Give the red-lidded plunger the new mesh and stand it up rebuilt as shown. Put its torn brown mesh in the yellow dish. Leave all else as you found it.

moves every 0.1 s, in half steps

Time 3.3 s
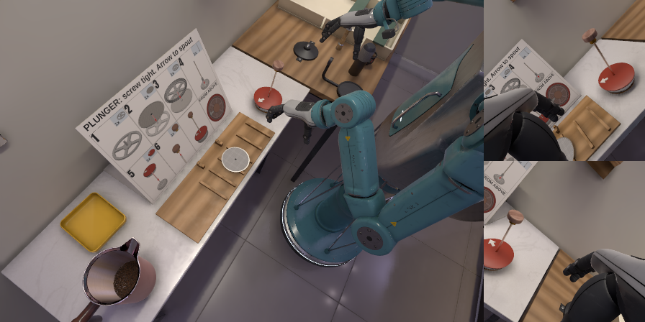C562 R591639425500600500420500560096t515488623i524605624m506606625e660604464 L551654354500600500580500440096t515512623i521394624m504394625e596645284

hold
hold
Ri501500500
Ri502500500m501500500
Rm502500500
Rm502500500
hold
Ri501500500
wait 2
Lm500502500
Li498500500m500519499
Li496500500m500544485
Li495500500m501554462
Lm502539457
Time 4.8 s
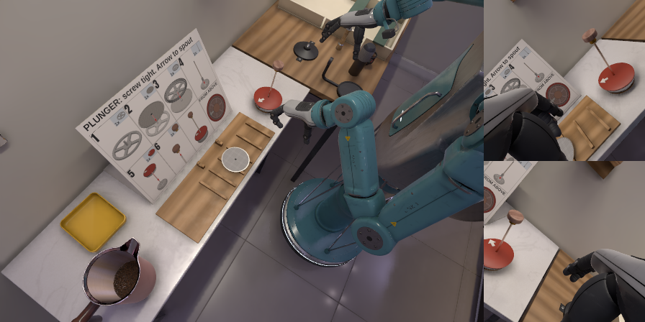C562 R591639425500600500420500560096t515488623i524605624m506606625e660604464 L551654354500600500580500440080t515512623i517394624m505440608e596645284

Li498500500m502516470
Lm501504488
Lm500501494
Lm500500496
R496496495 Lm500500497
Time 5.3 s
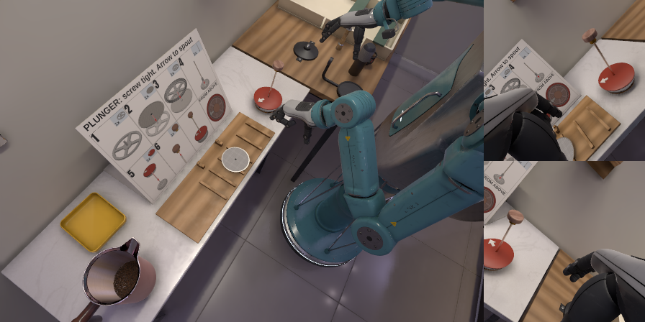C562 R591639425500600500420500560096t515488623i524605624m506606625e660604464 L551654354500600500580500440072t515512623i515394624m506456576e596645284

R491492488
R480484473
R467474457
R459466445e418484472
R458464443e414460474
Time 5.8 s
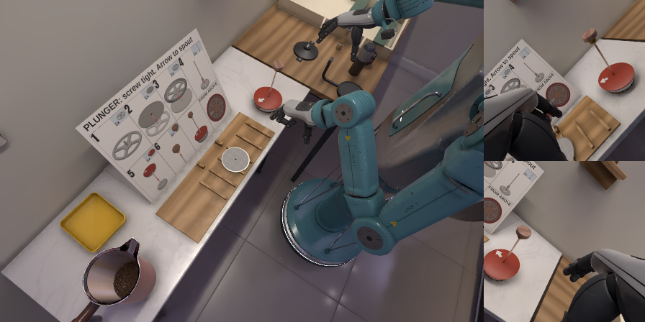C562 R585634416500600500420500560096t515488623i524605624m506606625e647603459 L551654354500600500580500440072t515512623i515394624m506456575e595645284

R466470453e433454480
R476480468e457466486
R488490483e478482493
hold
hold
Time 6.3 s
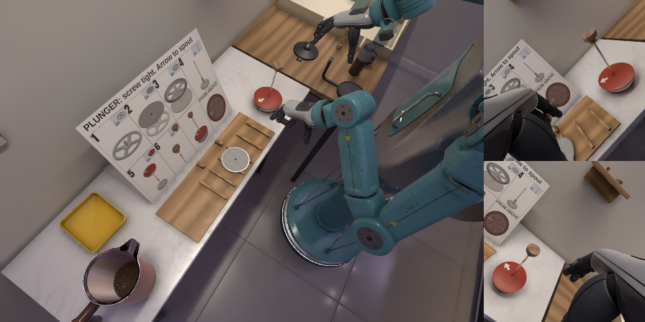C562 R580629409500600500420500560096t515488623i524605624m506606625e637595456 L551654354500600500580500440072t515512623i515394624m506456575e596645284

hold
B501501500
B504507502
B510517505
B516529507
B521539510
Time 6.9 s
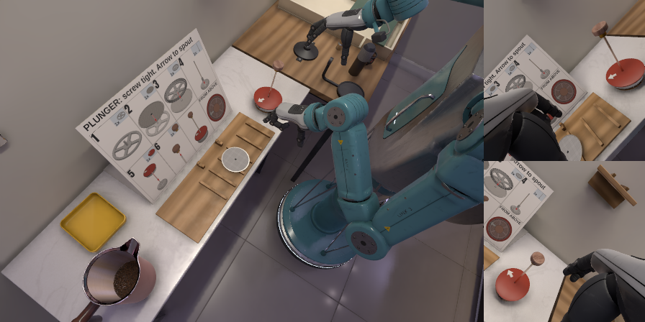C562 R572629405500600500419500559096t515488623i524605624m506606625e628596452 L543654350500600500581500441072t515512623i515394624m506456575e589645280

B525546512
B528551513
B530553513
B529552513
B527548513
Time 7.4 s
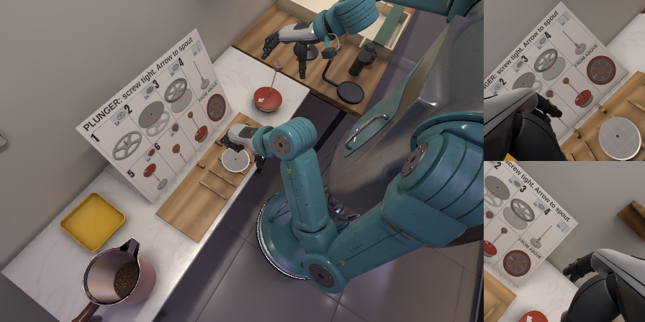C562 R539629387500600500416500554096t515488623i524605624m506606625e593596437 L513654330500600500584500445072t515512623i515394624m506456575e563645263

B523542511
B519534509
B514524506
B507513504
hold
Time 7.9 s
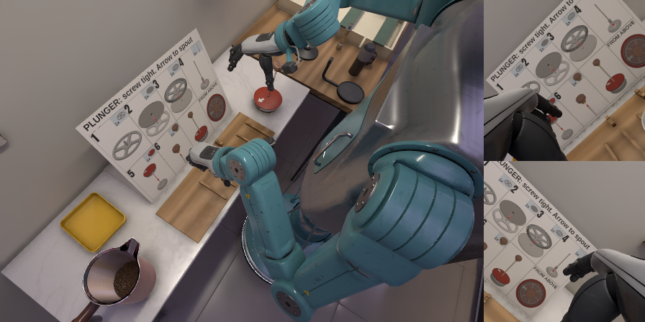C562 R519629375500600500414500552096t515488623i524605624m506606625e572596427 L496655318500600500585500448072t515512623i515394624m506456575e548645252

hold
hold
hold
hold
hold
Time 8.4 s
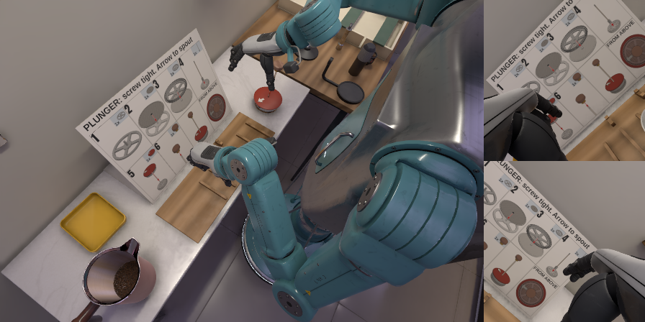C562 R520629375500600500414500552096t515488623i524605624m506606625e573596427 L497654318500600500585500448072t515512623i515394624m506456575e548645253

hold
R501502502500490500500t500504501i500492501m500495500e509486512 L505502507504500499500t500495501i500504501
R504502505500480500500t500510501i500486501m500489500e519482523 L511502513509500495500t500490502i500510502
R509504514500470500500t500511501i500486500m500488500 L522504526517500489500t500488501i500512501
R512506521500464500500t500513500i500489500m500488500 L531508538524500485500t500488500i500513500
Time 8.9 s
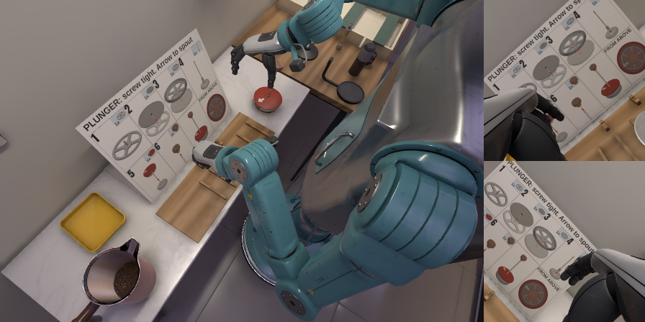C562 R521630376500600500410500543086t515495624i524594626m506598625e577593431 L498655320503600505585500448061t515505625i516402626m506456575e551646253

R514508533500464500500t500512500i500495500m500488500 L536510547528500483500t500490500i500511500
R520510544498464501500t500511500i500495500m500489500 L537510550530500483500t500489500i500512500e532502501
R528512554498462501500t500505500i500495500m500495500 L540510552531500480500t500488500i500511500e524498489
R535512562500462500500t500503500i500498500 L542510551533500480500i500504500e526498489
R544512569500462500500t501516499i499492500m500492499 L542512551533498480500t500498500i500503500e522496484
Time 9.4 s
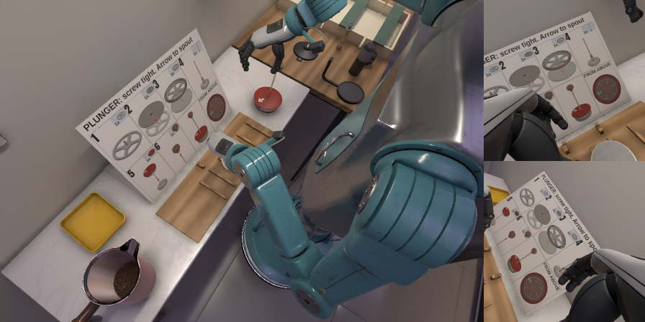C562 R526632387500600500400500510058t515510624i524583625m506583625e599590444 L509657334519593530585500448033t515487625i516421625m506456575e559646254

R554512572500464500500t500503500i500498500m500498500 L542512551533498480500t500498500e522496486
R563512573500464500500t500497500i500501500m500501500 L542512553534500481500t500498500i500505500m500500499e524496489
R568512569500464500500 L540512552534500481500t501485497i501516497m500500497e517496488
R560510559500468500500 L539512548530500483500t500497500i500503500m500500499e514496493
R549506546500474500500 L535512543526500484500t499503500i499495500m500500501
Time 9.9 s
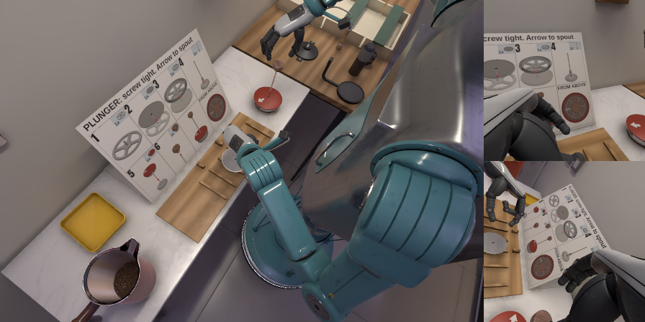C562 R543636407499600500403499474055t515512624i524582625m506582625e630583448 L521660350535574558586500448017t516477623i516432624m506456573e564645251

R528504526 L524508532521500486500t499507501i499491501
R510502509499496498500 L516506520514500491500e501498496
Lt500501500e495498491
hold
L500500500
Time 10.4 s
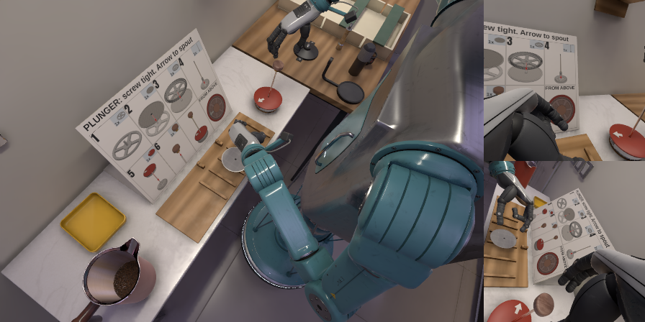C562 R547636410500600500405500468056t515511624i524582625m506582625e635581447 L525661355540564566586500448028t515483624i515423625m506456574e565645250

hold
hold
L500500500
R499504498
R494512496
R489524493
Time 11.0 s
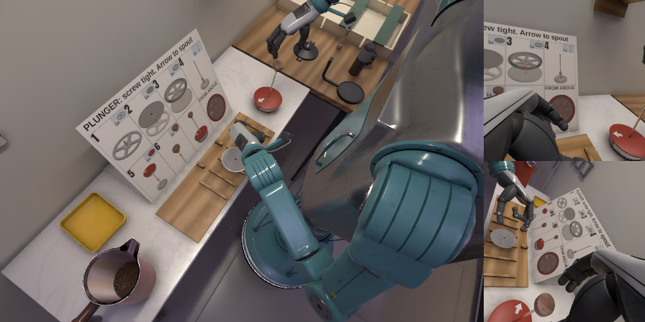C562 R546637410500600500405500468056t515511624i524582625m506582625e635581447 L525661355539564565586500448028t515483624i515423625m506456574e565645250

R481536490
R484540491t500501500m500499500
R492536496t500507500i500497500m500497500
R499530498t500502500i500498500m500498500
R500524500t500505500i500495500m500495500
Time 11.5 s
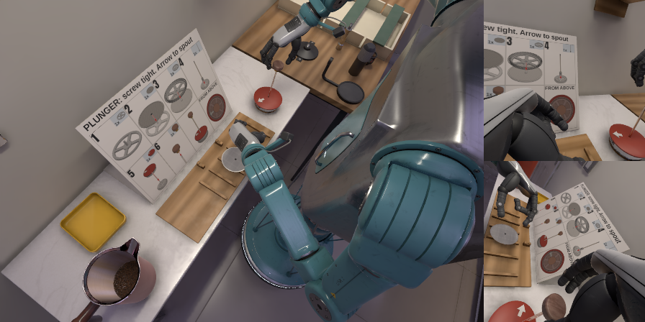C562 R543646408500600500405500468050t515515624i524581625m506580625e630586447 L525661355540564565586500448028t515483624i515423625m506456574e565645250

R500516500t500504500i500495500m500495500
R500506500i500495500m500495500
Rt500504500i500495500m500495500
Rt500504500i500495500m500495500
Rt500504500i500495500m500495500
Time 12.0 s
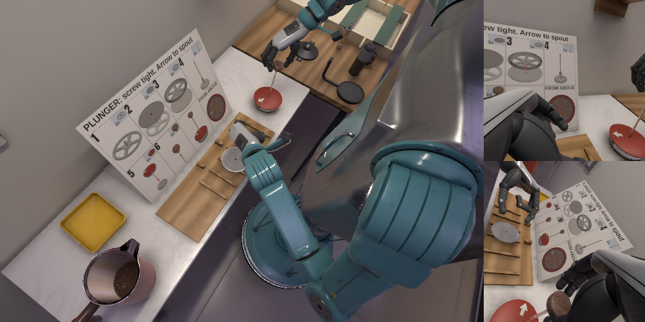C562 R543648408500600500405500468039t516520625i524574625m506573625e630587447 L525661355540564565586500448028t515483624i515423625m506456574e565645250

Rt499504500i500495500m500495500
Rt499504500i500495500m500495500
Rt500499500i500495500m500495500
Rt500499500i500495500m501500500
Ri500495500m500501500
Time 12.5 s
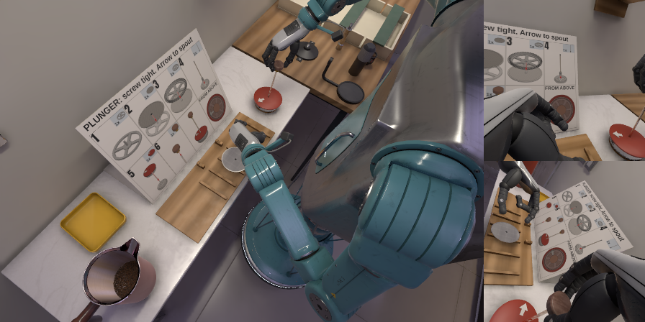C562 R543648408500600500405500468030t515521625i524565626m507568626e630587447 L525661355540564565586500448028t515483624i515423625m506456574e565645250

Rt500503499i500499499m500499499
R500496500t501511498i499496499m500494499 L500510500
R500486500500498500500t501517496i499493498m500492498 L502526499
R500472500t501519496i499491498m500491497 L503528497
R500458500t501520495i499490497m499490496 L501516497
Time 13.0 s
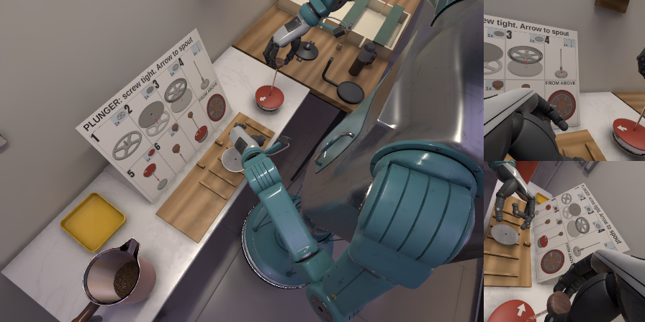C562 R544644408500600500406500467026t515524624i524564626m507566626e631586447 L526665355540564565586500448028t515483624i515423625m506456574e565645249

R496456489t502522494i498489496m499489495
R488466466t502523493m499488495
R478480440
R471490421e428518501
R468494412e413522495
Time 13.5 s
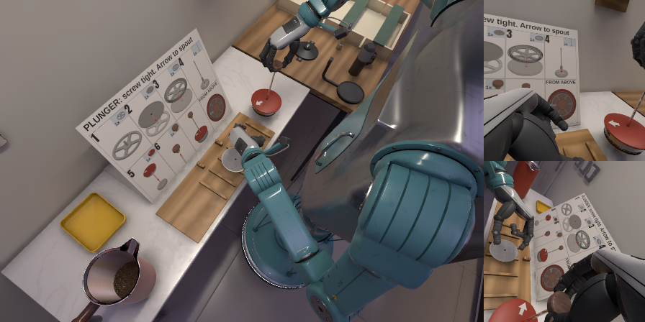C562 R540638397500600500406500467026t515524624i524564625m506566625e621587448 L526665355540564565586500448028t515483624i515423625m506456574e565645249

R467496410e406526487
R469496409e403528480
R473496408e402528471
R480502422e423526470
R489514453e456522478
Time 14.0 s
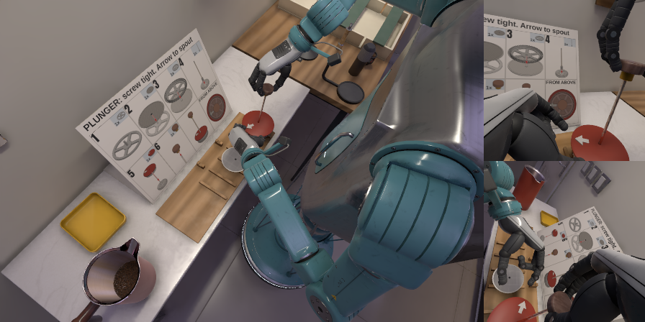C562 R532638372500600500406500467026t515524624i524564625m506566625e597594442 L525665355539564566586500449028t515483624i515423625m506456574e565645249

R497516480
R500508494
hold
hold
hold
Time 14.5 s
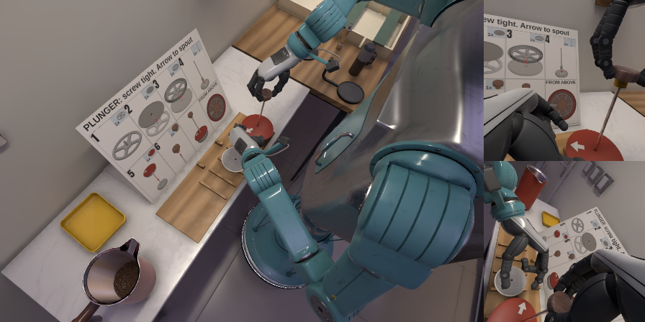C562 R532640371500600500406500467026t515524624i524564625m506566625e595596440 L526665355540564565586500448028t515483624i515423625m506456574e565645249

hold
hold
hold
hold
hold
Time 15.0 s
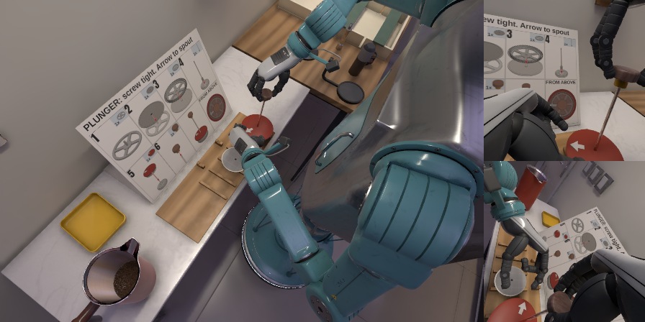C562 R532640371500600500406500467026t515524624i524564625m506566625e595596441 L526665355540564565586500448028t515483624i515423625m506456574e565645249

hold
hold
hold
hold
hold
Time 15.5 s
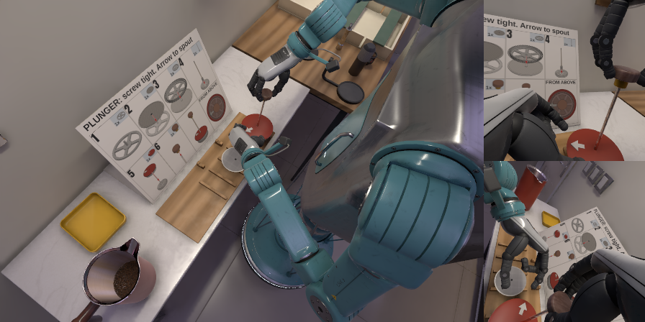C562 R532640371500600500406500467026t515524624i524564625m506566625e595596441 L526665355540564565586500448028t515483624i515423625m506456574e565645249

R499504503
R497510503 L501500502
R499512503 L503504508
R499512503 L506512517
R499510503 L511522530e490504514
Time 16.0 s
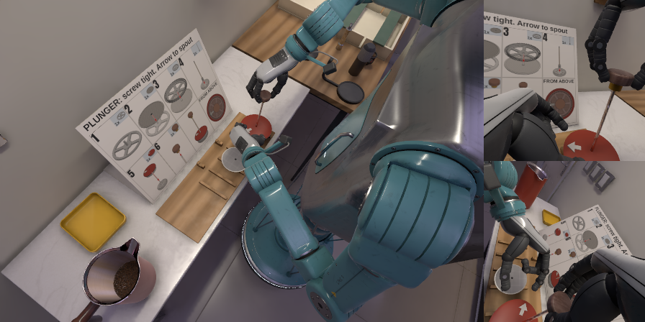C562 R531643371500600500406500467026t515524624i524564625m506566625e595597440 L526666357540564565586500448028t515483624i515423625m506456574e566645251

R500508500 L517530541e476504515
L516534545e473506518
R499502498 L516534545e474506522
R500500500 L514530538e477506519
L512526528e481504513
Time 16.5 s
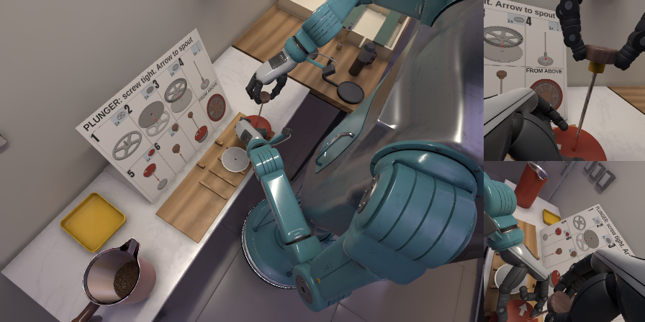C562 R531644371500600500406500467026t515524624i524564625m506566625e596598440 L531676369540564565586500448028t515483624i515423625m506456574e559647256

Rt501523494 L507522514e488502507
L501518504
L497514499
L499512498
L500510500
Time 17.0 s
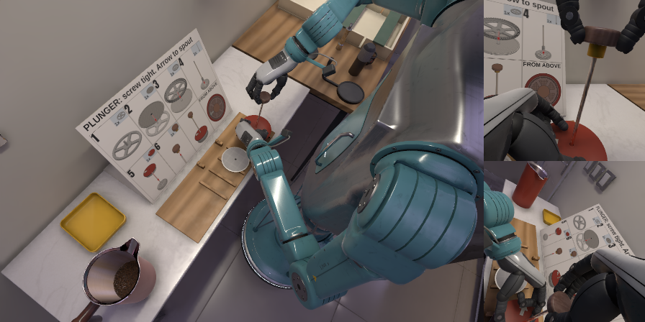C562 R531644371500600500406500467026t515524625i524564625m506566625e596598440 L531679370539564566586500449028t516483624i515424625m506456574e557647257

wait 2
Rt500518496i499492498m500491497 Lt498500500
R498500501500498500500t500506499i500497499m500497499
R499502503t500499500i500501500m500501500 Lt497500500
R501502504500504500500t500499500 Li499499500
R501500504500512500500t500499500i500502500m500502500
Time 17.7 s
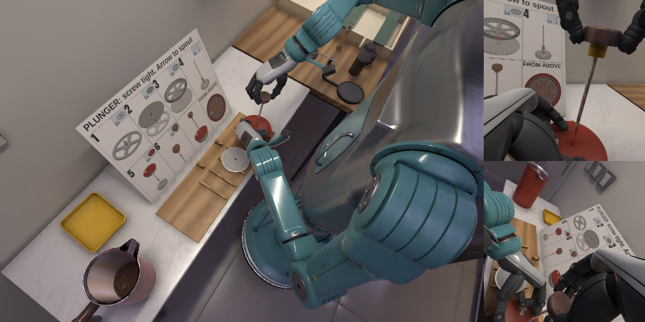C562 R531644371500600500406500467029t515522625i524565625m506567625e596598440 L531679370539564566586500449028t517483624i516424625m506456574e557647257

R501500504500522500500t500498500i500502500m500502500
R501500502500536500500t500495500i500507500m500506500 Lt496500500
R501500502500552500500t500496500i499509500m500506500 Li499498501
R498500501500576500500t500498500
R498500501500594500500i500503500e434546441
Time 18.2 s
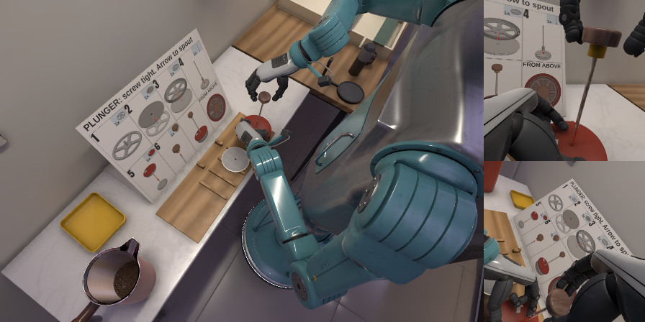C562 R532644372500600499400500509042t515518625i523575625m506574625e591605435 L531679370539564566586500449028t516483624i515424626m506456574e557647257

R499500498503584501500t500501500i501500500 Lt496500500i499498500
R499500498503562501500
R500500500502534499500i500499500
hold
hold
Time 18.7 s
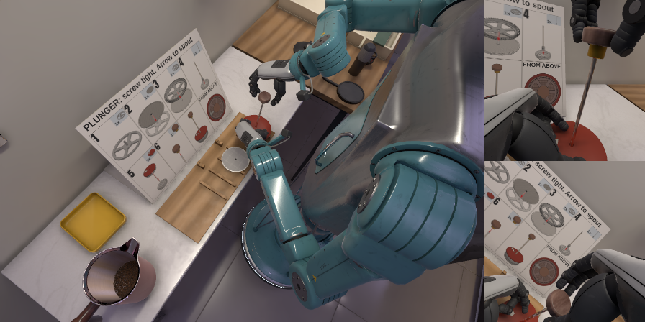C562 R532644372500600500415500553041t515519625i524575625m506575625e581612425 L531679370539564566586500449028t516483625i515424626m506456574e557647257

Rt500504500i500497500m500497500 Lt496500500
Rt500506500i500495500m500495500
Rt500506500i500495500m500495500 Lt495500499i498497499
Rt500506500i500495500m500495500
Rt500501500i500495500m500495500
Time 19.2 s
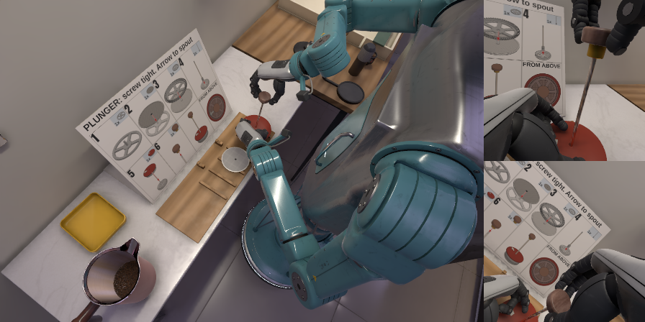C562 R532644372500600500415500553031t515524625i524570625m506570625e581612425 L531679370539564566586500448028t515483624i515423625m506456574e557647257

Ri500495500m500499500 Li499498500
Rt500513497i499496499m500496498
Rt502525492i499492497m500491496 Lt496500500
Rt503533488i498487495m499486494
Rt503530489 Li500498501
Ri498485496
Rm500486495 Li500499501
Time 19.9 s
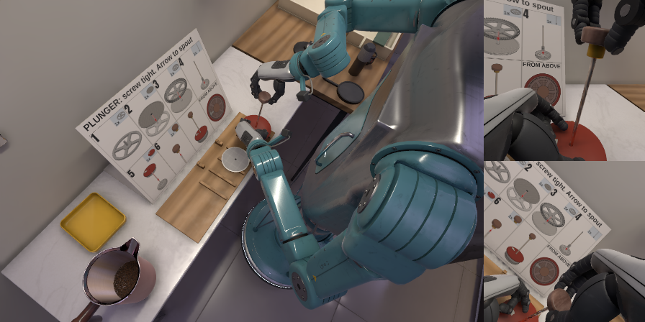C562 R532644372500600500415500553025t515527624i524567625m505567625e581612425 L531679370540564566586500448029t515483624i515423626m506456574e557647257

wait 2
Li499499500
Lt495500501
hold
R498500501500498500500 Li499499499
R498500501500488500500
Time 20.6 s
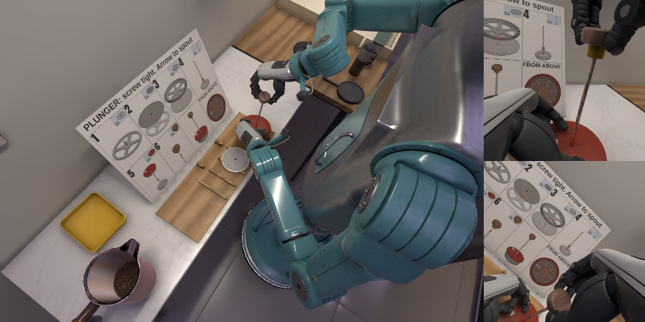C562 R532644372500600500414500552025t515527624i524567625m506567625e581612425 L531679370539564566586500449028t515483625i515423625m506456574e557647257

R498500501500474500500 Lt496501499
R498500501500456500500
R500500500498436501500e546462549
R500500500497418499500 L501508497
R500500500499404498500
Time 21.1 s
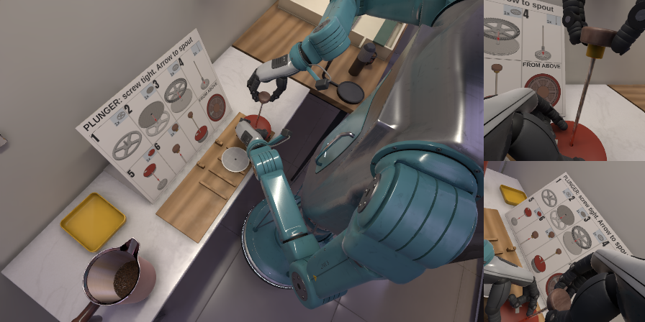C562 R532644372500600500400500499025t516527624i524567625m506567625e590604435 L531679370539564566586500449029t515483625i515422625m506456574e557647257

R500500500500398500500 Li499500501
R500502500497398499500
R500502500497402499500e509436524
R500500500497408499500
R498500501498410501500
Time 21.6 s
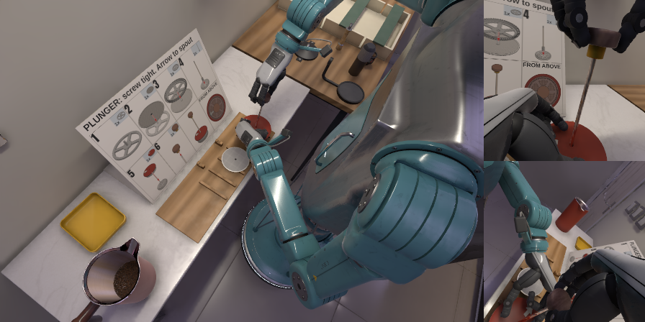C562 R532644372500600500438501421025t516527624i524567625m506567625e596589443 L531679370539564566586500449029t515483625i515423626m506456574e557647257

R500500500498410501500 Li500500499
R500500500500408500500
R499500498499402498500 Lt497500499
R499500498499398498500 Li500501500
R501500497500396500500
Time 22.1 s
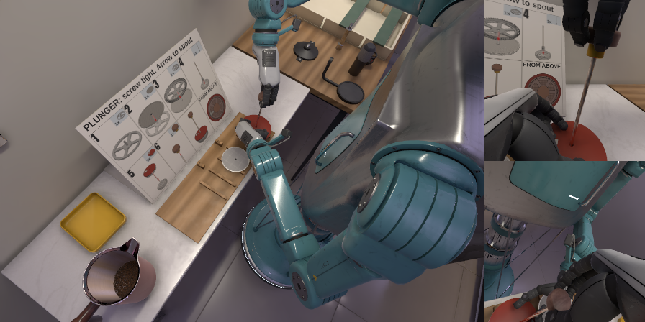C562 R531644372500600499521499402025t516527624i524567625m506567625e582590436 L531679370539564566586500449029t515484624i515423625m506456574e557647257

R501500497500396500500e423492447 Lt499497500i500503500
R500500500502396499500 Lt500491499i500508499m500500498
R500500500503396501500e429480438 Lt501485498i501514498m500500497
R502500499503396501500 Lt500488498m500500497
R502500499502396499500e443480437 Lt499497500i500503500m500500497
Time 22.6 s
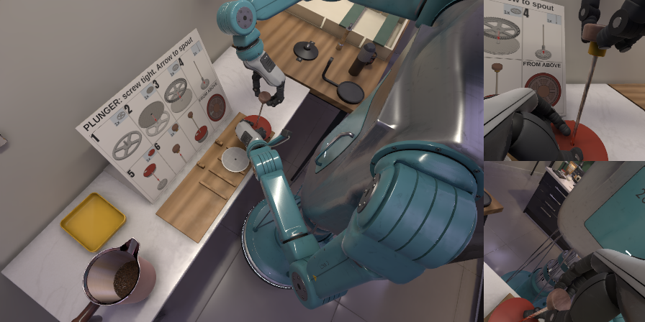C562 R531644372500600499588500452025t516527624i524567625m506567625e564587421 L531679370539564566586500449011t517472622i516435623m506456571e557647257

R500500500502396499500e449462442 Lt498504501i499496501m500500497
R500500500503396501500e455448446 Lt498507502i499493502m500500497
R501500502503398501500t501529489i497485495e467452455 Lt498507501i499492501m500500497
R501500502501404502500 Lt498506501i499493501
R501500502500418500500 Lm500500501
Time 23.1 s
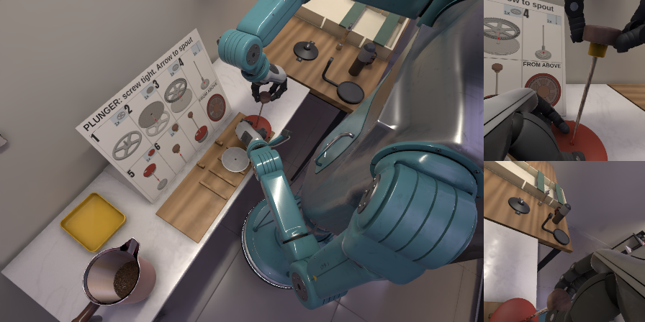C562 R531644372500600500587500549025t516527624i523567625m505567625e554577408 L531679370539564566586500449019t517477624i516430624m506456567e557647257

R500498500500440500500t500517496i499491498m500493498e493484488 Lt498504500i499495501
R500500500500470500500t500502500i500499500m500499500 Lt498504500m500500503
R498500501500490500500t500499500i500501500m500501500
R499500503500500500500t500499500i500502500m500502500 Lm500500502
R499500503500514500500i500502500m500502500 Lm500500502
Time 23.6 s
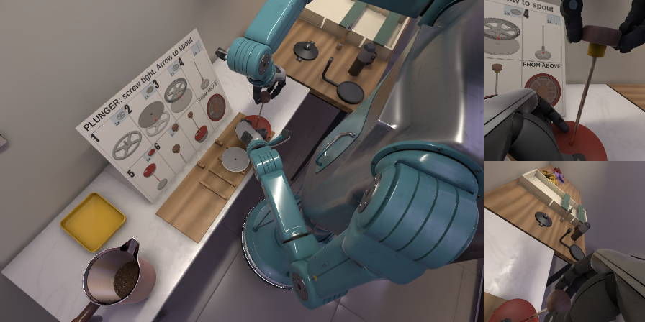C562 R531644372500600500576500565030t516524625i524569625m505569625e553575407 L531679370539564566586500449022t517479624i516428625m506456570e557647257

R498500501500536500500t500499500i500503500m500502500
R498500501500560500500t500493499i500506500m500506500 Lt498503500i499497500
R501500502500586500500i500504500m501506500e513512523 Lm500500501
R501502502500602500500t500496500m501503500
R498500501500606500500
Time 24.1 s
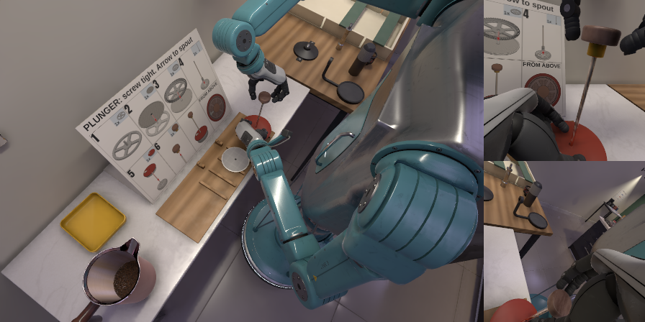C562 R531644372500600500600500499042t515518624i524574626m506575625e556578412 L531679370539564566586500449023t517480624i516427625m506456572e557647257

R500500500500608500500t500501500e537512555
R500500500500608500500
R501500502500608500500e559506568
R501500502498608501500
R500500500498608501500e573496567 Li500497501
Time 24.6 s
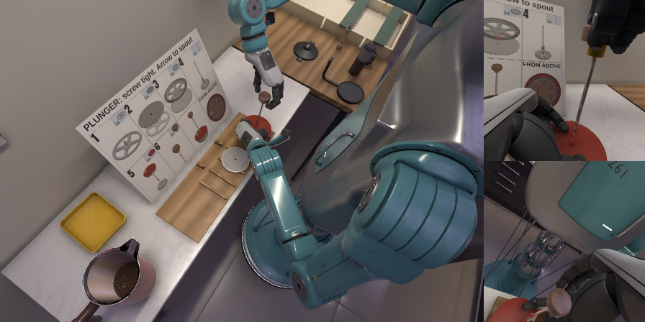C562 R531644372500600501561500421041t515519624i524574626m506575625e569581428 L531679370539564566586500448023t517480624i516427625m506456572e557647257

R500502500498606501500
R501500502500606500500
R501500502501608502500e569468545
R500500500501600502500e552446532
R501500497499582503500
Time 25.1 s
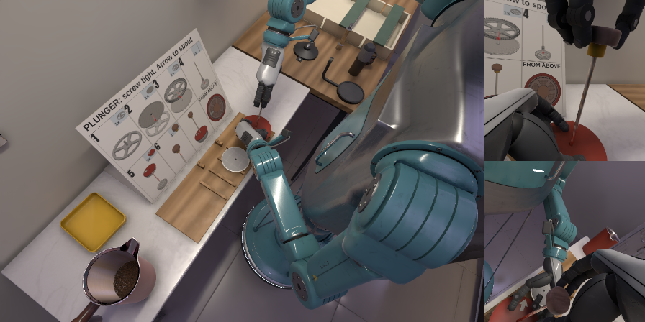C562 R531644373501600501469501405041t515519624i524574626m506575625e586574441 L531679370539564566586500449024t517480624i516426625m506456572e557647257

R501500497498570501500
R504500499498566501500e522508509
R504500499498570501500e530552513
R500500500500578500500
R496500501500586500500
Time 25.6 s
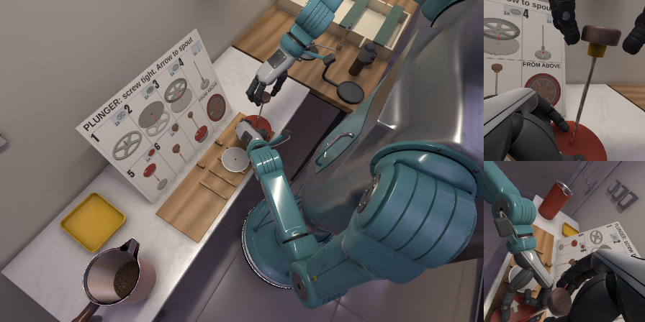C562 R532644372501600500417501444041t515519624i524574626m506575625e592578443 L531679370539564566586500449024t517480624i516426625m506456572e557647257

R496498499501598502500
R498498501501606502500
R498498501501610502500
R497500499501600502500t500505500i500495500m500495500e426548442
R499500498503576501500
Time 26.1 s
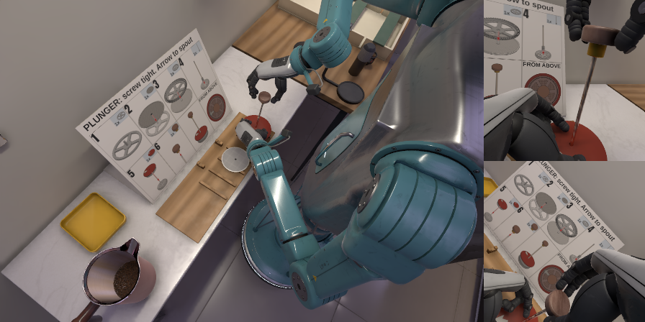C562 R531644372500600499406500533039t515520624i524573626m506574625e580593434 L531679370539564566586500449024t517480624i516426625m506456572e557647257

R500500500502550499500i500495500m500495500
Rt500499500i500494500m500495500
R500502500502506499500i500495500m500495500
Ri500494500m500495500
Ri500500499m500494500
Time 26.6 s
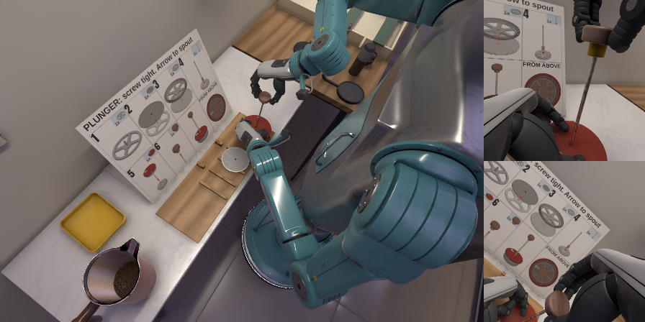C562 R531644372499600500415499553030t515520624i524565626m506565626e575596429 L531679370539564566586500448024t517480624i516426625m506456572e557647257

R500502500502494499500t501510498i499495498m500496498
R500502500500482500500t501520495i499491497m500493496
R500500500499466498500t501521495i499490498m499492496
R500500500499448498500t501517496i499491498m500493497e537470538
R500500500500430500500
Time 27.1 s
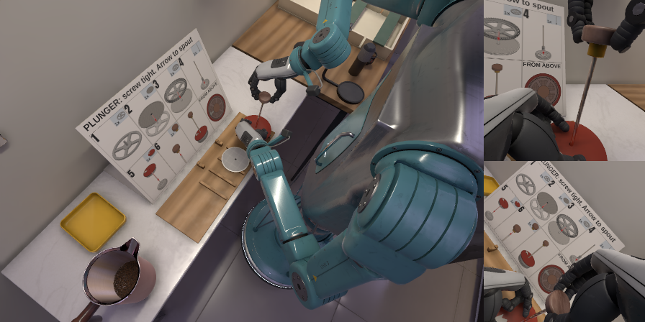C562 R531644372500600500403500525026t516523624i524565625m506565625e580593434 L531679370539564566586500449024t517480624i516426625m506456572e557647257

R501500502500412500500t501518496i498490497m500492497
R503500501499400498500t501520495i498489497m499491496e566448546
R503502501499396498500t501522494i498488496m499490496
R500500500497404499500e522430520
R501500502497418499500t500522494
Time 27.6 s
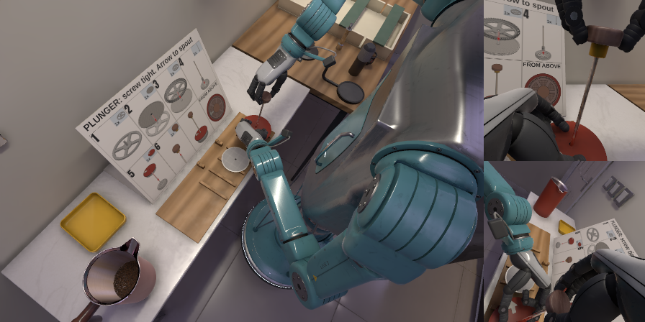C562 R531644372500600501419501442026t516524624i523565625m506564625e592579443 L531679370539564566586501449024t517481624i516426625m506456572e557647257

R499500503498430501500
R499500503498434501500
R499500503499434498500e474478488
R498500501499434498500
R498500501500428500500
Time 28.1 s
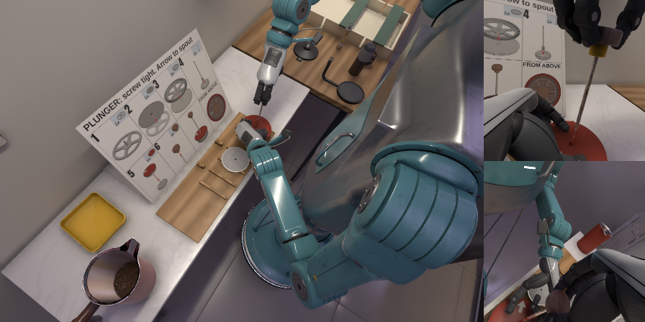C562 R531644372500600500467500406026t516524624i524565625m506564625e587571441 L531679370539564566586500449024t517480624i516426625m506456572e557647257

R498502501500414500500e458534477
R498500501499404498500
R498500501501398497500
R500500500502396499500e427514445
R500500500502396499500
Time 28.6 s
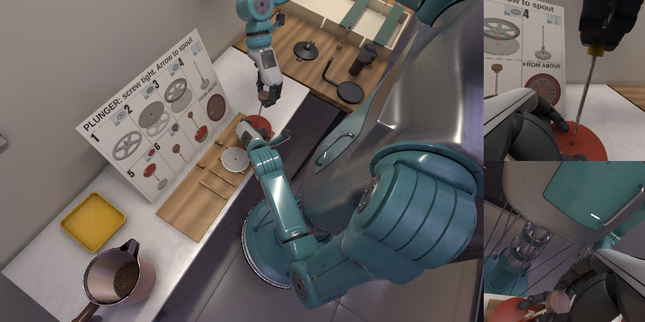C562 R531644372500600500545500410026t516524624i524565625m506564625e573579432 L531679370539564566586500449024t518481624i516426625m506456572e557647257

R500500500502396499500e431500433
R500500500502396499500
R499500503502396499500e444492433
R498500501502398499500
R498500501502398499500t499521494e464486447
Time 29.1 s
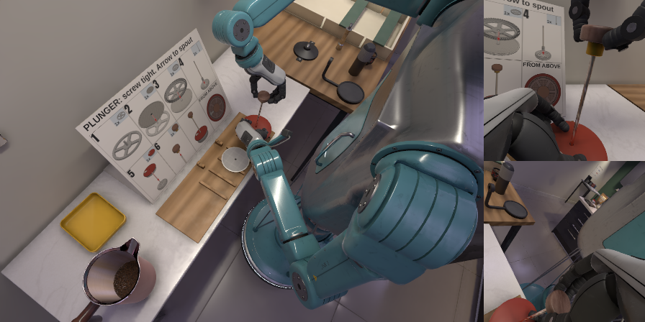C562 R531644372500600500599500484026t516524624i523565625m506564625e558578415 L531679370539564566586500449024t518480624i516426625m506456572e557647257

R500500500500396500500
R498500501501402502500e478480463
R497500499503416501500
R499500498502434499500t500514497i499492498m500494498
R500500500500462500500t500503500i500498500m500498500
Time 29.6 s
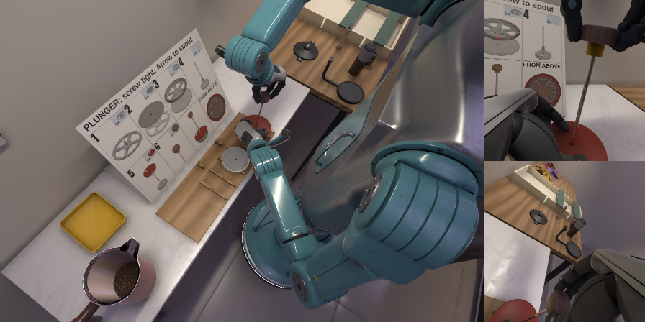C562 R531644372501600500577499564026t515524624i524565625m506565625e553574406 L531679370539564566586500449024t517480624i516426625m506456572e557647257

Rt500499500i500501500m500501500
R498500501t500499500i500501500
R497500499500510500500t500498499i500502499m500502499
R497500499500530500500t500498500i500502500
R500500500500554500500t500495500i500507500m500507500e507508512
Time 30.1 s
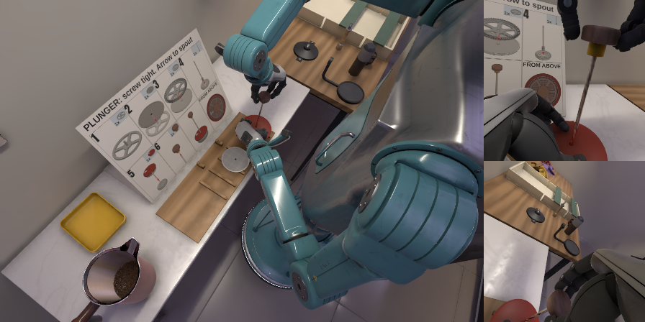C562 R531644372500600500584500554034t515520624i524569625m506569625e553575407 L531679370539564566586500449024t517481624i516426625m506456572e557647257

R500500500500582500500t500497500i500508500m500508500
R498502501500600500500t500499500i500505500e521514535
R499502503500606500500i500501500m501502500
R501500502500608500500m501499500
R501500502498608501500e546508564
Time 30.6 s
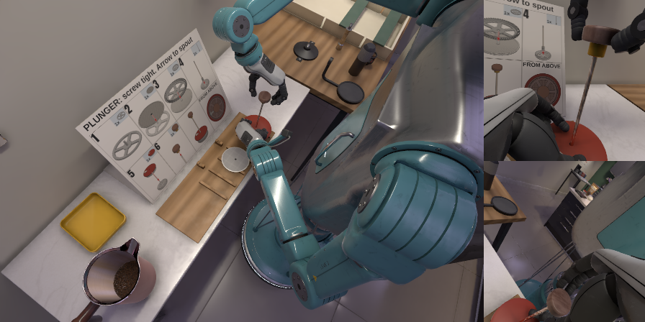C562 R531644372500600501593500464041t515519624i524575625m507575625e559579417 L531679370539564566586500449024t517481624i516426625m506456572e557647257

R500500500498608501500m500499500
R500500500500608500500e566500570
R500500500500608500500
R501500502498606501500e576488564
R501500502498606501500
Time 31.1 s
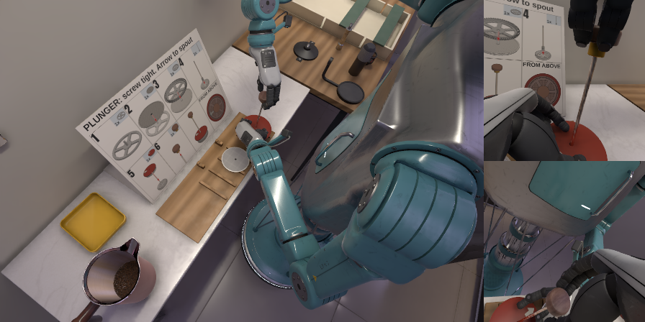C562 R531644372500600501520500402041t515519624i524575625m507575625e576578434 L531679370539564566586500448024t517481624i516426625m506456572e557647257

R501500502500608500500
R500500500501602502500e551450530
R501500497499582503500
R501500497499566503500e515442505
R502500499498558501500e512470504
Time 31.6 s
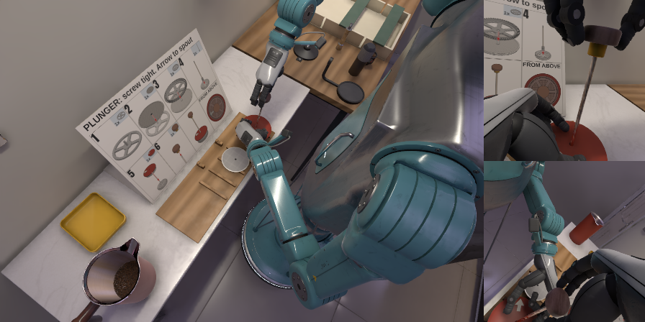C562 R531644372500600501449501414041t515519624i524575625m507575625e587566441 L531679370539564566586501448024t517481624i516426625m506456572e557647257

R504500499497560499500e523528511
R502500499499568498500e535576519
R498500501501574502500e527596509
R496500501501584502500
R496500501501598502500
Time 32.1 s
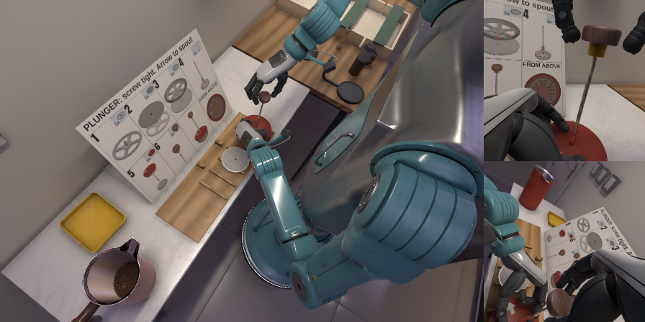C562 R531644372501600500405501470041t515519624i524575625m507575625e592582443 L531679370539564566586500448024t517481624i516426625m506456572e557647257

R498498501501608502500
R497500499501610502500i500499500e423550447
R499500498503594501500t500504500i500495500m500495500e419530442
R500500500502572499500i500495500
R500500500502544499500t500504500i500495500m500495500
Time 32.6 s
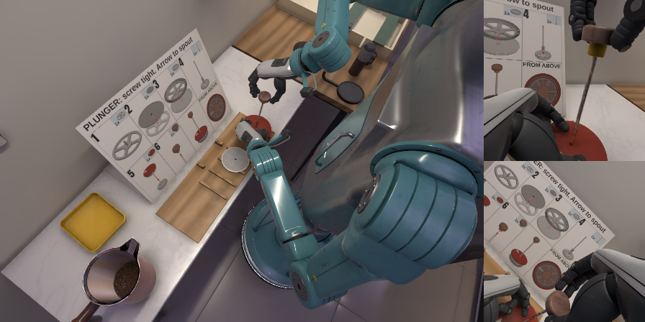C562 R531644372499600499411500546035t515521624i524571625m507571625e577594431 L531679370539564566586500448024t517481624i516426625m506456572e557647257

R500502500502518499500t500504500i500495500m500495500
Rt501500500i500495500m500495500
Rt500498500i500495500m500495500
Rt500501500i500499500m500499500
Rt501512498i499496499m500497499
Rt502521495i499493497m499493497
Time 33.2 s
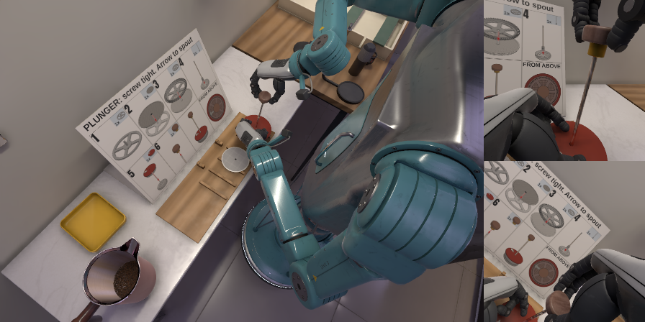C562 R531644372499600500415500553028t515522624i524566626m507566626e575595429 L531679370539564566586500448024t517481624i516426625m506456572e557647257

R500500500500496500500t502525493i498489496m499490495
R500500500500492500500t502523494
R500500500500484500500t502523494i498488497m500489496
R498500501500472500500
R499500503500454500500e534472535
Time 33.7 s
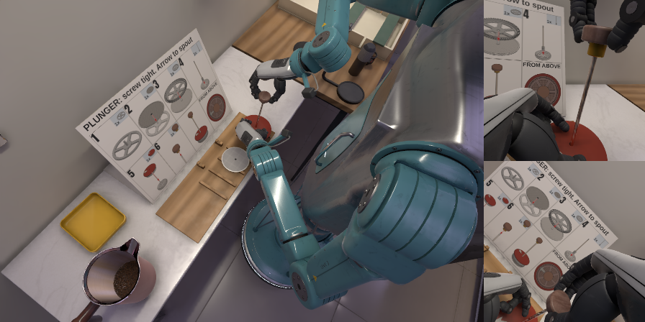C562 R531644372500600500408500538026t516524624i524565625m506565625e577593432 L531679370539564566586501449024t517481624i516426625m506456572e557647257

R501500502500434500500
R501500502499416498500
R500500500499404498500e566452546
R501502502500398500500
R501502502498400501500t500523493e528432520
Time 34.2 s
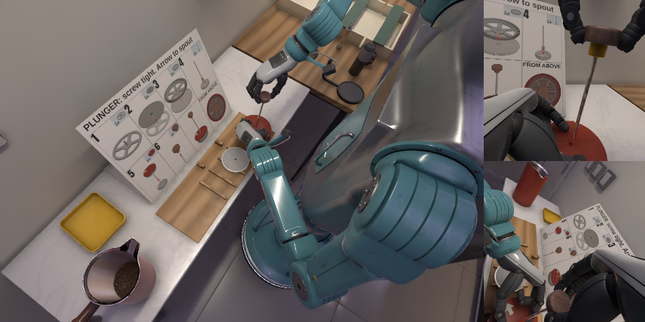C562 R532644372500600501409501458026t516525624i524565625m506565625e591582442 L531679370539564566586501449024t517481624i516426625m506456572e557647257

R501500502497414499500
R499500503497430499500e485436495
R498500501500436500500
R497500503500436500500
R497500503500436500500t499523493
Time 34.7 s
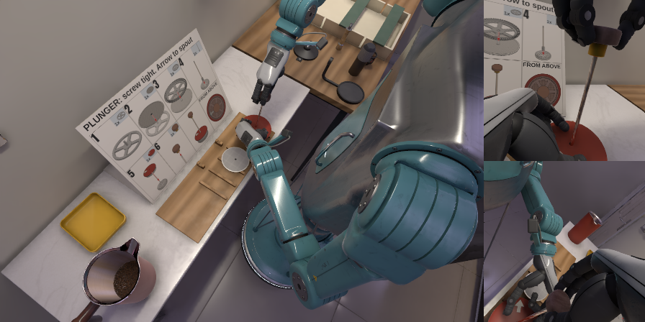C562 R531644372500600501452500412026t516525624i524566626m506565625e588569442 L531679370539564566586501449024t517480624i516426625m506456572e557647257

R498500501499436498500e477528489
R500502500499424498500
R500502500499410498500e452534473
R500500500499400498500
R498500501500396500500
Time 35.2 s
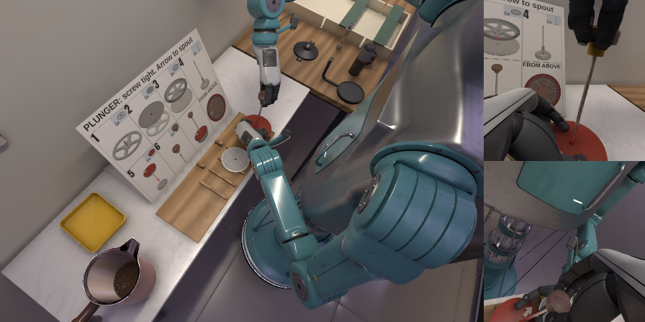C562 R531644372500600500518500402026t516525624i524566626m506566625e578577436 L531679370539564566586501449024t518480624i516426625m506456572e557647257

R498500501500396500500e428510441
R500500500502396499500
R499500498502396499500t498522493e432498431
R499500498502396499500
R498500501502398499500e449490435
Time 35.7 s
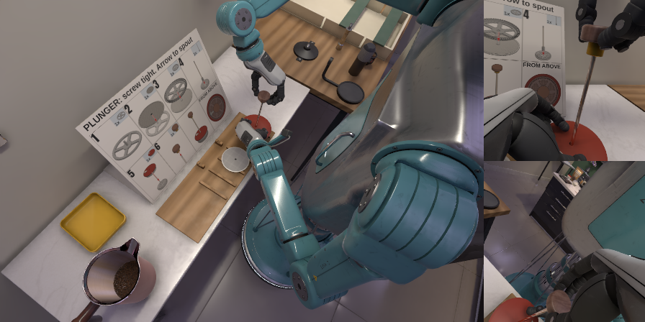C562 R531644372500600499591500458026t515525624i524566626m506566625e561578420 L531679370539564566586501449024t518480624i516426625m506456572e557647257

R498500501502398499500
R497500499502396499500
R499500498502396499500e474482456
R499500498503406501500
R499500498501422502500t500520494i499489496m500490496
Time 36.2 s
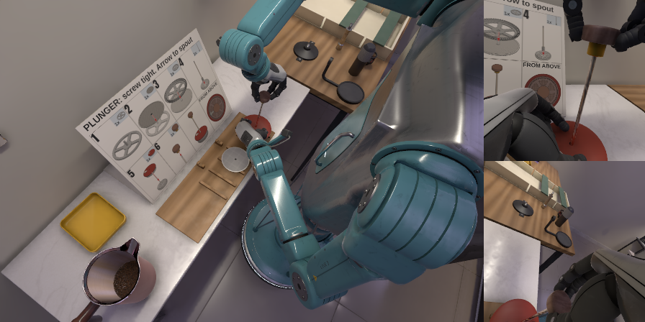C562 R531644372500600500586500552026t514525624i524565626m506566625e553575408 L531679370539564566586501449024t518480624i516426625m506456572e557647257

R499500498500448500500t500509498i499495499m500495499
R497500499500476500500t501500500i500501500m499500500
Rt500499500m500501500
R499500498500502500500t499499500i500501500m500501500
R500500500500518500500t499498500i500502500m500502500
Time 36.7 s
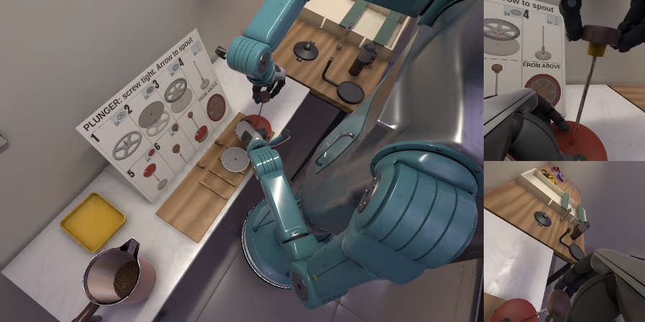C562 R531644372500600500577500564030t514523624i524568626m506569626e553574407 L531679370539564566586501449024t517480624i516426625m506456572e557647257

R500500500500540500500t500496500i499503500m500503500e501504504
R498500501500568500500t500495500i499508499m500507499
R498500501500592500500t501497500i500506499
R501502502500604500500i500503500m500503500e522516539
R501502502500608500500
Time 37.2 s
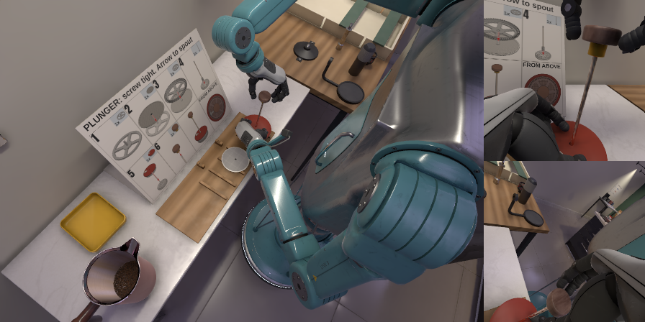C562 R531644372500600500600500494041t515519624i524575625m506575625e556577412 L531679370539564566586501449024t517481624i516426626m506456572e557647257

R500500500500608500500e540510558
R500500500500608500500
R501500502498608501500e559502568
R501500502498608501500
R501500502498608501500e572492565
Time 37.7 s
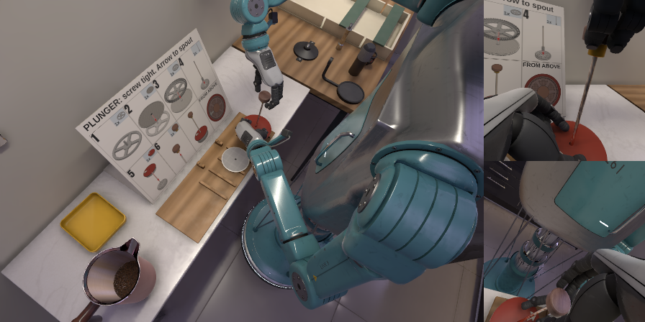C562 R531644372500600501548501412041t515519624i523575625m506575625e570578429 L531679370539564566586501449024t517481624i516426626m506456572e557647257

R500500500498608501500
R501500502498608501500
R500500500500606500500e560456538
R500500500500590500500e537436521
R499498498499570503500
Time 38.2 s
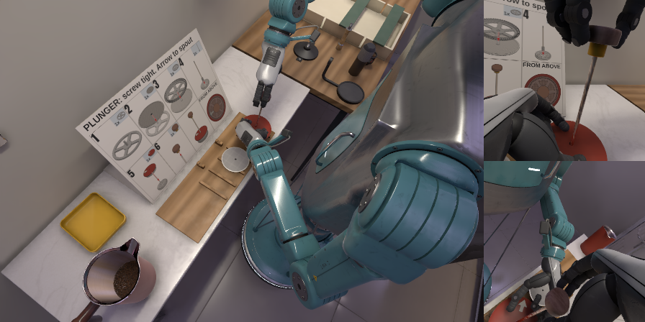C562 R531644373501600501460501408041t515519624i523575625m506575625e585569440 L531679370539564566586501449024t517480624i516426626m506456572e557647257

R502500499499558503500
R504500499498556501500e515490505
R505500496499560498500e528548518
R501502497499568498500e533588520
R497502503500576500500e522594509
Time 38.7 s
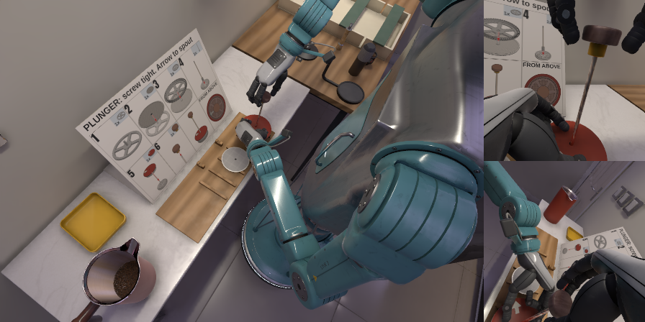C562 R532644372501600500417501445041t515519624i523575625m506575625e591573443 L531679370539564566586501449024t517481624i516426626m506456572e557647257

R495498504501590502500
R496498501501602502500
R497498499501608502500
R497500499501606502500t500503500i500498500m500497500e420542444
R499500498503588501500t500505500i500495500m500495500e423522445
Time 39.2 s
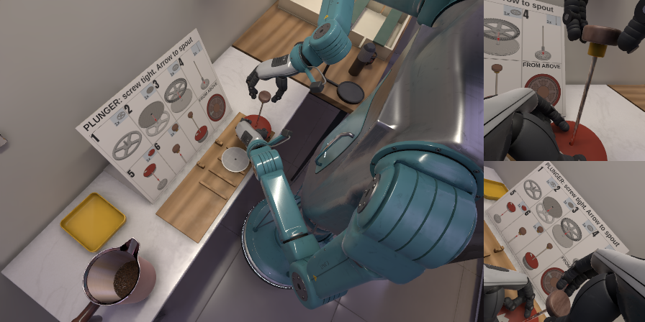C562 R531643372500600499405500533038t515520624i523574625m506573625e581590436 L531679370539564566586501449024t517481624i516426626m506456572e557647257

R500500500503564501500t500505500i500495500m500495500
R500502500502536499500t500504500i500495500m500495500
Rt500499500i500495500m500495500
Ri500495500m500495500
Ri500494500m500499500
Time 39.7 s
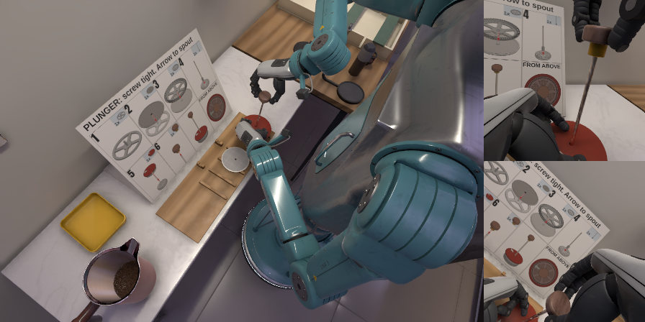C562 R531643372499600500415500553030t515521624i524566626m506566626e574593429 L531679370539564566586501449024t517481624i516426625m506456572e557647257

Rt501504499i500498499m500498499
Rt501514497i500495498m500495497
R500502500500494500500t502518496i499493498m500492497
R500500500500484500500
R500500500500468500500i499492498
R500500500500448500500t500516496m500492497
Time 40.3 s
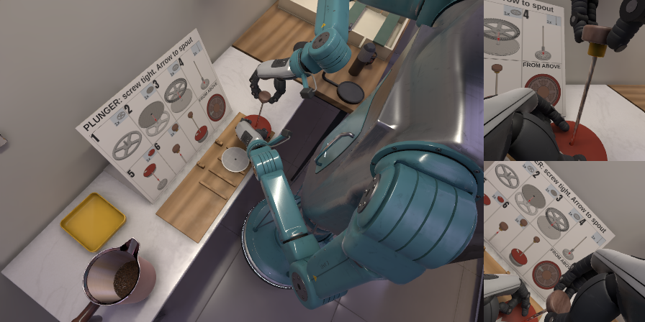C562 R531644372500600500409500542026t516524624i524566625m506566625e576592432 L531679370539564566586501449024t517481624i516426626m506456572e557647257

R500500500500428500500t500517496i499491497e555462546
R501500502499412498500m500491497
R501500502499402498500t500520495i498490497m500490497
R501502502499398498500t500522494i498489497m499489496e548444532
R500502500498404501500e521428516
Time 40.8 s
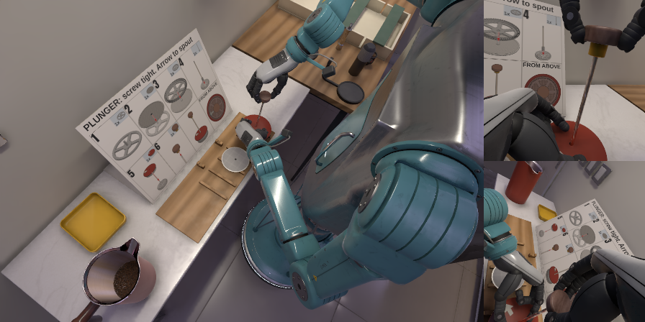C562 R532644372501600501407501464026t516525624i524565625m506566625e590580442 L531679370539564566586501449024t517481624i516426626m506456572e557647257

R498500501498420501500
R499500503497434499500
R499500503499440498500
R497500503500442500500
R497500503500440500500
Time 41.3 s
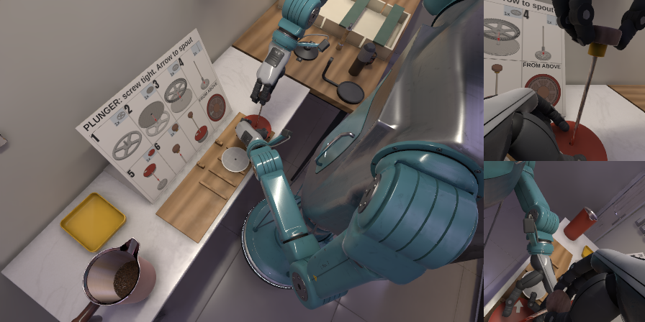C562 R531644372500600500446500416026t516525624i524565625m505566625e588567441 L531679370539564566586501449024t517481624i516426626m506456572e557647257

R498502501499440498500e480526492
R500502500499428498500
R500500500499410498500
R500500500499400498500e436534459
R500502500501396497500
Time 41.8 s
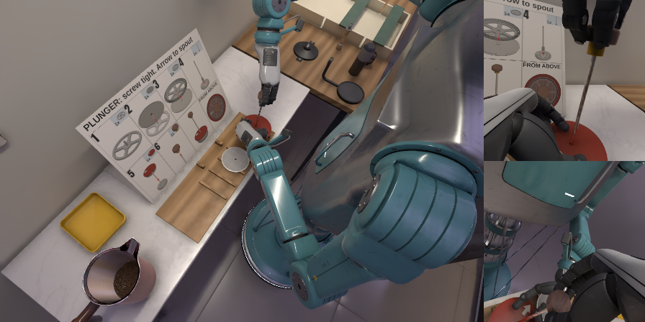C562 R531644372499600500506500400025t516525624i524565625m505566625e579575436 L531679370539564566586501449024t518480624i516426626m506456572e557647257

R500500500501396497500 L501508497
R500500500501396497500t499521494i498488496m501489496e431508438
R500500500502396499500
R499500498502396499500e439494431
R499500498502396499500
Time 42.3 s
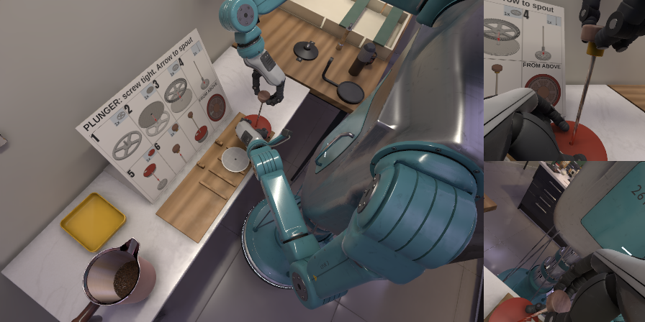C562 R531644372499600499589500455026t516525624i524565625m507566625e562577420 L531679370539564566586501449024t518480624i516426626m506456572e557647257

R500500500502396499500e457488439
R500500500502396499500
R499500498504396499500
R497500499504406499500e478484461
R497500499502420499500t499521494i498489497m499490496
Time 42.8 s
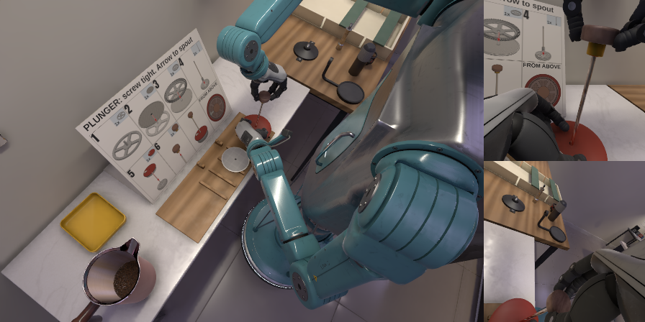C562 R531644372500600500590500544026t516525624i524565625m507566625e553574408 L531679370539564566586501449024t517480624i516426626m506456572e557647257

R500500500502444499500t499510498i499495499m500495499
R500500500502472499500t501500500i500501500m501500500
Rt500499500m501501500
R497500499501502502500t500498500i500501500m500501500
R498500501501518502500t499498500i500501500m500501500
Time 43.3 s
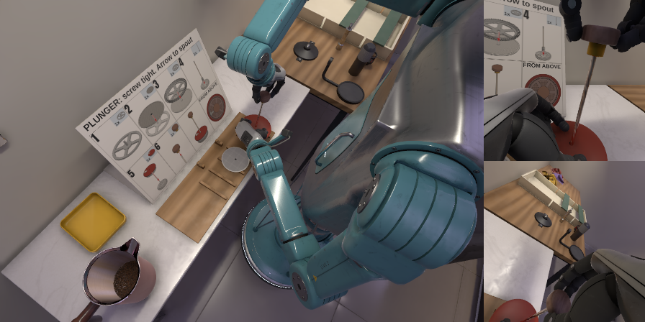C562 R531644372500600500576500565030t516523624i525568626m507568626e553573406 L531679370539564566586501449024t517480624i516426626m506456572e557647257

R500500500500538500500t500497500i500503500m500502500
R500500500500564500500t500496500i499507499m500507499e507508512
R500500500500590500500t500497500i499507500m499507499
R501500502500604500500i500504500m499504500
R501502502499608498500e530512549
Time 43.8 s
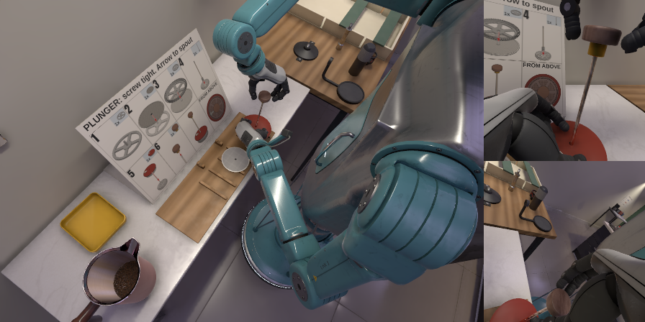C562 R531643372500600501599500515041t516519624i524575625m506575625e556576412 L531679370539564566586501449024t517480624i516426626m506456572e557647257

R498500501498608501500t499500500m500499500
R498500501500608500500
R501500502500608500500e559504568
R501500502498606501500
R501500502498606501500e573492567
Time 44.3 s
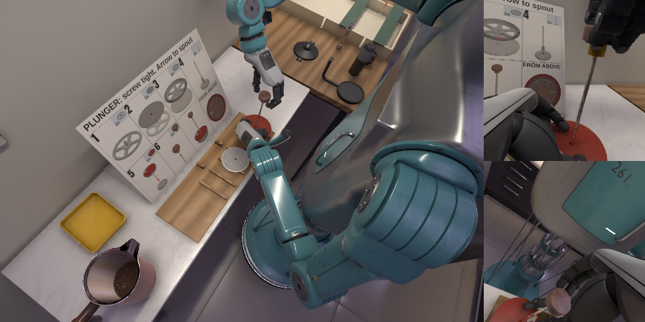C562 R531643372500600501558500419041t515519624i524575625m506575625e569578428 L531679370539564566586501449024t517480624i516426626m506456572e557647257

R500500500498608501500
R500500500498606501500e571476551
R503500501500600500500
R502500499501590502500e542448523
R501500497499570503500e520438508
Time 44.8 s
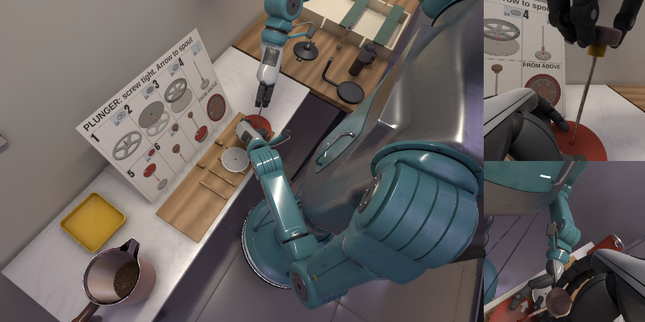C562 R531644373500600501469501405041t515519624i524575625m506575625e585570440 L531679370539564566586501449024t517480624i516426626m506456572e557647257

R500498500498556501500
R500500500499552498500e506464498
R504500499499552498500e516508509 Le502502499
R503500497498560501500e531562521
R499500498501570502500e533594522
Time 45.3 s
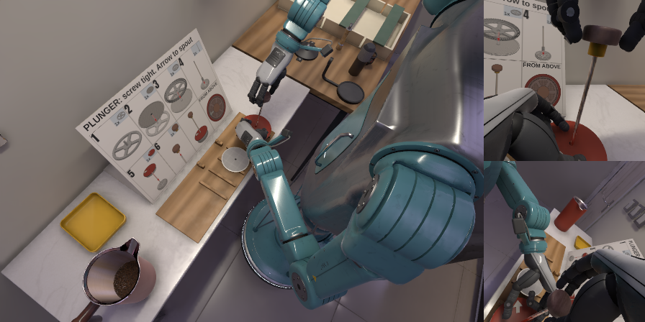C562 R532644372501600500426501432041t515519624i524575625m506575625e589567442 L531679370539564566586501449024t517480624i516426626m506456572e557647257

R497500503501578502500e517594505
R495500504501592502500
R496500501501604502500
R497500499501608502500e430554453
R497500499500602500500t500504500i500496500m500496500e418534443
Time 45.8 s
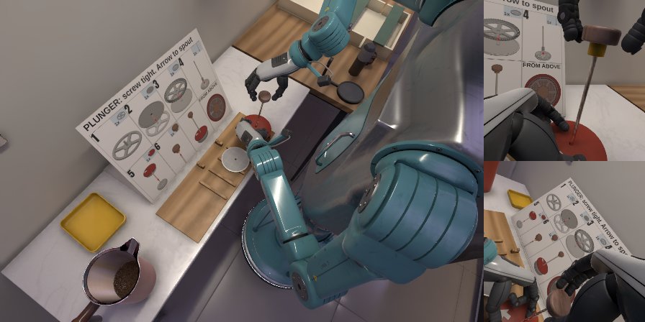C562 R531644372500600499401500512041t515519624i524575625m506575625e584587438 L531679370539564566586501449024t517480624i516426626m506456572e557647257

R500500500502582499500t500505500i500495500m500495500
R500500500502556499500i500495500m500495500
R500502500502528499500t500499500i500495500m500495500e475508477
R500502500i500495500m500495500
Ri500495500m500495500
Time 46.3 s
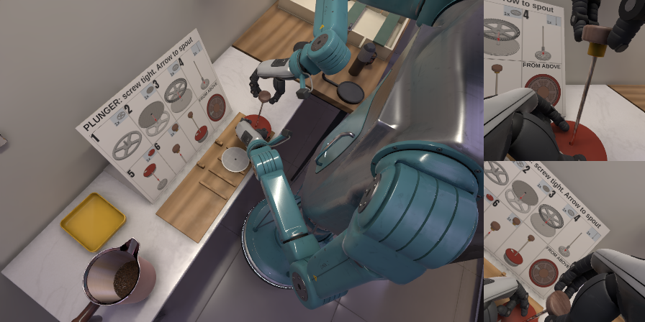C562 R531643372499600499415500553031t515521624i524567625m506567625e574591429 L531679370539564566586501449024t517481624i516426626m506456572e557647257

Ri500495500m501500500
Rt501502500i499499500m500499500
Rt501511498i499496498m500495498
R500500500500492500500t502518496i498492497m499491497
R500500500500480500500
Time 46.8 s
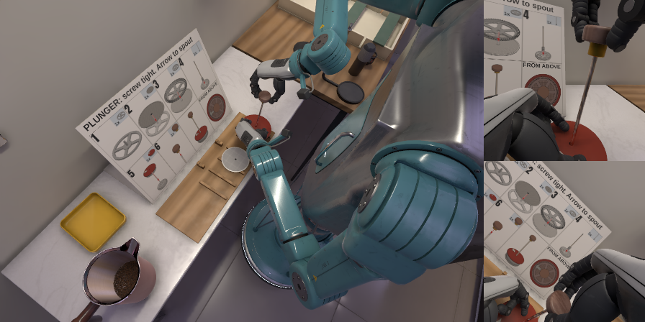C562 R531644372500600500413500549027t516524624i524565625m506566625e574591430 L531679370539564566586501449025t517481624i516426626m506456572e557647257

R500500500500460500500i499491498
R500500500500442500500t500515497m500492497
R501500502500424500500e557460545
R501500502499408498500t499517496m500491497
R501500502499398498500t499520495i498490497m500490496
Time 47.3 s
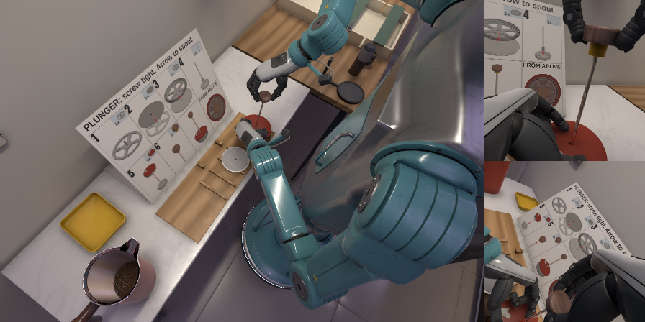C562 R531644372500600501400500495026t516524624i524565625m506565625e586583440 L531679370539564566586501449025t517481624i516426626m506456572e557647257

R501502502497396499500t499522494i498489497m500489496e543444525
R501500502498410501500e514426510
R499500503498430501500
R499500503497440499500
R499500503499444498500
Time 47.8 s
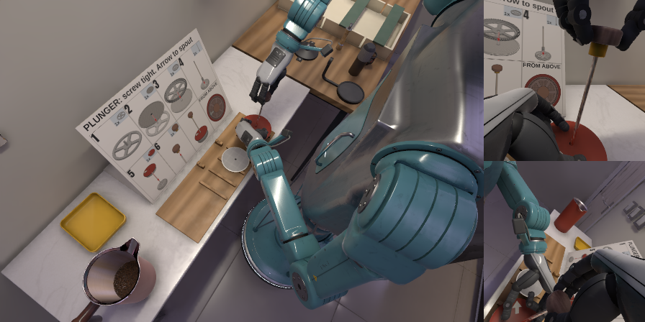C562 R532644372500600500435500424026t516524624i524565625m506565625e589566442 L531679370539564566586501449025t517481624i516426626m506456572e557647257

R497500503500446500500
R496500501500446500500e485514495
R498500501500444500500
R498500501501434497500
R501502502501416497500e460544478
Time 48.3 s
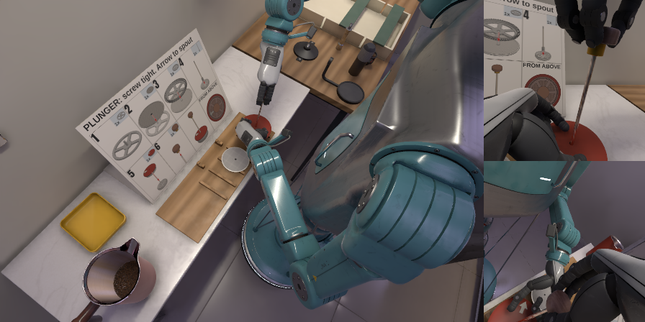C562 R531643372500600500477500403026t516524624i524565625m506565625e584570440 L531679370539564566586501449024t518480624i516426626m506456572e557648257

R500502500499402498500
R500500500499396498500e432526452
R500500500499396498500
R498500501502396499500e428508437
R498500501502396499500 L501508497
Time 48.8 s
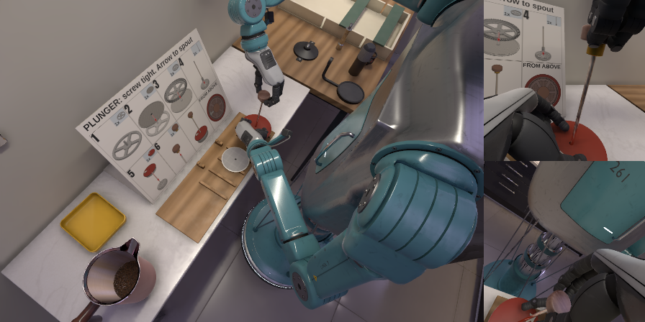C562 R531643372500600499564500423026t516524624i524565625m506565625e568577428 L531679370539564566586501449024t518480624i516426626m506456572e557647257

R500500500502396499500e439496433
R499500498502396499500
R497500499502396499500e454490436
R497500499502396499500
R500500500503396501500e470484451
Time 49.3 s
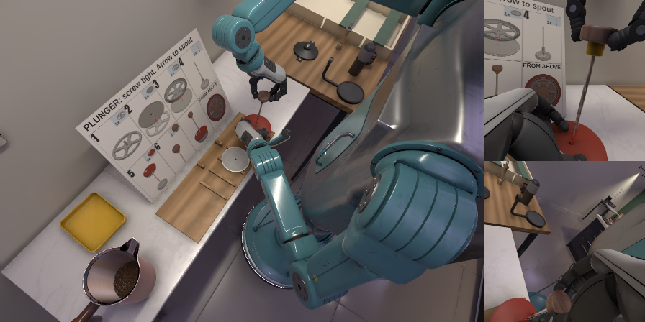C562 R531643372500600499599500516026t516524624i524565625m506565625e556575412 L531678370539564566586501449024t518480624i516426626m506456572e557647257

R500500500503402501500
R497500499502418499500
R497500499502440499500t499512497i499493498m500493498
R499500498503468501500t500501500i500499500m500499500
R499500498503488501500t500499500i500501500m500501500
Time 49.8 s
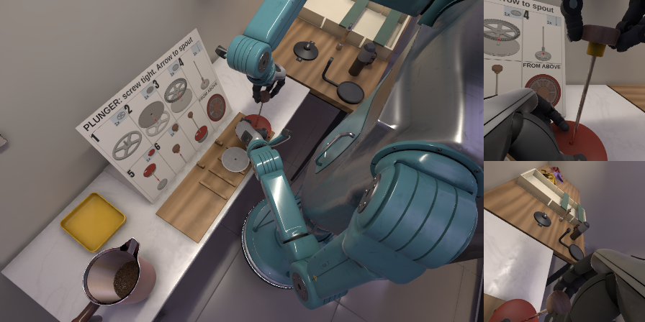C562 R531643372500600500576500565028t516523624i525566626m506566626e553572406 L531679370539564566586501449025t518480624i516426626m506456572e557647257

R497500499500498500500t500499500i500502500m500501500
R498500501500512500500t500498500i500502500m500502500e500496500
R500500500500536500500t500497500i500502500m500502500
R500500500500560500500t500495500i499508499m500508499
R500502500500586500500t499497500m500508499e513516525
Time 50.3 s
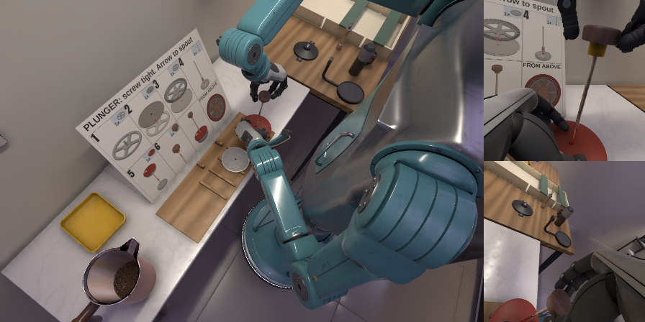C562 R531643372500600500593500538039t516519624i524572625m506573625e553573408 L531679370539564566586501449025t517480624i516426626m506456572e557647257

R498502501500602500500i499505500m500505500
R498500501500606500500m500501500e530514547
R501500502500608500500m500499500
R501500502500608500500t500501500i500499500e546506564
R501500502498608501500m500499500
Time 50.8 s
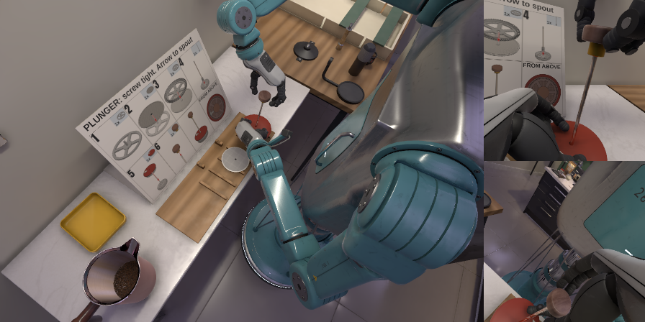C562 R531644372500600501582501443042t515519624i524575625m506576625e562577420 L531679370539564566586501449025t517481624i516426626m506456572e557647257

R500500500498608501500e566498570
R500500500498606501500
R501500502498606501500e576486562
R501500502498606501500
R500500500500602500500e561464540
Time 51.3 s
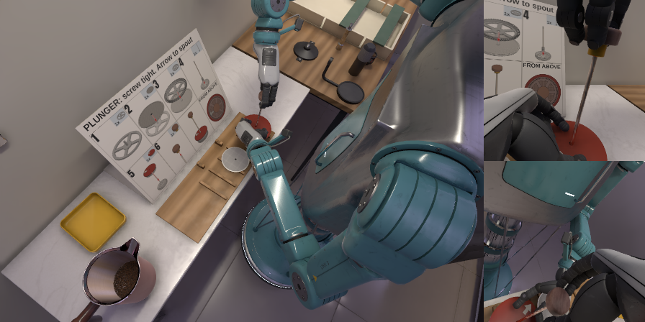C562 R531644373500600501497501400041t515519624i524575625m506575625e580574437 L531679370539564566586501449025t517481624i516426626m506456572e557647257

R502500499500592500500e542446523
R502500499499572503500e522438507
R502500499499554503500
R500500500498546501500
R502500499499544498500e501472496
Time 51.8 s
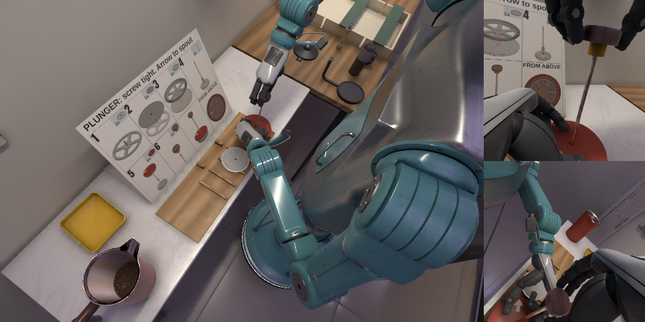C562 R531644373500600500442500418041t515519624i524575625m506575625e585559439 L531679370539564566586501449025t517481624i516426626m506456572e557647257

R503500497499550498500e517524513 Le501502497
R501500497500560500500e533582526
R498500501501568502500e535602526
R497500503501578502500
R496500501500594500500
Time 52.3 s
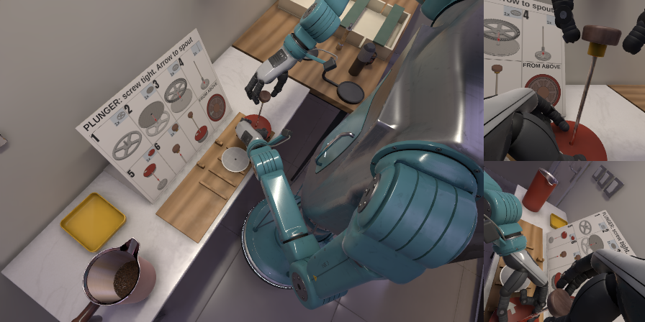C562 R532644372501600500406501467041t515519624i524575625m506575625e590576443 L531679370539564566586501449025t517481624i516426626m506456572e557647257

R496498501501606502500
R498498501501610502500
R497500499501598502500t500505500i500495500m500495500e425544444
R499502498503576501500
R500502500502550499500i500495500m500495500
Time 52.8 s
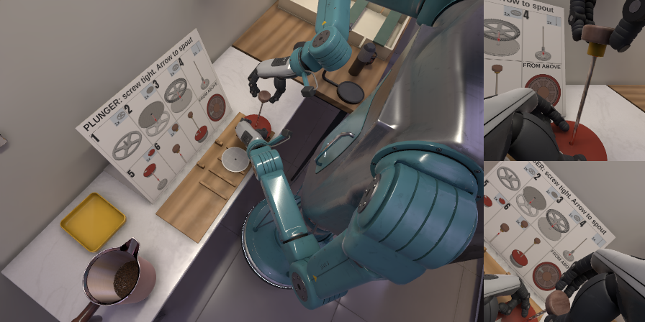C562 R531643372499600499412500548033t515522624i524570625m506571625e576589432 L531679370539564566586501449025t517481624i516426626m506456572e557647257

Rt500499500i500495500m500495500
R500500500502506499500i500495500m500495500
Ri500495500m500495500
Ri500499500m500495500
R500502500499494498500t501509499i500496499m500497499
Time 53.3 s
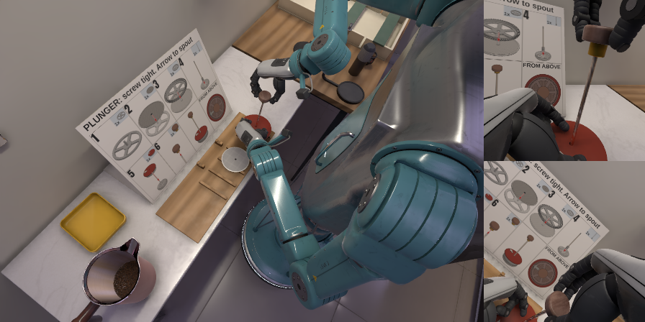C562 R531643372499600500415499553030t515520624i524566626m506565626e573591429 L531679370539564566586501449025t517481624i516426626m506456572e557647257

R500502500499482498500t502519496i499492498m500494497
R500502500500466500500t502519495i499492497m500493496
R500500500500448500500t501516496e536470536
R500500500500430500500t500517496i498490497m499491497
R500500500500412500500
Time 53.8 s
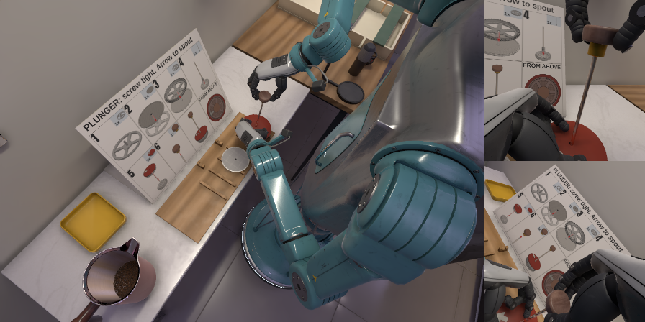C562 R531643372500600500400500510026t516524624i524565625m506565625e581586436 L531679370539564566586501449025t517481624i516426626m506456572e557647257

R500500500500400500500t500518496e567452544
R501502502499396498500t500520495i499489497m500491497
R501502502497406499500t500523494i499487497m500490496e522428513
R501500502497424499500t500523493m500489495
R501500502497438499500i498487496m500489496
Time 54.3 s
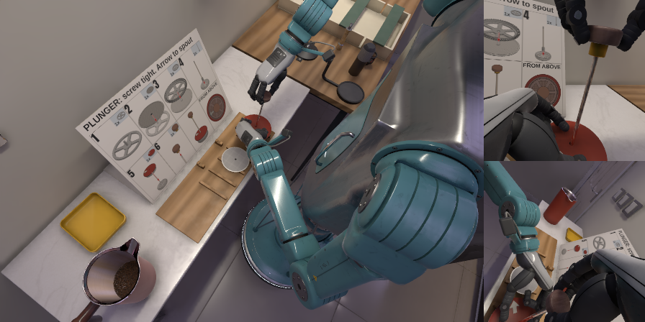C562 R531643372500600500425500434026t516524624i524565626m506565625e590570443 L531678370539564566586501449025t517481624i516426626m506456572e557647257

R499500503499444498500
R497500503500444500500e478466487
R496500501501444502500
R498500501500444500500
R501502502501440497500
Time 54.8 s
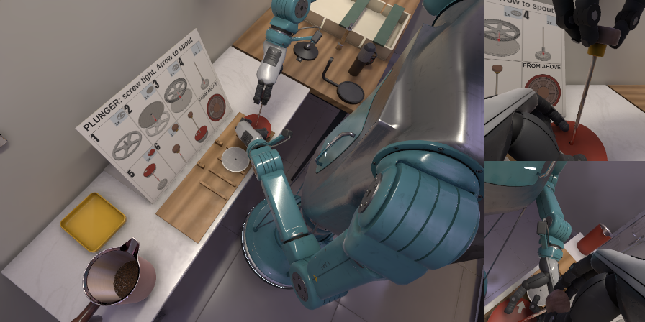C562 R531643372500600500467500406026t516524624i524565626m506565625e586567440 L531678370539564566586501449025t518481624i516426626m506456572e557646257

R501502502502422499500
R500502500500404500500e446538468
R500500500499396498500
R498500501502396499500
R501500502502396499500t499522494e430510440
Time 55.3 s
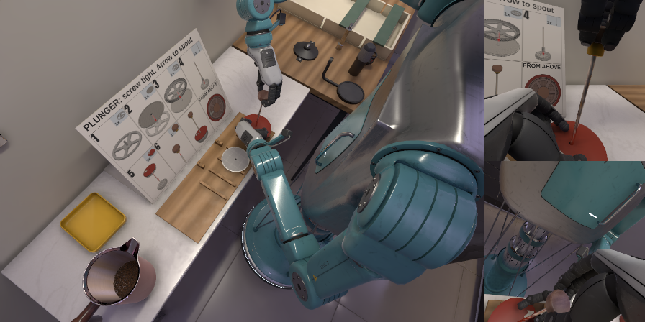C562 R531643372500600499551500414026t516524624i524565626m506565625e573576432 L531678370539564566586501449025t518481624i516426626m506456572e557647257

R501500502502396499500 L501508497
R498500501502396499500e437498431
R498500501502396499500
R501500502504394501500e451492435
R500502500503394501500
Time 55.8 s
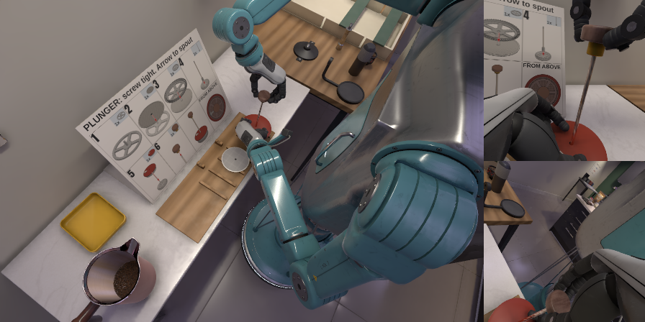C562 R531643372500600499600500492026t515524624i524565625m506565625e558576415 L531678370539564566586501449025t518481624i516426626m506456572e557647257

R498500501503396501500e470484451
R498500501503400501500
R499500503503412501500
R500500500502432499500t499517496i498491498m500492497e491484482
R500500500502460499500t500505499i500497499m500498499
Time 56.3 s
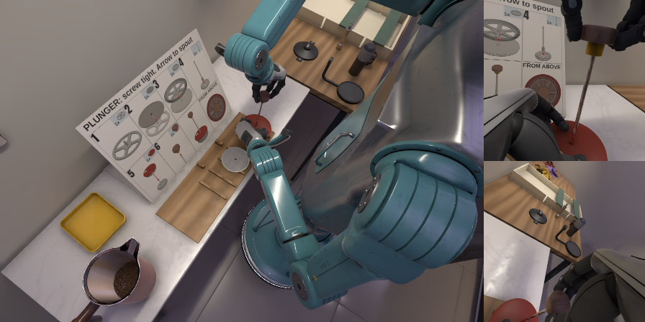C562 R531643372501600500578500563026t515523624i524565626m506565625e553572406 L531678370539564566586501449025t518481624i516425626m506456572e557647257

Rt500499500i500501500m500501500
Rt500499500i500501500m500501500
R499500503500508500500t500499500i500502500m500502500
R498500501500528500500t500498500i500502500m500503500
R498500501500552500500t500495500i500508500m500508500
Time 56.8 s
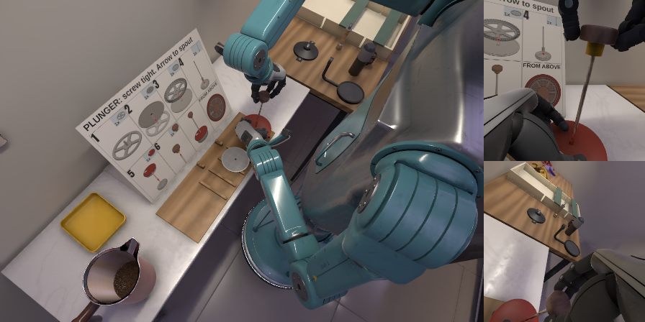C562 R531643372500600500584500554033t515520625i524568626m506569625e553572406 L531678370539564566586501449025t517481624i516425626m506456572e557647257

R500500500500578500500m500508500e513516523
R501502502500598500500t500499500m500505500
R501502502500606500500e527512546
R500502500500608500500
R498498501500608500500e543506561
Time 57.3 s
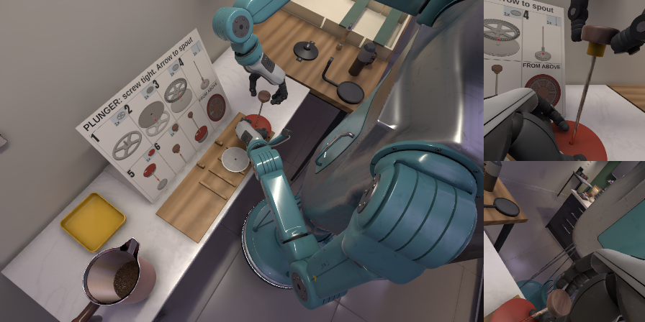C562 R531643372500600501597500476041t515518625i524575626m506575625e558576416 L531678370539564566586501449025t517481624i516425626m506456572e557647257

R500500500498608501500
R501500502498608501500e564500571
R501500502500608500500
R500500500500608500500e574488563
R500502500498606501500
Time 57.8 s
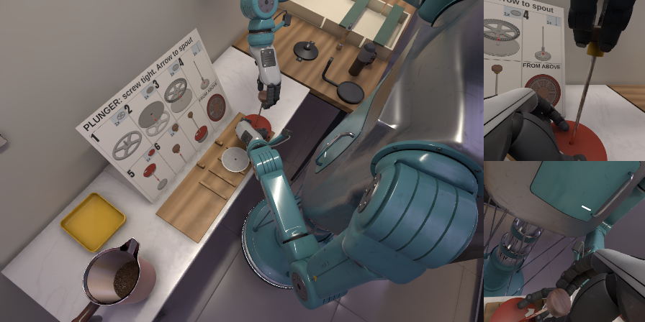C562 R531643372501600501522501402041t515518625i524575626m506575625e575576433 L531678370539564566586501448025t517481624i516425626m506456572e557647257

R501500502499606503500e570466547
R500500500501602502500e551440530
R499498498499580503500e527434511
R501498497498556501500
R500500500498546501500
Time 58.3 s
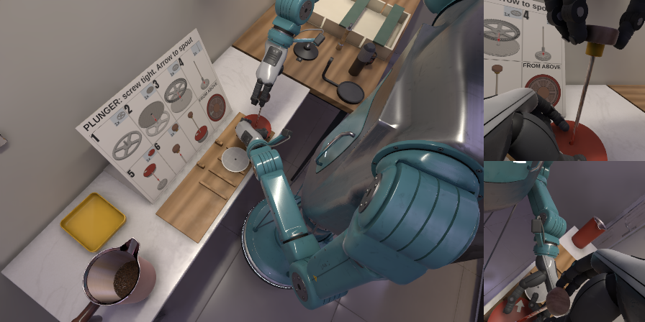C562 R531643372500600500454500411041t515518625i524575626m506575625e585562439 L531678370539564566586501449025t517481624i516425626m506456572e557646257

R502502499500544500500e497458491
R503500497499546498500e512508509 Le502504499
R503500497499556498500e534574528
R499500503500568500500e538606529
R498500505501576502500
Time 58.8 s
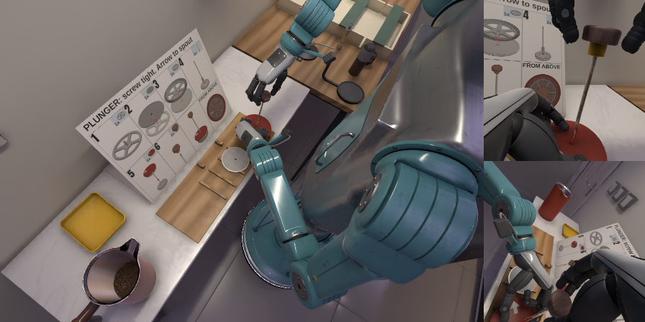C562 R532643372501600500418501443041t515518625i524575626m506575625e590570442 L531678370539564566586501449025t517481624i516425626m506456572e557647257

R497500503501590502500
R496500499501604502500
R497500499501610502500e431558457
R499500498501602502500t500506500i500495500m501496500
R499500498503580501500t500507500i500494500m501495500e432532448
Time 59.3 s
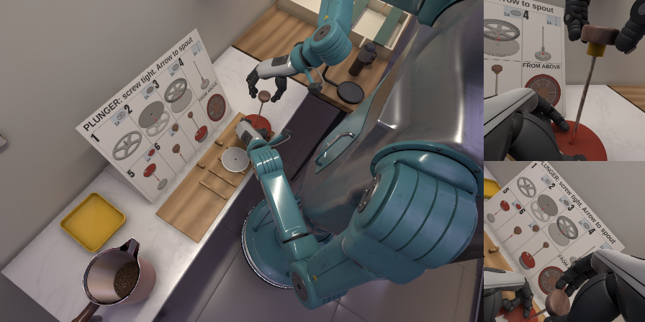C562 R531643372499600499405500530039t515520625i524573626m506574625e579587435 L531678370539564566586501449025t517481624i516425626m506456572e557647257

R500500500502554499500t500506500i500494500m500495500
R500500500502528499500t500505500i500494500m500495500
Rt500500499i499498500m500495500
Rm500495500
Rt501504499i499496499m500499499
Rt502515497i499492498m500497498
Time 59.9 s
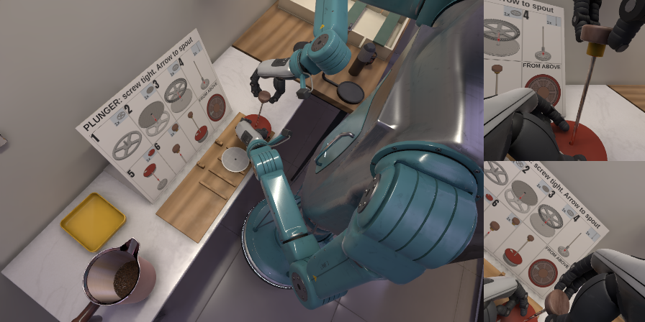C562 R531643372499600500415499553029t514523624i524567626m507566626e573590429 L531678370539564566586501448025t517481624i516426626m506456572e557647257

Rt502521495i499490497m499494497
R500500500500492500500
R498500501500480500500i499489497m500493497
R498500501499460498500t502519495
R500500500499440498500m500493498
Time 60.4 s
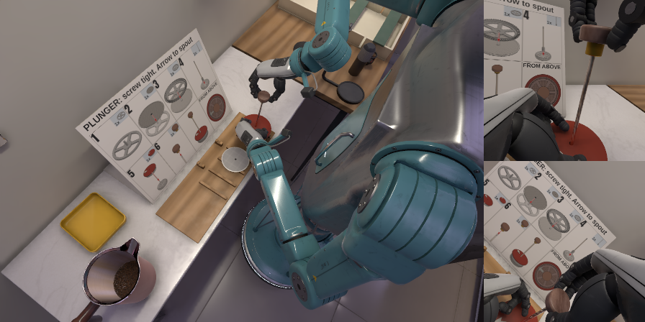C562 R531643372500600500408500539026t515526624i524567626m506566624e576588432 L531678370539564566586501449025t517481624i516425626m506456572e557647257

R501500502500430500500t502521494i498488496m499492497e554464542
R501500502500432500500t502523493i498487496m499491497
R500500500498452501500t502524493
R498500501498478501500m500491497
hold
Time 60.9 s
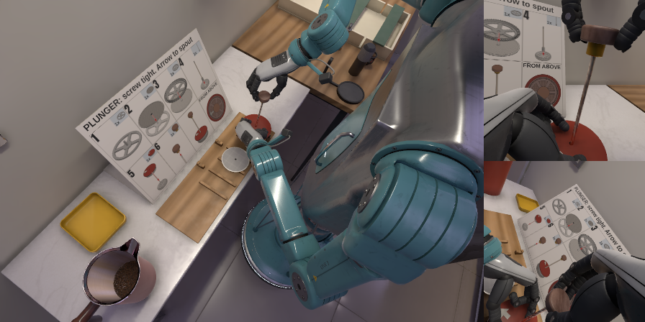C562 R531643372500600500400500493025t515526624i525567625m506566625e586582440 L531678370539564566586501449025t517481624i516425626m506456572e557647257

R500500500i498486497
hold
L502502499
L501492497
L495476485
R500500500 L484460467t499501501i499499500m500500502
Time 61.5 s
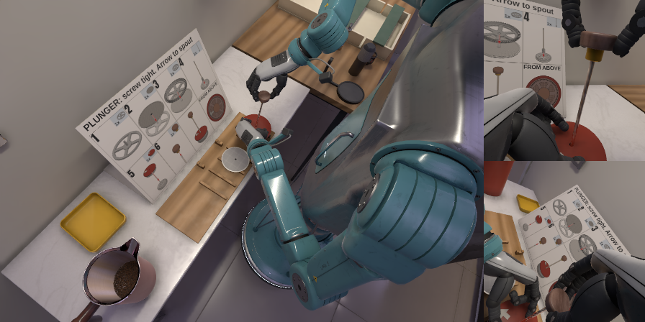C562 R531643372500600500400500493025t514526624i525567626m506566625e586582440 L531676369539564566586500449026t515482624i516425626m506456572e557647256

L479454452t500502501
L477454447i500499500
R500496500500496500500 L480464456
R500490500500488500500 L485478471
R500484500500480500500 L494492489497500503500t500505500i500494500
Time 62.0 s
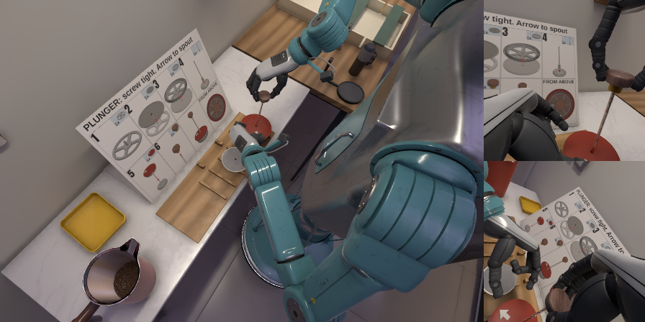C562 R531643372500600500400500491025t514526624i525567626m506566625e587581441 L526667358539565566586500449029t515484625i515424626m506456574e552644245

R500480500500476500500 L501502502491500505500t500511500i500489500
R499478503500474500500 L507508512484500510500t500515500i500484500
R498476507500474500500 L508514523478500514500t500517500i500483500
R500484534500482500500e538468518 L510518526472500517500t500517498i500484498
R499492573500492500500e564472524 L511518524470500517500t500513498i500489498
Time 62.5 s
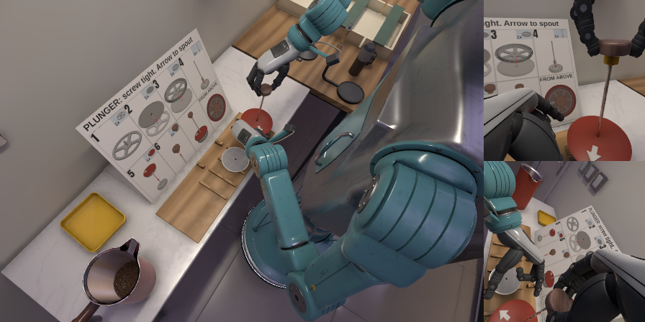C562 R531638374500600500405500469025t514526624i525567626m506566625e593574444 L526669360533576556586500449058t515502625i515402626m506456574e555646254

R495496599e576478523 L511518526471500519500e499510556
R496498606e575482520 L511520526469500520500e483508553
R495498598e562486514 L511520524469500520500e473506554
R496496589t502523493i497485495e550488508 L511518526470500517500e471502555
R497498569e536492504 L511518526470500517500e481500560
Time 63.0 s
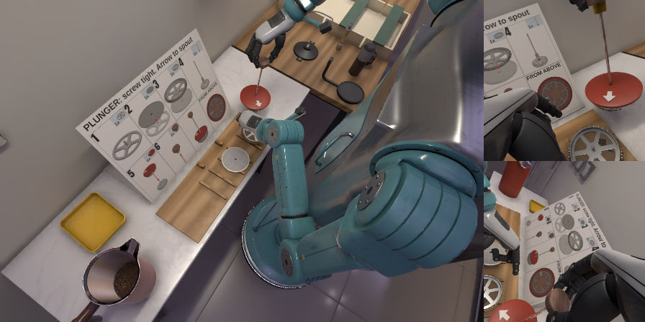C562 R530637401500600500405500468025t514526624i525567626m506566625e611570448 L529675366517594530586500449072t515512623i515395624m506456574e551648268

R497498546e520496501 L510518526471500519500e495498563
R500500523e509496501 L511520526471500519500
Re504498501 L511520524472500517500
L509516520478502514500
L505512515483502511500e492492537
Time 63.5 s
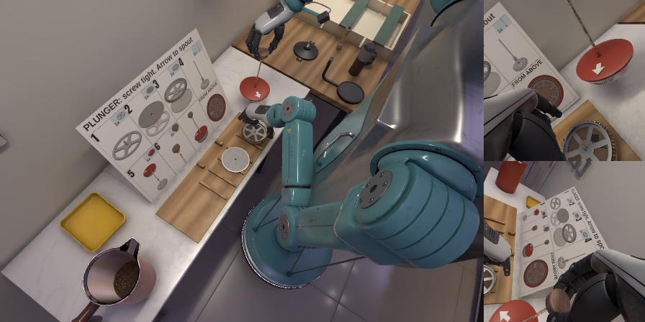C562 R529637407500600500405500468025t513526624i525566626m506566625e614569449 L531680372502600505586501448072t515512623i515395624m506456574e551647284

Rt504524493 L503508508489500506500e489496521
hold
hold
R500498500
L500500500
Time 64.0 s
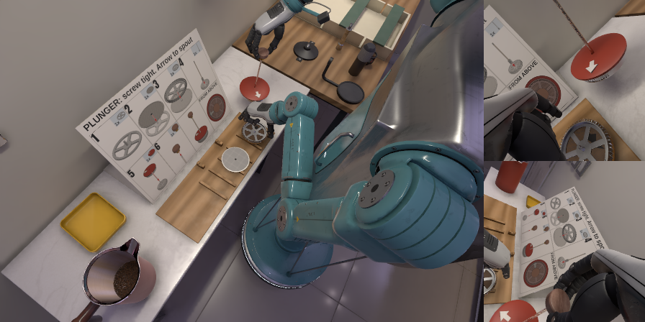C562 R529637407500600500405500468025t513526624i525566626m506566625e614569449 L531681372499600500586501448072t515512623i515395624m506456574e550646287

hold
hold
hold
hold
hold
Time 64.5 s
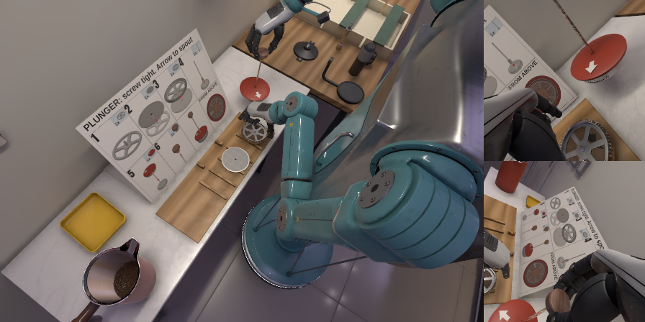C562 R529637407500600500405500468025t513526624i525566626m506566625e614569449 L531681372499600500586501448072t515512623i515395624m506456574e550646287

Rt505524492
hold
L500504500t500498501i500501501
L503516501e484498497
L503526501e475496496
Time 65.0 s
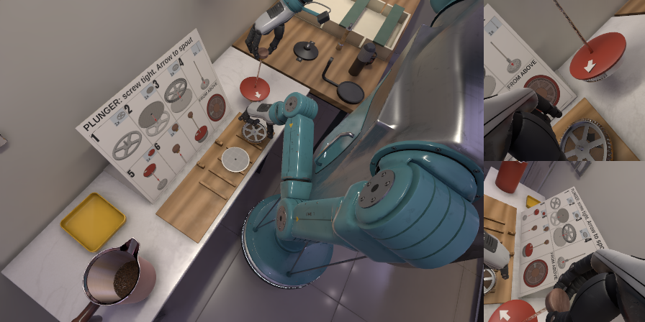C562 R529637407500600500405500468025t515526624i525567626m506566625e614569449 L531683373499600500586501448070t515511623i515396624m506456574e549646287

L500528500e483498495
L500526500t500496501i500504501
L500520500t500494501i500505501
L500510500t500494501
Lt500499501i500496499
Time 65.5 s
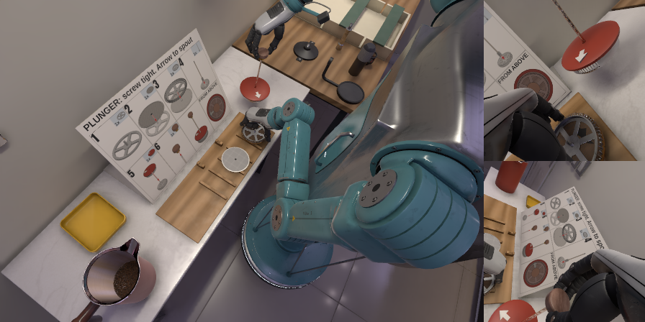C562 R529637407500600500405500468025t515526624i525567626m506566625e614569449 L531688373499600500586501448063t515508624i515403626m506456574e547646286

Lt501495502i500499500m500500498
Lm500500497
Lt500497501i500503501m500500497
L500502500m500500497
Lm500500497
Lm500500497
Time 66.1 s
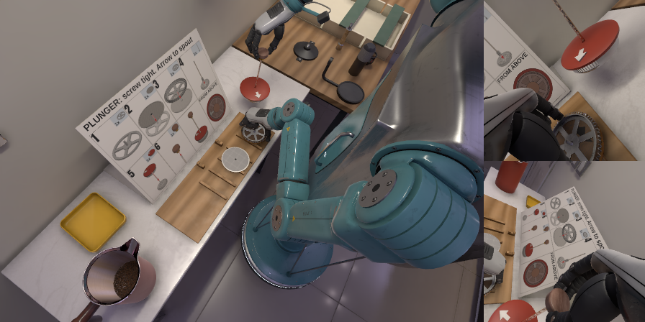C562 R529637407500600500405500468025t515526624i525567626m506566625e614569449 L531688373499600500586501448062t515506625i515401626m506456569e547646286

hold
hold
L500494500
L500484500
L500478500
L499474496
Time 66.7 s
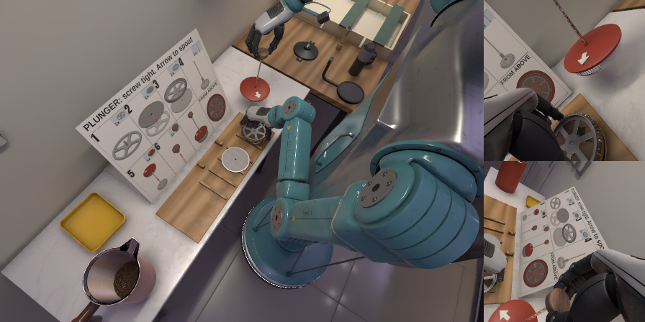C562 R529637407500600500405500468025t515526624i525567626m506566625e614569449 L531686373499600500586501448062t515506625i515402626m506456568e547646286

L490478484
L480484467
Rt503523493i497484495 L466494442
L454500419e469502420
L448502410e463496409
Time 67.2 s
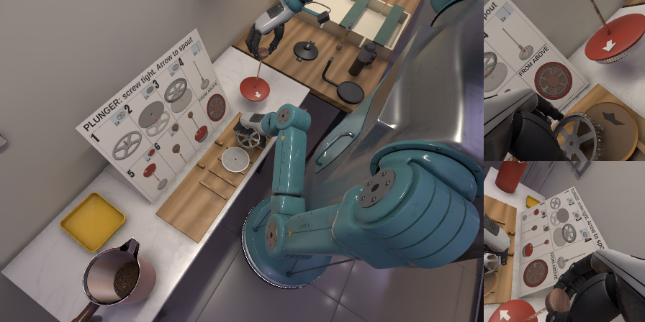C562 R529637407500600500405500468025t514526624i525567626m506566625e614569449 L526682363499600500586501448062t515506625i515402626m506456568e543646275

L448504410
L448504410
L448502410
L447502411t499499500
L449504412e470464411
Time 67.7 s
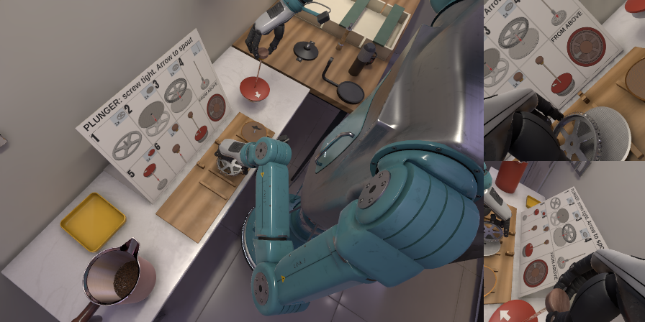C562 R529637407500600500405500468025t514526624i525567626m506566625e614569449 L511683337499600501585501448062t515506625i515402626m506456568e536642250

L456508425e475462424
L466510442t500497501e484468444
L482518468
L494524489t500498501
L499524498t500499500i500501500
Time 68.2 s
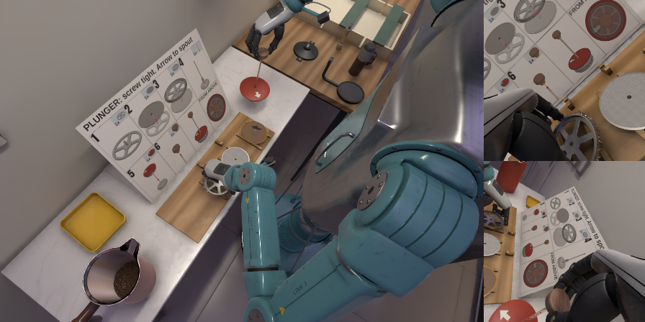C562 R529637407500600500405500468025t514526624i525567626m506566625e614569449 L503686324499600500586501448062t514507625i515402626m506456568e532635238

L500520500t500501500i500499500
L500512500t500501500
Lt500502499i500498499
Lt500503499i500498499
hold
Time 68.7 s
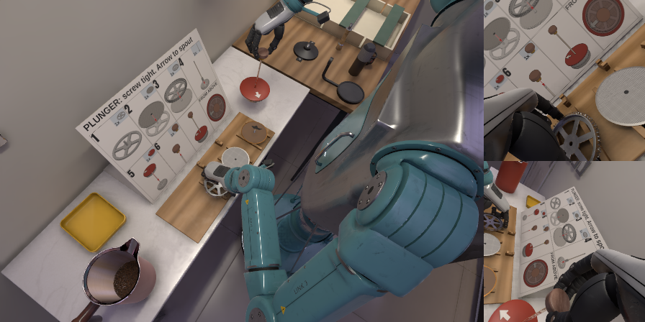C562 R529637407500600500405500468025t514526624i525567626m506566625e614569449 L503690324499600500586501448066t514509624i515401626m506456568e533636238

Lt500502499i500496499m500500503
Lt501502499i500496499m500500505
Lm500500505
Li500498500
Lm500500502
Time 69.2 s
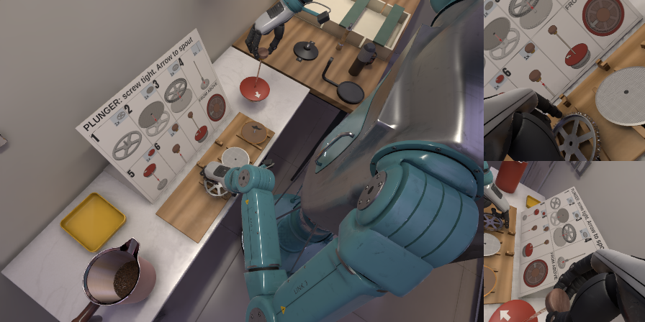C562 R529637407500600500405500468025t514526624i525567626m506566625e614569449 L503690324499600500586501448071t515512623i515396624m506456573e533636238

hold
hold
L500490500
L503476501i500498499
L505462507
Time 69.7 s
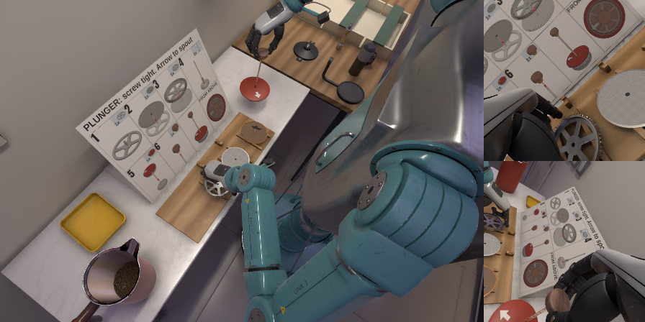C562 R529637407500600500405500468025t514526624i525567626m506566625e614569449 L504687324499600500586501448070t515512623i515397625m506456574e533636238

L510458516
L525472544
L541490572e514536574
L550498586e519538589
L551500588e524532591
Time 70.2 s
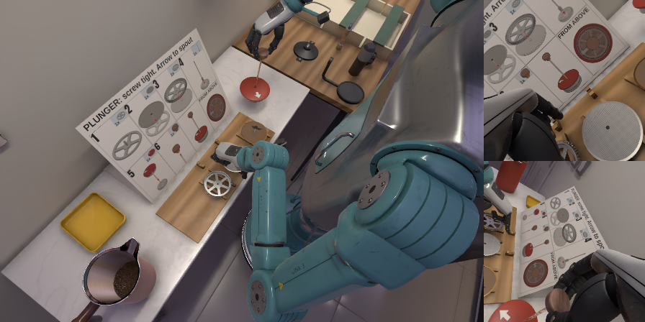C562 R529637407500600500405500468025t514526624i525567626m506566625e614569449 L511681338499600500586501448069t515512623i515399625m506456574e535642251

L551500588e526526590
L550500586e528518590
L550500586e527512588
L550500586e529506585
L546500579e526500578
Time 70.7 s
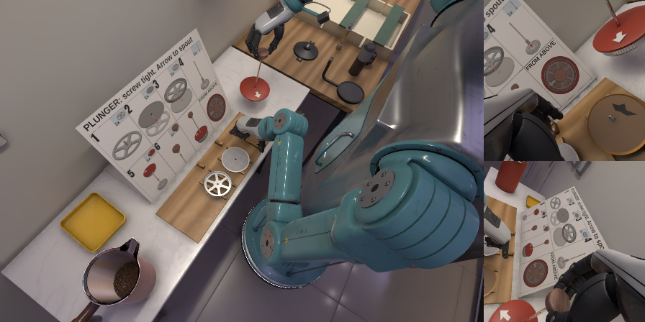C562 R529637407500600500405500468025t514526624i525567626m506566625e614569449 L525682361499600500586501448069t515512623i515399625m506456574e542646276

L542500568
L528498549
L519500529
L509500514
L501500504
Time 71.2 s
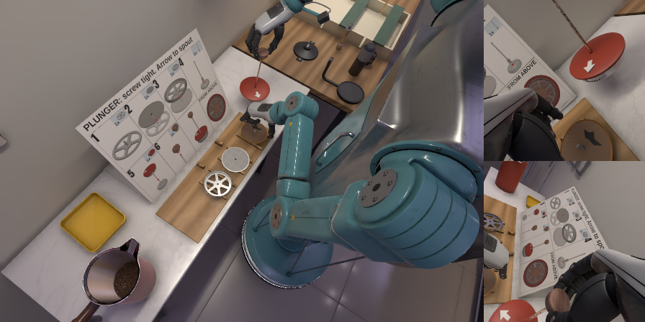C562 R529637407500600500405500468025t514526624i525567626m506566625e614569449 L531682373499600500586501448069t515512623i515399625m506456574e547645287

hold
hold
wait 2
Rt502523493i497484494m500491497
hold
hold
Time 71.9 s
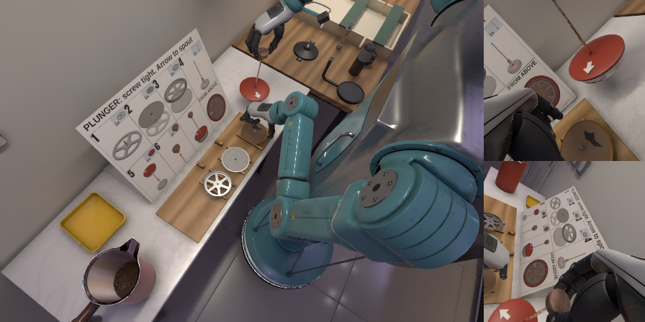C562 R529637407500600500405500468025t514526624i524566625m506566625e614569449 L531682373499600500586501448069t515512623i515399625m506456574e546645287

hold
hold
hold
hold
hold
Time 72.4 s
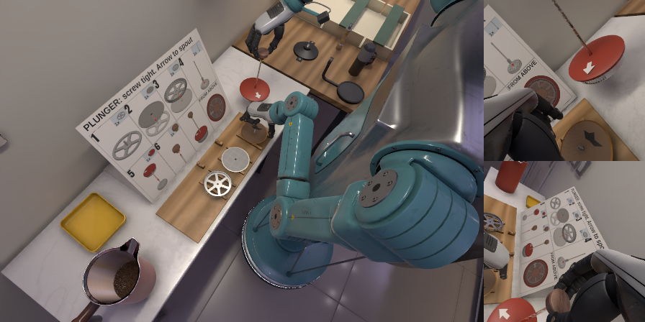C562 R529637407500600500405500468025t513526624i524566625m506566625e614569449 L531682373499600500586501448069t515512623i515399625m506456574e546645287

hold
hold
hold
hold
hold
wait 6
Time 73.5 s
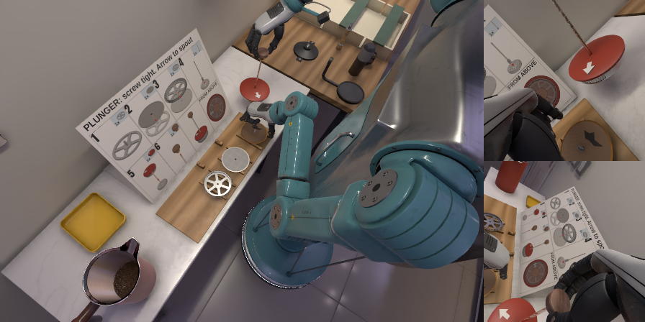C562 R529637407500600500405500468025t513526624i524566625m506566625e614569449 L531682373499600500586501448069t515512623i515398625m506456574e546645287

hold
hold
hold
hold
hold
hold
hold
Rt504523493
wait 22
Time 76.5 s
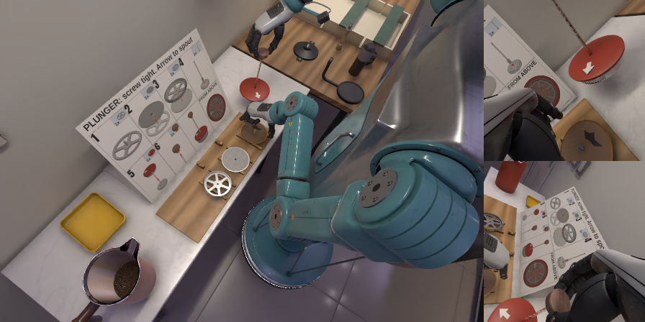C562 R529637407500600500405500468025t514526624i524566625m506566625e614569449 L531682373499600500586501448070t515512623i515398625m506456574e546645287

L498516501
L499530503
L498534501
L500530500t500491502i500503501
L500524500t500489502i500505501
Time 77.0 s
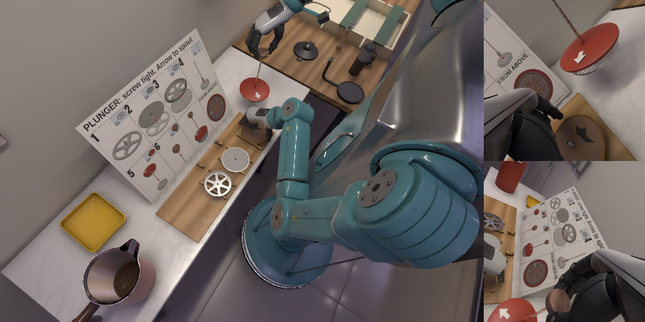C562 R529637407500600500405500468025t514526624i524566625m506566625e614569449 L531689373499600500586501448064t515507624i515400625m506456574e547646287

L500516500
Lt500494500i500503499
Lt500499500i500499500
Lt500498501i500502501m500500498
Lm500500497
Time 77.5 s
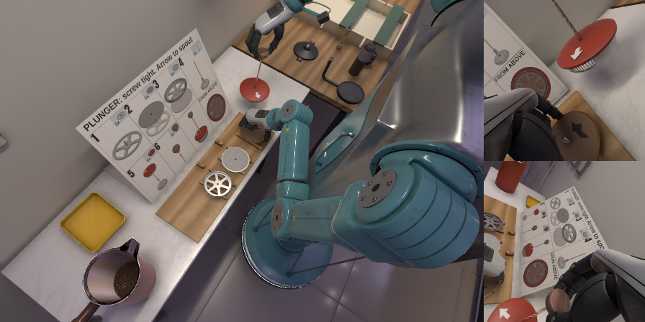C562 R529637407500600500405500468025t514526624i524566625m506566625e614569449 L531690373499600500586501448058t515502624i515401626m506456574e547646286

Lt500496500i500505500m500500497
Lt500495500m500500497
Li500503500
hold
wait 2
L500492500
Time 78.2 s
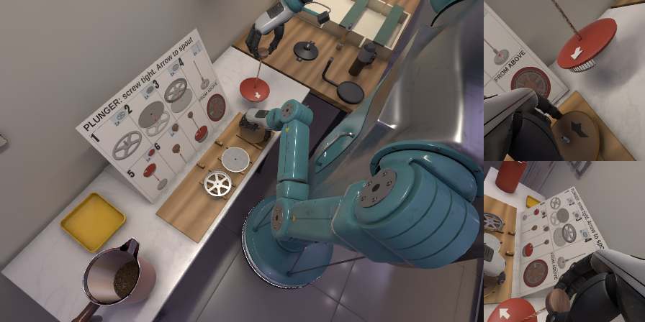C562 R529637407500600500405500468025t514526624i524566625m506566625e614569449 L531690373499600500586501448056t515501624i515402625m506456569e547646286

L500484500
L500476500
L499474498
L492476490500498500500
L479478478e481502481
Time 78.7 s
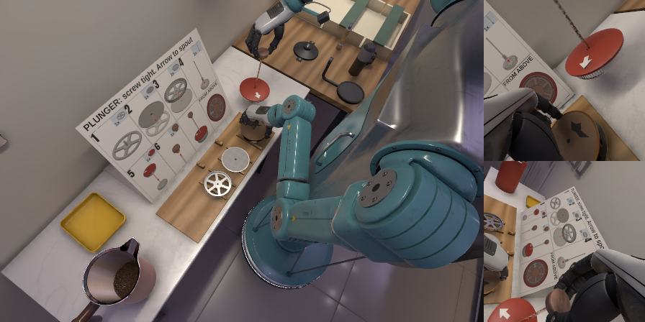C562 R529637407500600500405500468025t514526624i524566625m506566625e614569449 L530684372499600501586501449056t515501624i515402625m506456569e547646286

L458484454502494499500e472502459
L438488433502490499500e469502439
L429492421502488499500e470500428
L428492420502488499500e470496428
L429490421501488497500
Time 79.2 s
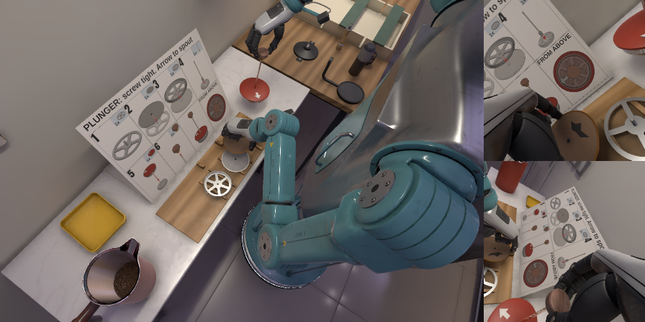C562 R529637407500600500405500468025t514526624i524566625m506566625e614569449 L515681355500600503590501456056t515501624i515402625m506456569e539646270

L429490421501488497500
L431490421502488499500
L430490419502486499500
L430490419502486499500e474476433
L429488421502484499500e474472435
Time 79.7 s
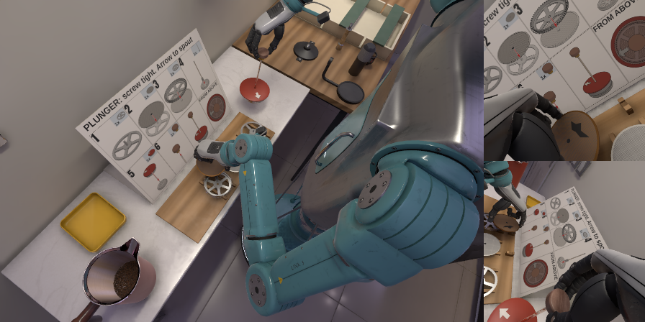C562 R529637407500600500405500468025t514526624i524566625m506566625e614569449 L496678334501600505594501467056t515501624i515402625m506456569e533641252

L429490421502482499500e480470439
L431490421502482499500e483470442
L429490421503482501500
L427490422503480501500
L426490425504478499500
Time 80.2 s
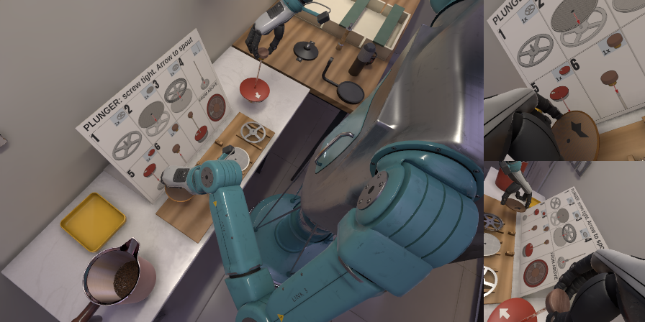C562 R529637407500600500405500468025t514526624i524566625m506566625e614569449 L477675313500600507599501483056t515501624i515402625m506456569e529633236

L425492427504476499500
L420496431504474501500
L414500438504474501500e480480486
L409506448504476501500
L404510458504478501500
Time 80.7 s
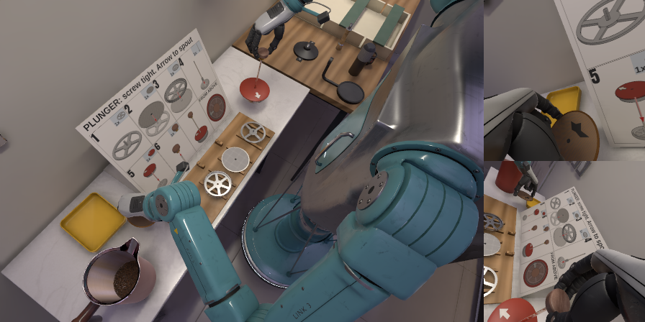C562 R529637407500600500405500468025t514526624i524566625m506566625e614569449 L457674297499599511600500504056t515501624i515402625m506456569e524628232

L402514470504478501500
L401518478503480501500
L402524487503484501500
L406526493501488504500
L427520499501492504500
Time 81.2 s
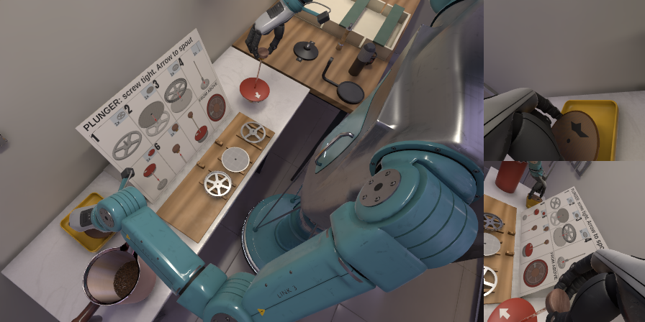C562 R529637407500600500405500468025t514526624i524566625m506566625e614569449 L429680290497599515597500522056t515501624i515402625m506456569e513628245

L451512501501496502500
L477506502
L492502501
hold
hold
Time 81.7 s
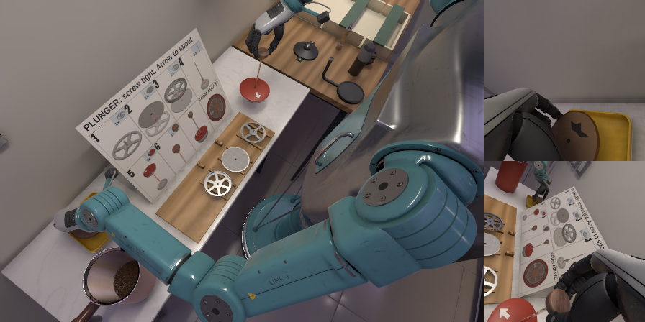C562 R529637407500600500405500468025t514526624i524566625m506566625e614569449 L422682290496599515597500524056t515501624i515402625m506456569e510627250

hold
hold
hold
L503502501
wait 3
L505514502
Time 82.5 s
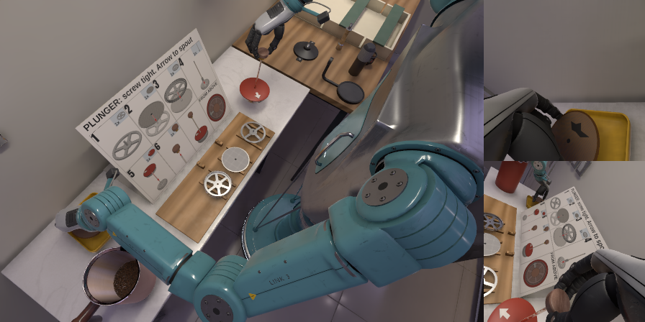C562 R529637407500600500405500468025t514526624i524566625m506566625e614569449 L422682290496599515597500524056t515501624i515402625m506456569e510627250

L511528507
L508534505
L503530501t500498500
L502526499t500499500i500501500
L502522499t500501500i500499500
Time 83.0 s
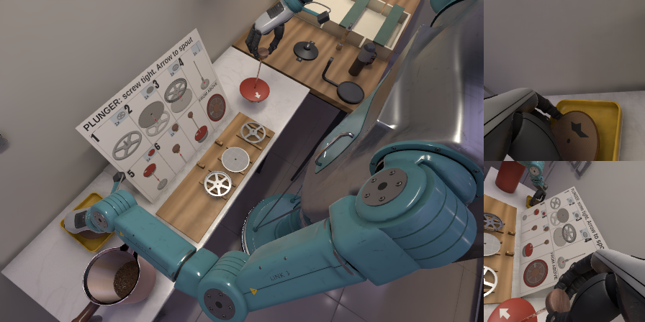C562 R529637407500600500405500468025t514526624i524566625m506566625e614569449 L424690291496599515597500524057t515501624i515402625m506456569e512629252

L500514500t500501500i500498500
Lt500502500i500498500
Lt500502500i500498500
Lt500507500i500495499m500500502
Lt500508499i500495499m500500503
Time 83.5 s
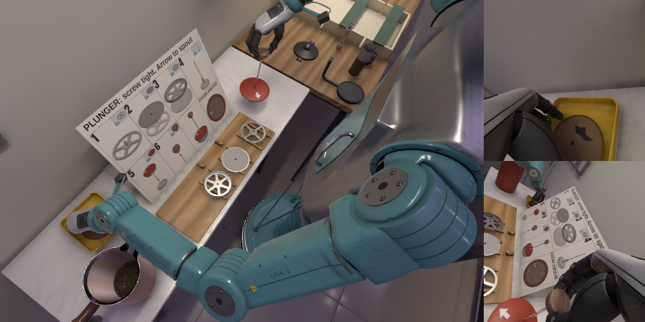C562 R529637407500600500405500468025t514526624i524566625m506566625e614569449 L424691291496599515597500524062t515504624i515398625m506456569e512629253

Lm500500504
hold
L499498498
L499488498t500501500
L500474500
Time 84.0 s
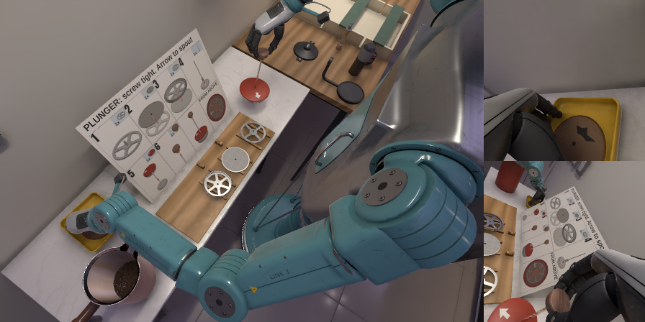C562 R529637407500600500405500468025t514526624i524566625m506566625e614569449 L424690291496599515597500524071t515512623i515396624m506456574e512629252

L505456502
L514448503e501490472
L548458508500502500500
L582472515499506498500
L601482521499508498500
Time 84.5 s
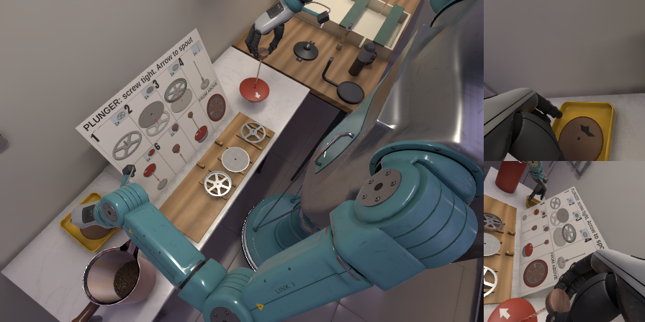C562 R529637407500600500405500468025t514526624i524566625m506566625e614569449 L433680292496599515597500522071t515512623i515396624m506456574e516629244

L603486527499508498500
L602490529497510499500
L601492534497512499500
L600494541497514499500e531510487
L598496548497516499500e528510494
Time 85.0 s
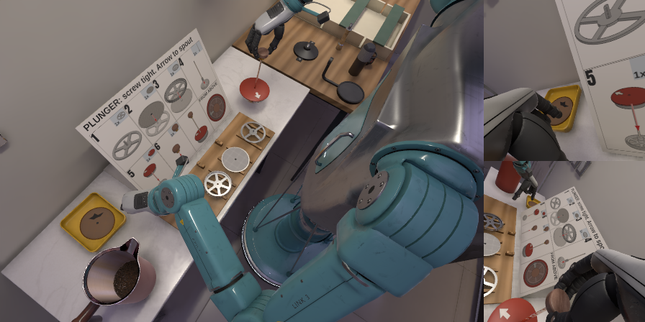C562 R529637407500600500405500468025t514526624i524566625m506566625e614569449 L460677301497599513599501513071t515512623i515396624m506456574e527632236

L595500551496518499500
L592502556495522498500
L590504561495524498500
L587504564496526499500
L586508567496528499500e513520529
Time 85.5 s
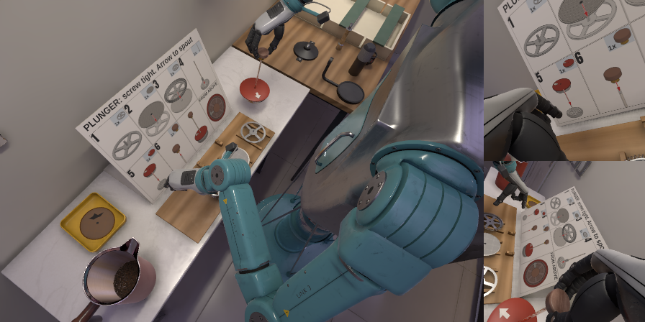C562 R529637407500600500405500468025t514526624i524566625m506566625e614569449 L483677314500600509600501495071t515512623i515396624m506456574e534637240

L582510568496530499500
L577512572494530502500
L576512575494532502500
L576514575494534502500
L575514573494534502500e507514549
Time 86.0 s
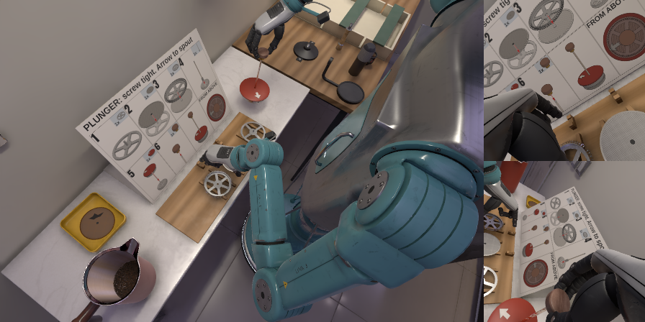C562 R529637407500600500405500468025t514526624i524566625m506566625e614569449 L506680335500600503593501464071t515512623i515396624m506456574e537643252

L565512562494530502500
L549508546496524501500
L527504527498514501500
hold
hold
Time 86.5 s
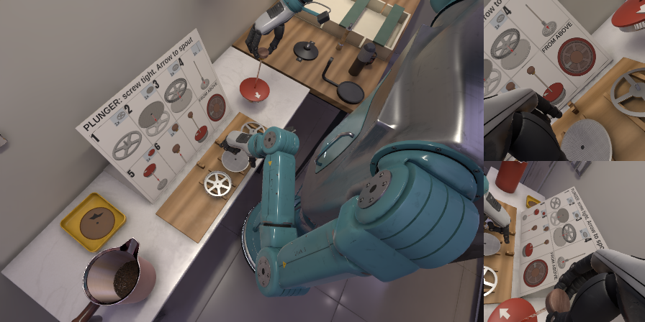C562 R529637407500600500405500468025t514526624i524566625m506566625e614569449 L517682346499600500585501448071t515512623i515396624m506456574e538645260

hold
hold
hold
L497516503t500498500i500501500
L496530506
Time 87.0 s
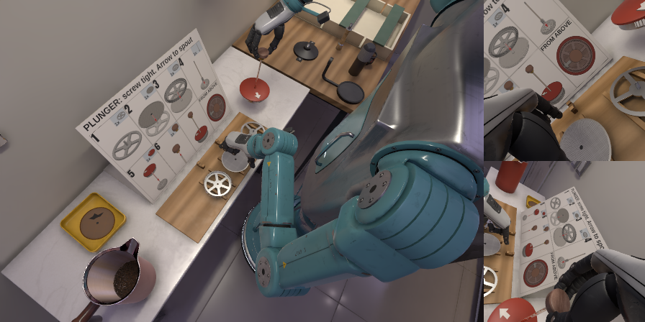C562 R529637407500600500405500468025t514526624i524566625m506566625e614569449 L516684346499600500586501448069t515512623i515398625m506456574e538645260

L498534505i500499500
L501532502t500496501i500501500
L500524500t500493502i500503500
L500514500t500494501i500503500
L500506500t500498501i500497499
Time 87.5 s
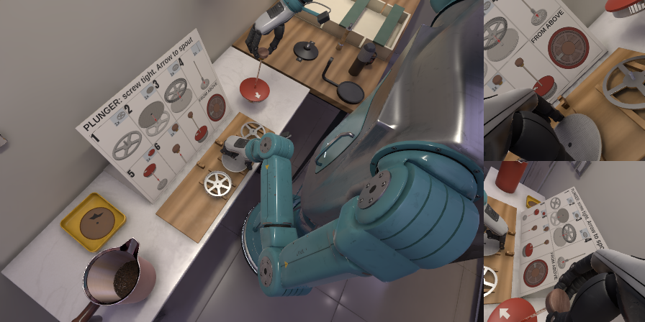C562 R529637407500600500405500468025t514526624i524566625m506566625e614569449 L516690347499600500586501448063t515508623i515404627m506456574e540645260

Lt500497501i500497499m500500499
Lt500497502m500500498
Lm500500497
Lm500500497
hold
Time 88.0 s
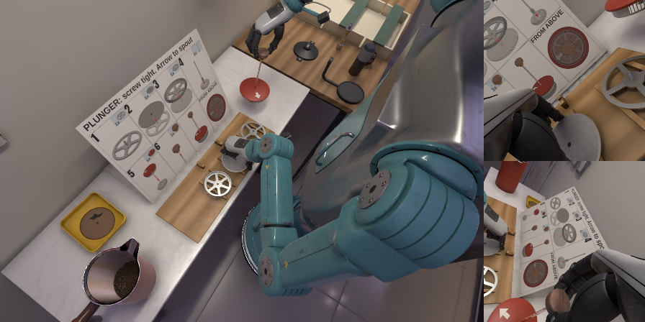C562 R529637407500600500405500468025t514526624i524566625m506566625e614569449 L516691347499600500586501448063t515508624i515404626m506456570e540645260

hold
L499490498
L500478500
L503468508
L509466518e495500521
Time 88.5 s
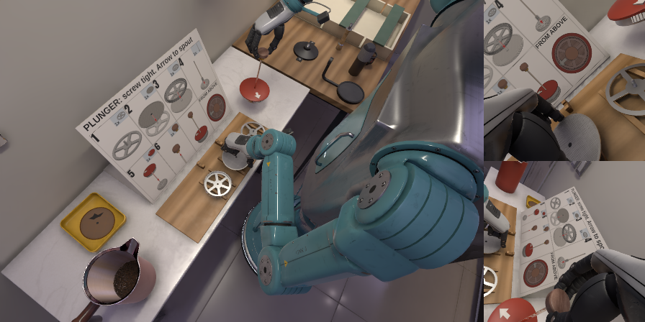C562 R529637407500600500405500468025t514526624i524566625m506566625e614569449 L516686347499600500586501448062t515507625i515404627m506456570e540645261

L525474546e502506548
L540484569e517508570
L538492563e519506565
L526496542
L511498519
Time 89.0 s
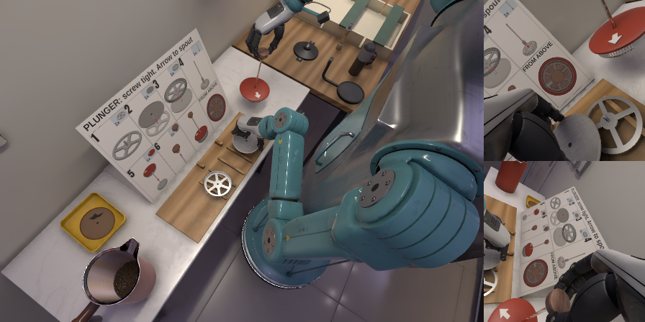C562 R529637407500600500405500468025t514526624i524566625m506566625e614569449 L524683361499600500586501448062t515507625i515404627m506456570e542646275

hold
hold
hold
L505500509
L512502521
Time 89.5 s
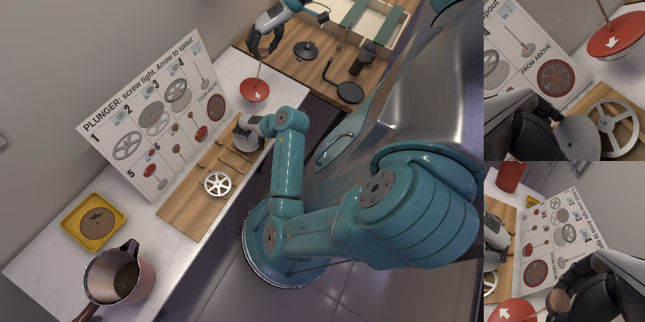C562 R529637407500600500405500468025t514526624i524566625m506566625e614569449 L525683362499600500586501448062t515507625i515404627m506456570e543646276

L519502540
L525504551
L524504549
L519506540
L513508523
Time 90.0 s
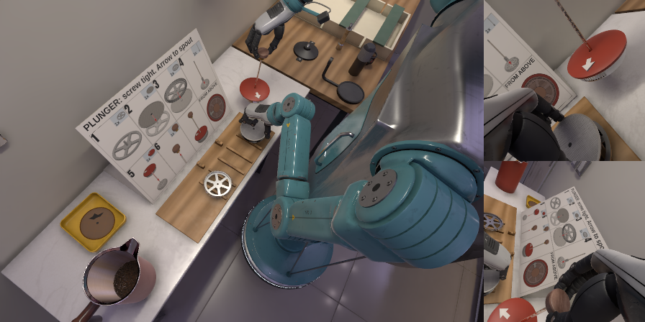C562 R529637407500600500405500468025t514526624i524566625m506566625e614569449 L530684374499600500586501448062t515507625i515404627m506456570e547645287

L505508507
L500506500
hold
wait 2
L500502500
hold
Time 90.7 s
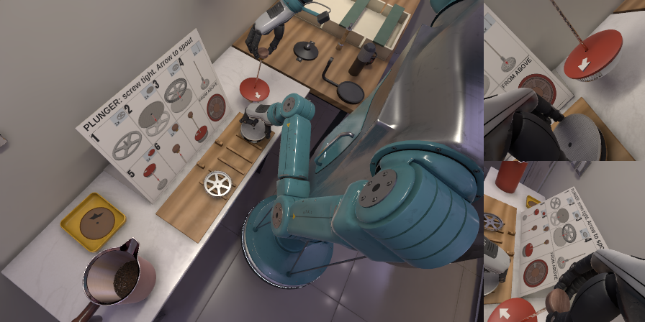C562 R529637407500600500405500468025t514526624i524566625m506566625e614569449 L530685374499600500586501448062t515507625i515404627m506456570e547645288

L499504498
Ri497485495m500491496 L499508498
L500512500
L500514500t500499501i500499500
L500514500t500499500
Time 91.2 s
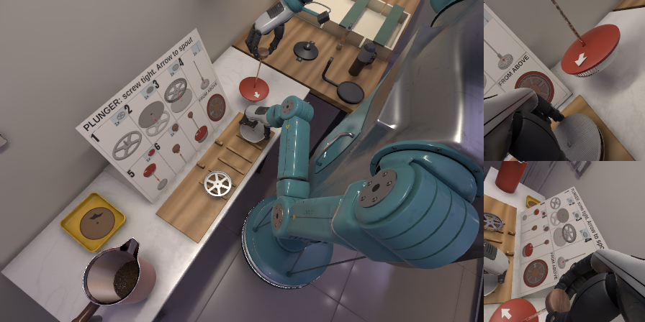C562 R529637407500600500405500468025t514526624i523567625m506565625e614569449 L530688374499600500586501448062t515507625i515404627m506456570e548646287

L500512500t500501500
Li500499500
Lt500502499i500499499
Lt500503499i500496499m500500501
Lt500504499i500494498m500500502
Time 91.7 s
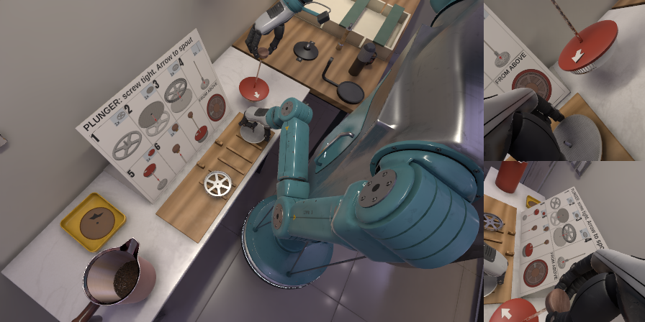C562 R529637407500600500405500468025t514526624i523567625m506565625e614569449 L530689374499600500586501448064t515509624i515403626m506456570e548646287

Li500493498m500500503
Li500495499
Li500495498m500500502
Rt502523493i498485496 L500498500i500497499
L500490500m500500501
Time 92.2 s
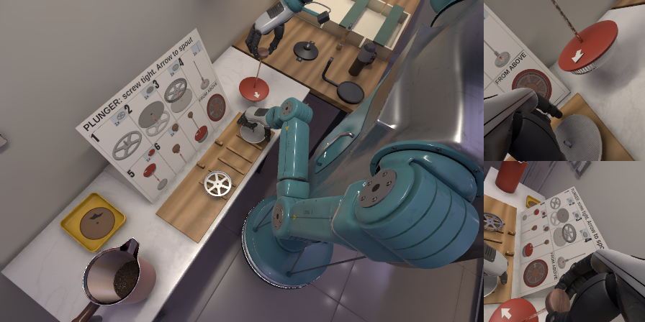C562 R529637407500600500405500468025t514526624i523567625m506565625e614569449 L530689374499600500586501448071t515512623i515395624m506456574e548646287

L499478498i500499500
L497466491e487500494
L488462479
L472474453
L458492426
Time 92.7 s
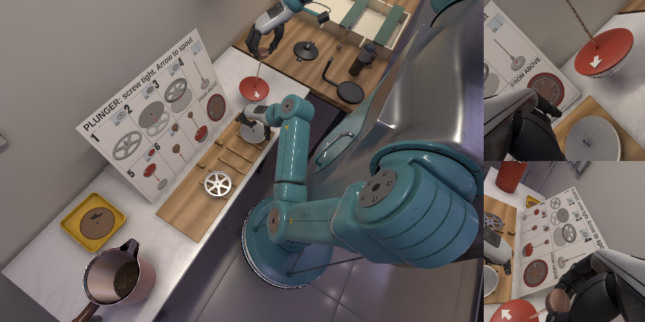C562 R529637407500600500405500468025t514526624i523567626m506566625e614569449 L529682371499600500586501448072t515512623i515394624m506456574e545646283

L454502413
L453502411e470496411
L454502413e469488409
L452502413e472482410
L452504413e476478409
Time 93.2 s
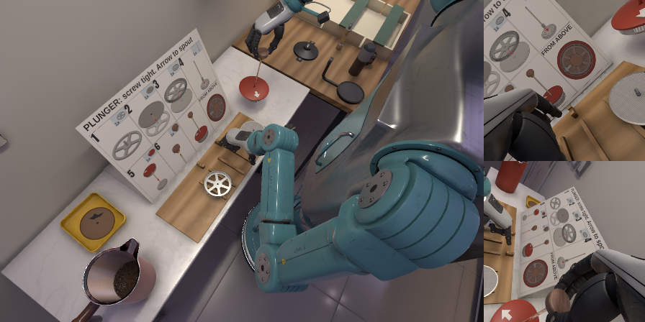C562 R529637407500600500405500468025t514526624i523567626m506566625e614569449 L515682345499600500585501448072t515512623i515394624m506456574e537644259

L452502413e476472411
L456502420e479468418
Rt501523493 L463502433e481466430
L474502452
L485500469
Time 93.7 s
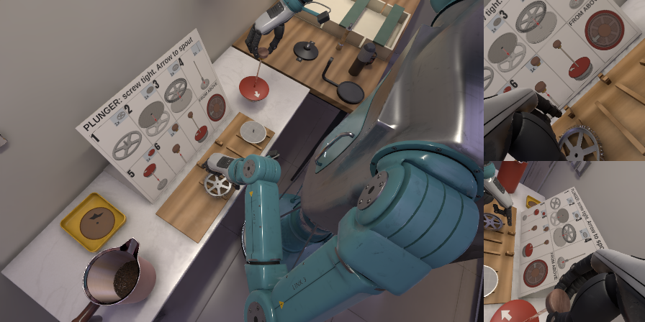C562 R529637407500600500405500468025t513526624i523567626m506566625e614569449 L505682326499600500585501448072t515512623i515394624m506456574e532636239

L493500486
hold
hold
hold
L498514501t500498501i500502501
L496526499t500495502i500505502m500500498
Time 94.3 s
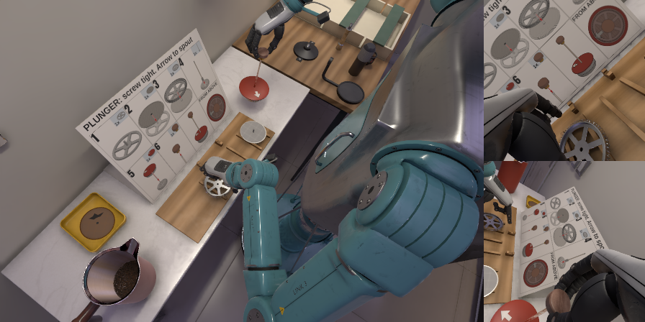C562 R529637407500600500405500468025t513526624i523567626m506566625e614569449 L503683324499600500586501448071t515512623i515395624m506456574e532635238

L497530499t500498501i500502501m500500501
L500528500t500498501i500502501m500500501
L500520500t500495500i500505500
L500512500
Lt500495500i500502500
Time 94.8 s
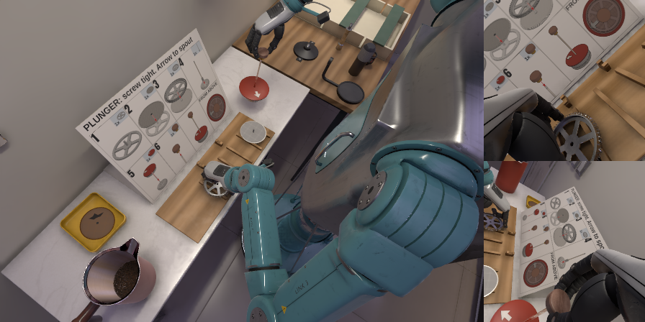C562 R529637407500600500405500468025t513526624i523567626m506566625e614569449 L503689324499600500586501448062t515506624i515403626m506456574e534636238

Lt500497501i500499500m500500499
Lt500495502m500500497
Li500501500
Lt500495501i500503501m500500497
Lm500500497
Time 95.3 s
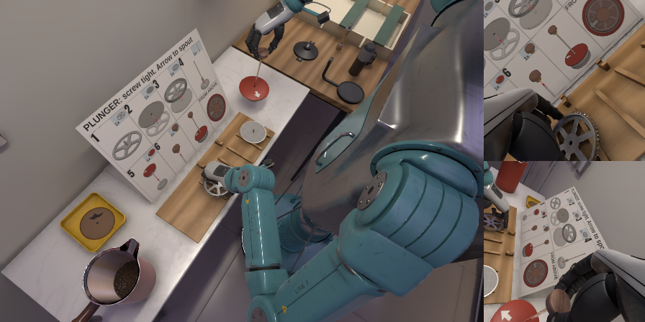C562 R529637407500600500405500468025t513526624i523567626m506566625e614569449 L503690324499600500586501448061t515505625i515401626m506456571e534636238

Rt504523493 Lm500500497
Lm500500497
hold
hold
L500492500
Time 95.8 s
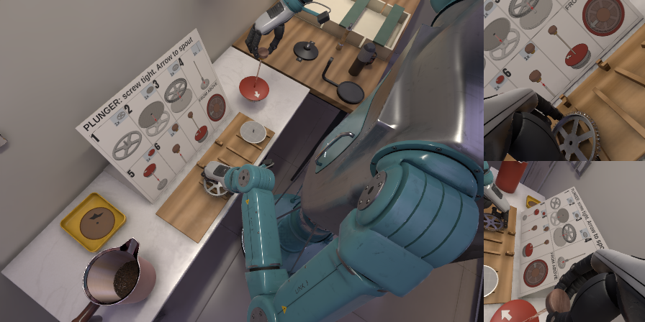C562 R529637407500600500405500468025t514526624i523567626m506566625e614569449 L503690324499600500586501448061t515504625i515401626m506456567e534636238

L500480500
L501470502
L506466511
L520476537
L537488567e509532567
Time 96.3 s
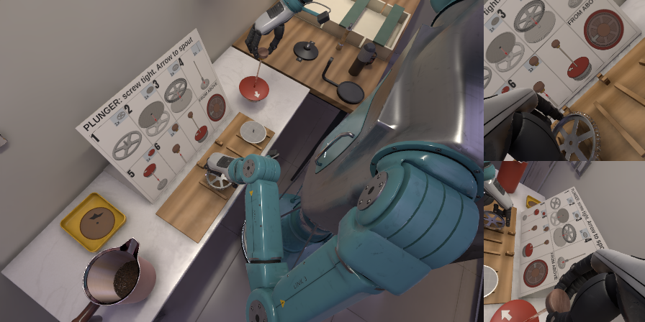C562 R529637407500600500405500468025t514526624i523567626m506566625e614569449 L506683329499600500586501448061t515504625i515401626m506456567e533638241

L545494584
L546496586
L548496585
L548496585
L543496578e520512578
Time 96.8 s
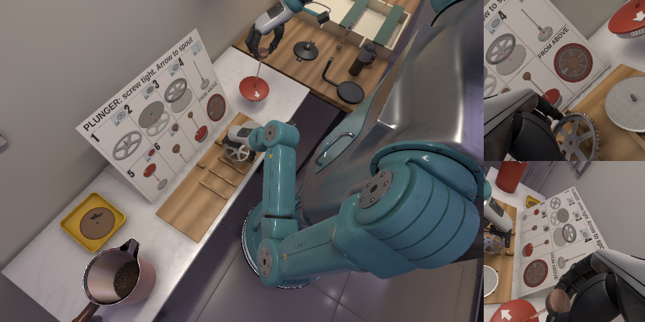C562 R529637407500600500405500468025t514526624i523567626m506566625e613569449 L518682352499600500586501448061t515504625i515401626m506456567e539645264

L537496567e514506567
L528498547
L517498528
L507498512
hold
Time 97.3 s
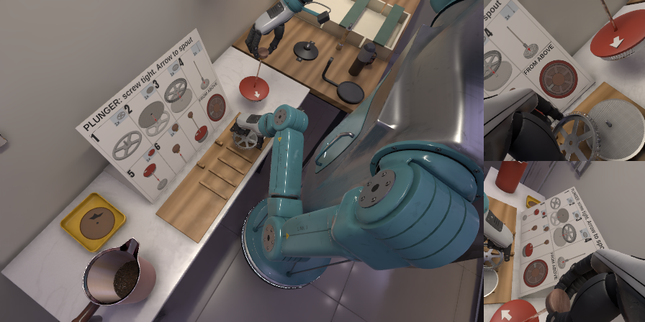C562 R529637407500600500405500468025t514526624i523567626m506566625e614569449 L523681361499600500586501448061t515504625i515401626m506456567e542646276

L500500500
hold
L503500501
L505500509
L511502517
L520504531
L528504543
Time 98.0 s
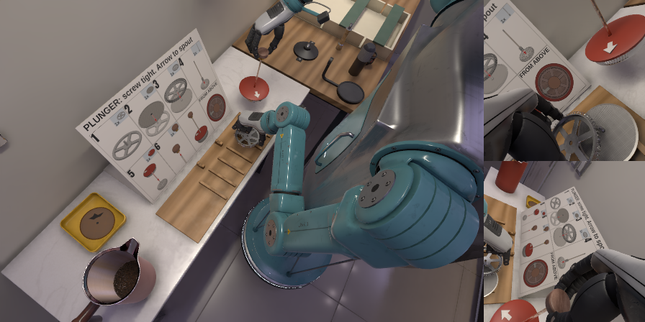C562 R529637407500600500405500468025t514526624i523567626m506566625e614569449 L526682365499600500586501448061t515504625i515401626m506456567e544646280

L532506546
L527506539
L514508522
L505510507
L501510502
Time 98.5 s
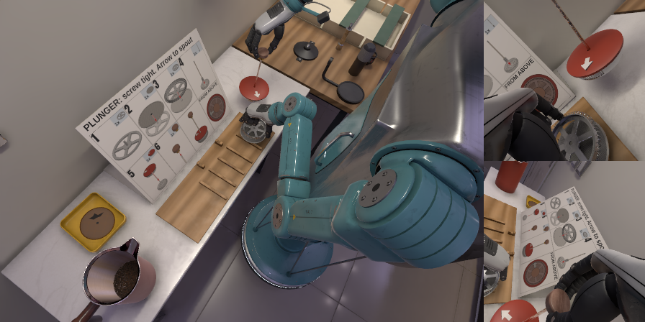C562 R529637407500600500405500468025t514526624i523567626m506566625e614569449 L531684373499600500586501448061t515504625i515401626m506456567e548646287

L500510500
L500510500
L499512498t500498501
L500514500t500499500i500501500
L500514500t500500499i500499500
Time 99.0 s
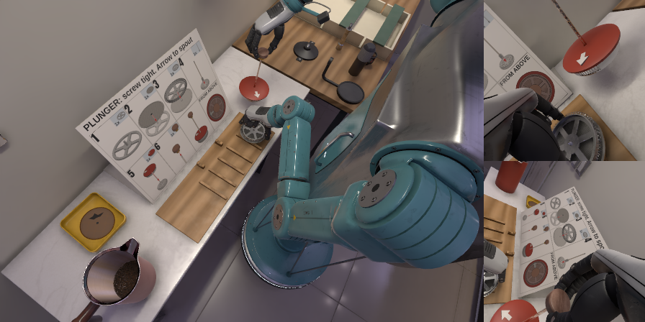C562 R529637407500600500405500468025t514526624i523567626m506566625e614569449 L531687373499600500586501448061t515505625i515401626m506456567e548646287

Lt500501500i500498500
Lt500502500i500498500
Lt500503499i500498499
Lt500505499i500497499m500500503
Li500496499m500500505
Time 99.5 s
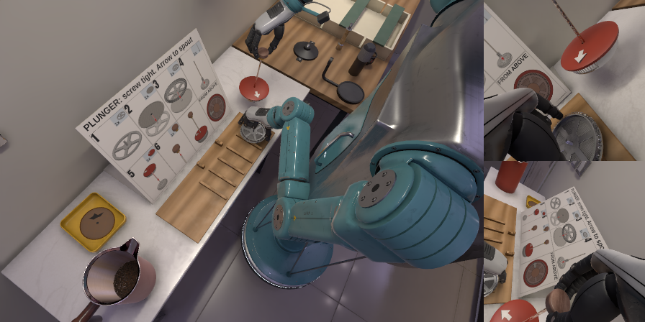C562 R529637407500600500405500468025t514526624i523567626m506566625e614569449 L531688373499600500586501448065t515507624i515399625m506456567e548646287

Lt500504499i500497499m500500505
Lm500500504
Rt502523493i499485495m500492497
hold
Li500497499
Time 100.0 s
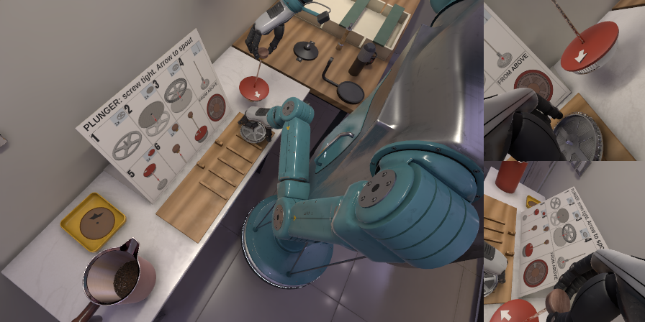C562 R529637407500600500405500468025t513526624i525566626m506566625e614569449 L531688373499600500586501448070t515512623i515398625m506457574e548646287

hold
hold
hold
hold
hold
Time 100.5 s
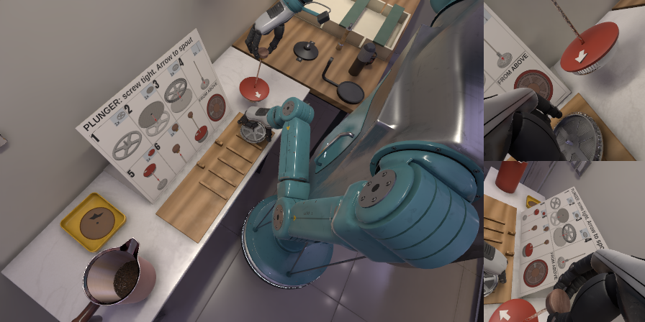C562 R529637407500600500405500468025t512526624i525566625m506566625e614569449 L531688373499600500586501448071t515512623i515396624m506457574e548646287

L502490499
Rt505523493 L502476499e492498501
L499466498504500499500
R499500498 L496460495507500495500t500497501i500503501
R500500489 L493466486516500490500t500492501i500509501
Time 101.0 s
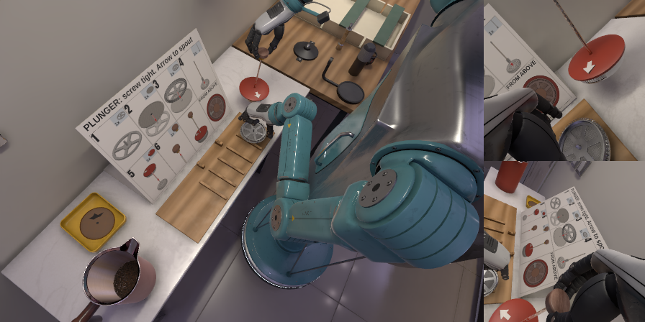C562 R529637407500600500405500468025t514526624i525566625m506566625e613569449 L531682373500600502586501448071t515512623i515396624m506457574e547646286

R498500477 L490474478524500485500t500489501i500512501
R496502455 L489480474527500482500t500488500i500512500
R496506436 L488480472529500481500t500488500i500511500
R496506429 L488480472531500480500t500488500i500511500
R495504432 L489482474531500480500t500486500i500511500
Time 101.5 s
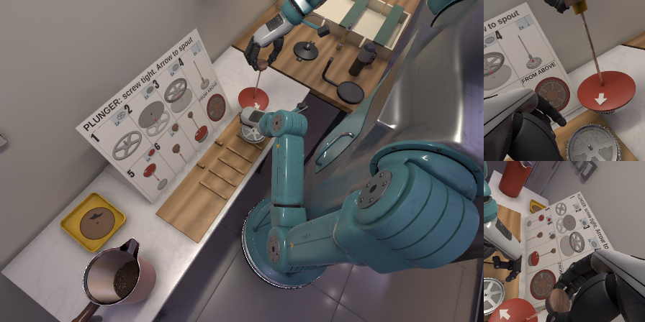C562 R529638395500600500405500468025t514526624i525566625m506566625e606571448 L528675367516595528586501448042t515493624i515416626m506457574e545647269

R496504448 L489482474529500481500t500495500i500502500e488492432
R497502467 L489482474529500481500t501500500i500501500e486490433
R499500485 L489482474532500482500t500497500i500502500e488486432
R501500496 L489482474532500482500t500497500
L489482474531500480500t500501500i500501500
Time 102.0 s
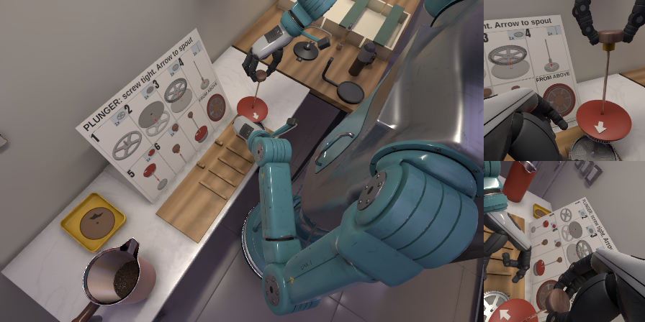C562 R528639387500600500405500468025t514526624i525566625m506566625e600572446 L526669361531579552586501448031t515485624i515422626m506457574e542644251

L489484476527500482500t500496500i500505500m500500499
L491488482522498486500t500498500i500501500m500500501
L495492487516498490500t500496500i500503500m499500500
L497496492509500495500t500499500i500498500m500500501
L499498498
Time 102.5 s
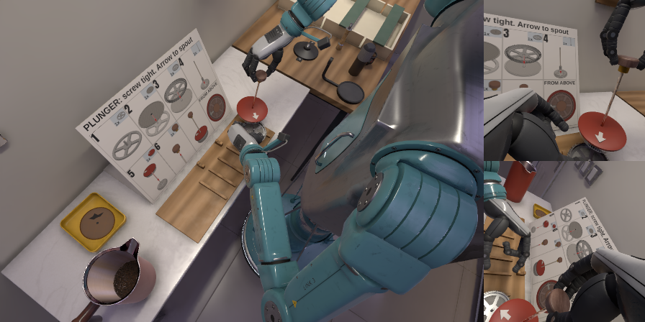C562 R528639387500600500405500468025t514526624i525566625m506566625e600573446 L525666358539565565586500449027t515483624i515425626m506457574e541640242

hold
Lt500501500
hold
Rt505524493i497485495
hold
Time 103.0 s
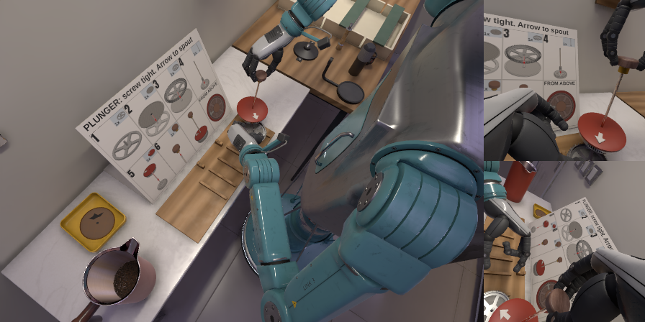C562 R528639387500600500405500468025t514526624i525566625m506566625e600573446 L525666358539564566586500449028t515483624i515423626m506457575e541640242

hold
hold
R501498497
R501500496
R502500489
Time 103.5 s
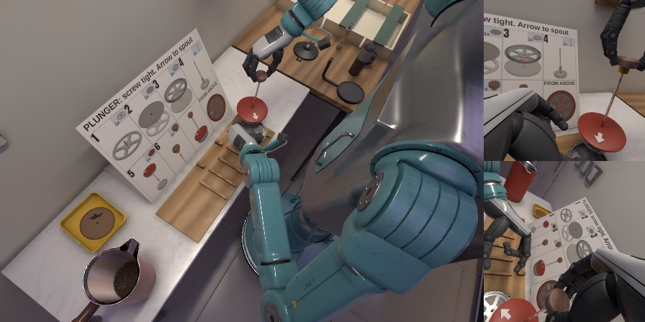C562 R528639386500600500405500468025t515526624i525566626m506566625e600573446 L525666358539564566586500449029t515483624i515423626m506457575e541640242

R504500482
R506500470
R508502463e476504492
R508502459e474504492
R507502461e473506491
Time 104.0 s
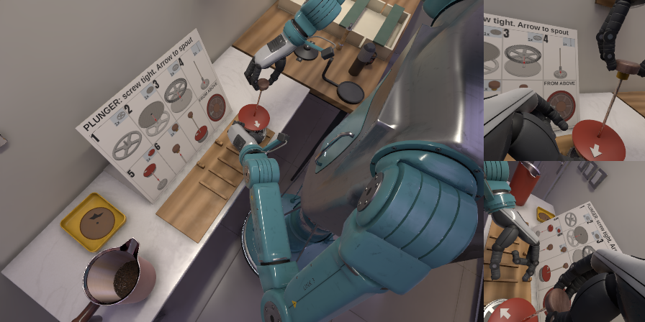C562 R530639379500600500405500468025t515526624i525566626m506566625e595574444 L525666358539564566586500449029t515483624i515423626m506457575e541640242

R506502468e478508491
R504500475e483506493
R503500486e490504495
R502500493e495502498
R501500497e497500499
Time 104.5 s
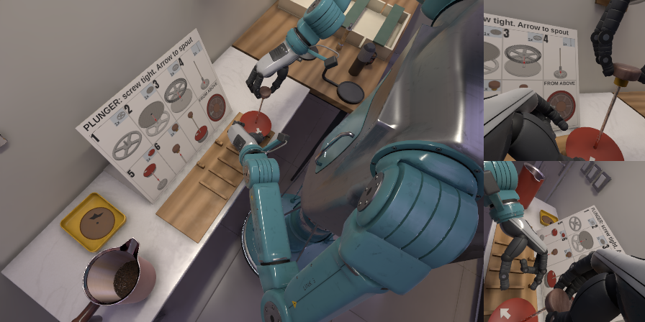C562 R531640373500600500405500468025t515526624i525566626m506566625e591576443 L525666358539564566586500449029t515483624i515423626m506457575e541640242

hold
hold
hold
hold
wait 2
R500502500
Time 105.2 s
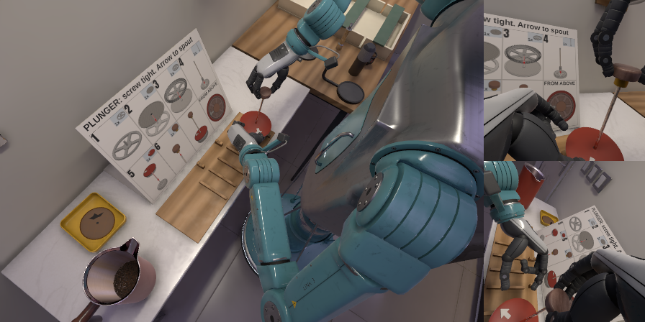C562 R531640373500600500405500468025t515526624i525566626m506566625e591576443 L525666358539564566586500449029t515483624i515423626m506457575e541640242

hold
R498502501
hold
R500500500
hold
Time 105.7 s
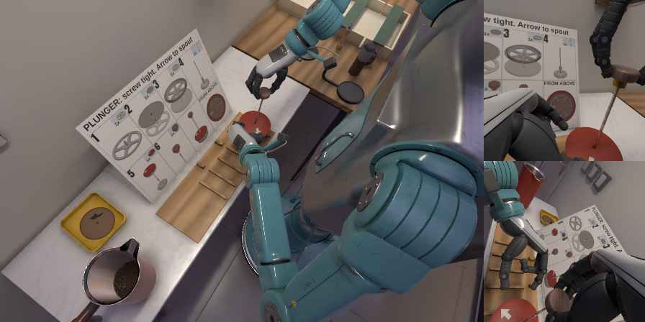C562 R531640373500600500405500468025t515526624i525566626m506566625e590576443 L525666358539564566586500449029t515483624i515423626m506457575e541640242

hold
hold
hold
hold
hold
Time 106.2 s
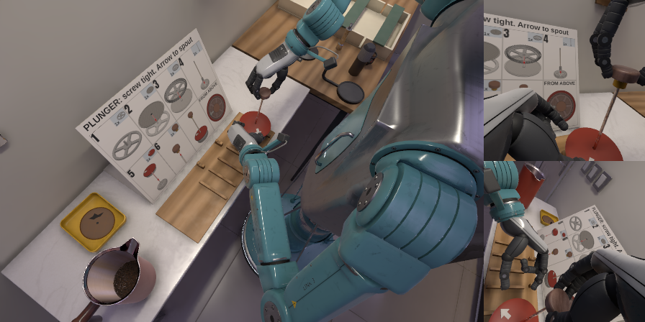C562 R531640373500600500405500468025t515526624i525566626m506566625e591576443 L525666358539564566586500449029t515483624i515423626m506457575e541640242

hold
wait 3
R500500500
hold
R499502498
Rt503524493i497484495m500493498
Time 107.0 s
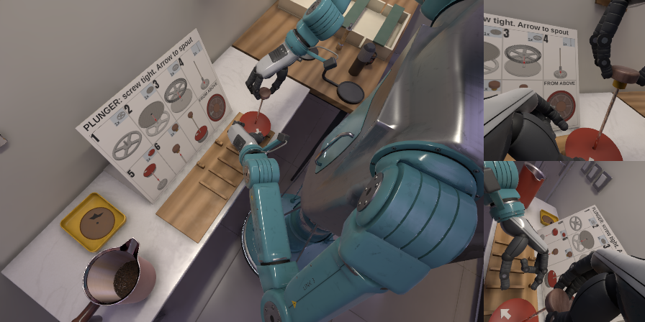C562 R531641373500600500405500468025t515526624i525566626m506566625e590576443 L525666358539564566586500449029t515483624i515423626m506457575e541640242

hold
R502502499
R502504499
R500504500
R500504500
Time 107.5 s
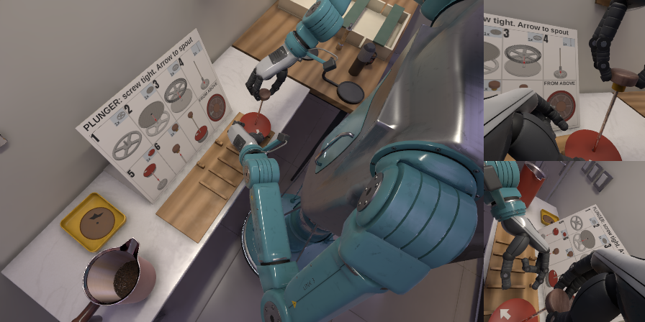C562 R531642373500600500405500468025t514526624i524566626m506566625e590577443 L525666358539564566586500449029t515483624i515423626m506457575e541640242

hold
R500500500
hold
hold
R500502500 L503506508
R500504500 L506512517
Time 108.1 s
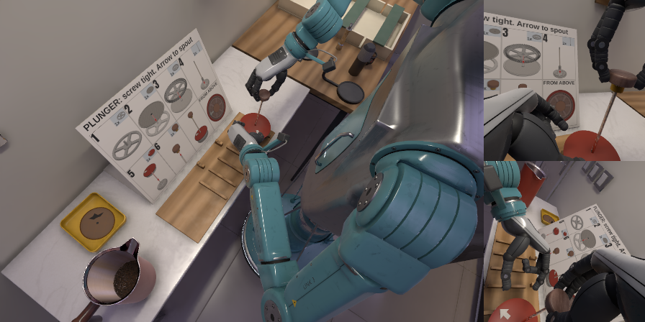C562 R531642373500600500405500468025t514526624i524566626m506566625e590577443 L525667359539564566586500449029t515483624i515423626m506457575e541641242

R500506500 L512520532
R500504500 L516526543
R500502500 L518532549
L517532547
L514528538
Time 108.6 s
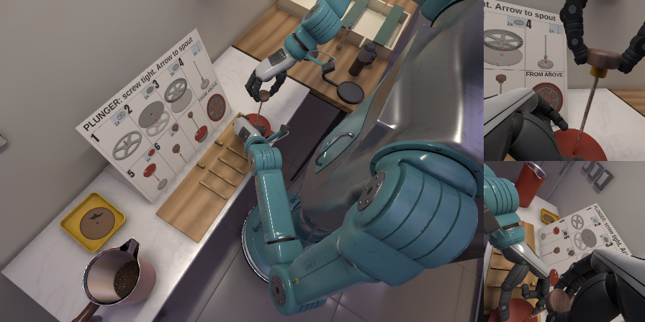C562 R531643373500600500405500468025t514526624i524566626m506566625e590578442 L529674370539564566586500449029t515483624i515423626m506457575e545645253

L510524526
L505520513
L503516503
L501516497
L500514500
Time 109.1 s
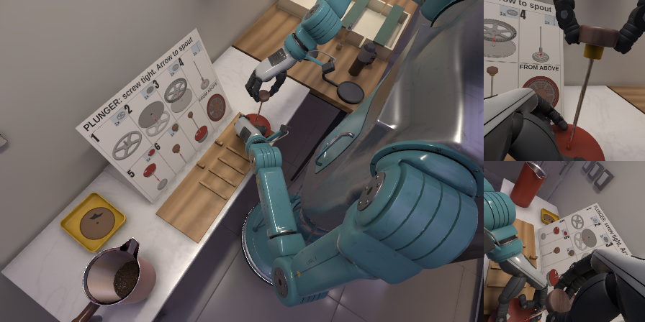C562 R531643373500600500405500468025t514526624i524566626m506566625e590578442 L530678373539564566586500449029t517484624i515423626m506457575e547646257

Lt499500500
hold
Lt496499500
L501510497
hold
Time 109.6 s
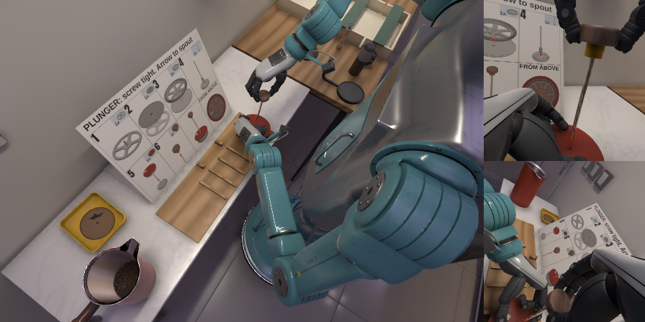C562 R531643373500600500405500468025t514526624i524566626m506566625e590578443 L530678373539564566586501449029t518484625i516423626m506457575e547646257

Re507522502 Lt495499500
Re515546501 Li499499499
Re519558500 Lt494499499i498499499
Re519560495
Re518560491
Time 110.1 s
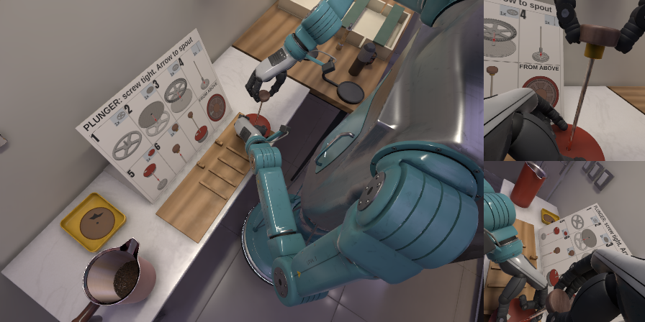C562 R531643373500600500405500468025t514526624i524566626m506566625e594589442 L530678373539564566586501449029t516484624i515423625m506457575e547646257

Re517560489 Lt496498500i499500501
Re516560486 Lt499495500i501504501m500500498
Re514552484 Li501504500m500500497
Lm500500497
Lt498498500m500500497
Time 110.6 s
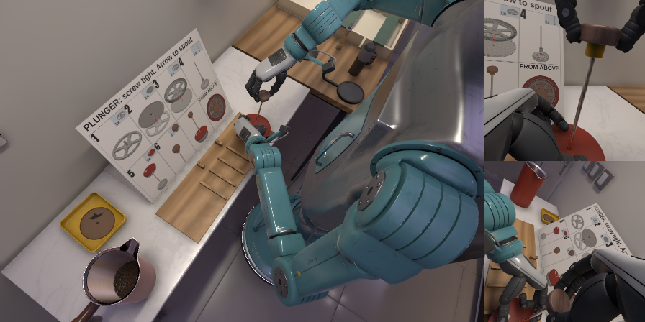C562 R531643373500600500405500468025t514526624i524566626m506566625e598602439 L530678373539564566586501449025t518481624i516425625m506456572e547646257

Lt498499500i499501500m500500497
Rt505524493 Lt498500500i499500500m500500499
hold
R500502500t503515496i498490497m500495498 Lt497501500i499499500m500500501
R500502500500502500500t500503500i500498500m500499500 Lm500500501
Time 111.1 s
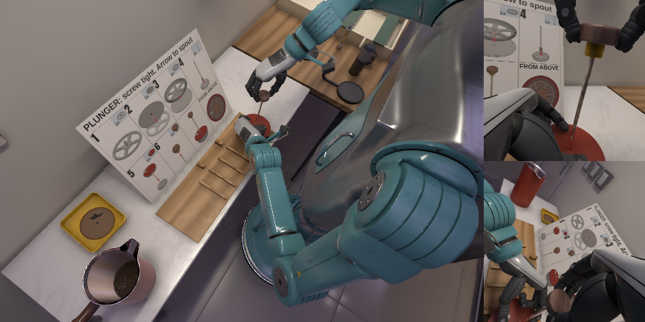C562 R531643373500600500405500468026t514525624i524566626m506566625e598602439 L530678373539564566586501449025t518481624i516426625m506456570e547646257

Rt500499500i500501500m500501500 Lm500500502
Rt500499500i500502500m500502500
R499502503500494500500t500499500i500502500m500502500
R498500505500486500500t501498500i500503500m500503500
R498500505500474500500t501494500i500507500m500507500
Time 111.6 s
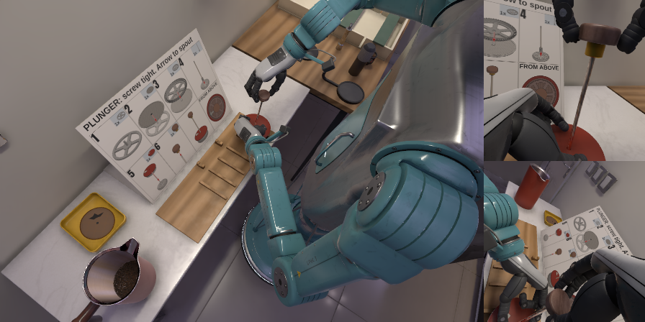C562 R530643373500600500408500462033t513522625i525570626m506570625e598601440 L530678373539564566586501449025t518481624i516425625m506456572e547646257

R499500503500458500500t501495500m500506500
R501500502500442500500t501497500
R499500503499424498500t501500500i499501500
R498500501499410498500 Lm500500501
R497500499500402500500
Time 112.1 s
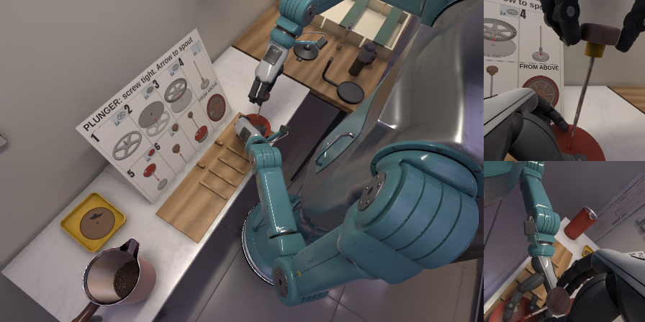C562 R531644374501600500450501413042t515518625i524575626m506575625e596594442 L530678373539564566586501449025t518481624i516426625m506457572e547646257

R498500501498398501500
R500498500498396501500
R499498498500396500500
R499500498500398500500
R500500500500398500500
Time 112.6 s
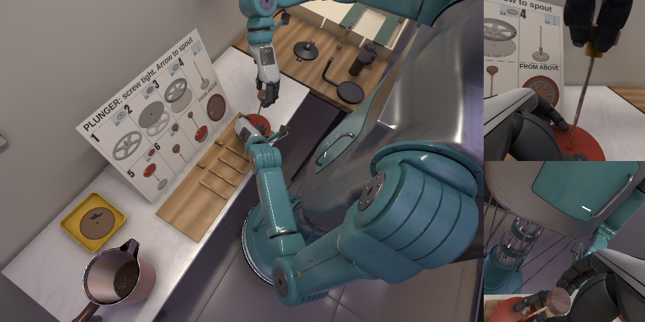C562 R530643373500600499532499405041t515519625i524575626m506575625e579595432 L530678373539564566586501449025t518481624i516426625m506457573e547646257

R500500500502398499500
R500500500502398499500e430482440
R500502500502396499500e432462442
R500502500503396501500e438442446
R500500500503398501500e447434449
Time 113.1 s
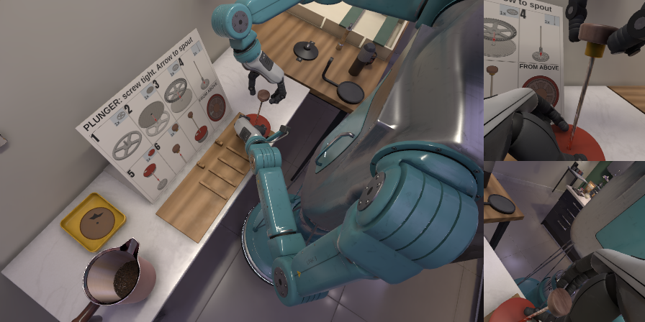C562 R530643373500600499598500480041t515519625i524575626m506575625e561587418 L530678373539564566586501449025t518481624i516426625m506457573e547646257

R501500502503398501500e457434452
R501500502503398501500e467448457
R501500502502404499500t500505500i500495500m500496500
R500500500500424500500t500506500i500494500m500495500
R500500500500448500500t500506500i500494500m500495500e490476484
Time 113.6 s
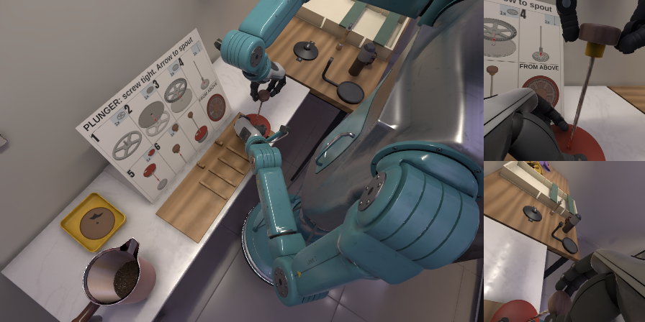C562 R531643374500600500582500558033t515523625i524570626m506571625e554576408 L530678373539564566586501449025t518481624i516426625m506457573e547646257

R498500501500474500500t500505500i500494500m500495500
Rt500500499i500494500m500495500
R500500500i500494500m500499500
R500500500500500500500t500505499i500498499m500499499
R499500498500504500500t501515497i499496498m500495498
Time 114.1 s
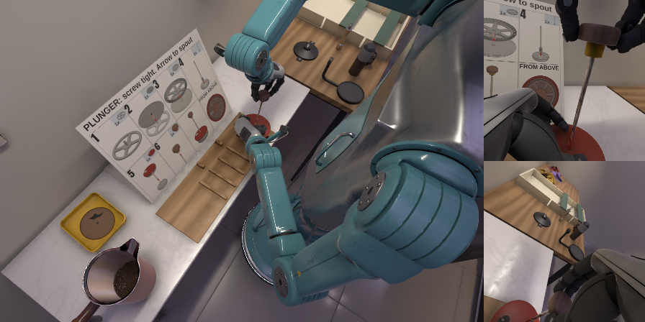C562 R530643374500600500577500563028t515524624i524565626m506568625e553573407 L530678373539564566586501449025t518481624i516426625m506457573e547646257

R499500498500514500500t502521495i499493497m500492497
R500500500500528500500t501518495
R501500502500548500500t501517496i499492498
R500498500500568500500m499491497e511510519
R500500500500586500500
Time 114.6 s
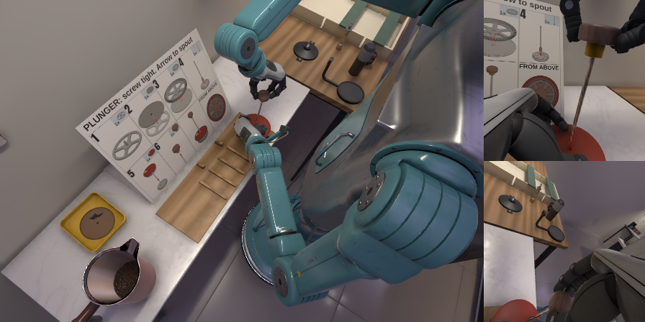C562 R530643373500600501597500526026t515526624i524565625m506569625e554576409 L530678373539564566586501449025t518481624i516426625m506457573e547646257

R500500500498596501500e525512540
R500500500498602501500
R498500501500602500500e539508554
R498500501500602500500
R498500501500602500500t503517496i498491498e557502564
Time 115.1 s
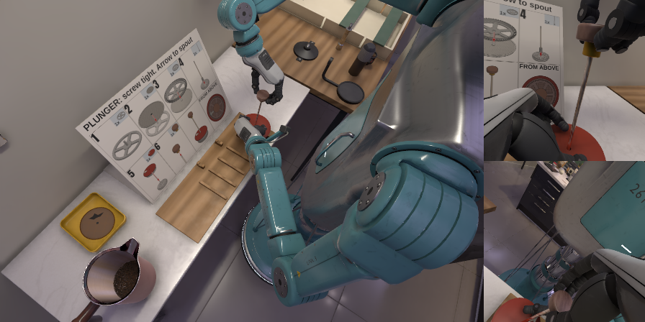C562 R531643374500600501584500445025t515526624i524565625m506569625e563579422 L530678373539564566586501449025t518481624i516425625m506457573e547646257

R498500501498602501500t503519494i498490497m500490496
R498500501498602501500t503522493i498489497m500488496e569494562
R498502501500602500500t502523492i498488496
R498500501500602500500t502523493
R499500503501602502500e566468542
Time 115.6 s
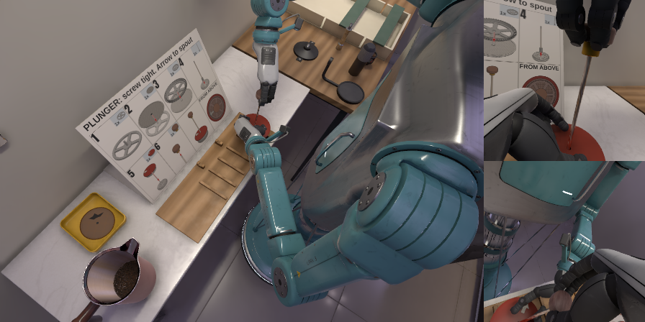C562 R530643373501600500495500400025t515527624i524565625m507568625e581577437 L530678373539564566586501449025t518480624i516425625m506457573e547646257

R499502503501596502500e546442526
R499502503501580502500
R499502503501564502500
R501502502500556500500e512480504
R503502501500558500500
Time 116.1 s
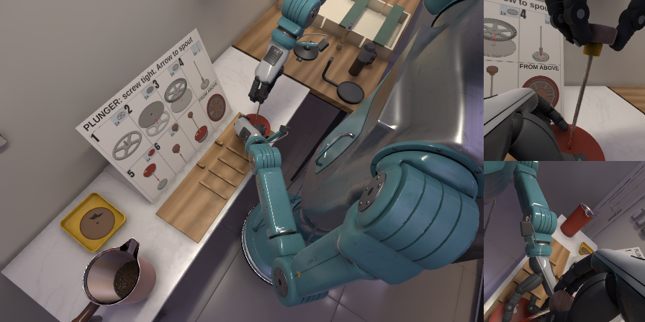C562 R531643373501600500439500421025t515527624i524565625m507568625e588565441 L530678373539564566586501449024t518480624i516425625m506457573e547646257

R501502502500562500500t503520494i499490497m499489496
R499502503500566500500t503522493i498489497m499488496
R497502503500576500500t502517496i499491498m499490497
R497502503501590502500t502520494i498490497m500490496
R497502503501600502500t502518495i498491497m500491497
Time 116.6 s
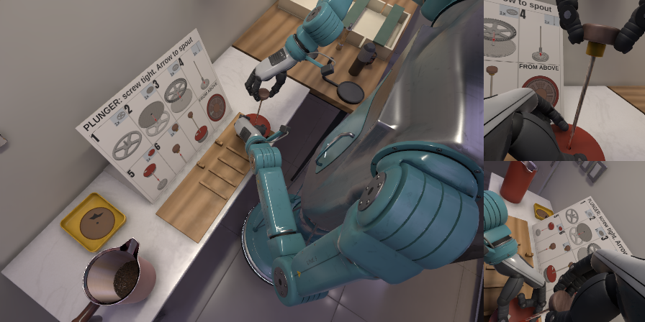C562 R531643373500600499401500485025t515526624i524565625m506568625e589578442 L530678373539564566586501449024t518480624i516425625m506457573e547646257

R496502501501604502500t502520494i498491497m500490496e431548457
R498502501502596499500t502523493i498490497m499489496
R498500501502580499500t503524493i498489497
R500500500502556499500t501512497i499494498m500494498
R500502500502530499500t500499500i501500500m501500500
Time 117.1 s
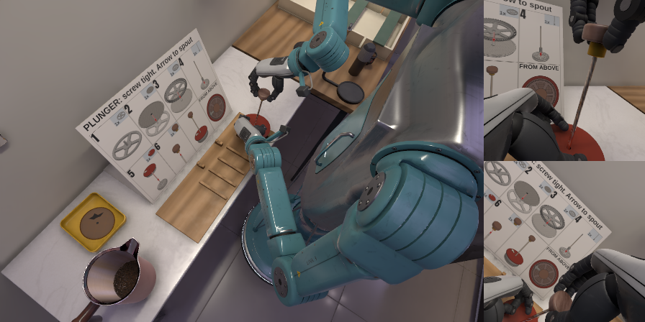C562 R530643373500600499415500553026t515526624i524565625m506568625e574589431 L530678373539564566586501449024t518480624i516425625m506457573e547646257

Rt500499500i500501500m501501500
R502500499502498499500t500499500i500502500m500502500
R502500499500484500500t500499500i499502500m500502500
R500500500500462500500t500498500i500503500m500503500e524476525
R501502502500436500500t500494500i500508500m500505500
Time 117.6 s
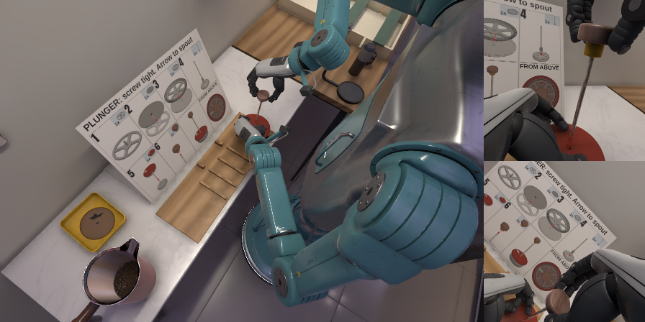C562 R530643373500600500410500543032t515523625i524569626m507571625e575587432 L530679373539564566586501449025t518480624i516425625m506457573e547646257

R501502502500412500500i500508500m500504500
R501500502500398500500t500497500i500505500e577452553
R503500501499392498500i500501500
R502498499497400499500i500499500e537436521
R497498499496418501500t500501500e511430507
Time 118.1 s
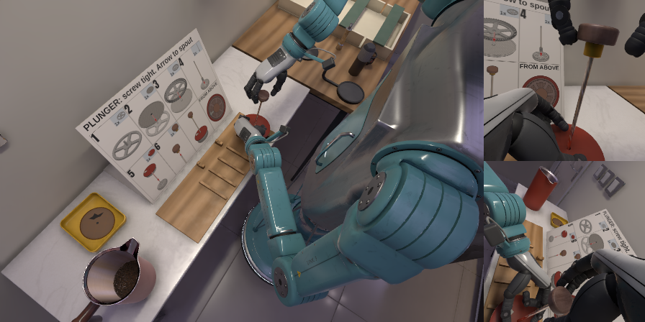C562 R531644373501600501413501451042t515518625i524575626m507575625e590574443 L530679373539564566586501449025t518480624i516425625m506457573e547646257

R498498501496430501500
R498498501497436499500
R496498501500444500500e477458485
R494498502501448502500e493514498
R498500501500448500500e503558508
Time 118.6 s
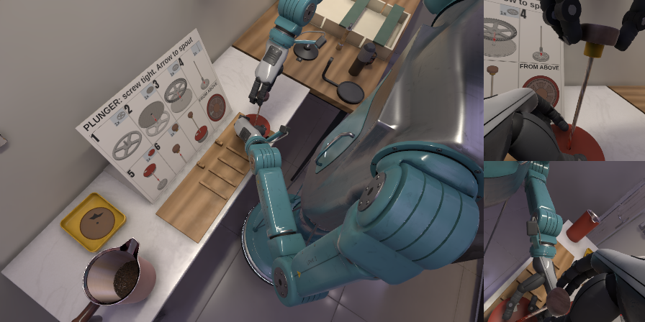C562 R530644373500600501450500413041t515519625i524575626m507575625e587563440 L530679373539564566586501449025t518480624i516425625m506457573e547646257

R503502501499442498500
R503502501499426498500
R499500498500408500500
R499500498498396501500
R499500498500392500500
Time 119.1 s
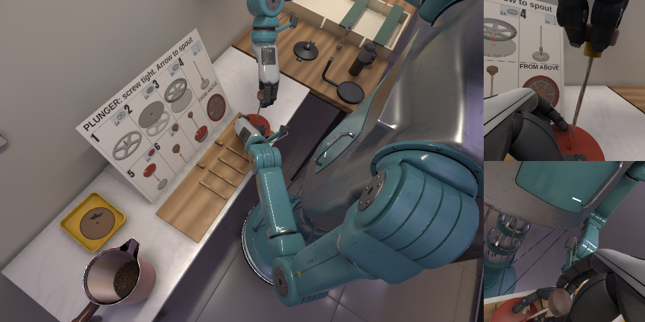C562 R531644373500600500526500403041t515519625i524575626m507575625e579577436 L530679373539564566586501449025t518480624i516425625m506457573e547646257

R500500500500392500500e423510439
R500500500500392500500
R498502501503390501500e430496430
R498502501503390501500e436488429
R498500501504392501500e446478432
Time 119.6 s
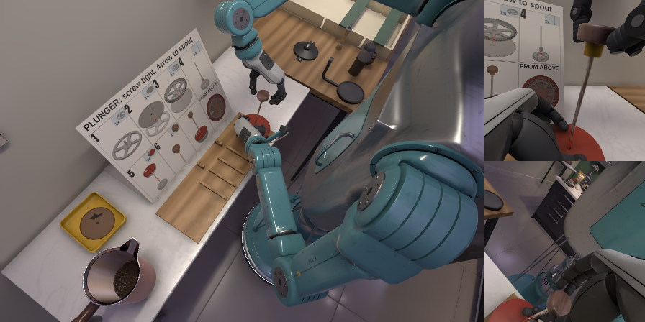C562 R531643373500600498595499470041t515519625i524575626m507575625e561578419 L530679373539564566586501449025t518480624i516425625m506457573e547646257

R499500503503392501500
R499500503503392501500e466478446
R499502503503394501500t500503500i500497500m500498500
R498500501503412501500t500506500i500495500m500495500
R500500500501436502500i500494500m500495500
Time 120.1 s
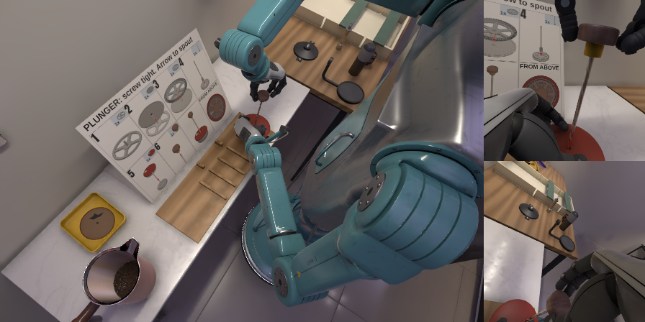C562 R531644373501600500586500551036t515522625i524572626m507573625e553574408 L530679373539564566586501449025t518480624i516425625m506457573e547646257

R501500502501466502500t500505500i500494500m500495500
R501500502500488500500t500499500i500494500m500495500
Ri500494500m500495500
Ri500499500m500495500
Rt499506499i500498499m500499499
Rt500516497i499494498m499496498
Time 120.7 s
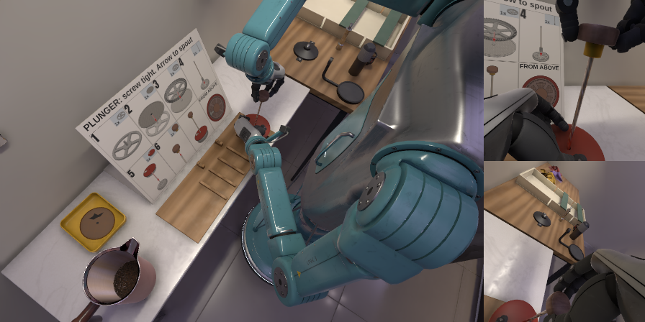C562 R531643373500600500577500564028t516522625i524565625m507566625e553573407 L530679373539564566586501449025t518480624i516425625m506457573e547646257

R497502499500502500500t501521495i499491498m499493497
R500500500500504500500t501519495
R500500500500510500500i498490497m500491497
R500500500500520500500t501518495e500498500
R500500500500534500500t502519495
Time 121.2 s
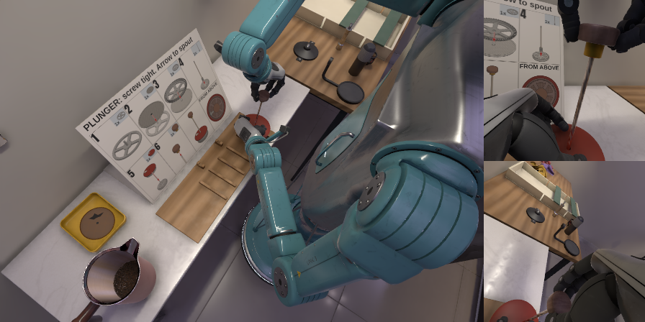C562 R531644373500600500584500555026t515524624i524564625m506566625e553573407 L530679373539564566586501449025t518480624i516425625m506457573e547646257

R500500500500552500500
R500500500500572500500t503520495m500490497
R500500500500594500500t503521494i499490497m500490496e521512535
R500500500500608500500
R498500501500612500500t503522494i498489497e543510561
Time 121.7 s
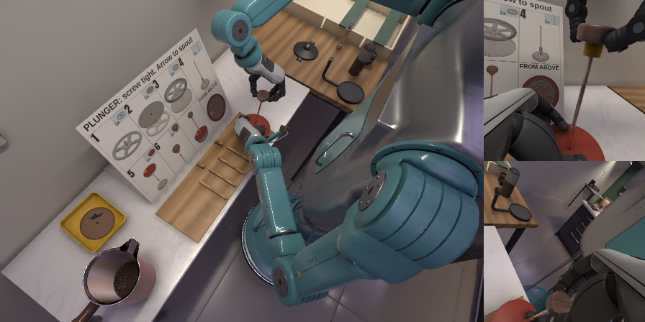C562 R531644373500600500599500488026t515524624i525564625m507566625e557577414 L530679373539564566586501449025t518481624i516425625m506457573e547646257

R499500503500612500500t504524493i497488496m499488495
R499500503500612500500e559504570
R499500503501612502500
R499500503501614502500e576490570
R499502503499614503500
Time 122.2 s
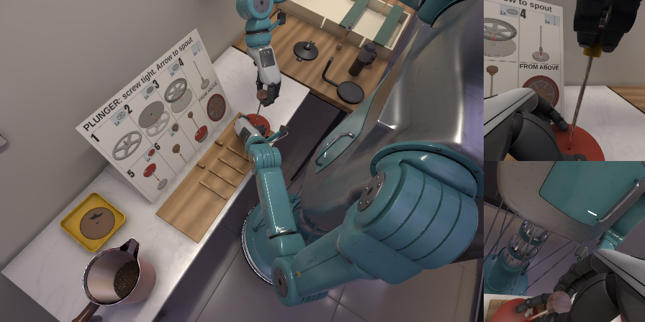C562 R531644373501600501530501405025t515524624i524564625m506566625e573577432 L530678373539564566586501449025t518480624i516425625m506457573e547646257

R499502504499612503500e577474553
R499502504499602503500
R499502503501580502500e537450521
R501502502501560502500e517444507
R499502503501552502500
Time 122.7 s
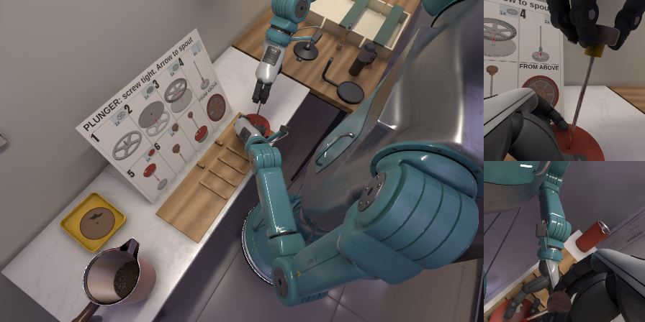C562 R531644373500600500455500411025t515524624i524564625m506566625e586567440 L530678373539564566586501449025t518480624i516425625m506457573e547646257

R501502502500552500500e506460498
R503502501500552500500e510488503 Le502502499
R503502501500552500500
R501502502500552500500
R499502503502556499500
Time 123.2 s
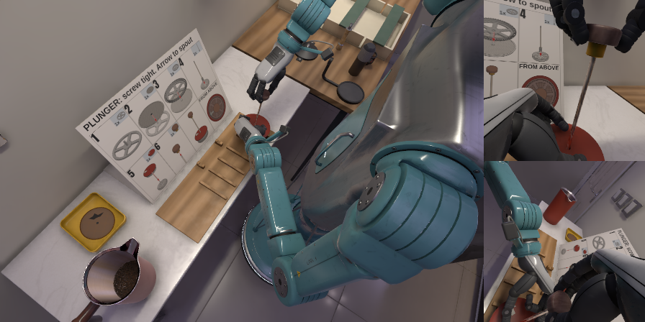C562 R531644373500600500419500441025t515524624i524564625m506566625e589566442 L530679373539564566586501449025t518480624i516425625m506457573e547646257

R501502502502574499500
R500502500500594500500e479566489
R498502501500608500500
R500502500500612500500e425554451
R500502500503598501500
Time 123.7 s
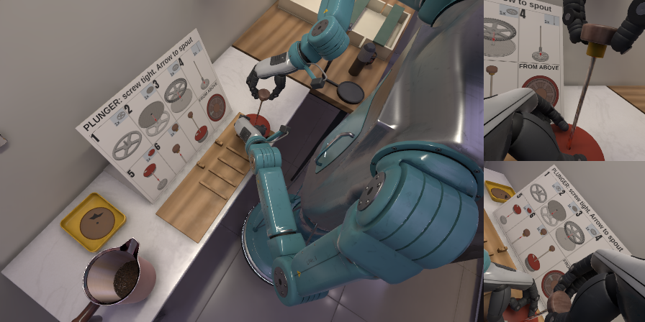C562 R530644373500600499402500518025t515524624i524564625m506566625e581582437 L530679373539564566586501449025t518481624i516425625m506457573e547646257

R502500499502578499500t504521494i499490497m500491497
R502500499502550499500t501509498i499496499m500496499e457520464
R502502499502522499500t500499500i499500500m500500499
Ri499501500m500501500
R502500499501496497500t500498500i500501500m500501500
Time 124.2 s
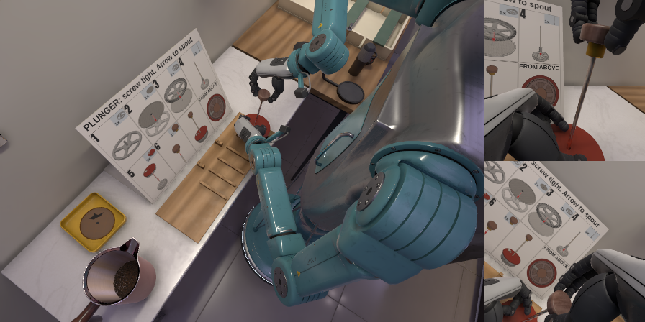C562 R531644373499600500416500554029t515522625i524566626m506568625e572587430 L530679373539564566586501449025t518481624i516425625m506457573e547646257

R502500499502478499500t500498500i500502500m500502500
R500500500500456500500t500496500i500504500m500504500
R501502502500428500500t500496500i500509499m500506500e554464544
R501502502499406498500t500498500i500509499
R500500500499394498500i500504500
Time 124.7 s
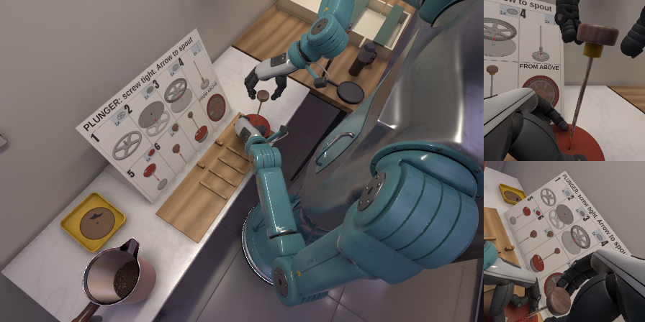C562 R531644373501600501400500508041t515518624i524575625m506574625e582580438 L530679373539564566586501449025t517481624i516425625m506457573e547646257

R500500500497392499500e559446534
R500498500496406501500
R498496501496424501500i500499500e504430501
R500498500498434501500e479414484
R498498501498440501500e470422475 Le502500499
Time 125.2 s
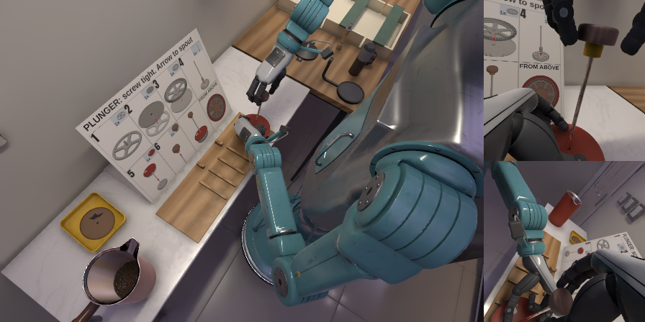C562 R531644373501600500429501429041t515518624i524575625m506575625e588563441 L530679373539564566586501449025t517481624i516425625m506457573e547646257

R495498504500450500500e481466483 Le502498499
R495498504501454502500e496520501
R500500500500454500500e507558512
R500500500499452498500e503570509
R500502500499438498500e491572499
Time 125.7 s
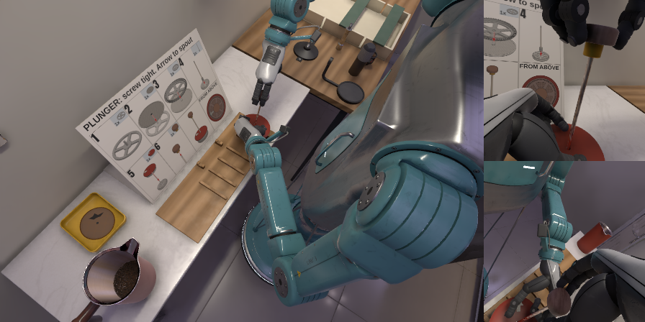C562 R531644373500600500461501408041t515518624i524575625m506575625e586568441 L530679373539564566586501449025t517481624i516425625m506457573e547646257

R500502500500414500500
R500500500498396501500
R499500498498392501500
R499500498500392500500e421510441
R500500500503390501500
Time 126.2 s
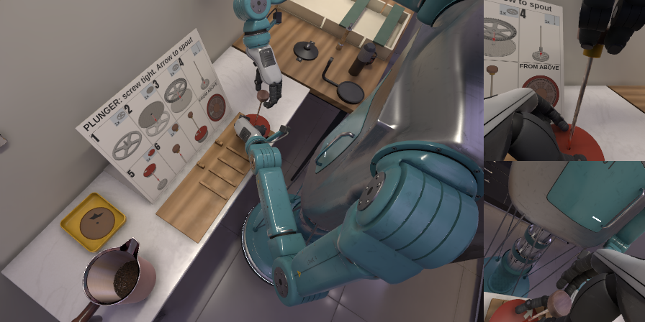C562 R531644373500600499557499418041t515518624i524575625m506575625e572579431 L530679373539564566586501449025t517481624i516425625m506457573e547646257

R498500501503390501500e428496430
R498502501503392501500
R498502501503392501500e443480429
R499502503503392501500
R499500503503392501500e463476445
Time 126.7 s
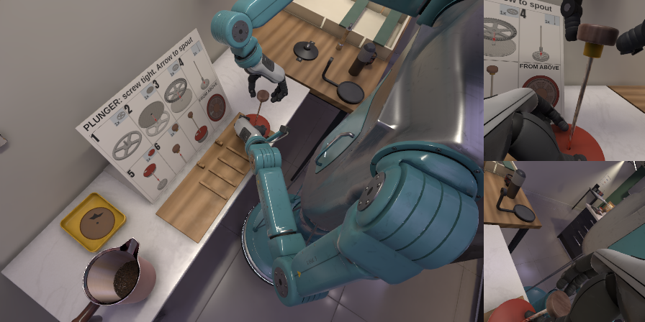C562 R531644373500600499600499493041t515518624i524575625m506575625e557577414 L530679373539564566586501449025t517481624i516425625m506457573e547646257

R499500503503392501500t500501500
R498500501503406501500t500505500i500495500m500495500
R500500500503428501500t500505500e491480482
R500500500503456501500t500505500i500495500m500495500
Rt500499500i500495500m500495500
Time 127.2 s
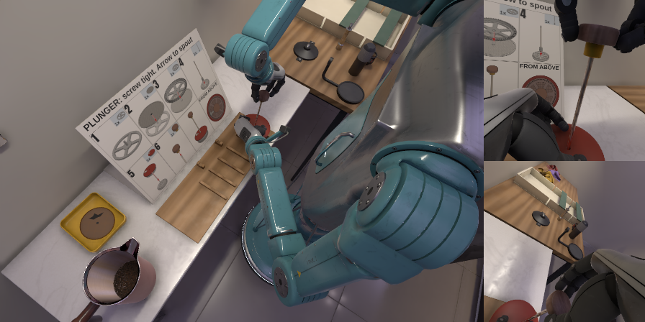C562 R531644373500600500578500562032t515522625i524570625m506570625e553572406 L530679373539564566586501449025t517481624i516425625m506457573e547646257

Rt500499500i500495500m500495500
R501500502500500500500i500495500m500495500
Ri500495500m500499500
Rt500506499i500498499m500498499
R498502501500502500500t501516496i499495498m500494497
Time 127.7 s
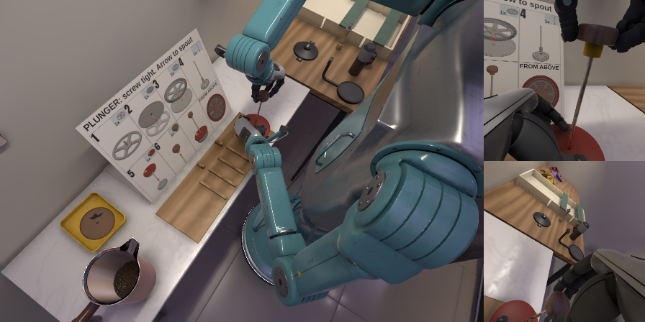C562 R531644373500600501577499564029t515521625i524565626m506566625e553572406 L530679373539564566586501449025t517481624i516425625m506457573e547646257

R498502501500506500500t502523494i498491497m500491496
R500500500500512500500t501517496i499493498m500492497
R500500500500522500500
R500500500498538501500t502517496i499492498
R500500500498556501500
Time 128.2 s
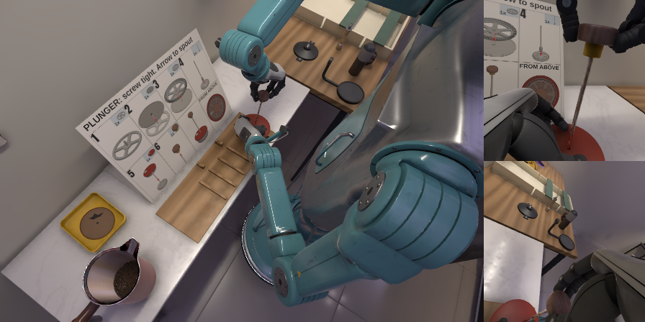C562 R531644373500600500589500545026t514523624i524564625m507565625e553574408 L530679373539564566586501449025t517481624i516425625m506457573e547646257

R498500501500578500500e513512523
R498500501500598500500t503518496m499491497
R499500503500608500500t503520495i498491497e530512549
R501500502500612500500t504522494i498490497m499489496
R499500503500614500500t504523494e555506570
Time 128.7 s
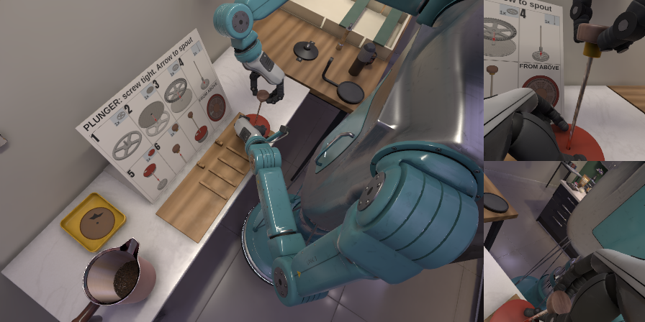C562 R531644373501600501589500455026t514524624i524564625m506565625e560577418 L530679373539564566586501449025t517481624i516425625m506457573e547646257

R499500503500614500500
R499500503499612503500i498489497e571496572 L499508498
R499500503499612503500
R499500503501614502500e577482559
R499502503500614500500
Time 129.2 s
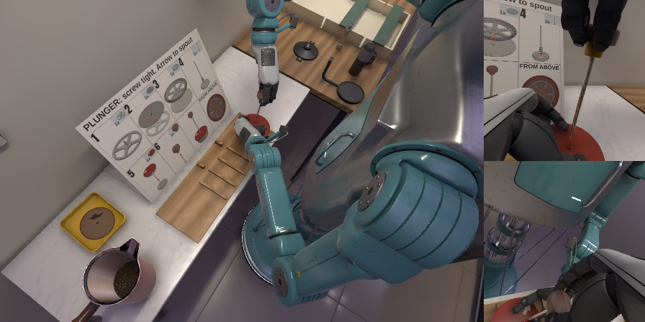C562 R531644373501600501506501400026t515524624i524565625m506565625e578576436 L530679373539564566586501449025t517481624i516425625m506457573e547646257

R501502502499598503500e557460535
R501500502499574503500e531446516
R501500502501558502500
R501502502501554502500
R503502501500552500500e508466497 L501510497
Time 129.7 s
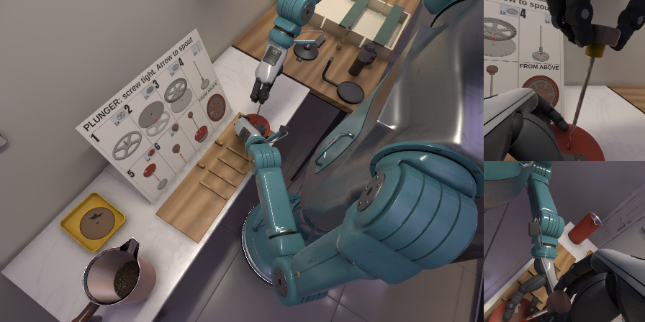C562 R530644373500600500449500414026t515524624i524565625m506565625e586563440 L530679373539564566586501449025t517481624i516425625m506457573e547646257

R503502501500550500500
R503502501500552500500
R503502501500552500500
R501502502502558499500
R501502502502578499500
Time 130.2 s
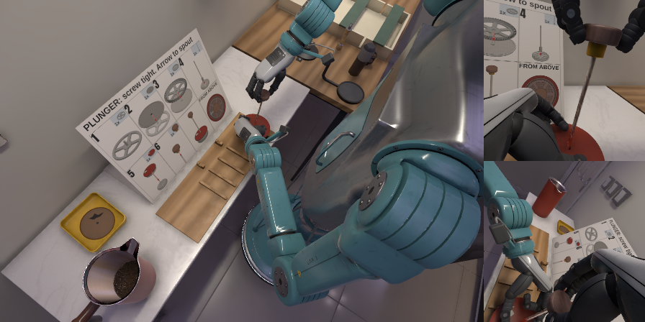C562 R531644373501600500411500455026t515524624i524565625m506565625e590569442 L530679373539564566586501449025t518481624i516425625m506457573e547646257

R500502500502598499500e472566487
R500502500501610502500
R500500500501610502500e422550449
R502500499502594499500
R502500499502572499500t502517496i499491498m500491497
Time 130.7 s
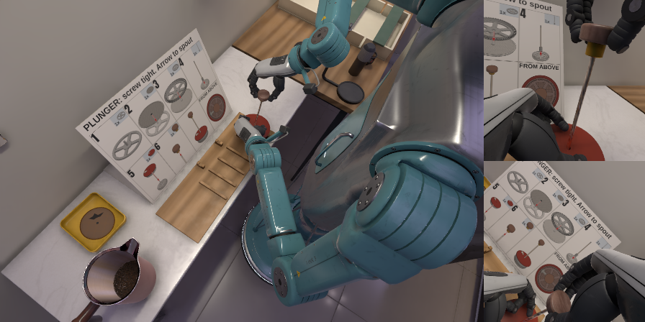C562 R530644373500600499409500542026t515524624i524565625m506565625e577584434 L530679373539564566586501449025t518481624i516425625m506457573e547646257

R502500499502544499500t501506499i500497499m500497499
R502500499502518499500t500499500i500501500m500501500
Rt500499500
R502502499502494499500t500498500i499502500m500501500
R502502499502474499500t500498500i499502500m500502500
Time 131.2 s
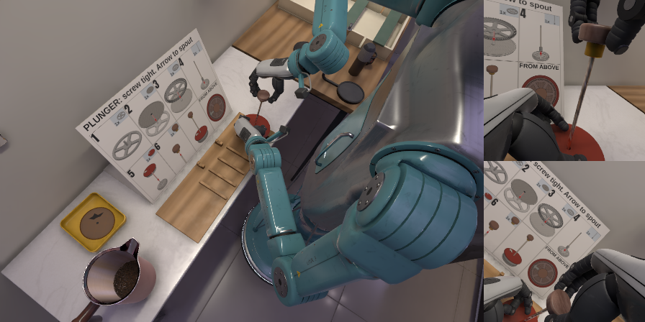C562 R531644373500600500414500551031t515522624i524568626m506568626e572587430 L530679373539564566586501449025t518481624i516425625m506457573e547646257

R500500500500450500500t500495500i500507500m500506500e536472534
R501500502499424498500t500496500i500508499m500507499
R501500502499402498500t500498500i500506500e575454554
R501500502500392500500i500502500m500502500
R501500502498394501500i500499500e553440530
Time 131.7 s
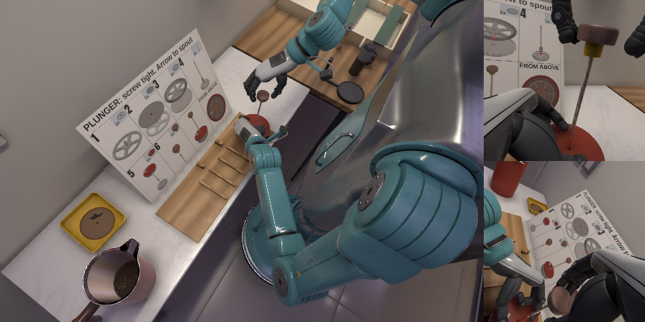C562 R531644373501600501403501474042t515518624i524576626m506575625e587577441 L530679373539564566586501449025t518481624i516425625m506457573e547646257

R498498501498410501500
R497496499498428501500e499428498
R499498498497436499500
R497500503497442499500
R493500505500450500500e482472485
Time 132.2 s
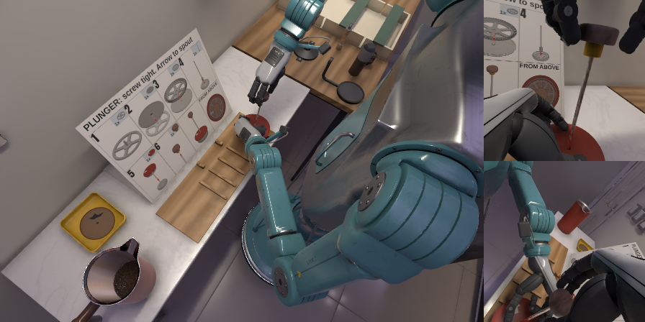C562 R531644373500600500438500422042t515518624i524575625m506575625e586558439 L530679373539564566586501449025t518481624i516425625m506457573e547646257

R494498502501454502500e503532508
R502500499500454500500e510564516
R502502499500452500500e506572511
R500502500499434498500
R501500502499410498500
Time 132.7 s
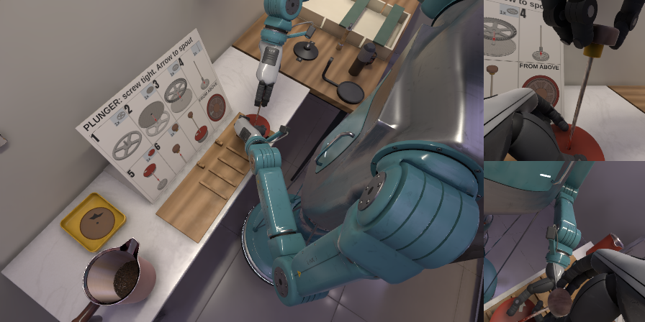C562 R531644373501600500485501401042t515518624i524575625m506575625e585572440 L530679373539564566586501449025t518481624i516425625m506457573e547646257

R500500500500394500500
R499500498498390501500
R499500498500390500500e426512442
R500502500502392499500
R498500501503392501500e427496428
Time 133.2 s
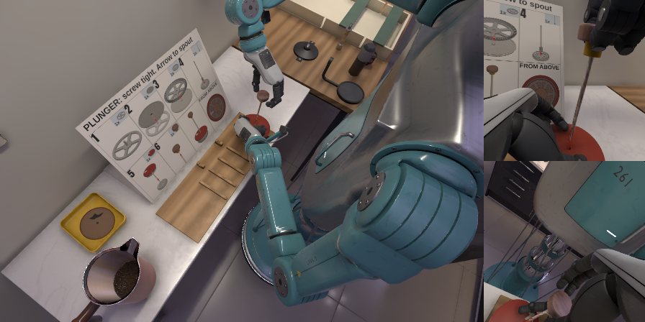C562 R531644373500600499575499433042t515518624i524575625m506575625e568579427 L530679373539564566586501449025t518481624i516425625m506457573e547646257

R498502501503392501500
R498500501503392501500e446478432
R498502501503392501500
R499500503503390501500e466476446
R499502503503392501500t500502500i500498500m500498500
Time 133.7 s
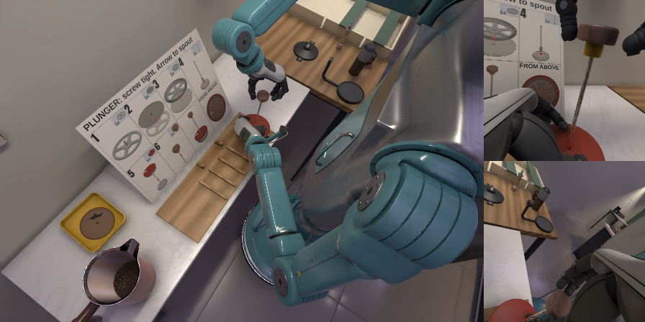C562 R531644373500600499596500527041t515518624i524575625m506575625e555576411 L530679373539564566586501449025t518481624i516425625m506457573e547646257

R498500501503410501500t500505500i500495500m500495500
R500500500503434501500t500505500i500495500m500495500e489486481
R499500503500464500500t500505500i500495500m500495500
R498500501500486500500t501500500i500495500m500495500
R500500500500498500500t500499500i500495500m500495500
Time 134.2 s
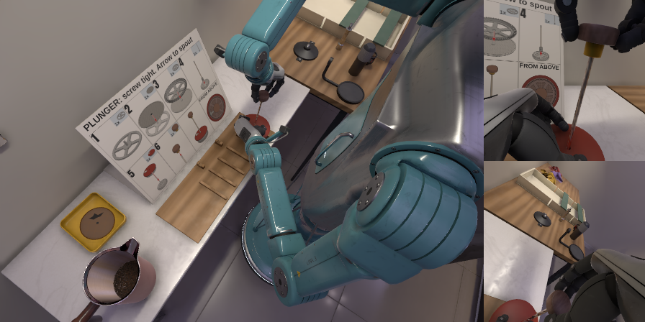C562 R531644373500600500577500564030t515522625i524567626m506567625e553572406 L530679373539564566586501449025t518481624i516425625m506457573e547646257

Ri500495500m500495500
Rt500505499i500499499m500499499
R500502500500504500500t501515497i499496499m500496498
R500500500500506500500t502523494i499492497m500492496
R500500500500514500500t502524493i498489497m500489496
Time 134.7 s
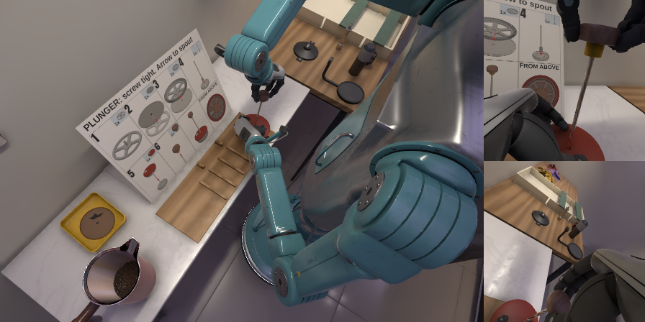C562 R531644373500600500578500562027t515524624i524566625m506566625e553573407 L530679373539564566586501449025t518481624i516425625m506457573e547646257

R500500500500524500500t502524493i498488496
R500500500500542500500m499488496
R500500500500560500500e507508512
R501500502500582500500
R501500502500600500500e522512539
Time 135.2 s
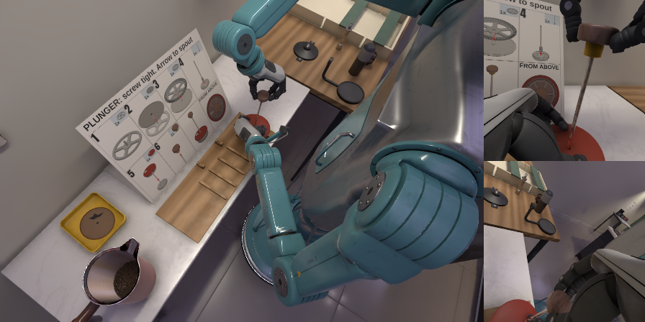C562 R531644373500600500599500511026t515524624i523565625m506565625e555575410 L530679373539564566586501449025t518481624i516425625m506457573e547646257

R501500502498610501500
R498500501500612500500e543510561
R498500501500614500500
R499500503500614500500e564500572
R499500503499612503500
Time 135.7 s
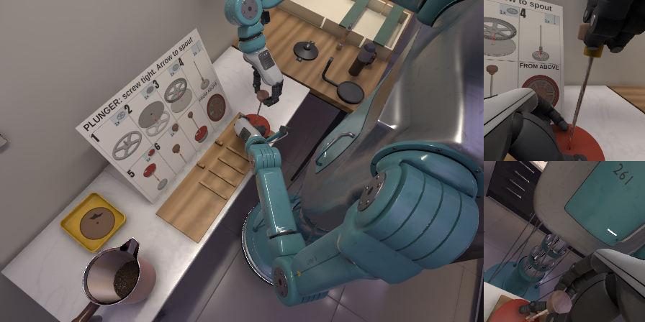C562 R531644373501600500568500426026t514524624i523565625m506565625e567578426 L530679373539564566586501449025t518481624i516425625m506457573e547646257

R499500503501612502500e578488568
R499500503500612500500
R499500503498612501500e573468548
R499500503499594503500
R501500502501568502500e526446512
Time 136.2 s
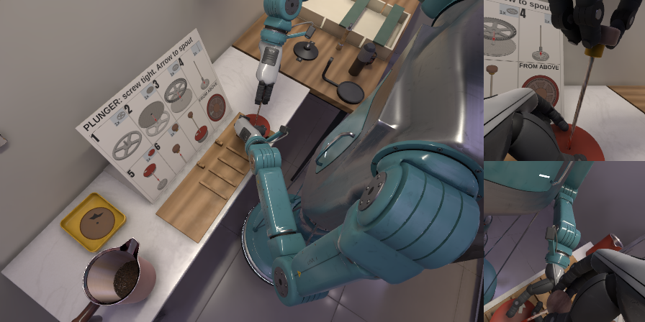C562 R531644373501600500470500405026t514524624i523565625m506565625e585571440 L530679373539564566586501449025t518481624i516425625m506457573e547646257

R501500502501554502500t504524493i499489497
R499502503501552502500
R501502502500552500500e506464498 Le501500497
R504500501500550500500
R503500501500550500500
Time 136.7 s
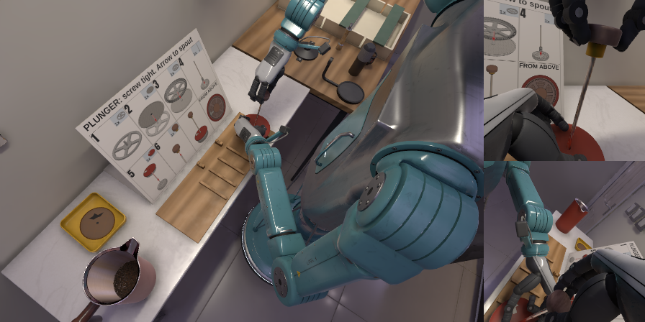C562 R531644373500600500433500426025t515525624i524565625m506565625e587561440 L530679373539564566586501449025t518481624i516425625m506457573e547646257

R500500500500552500500
R500502500502558499500
R502502499502578499500
R500502500500598500500e474566486
R500502500500610500500
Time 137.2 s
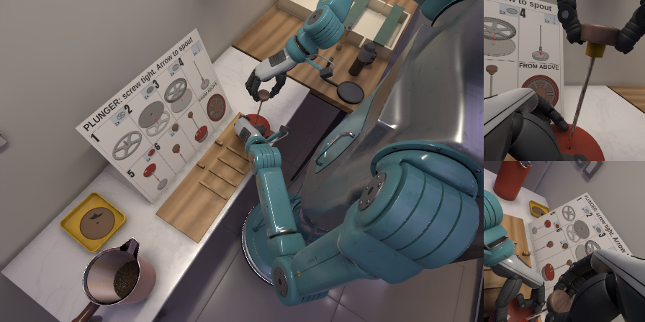C562 R531644373500600500400500491025t515525624i524565625m506565625e588576441 L530679373539564566586501449025t518481624i516425625m506457573e547646257

R500500500500610500500e425552451
R502500499500594500500
R502500499502574499500t503518496i498491498m500491497
R502500499504544499500t501506499i499497499m500497499
R502500499502518499500t500499500i500501500m500501500
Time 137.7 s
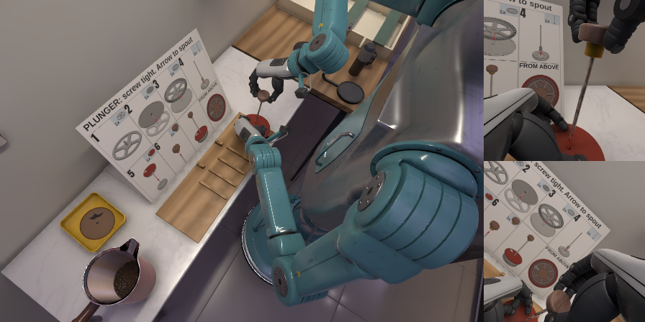C562 R530644373499600500415500553027t516524625i524566625m506566626e573587430 L530679373539564566586501449025t518481624i516425625m506457573e547646257

Rt500499500m500501500
R503500501502494499500t500498500i500501500m500501500
R502500499502474499500t500498500i500502500m500502500e512478517
R500500500499450498500t500495500i500506500m500507500
R501502502499424498500t500496500i499507500
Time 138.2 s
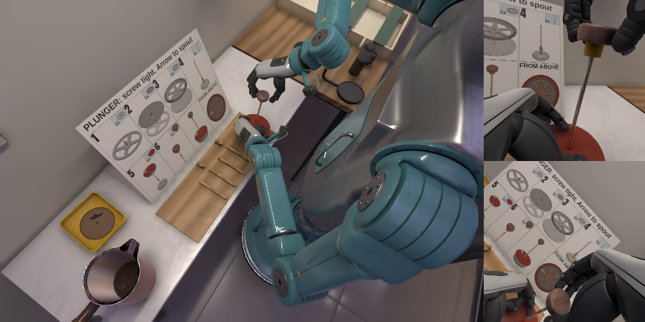C562 R531644373500600500405500531037t515520625i525572626m506572626e576584433 L530679373539564566586501449025t518481624i516425625m506457573e547646257

R501502502500404500500t500498500e575458554
R500500500500392500500i500502500
R500498500497394499500
R498498501497410499500e527438516
R498498501498428501500
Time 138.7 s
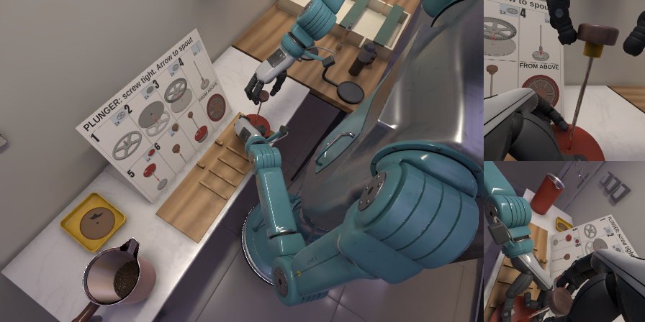C562 R531644373501600501413501451041t515519625i524575626m506575626e589571442 L530679373539564566586501449025t518481624i516425625m506457573e547646257

R499498498498436501500e476416481
R498498501498442501500e468418471 Le502496499
R493498505500450500500e479466484 Le502502499
R495502504500456500500e497528503
R500500500498454501500e512562517
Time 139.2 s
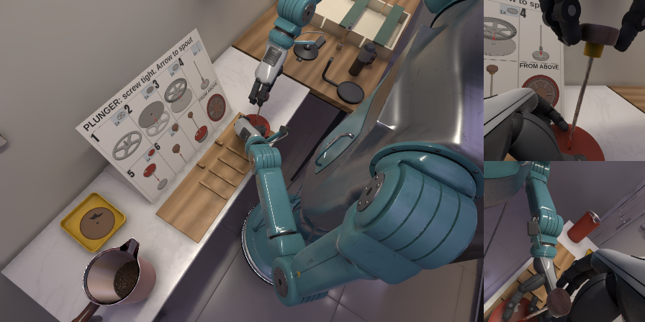C562 R530644373500600500447500415041t515519625i524575626m506575626e585560439 L530679373539564566586501449025t518481624i516425625m506457573e547646257

R502500499500452500500e509570514
R500500500500436500500
R500502500499412498500
R500500500500396500500
R500500500500392500500
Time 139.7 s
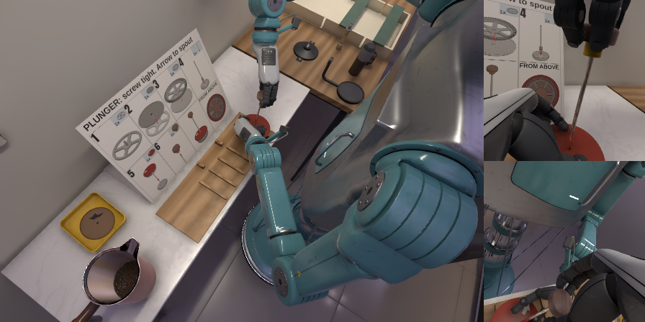C562 R531644373500600500522500403041t515519625i524575626m506575626e580577437 L530679373539564566586501449025t518481624i516425625m506457573e547646257

R499500498500392500500e423514441
R497502499502390499500
R498502501503390501500e430498430
R498502501503392501500
R499500503503392501500e446478432
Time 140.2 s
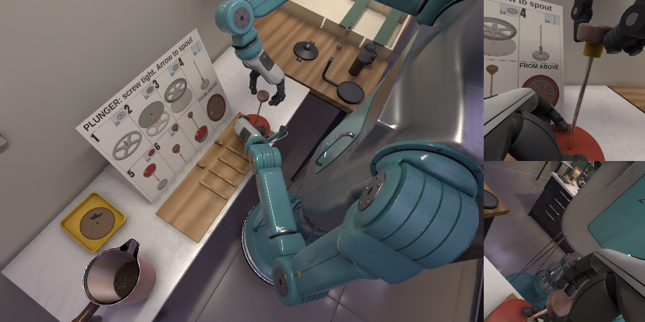C562 R531644373500600499590499457041t515519625i524575626m506575626e562579420 L530679373539564566586501449025t518481624i516425625m506457573e547646257

R501502502503392501500
R498500501503392501500e466478446
R498500501503392501500t500502500i499498500m500498500
R498500501503408501500t500506500i499494500m500494500
R500500500503432501500i500494500e488482479
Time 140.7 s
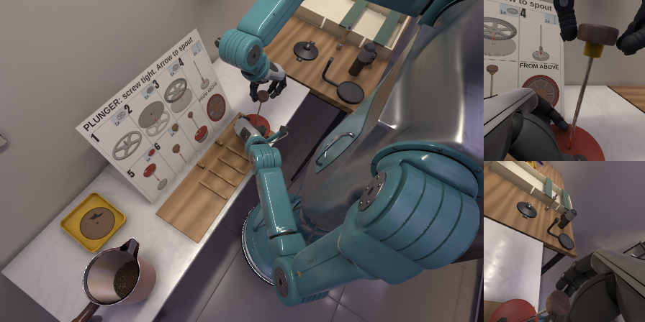C562 R531644373500600500584500554034t515522625i524571626m506571626e553574408 L530679373539564566586501449025t518481624i516425625m506457573e547646257

R501500502500460500500t500505500i500494500m500494500
R501500502500484500500t499500500i500494500m500494500
Ri500494500m500494500
Rt500502499i500498499m500498499
Rt501514497i499496498m500496497
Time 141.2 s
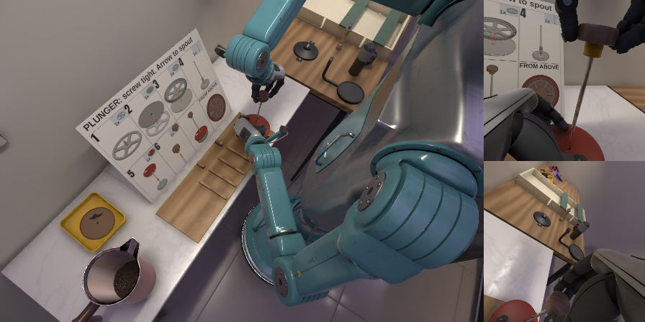C562 R531644373500600500577500564029t516522625i524565625m506565626e553572407 L530679373539564566586501449025t518481624i516425625m506457573e547646257

R497500499500508500500t502524494i499492497m500492496
R498500501500520500500t503532489i498486496m500486494
R500500500500540500500
R500500500500558500500m499485494
R500500500500578500500i498486495e513512523
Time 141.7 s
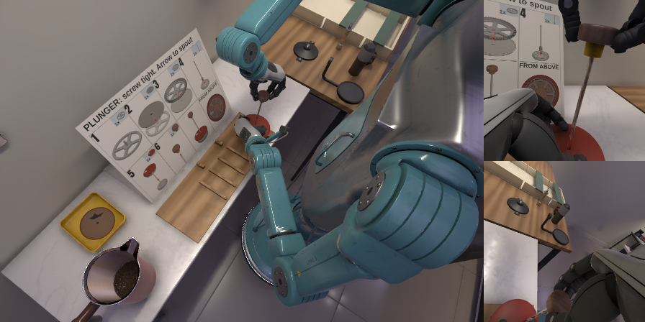C562 R531644373500600500594500534025t515525624i524565625m506566625e554574408 L530679373539564566586501449025t518481624i516425625m506457573e547646257

R501500502500592500500
R501500502500600500500e530510547
R501500502500602500500
R500500500500602500500e545506560
R500500500498602501500
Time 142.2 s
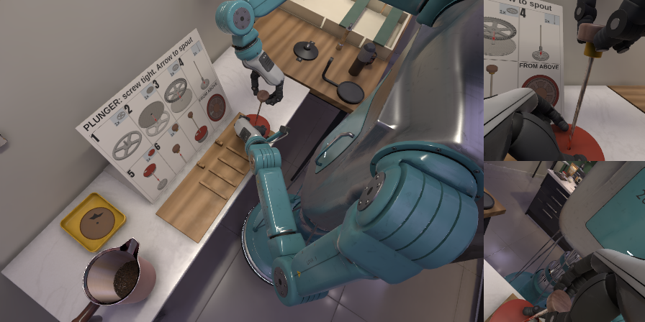C562 R531644373501600501588500453025t515525624i524565625m506566625e561577420 L530679373539564566586501449025t518481624i516425625m506457573e547646257

R499500503499602503500e560498566
R499500503501602502500
R501500502500602500500e568490558
R501500502498602501500
R499500503499602503500e568472546
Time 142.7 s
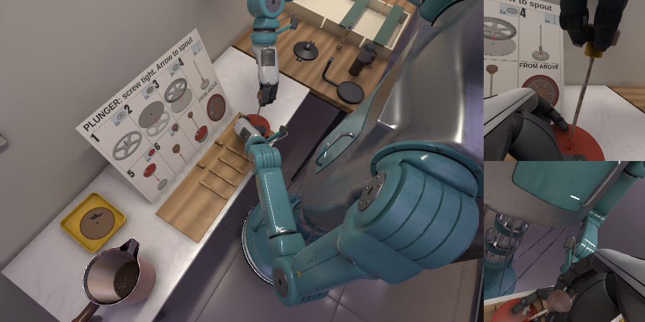C562 R531644373501600500504500400025t515525624i525565625m506566625e578576436 L530679373539564566586501449025t518481624i516425625m506457573e547646257

R499500503501602502500e551448530
R501500502501586502500e531432514
R501500502499566503500
R501500502501552502500e503450497
R503500501500548500500e506478500 Le502498499
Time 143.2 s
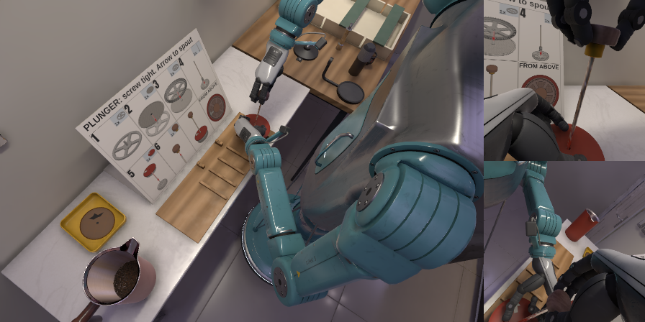C562 R531644373500600500441500419025t515525624i525565625m506566625e586561440 L530679373539564566586501449025t518481624i516425625m506457573e547647257

R504502499499552498500
R502502499499560498500
R500500500502564499500
R501500502502572499500
R500500500500586500500
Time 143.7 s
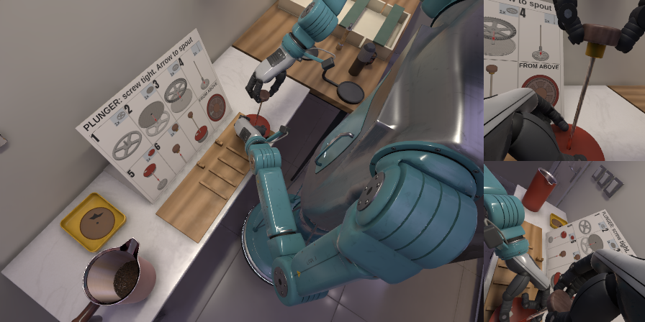C562 R531644373501600500406500465025t515525624i525565625m506566625e589572442 L530679373539564566586501449025t517481624i516425625m506457573e547646257

R500500500501600502500e458558477
R500500500501604502500
R500500500502596499500t505529490i497485496
R502500499502582499500e432534448 L499510498
R502500499502560499500t502517496i498492498m500492497
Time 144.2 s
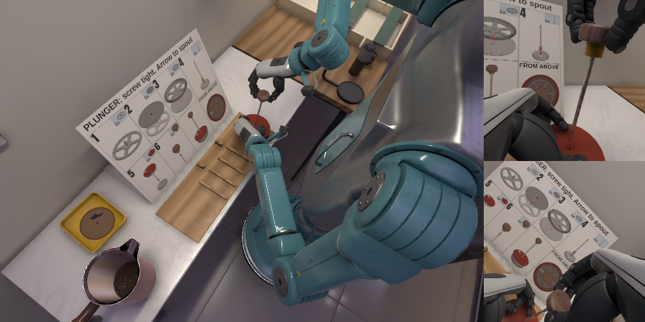C562 R531644373499600499409500541025t516525624i524565625m506566625e575585433 L530679373539564566586501449025t518481624i516425625m506457573e547646257

R502500499502532499500t499502500i500499500m500499500
R502500499501512497500t499499500i500500499m500501500 L501508497
R503500501501500497500t499499500i500501500m500501500
R500500500500486500500t500499499i500502499m500502499
R500500500500466500500t500498500i500502500m500502500
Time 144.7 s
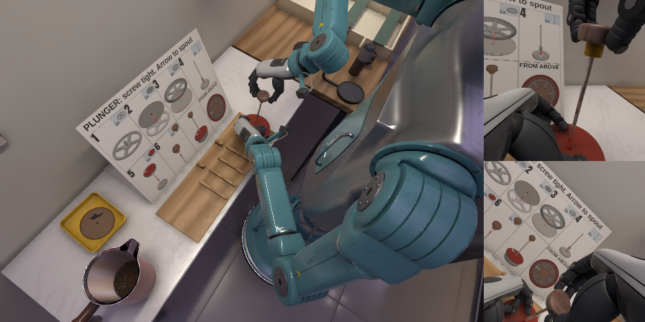C562 R531644373499600500414500551030t515523624i525568625m506568626e573586430 L530679373539564566586501449025t518481624i516425625m506457573e547646257

R501502502500440500500t500494500i500507500m500507500
R501502502499414498500t500495500i499508500e565458551
R501500502500398500500t500498500i499504500
R500498500500392500500e563440539
R500498500498400501500
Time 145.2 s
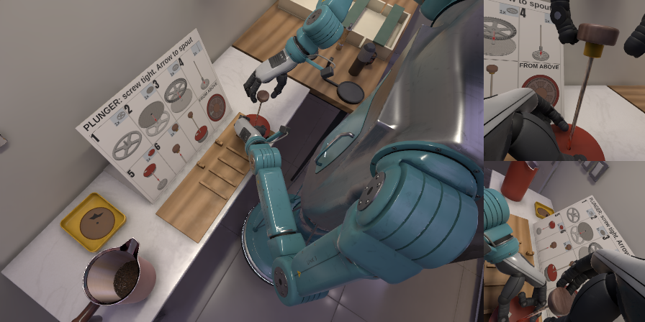C562 R531644373500600501406501467041t515518624i524575625m506575626e587576441 L530679373539564566586501449025t518481624i516425625m506457573e547646257

R498498501498418501500m501500500
R500500500497432499500e490430491
R500500500497438499500
R497498503498446501500e469432473 Le502500499
R494498502501454502500e488488490
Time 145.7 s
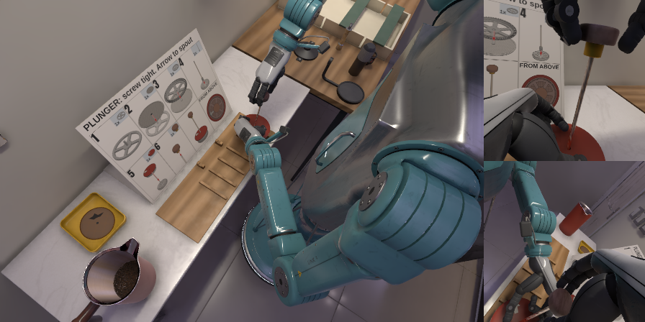C562 R531644373500600500440500420041t515519624i524575625m507575626e585558439 L530679373539564566586501449025t518481624i516425625m506457573e547646257

R496498501500456500500
R500500500499456498500e510566516
R502500499500450500500e506576511
R500502500500428500500
R500502500500406500500
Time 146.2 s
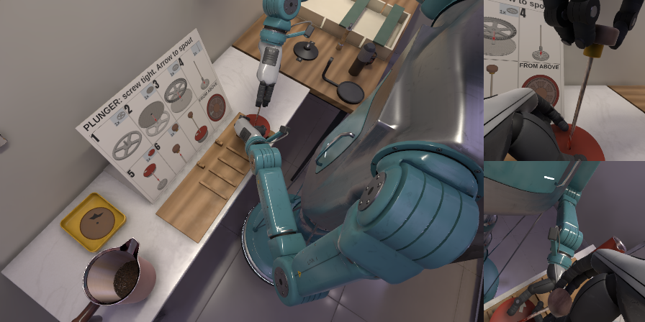C562 R531644373500600500489500401041t515519624i524575625m507575626e585573440 L530679373539564566586501449025t518481624i516425625m506457573e547646257

R499500498500394500500
R500500500500392500500e425522446
R500502500500392500500
R498502501502390499500e424502430
R498502501503390501500
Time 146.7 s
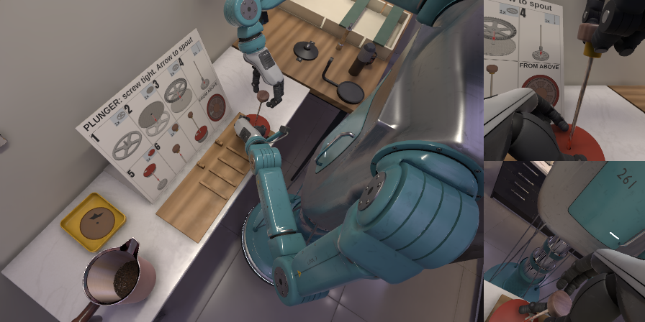C562 R531644373500600499578499437041t515519624i524575625m507575626e567579426 L530679373539564566586501449025t518481624i516425625m506457573e548646257

R498500501503392501500e439486431
R500500500503392501500e446476432
R498500501504392501500
R498500501503392501500e469480450
R499502503503396501500t500503500i500497500m500497500
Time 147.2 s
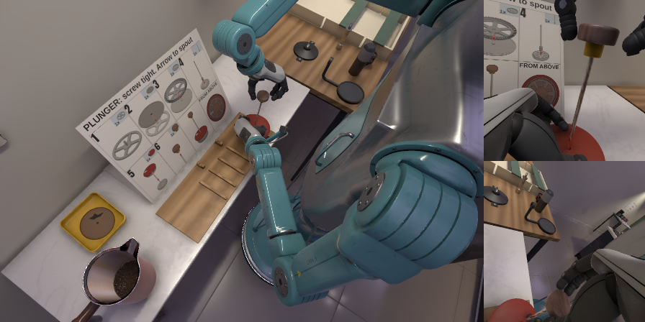C562 R531644373501600499598500521041t515519624i524575625m507575626e555575410 L530679373539564566586501449025t518481624i516425625m506457573e548646257

R499500503503414501500t500505500i500495500m500494500
R498500501500440500500t500505500
R498500501500468500500t500504500i500495500m500494500
Rt500499500i500495500m500494500e499490496
Ri500495500m500494500
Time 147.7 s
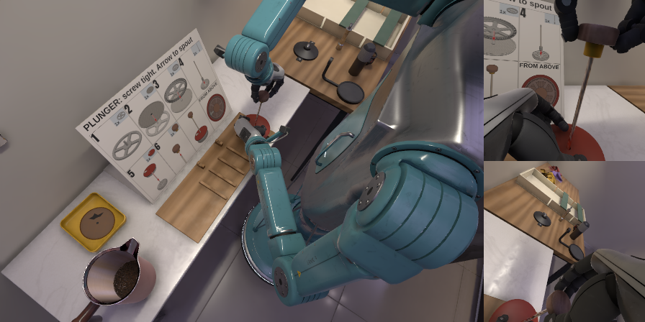C562 R531644373500600500577500564030t516522625i524567625m507567626e553572406 L530679373539564566586501449025t518481624i516425625m506457573e548646257

Ri500495500m500500499
Rt500506499i500498499m499497498
Rt501518496i499494498m499491497
Rt501523494i499491497m499489496
R500500500m500489496
R500500500500502500500i498490497m500488496
R500500500500512500500
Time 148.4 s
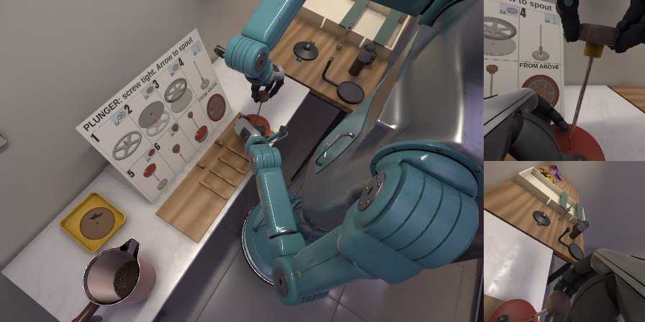C562 R531644373500600500578500562026t515524624i524565625m507565625e553572406 L530679373539564566586501449025t518481624i516425625m506457573e548646257

R500500500500524500500
R500500500500544500500
R500500500500564500500
R500500500500582500500e513512525
R500500500500594500500
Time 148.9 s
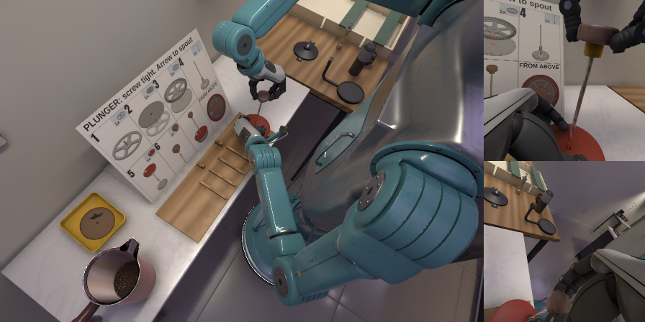C562 R531644373500600500599500512026t515524624i523565625m507565626e555575410 L530679373539564566586501449025t518481624i516425625m506457573e547646257

R498500501500600500500e530510547
R499500503500602500500
R499500503501602502500t503522494i499490497m499488495e548506563
R501500502501602502500t504525492i499488496m499486494
R499500503500602500500t504528491i498487496m499485494e562496565
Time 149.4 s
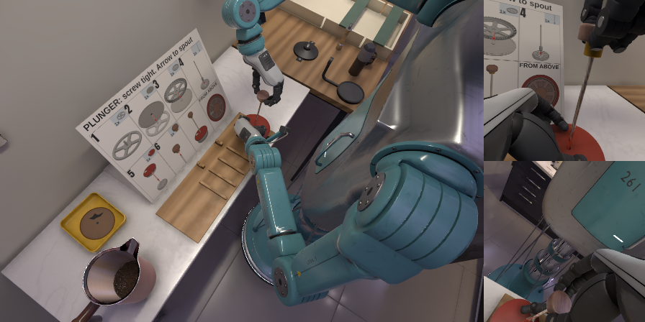C562 R531644373500600501568500427025t515524624i524565625m506565625e565578425 L530679373539564566586501449025t518481624i516425625m506457573e547646257

R499500503498602501500t504529490i498487496
R499500503499602503500m499485494e570486558
R501500502501602502500
R499500503500602500500e564466543
R499502503501600502500e548444527
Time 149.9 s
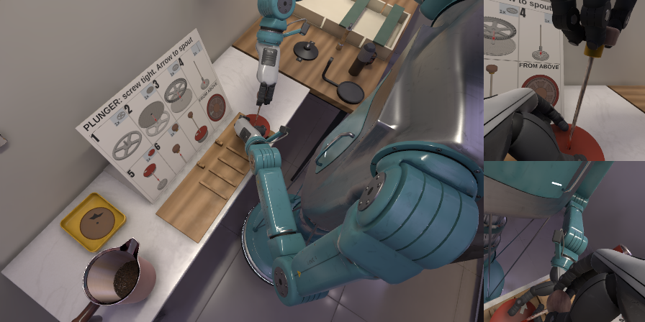C562 R531644373501600500490500401025t515525624i524565625m506565625e582573439 L530679373539564566586501449025t518481624i516425625m506457573e547646257

R501500502501580502500e525432510
R501500502499560503500
R501500502500550500500e503456497
R503500501500548500500i497486495e507484502
R504502501500552500500t502523493i497488496m500487495 Le495494498
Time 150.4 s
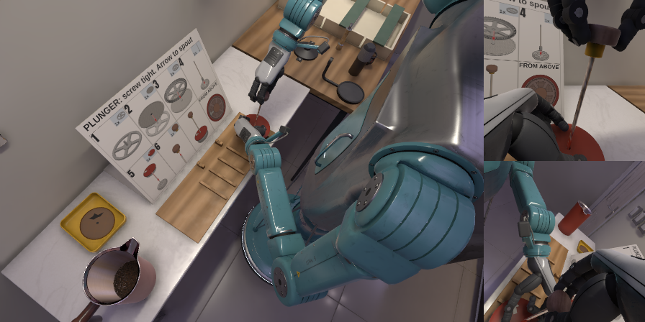C562 R531644373500600500432500426025t515525624i524565625m505565625e586561440 L530679373539564566586501449025t518481624i516425625m506457573e547647257

R503502501500558500500t502521494i498489497m500488495
R500502500500564500500t503524493i498488497m500487495
R500502500502576499500t503527491i498486496m500485494
R501502502502590499500t503529490i498486495
R500502500500600500500e452556473
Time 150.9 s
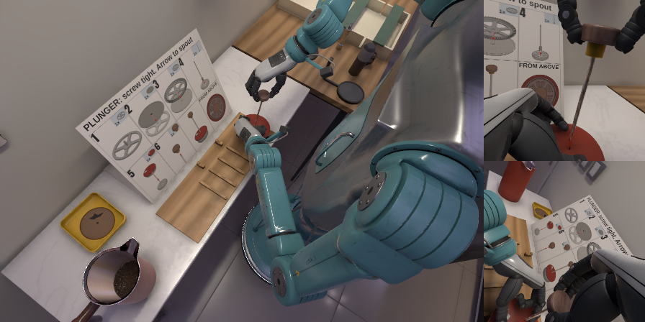C562 R531644373500600500401500486025t515525624i524564625m506565625e588576442 L530679373539564566586501448025t517481624i516425625m506457573e547646257

R500502500500604500500
R502500499500596500500
R502500499502580499500t504527491e435532449
R503500501502554499500t502514497i499494498m500493497
R502500499501528497500t501500500i500501500m500499500
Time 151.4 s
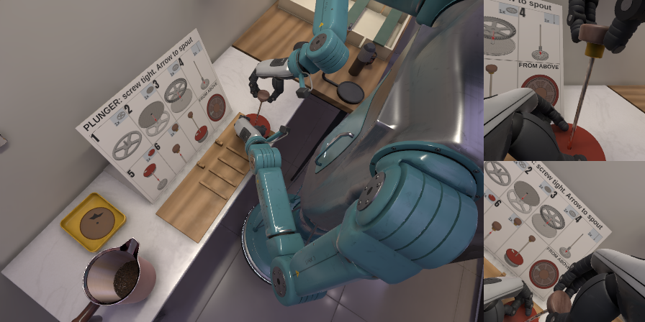C562 R530644373499600499415499553026t514524624i524565625m506566626e573586431 L530679373539564566586501448025t517481624i516425625m506457573e547646257

Rt501499500m500501500
R502500499502498499500t501498500i500501500m500501500
R502500499502482499500t501498500i500501500m500501500
R502500499500462500500t501497500i500503500m500502500
R502502499500434500500t500495500i499508500m500507499
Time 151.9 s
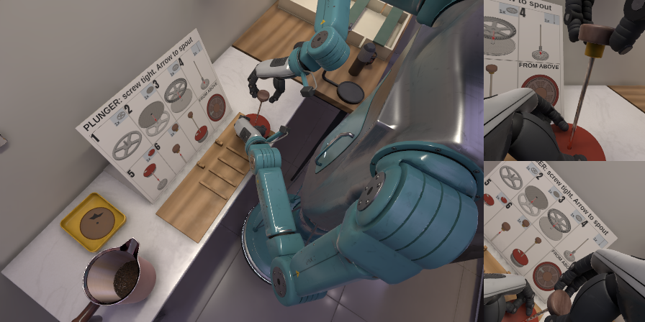C562 R531644373500600500409500542032t515521624i524568625m506569626e575585432 L530679373539564566586501449025t517481624i516425625m506457573e547646257

R501502502499410498500t500497500m500508499e567456550
R501500502499396498500i500504500m500505499
R501500502500392500500i500501500m500501500e559442534
R500498500498404501500m500499500
R498496501498422501500
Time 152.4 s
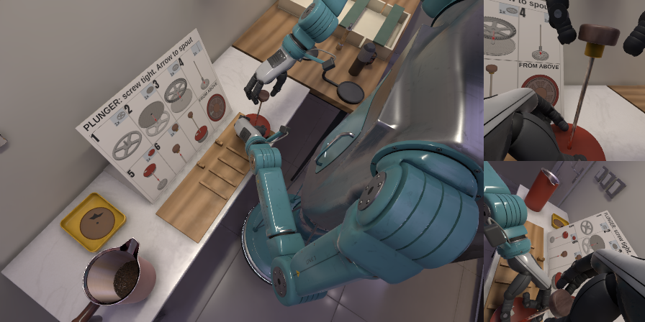C562 R531644373500600501413501450042t515518624i524575625m506576625e589572442 L530679373539564566586501449025t517481624i516425625m506457573e547646257

R498498501497432499500e484426486
R498500501497438499500e466412470 Le500500500
R495498504498448501500e472440474 L499508496e500500500
R494498502501456502500e492502495
R498500501500456500500
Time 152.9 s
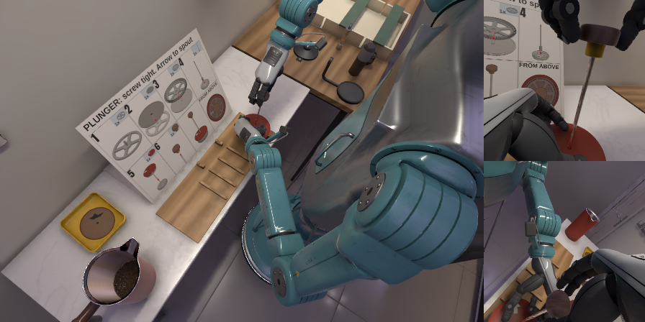C562 R531644373500600500448500415042t515518624i524575625m506575625e585558438 L530679373539564566586501449025t518481624i516425625m506457573e547646257

R500502500499456498500e507570514
R500500500500448500500e506576511
R501502502500424500500
R500502500500402500500
R499500498500392500500
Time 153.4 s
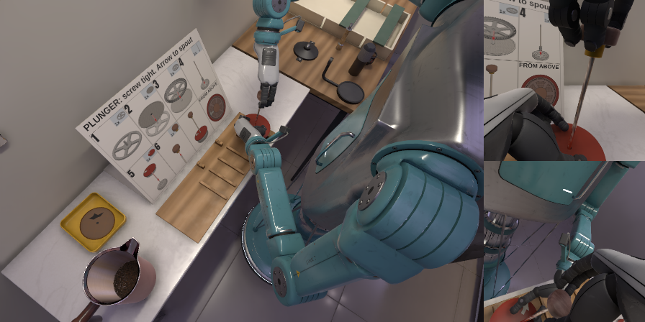C562 R531644373500600500503500400042t515518624i524575625m506575625e581576438 L530679373539564566586501449025t518481624i516425625m506457573e547646257

R499500498500392500500e425516444
R499500498500392500500
R500500500502392499500
R498502501503392501500e432496429
R498502501503390501500
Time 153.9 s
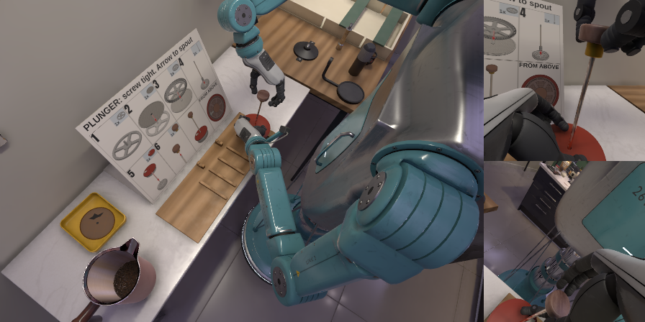C562 R531644373500600498585499448042t515518624i524575625m506575625e563579422 L530679373539564566586501449025t518481624i516425625m506457573e547646257

R498500501503390501500e448476432
R498502501504392501500
R498500501503392503500e470472451
R500500500503398501500t500504500i500496500m500496500
R499500503503420501500t500505500i500495500m500495500
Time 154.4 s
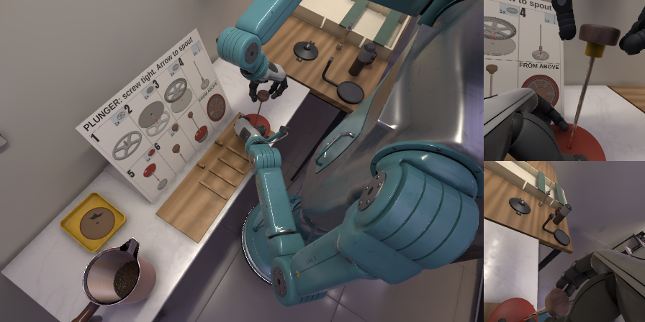C562 R531644373500600500587500549038t515520624i524573625m506573625e553574408 L530679373539564566586501449025t518481624i516425625m506457573e547646257

R498500501502446499500i500495500m500495500
R498500501500472500500t500504500i500495500m500495500
Rt500504500i500495500m500495500
Ri500499500m500495500
Rt500501500i500498500m500499500
Rt501512497i499493498m500495498
Rt502522494i498488497m500491496
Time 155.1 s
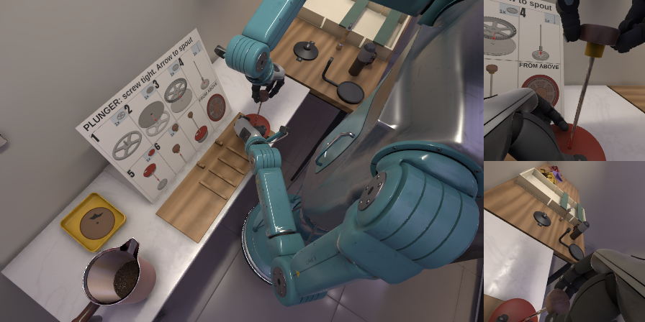C562 R531644373500600500577500564027t515525624i524567625m506567625e553572406 L530679373539564566586501449025t518481624i516425625m506457573e547646257

hold
Rt502521494i499488497m500490496
R500500500500504500500t503522493i499487496
R500500500500514500500m499489496
R500500500500528500500t503523493
R500500500500548500500e506502511
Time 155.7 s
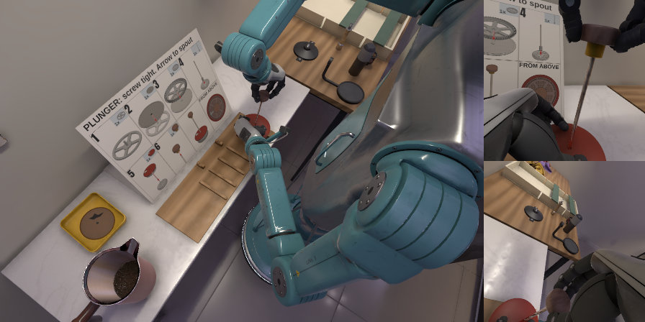C562 R531644373500600500583500555025t513526624i525566625m506566625e553574407 L530679373539564566586501449025t518481624i516425625m506457573e547646257

R498500501500568500500t505526492i497486496m500488496
R498500501500584500500t506529490i497485496m500487495
R501500502500594500500t507529490i497485495e522514539
R501500502500600500500t508529490m500486494
R501500502500600500500e539508556
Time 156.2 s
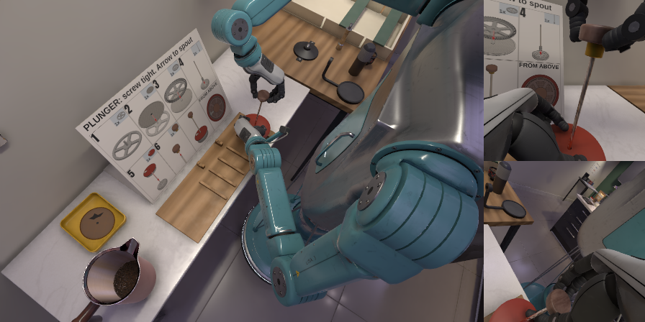C562 R531644373500600501598500482025t511526624i525566625m506566625e558576415 L530679373539564566586501448025t518481624i516425625m506457573e547646257

R500500500498600501500
R500500500498600501500e555502565
R501500502500600500500
R501500502500598500500t510529489e564492560
R500500500498598501500
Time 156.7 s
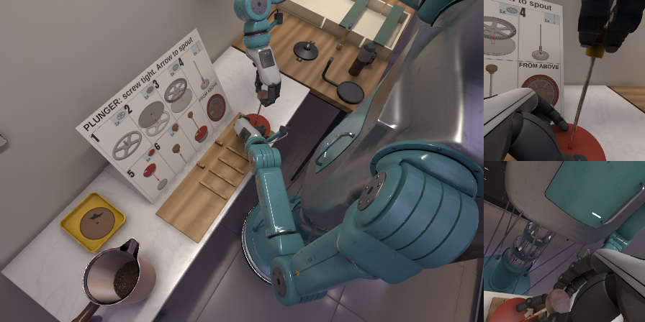C562 R531644373500600501537501407025t513526624i525566625m507566625e572576431 L530679373539564566586501448025t518481624i516425625m506457573e547646257

R502500499498596501500e567482550
R502500499498584501500
R502500499498564501500
R500498500498534501500
hold
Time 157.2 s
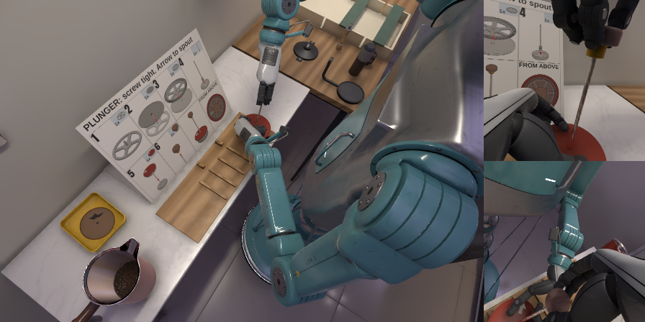C562 R531644373500600499482499402025t514526624i525566625m507566625e584572440 L530679373539564566586501448026t517482624i516426625m506457573e547646257

hold
Rt508529490i496484495 L499498498
Rt508527491m499487495 L498486494
Rt506526491i496485495m499489495 L490468474t498500500
R500500500t502525491m499491496 L485454452t500502500i500498500m500500502
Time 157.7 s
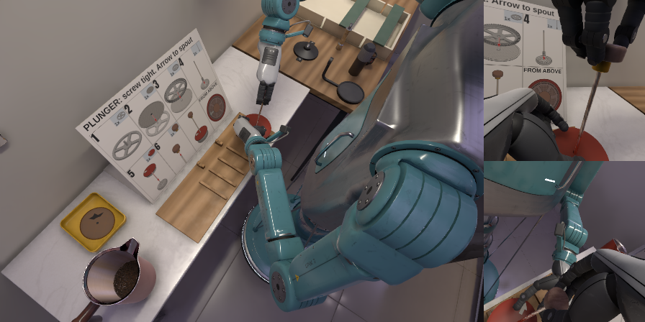C562 R531644373500600499482499402025t520526624i524567625m506564624e584572440 L529676371539564566586500449026t515482624i515425625m506457573e546646255

Rt500525492m499492497 L481452441
R500498500t500524493i498485496 L480456444t500501500m500500501
R500488500t499524493 L487468458
R501478502503502501500t499523493 L493480475
R503472509502508499500 L496490489
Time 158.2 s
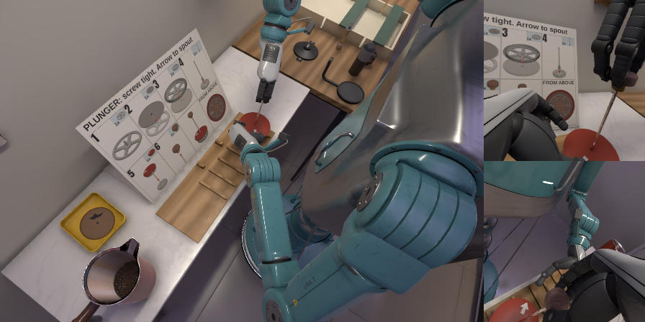C562 R531641374500600500480500402025t518526624i524568626m505564625e585571440 L525666358539564566586500449028t515483624i515423625m506457574e542641242

R509474518500516500500e528474513
R511484530500526500500e538472516
R514494540500532500500
R515496541500536500500t499523493m501492497
R515496541500536500500
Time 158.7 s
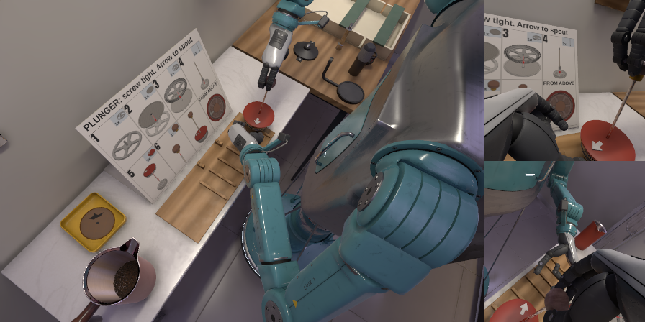C562 R534638383500600500455500411025t517526624i524568626m506565625e595565444 L525666358539564566586500449028t515483624i515423625m506457574e541640242

R515498541500536500500
R515498541500536500500
R517498541500536500500
R517498541500536500500t500523493i498486496
R515498541500536500500e550504510
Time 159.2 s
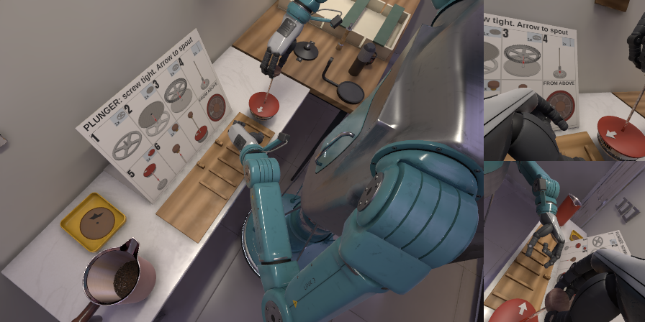C562 R538638393500600500430500428025t516526624i524567626m506565625e609563448 L525666358539564566586500449028t515483624i515423625m506457574e541640242

R515496541500536500500
R515496541500536500500
R515498541500536500500e550516503 Le500500500
R515498541500536500500e554524502
R516500539500534500500
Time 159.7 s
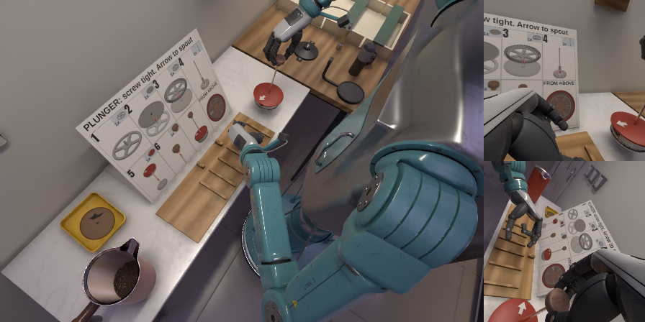C562 R542638404499600499411499455025t515526624i524567626m506565625e623567449 L525666358539564566586500449028t515483624i515423625m506457574e541640242

R513514529502526499500
R506530517501514497500
R502532506500506500500
R500528500
R502524499500500500500 L502500499
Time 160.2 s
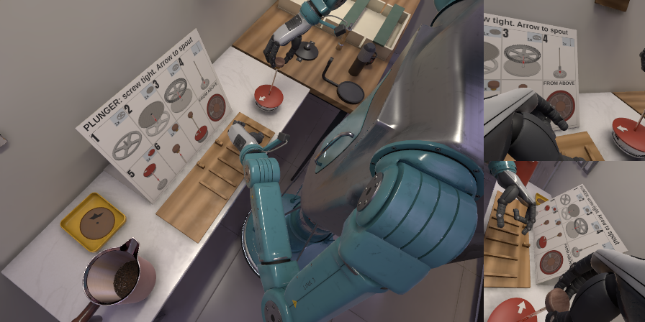C562 R543645408500600500405500467025t515526624i524567626m506565625e626571449 L525666358539564566586500449028t515483624i515423625m506457574e541640242

R500520500
R498516501
R500512500
R502508499
R500502500
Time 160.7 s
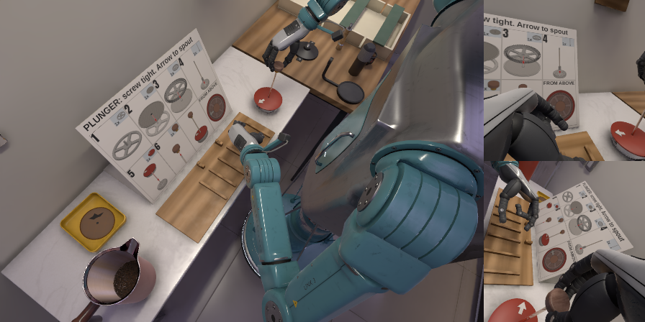C562 R544648408500600500405500467025t515526624i524567626m506565625e625572449 L525666358539564566586500449028t515483624i515423625m506457574e541640242

hold
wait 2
R499502498500498500500t500517495i499490497m500493497
Rt500506499i499497499m500498499
R500502500t500499500i500501500m500501500
R500502500500502500500i500502500m500501500
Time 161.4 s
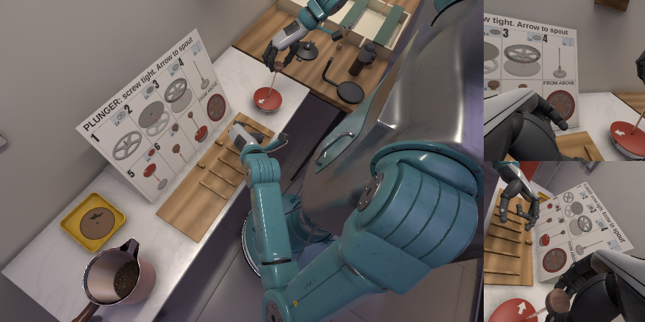C562 R543648408500600500406500467028t514524624i524568626m506566625e625572449 L525666358539564566586500449028t515483624i515423625m506457574e541640242

Rt501499500i500502500m500502500
R500498500t501498500i500502500m500502500
R502488499t500495500i500505500m500506500
R502476499t500489500i500510500m500511500
R500464500t500487500i499513500m500515500
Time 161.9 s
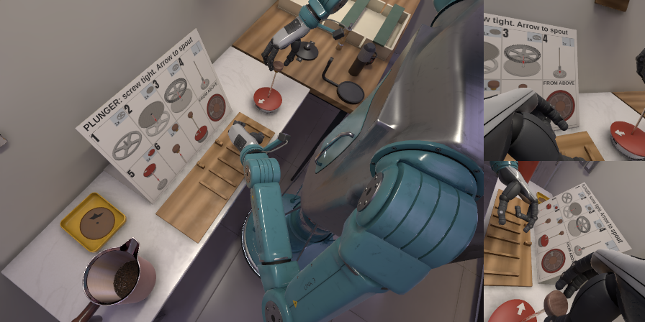C562 R544647408500600500405500467037t515520624i524573626m506571625e626572449 L525666358539564566586500449028t515483624i515423625m506457574e541640242

R504458505
R527460527t500496500
R554466549
R572472565
R578474568
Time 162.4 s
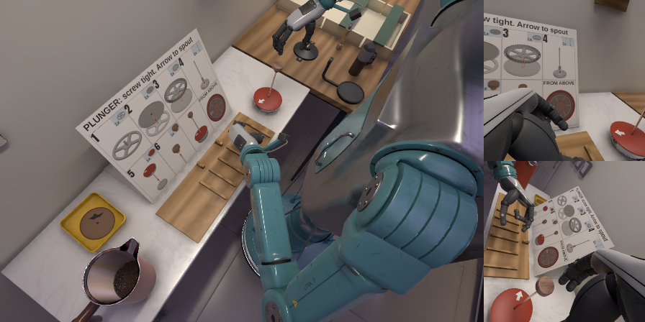C562 R553636417499600500405499467060t515509624i523584626m506585625e643571446 L525666358539564566586500449028t515483624i515423625m506457574e541640242

R574476565
R566478559
R548484544
R531490527
R514496514
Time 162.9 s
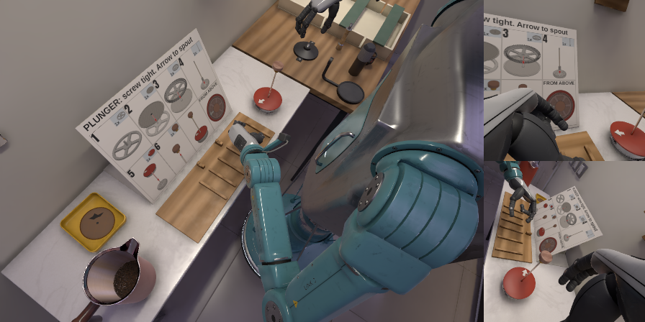C562 R568631430499600500406499467060t515509625i523584626m506585625e661576437 L525666358539564566586500449028t515483624i515423625m506457574e541640242

hold
hold
R500500500
Re499506498
hold
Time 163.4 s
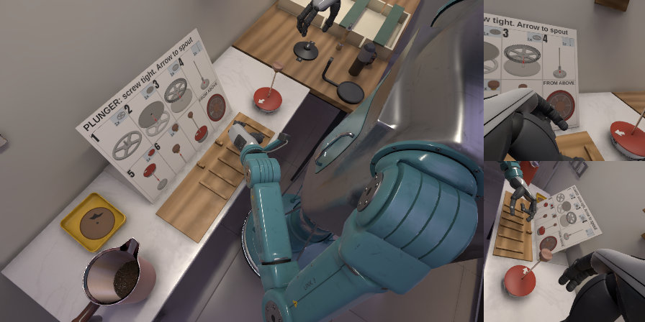C562 R569631431500600500405500467060t515509625i523584626m506585625e662577437 L525666358539564566586500449028t515483624i515423625m506457574e541640242

hold
hold
hold
hold
hold
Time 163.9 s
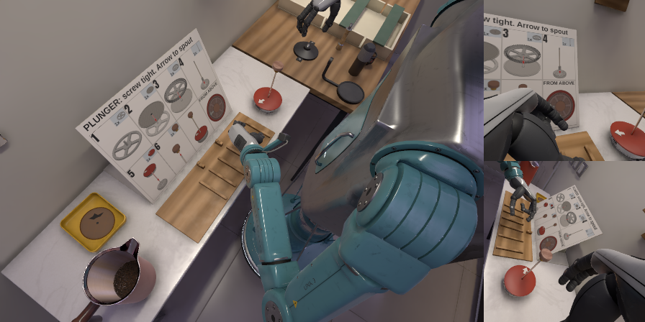C562 R569631431500600500405500467060t515509625i523584626m506585625e662577437 L525666358539564566586500449028t515483624i515423625m506457574e541641242

hold
hold
hold
hold
hold
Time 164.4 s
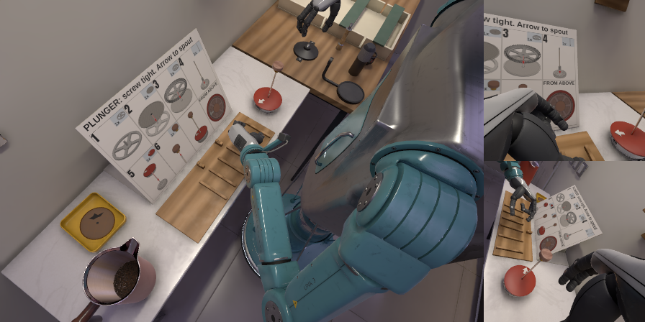C562 R569631431500600500405500467060t515509625i523584626m506585625e662577437 L525666358539564566586500449028t515483624i515423625m506457574e541641242

done
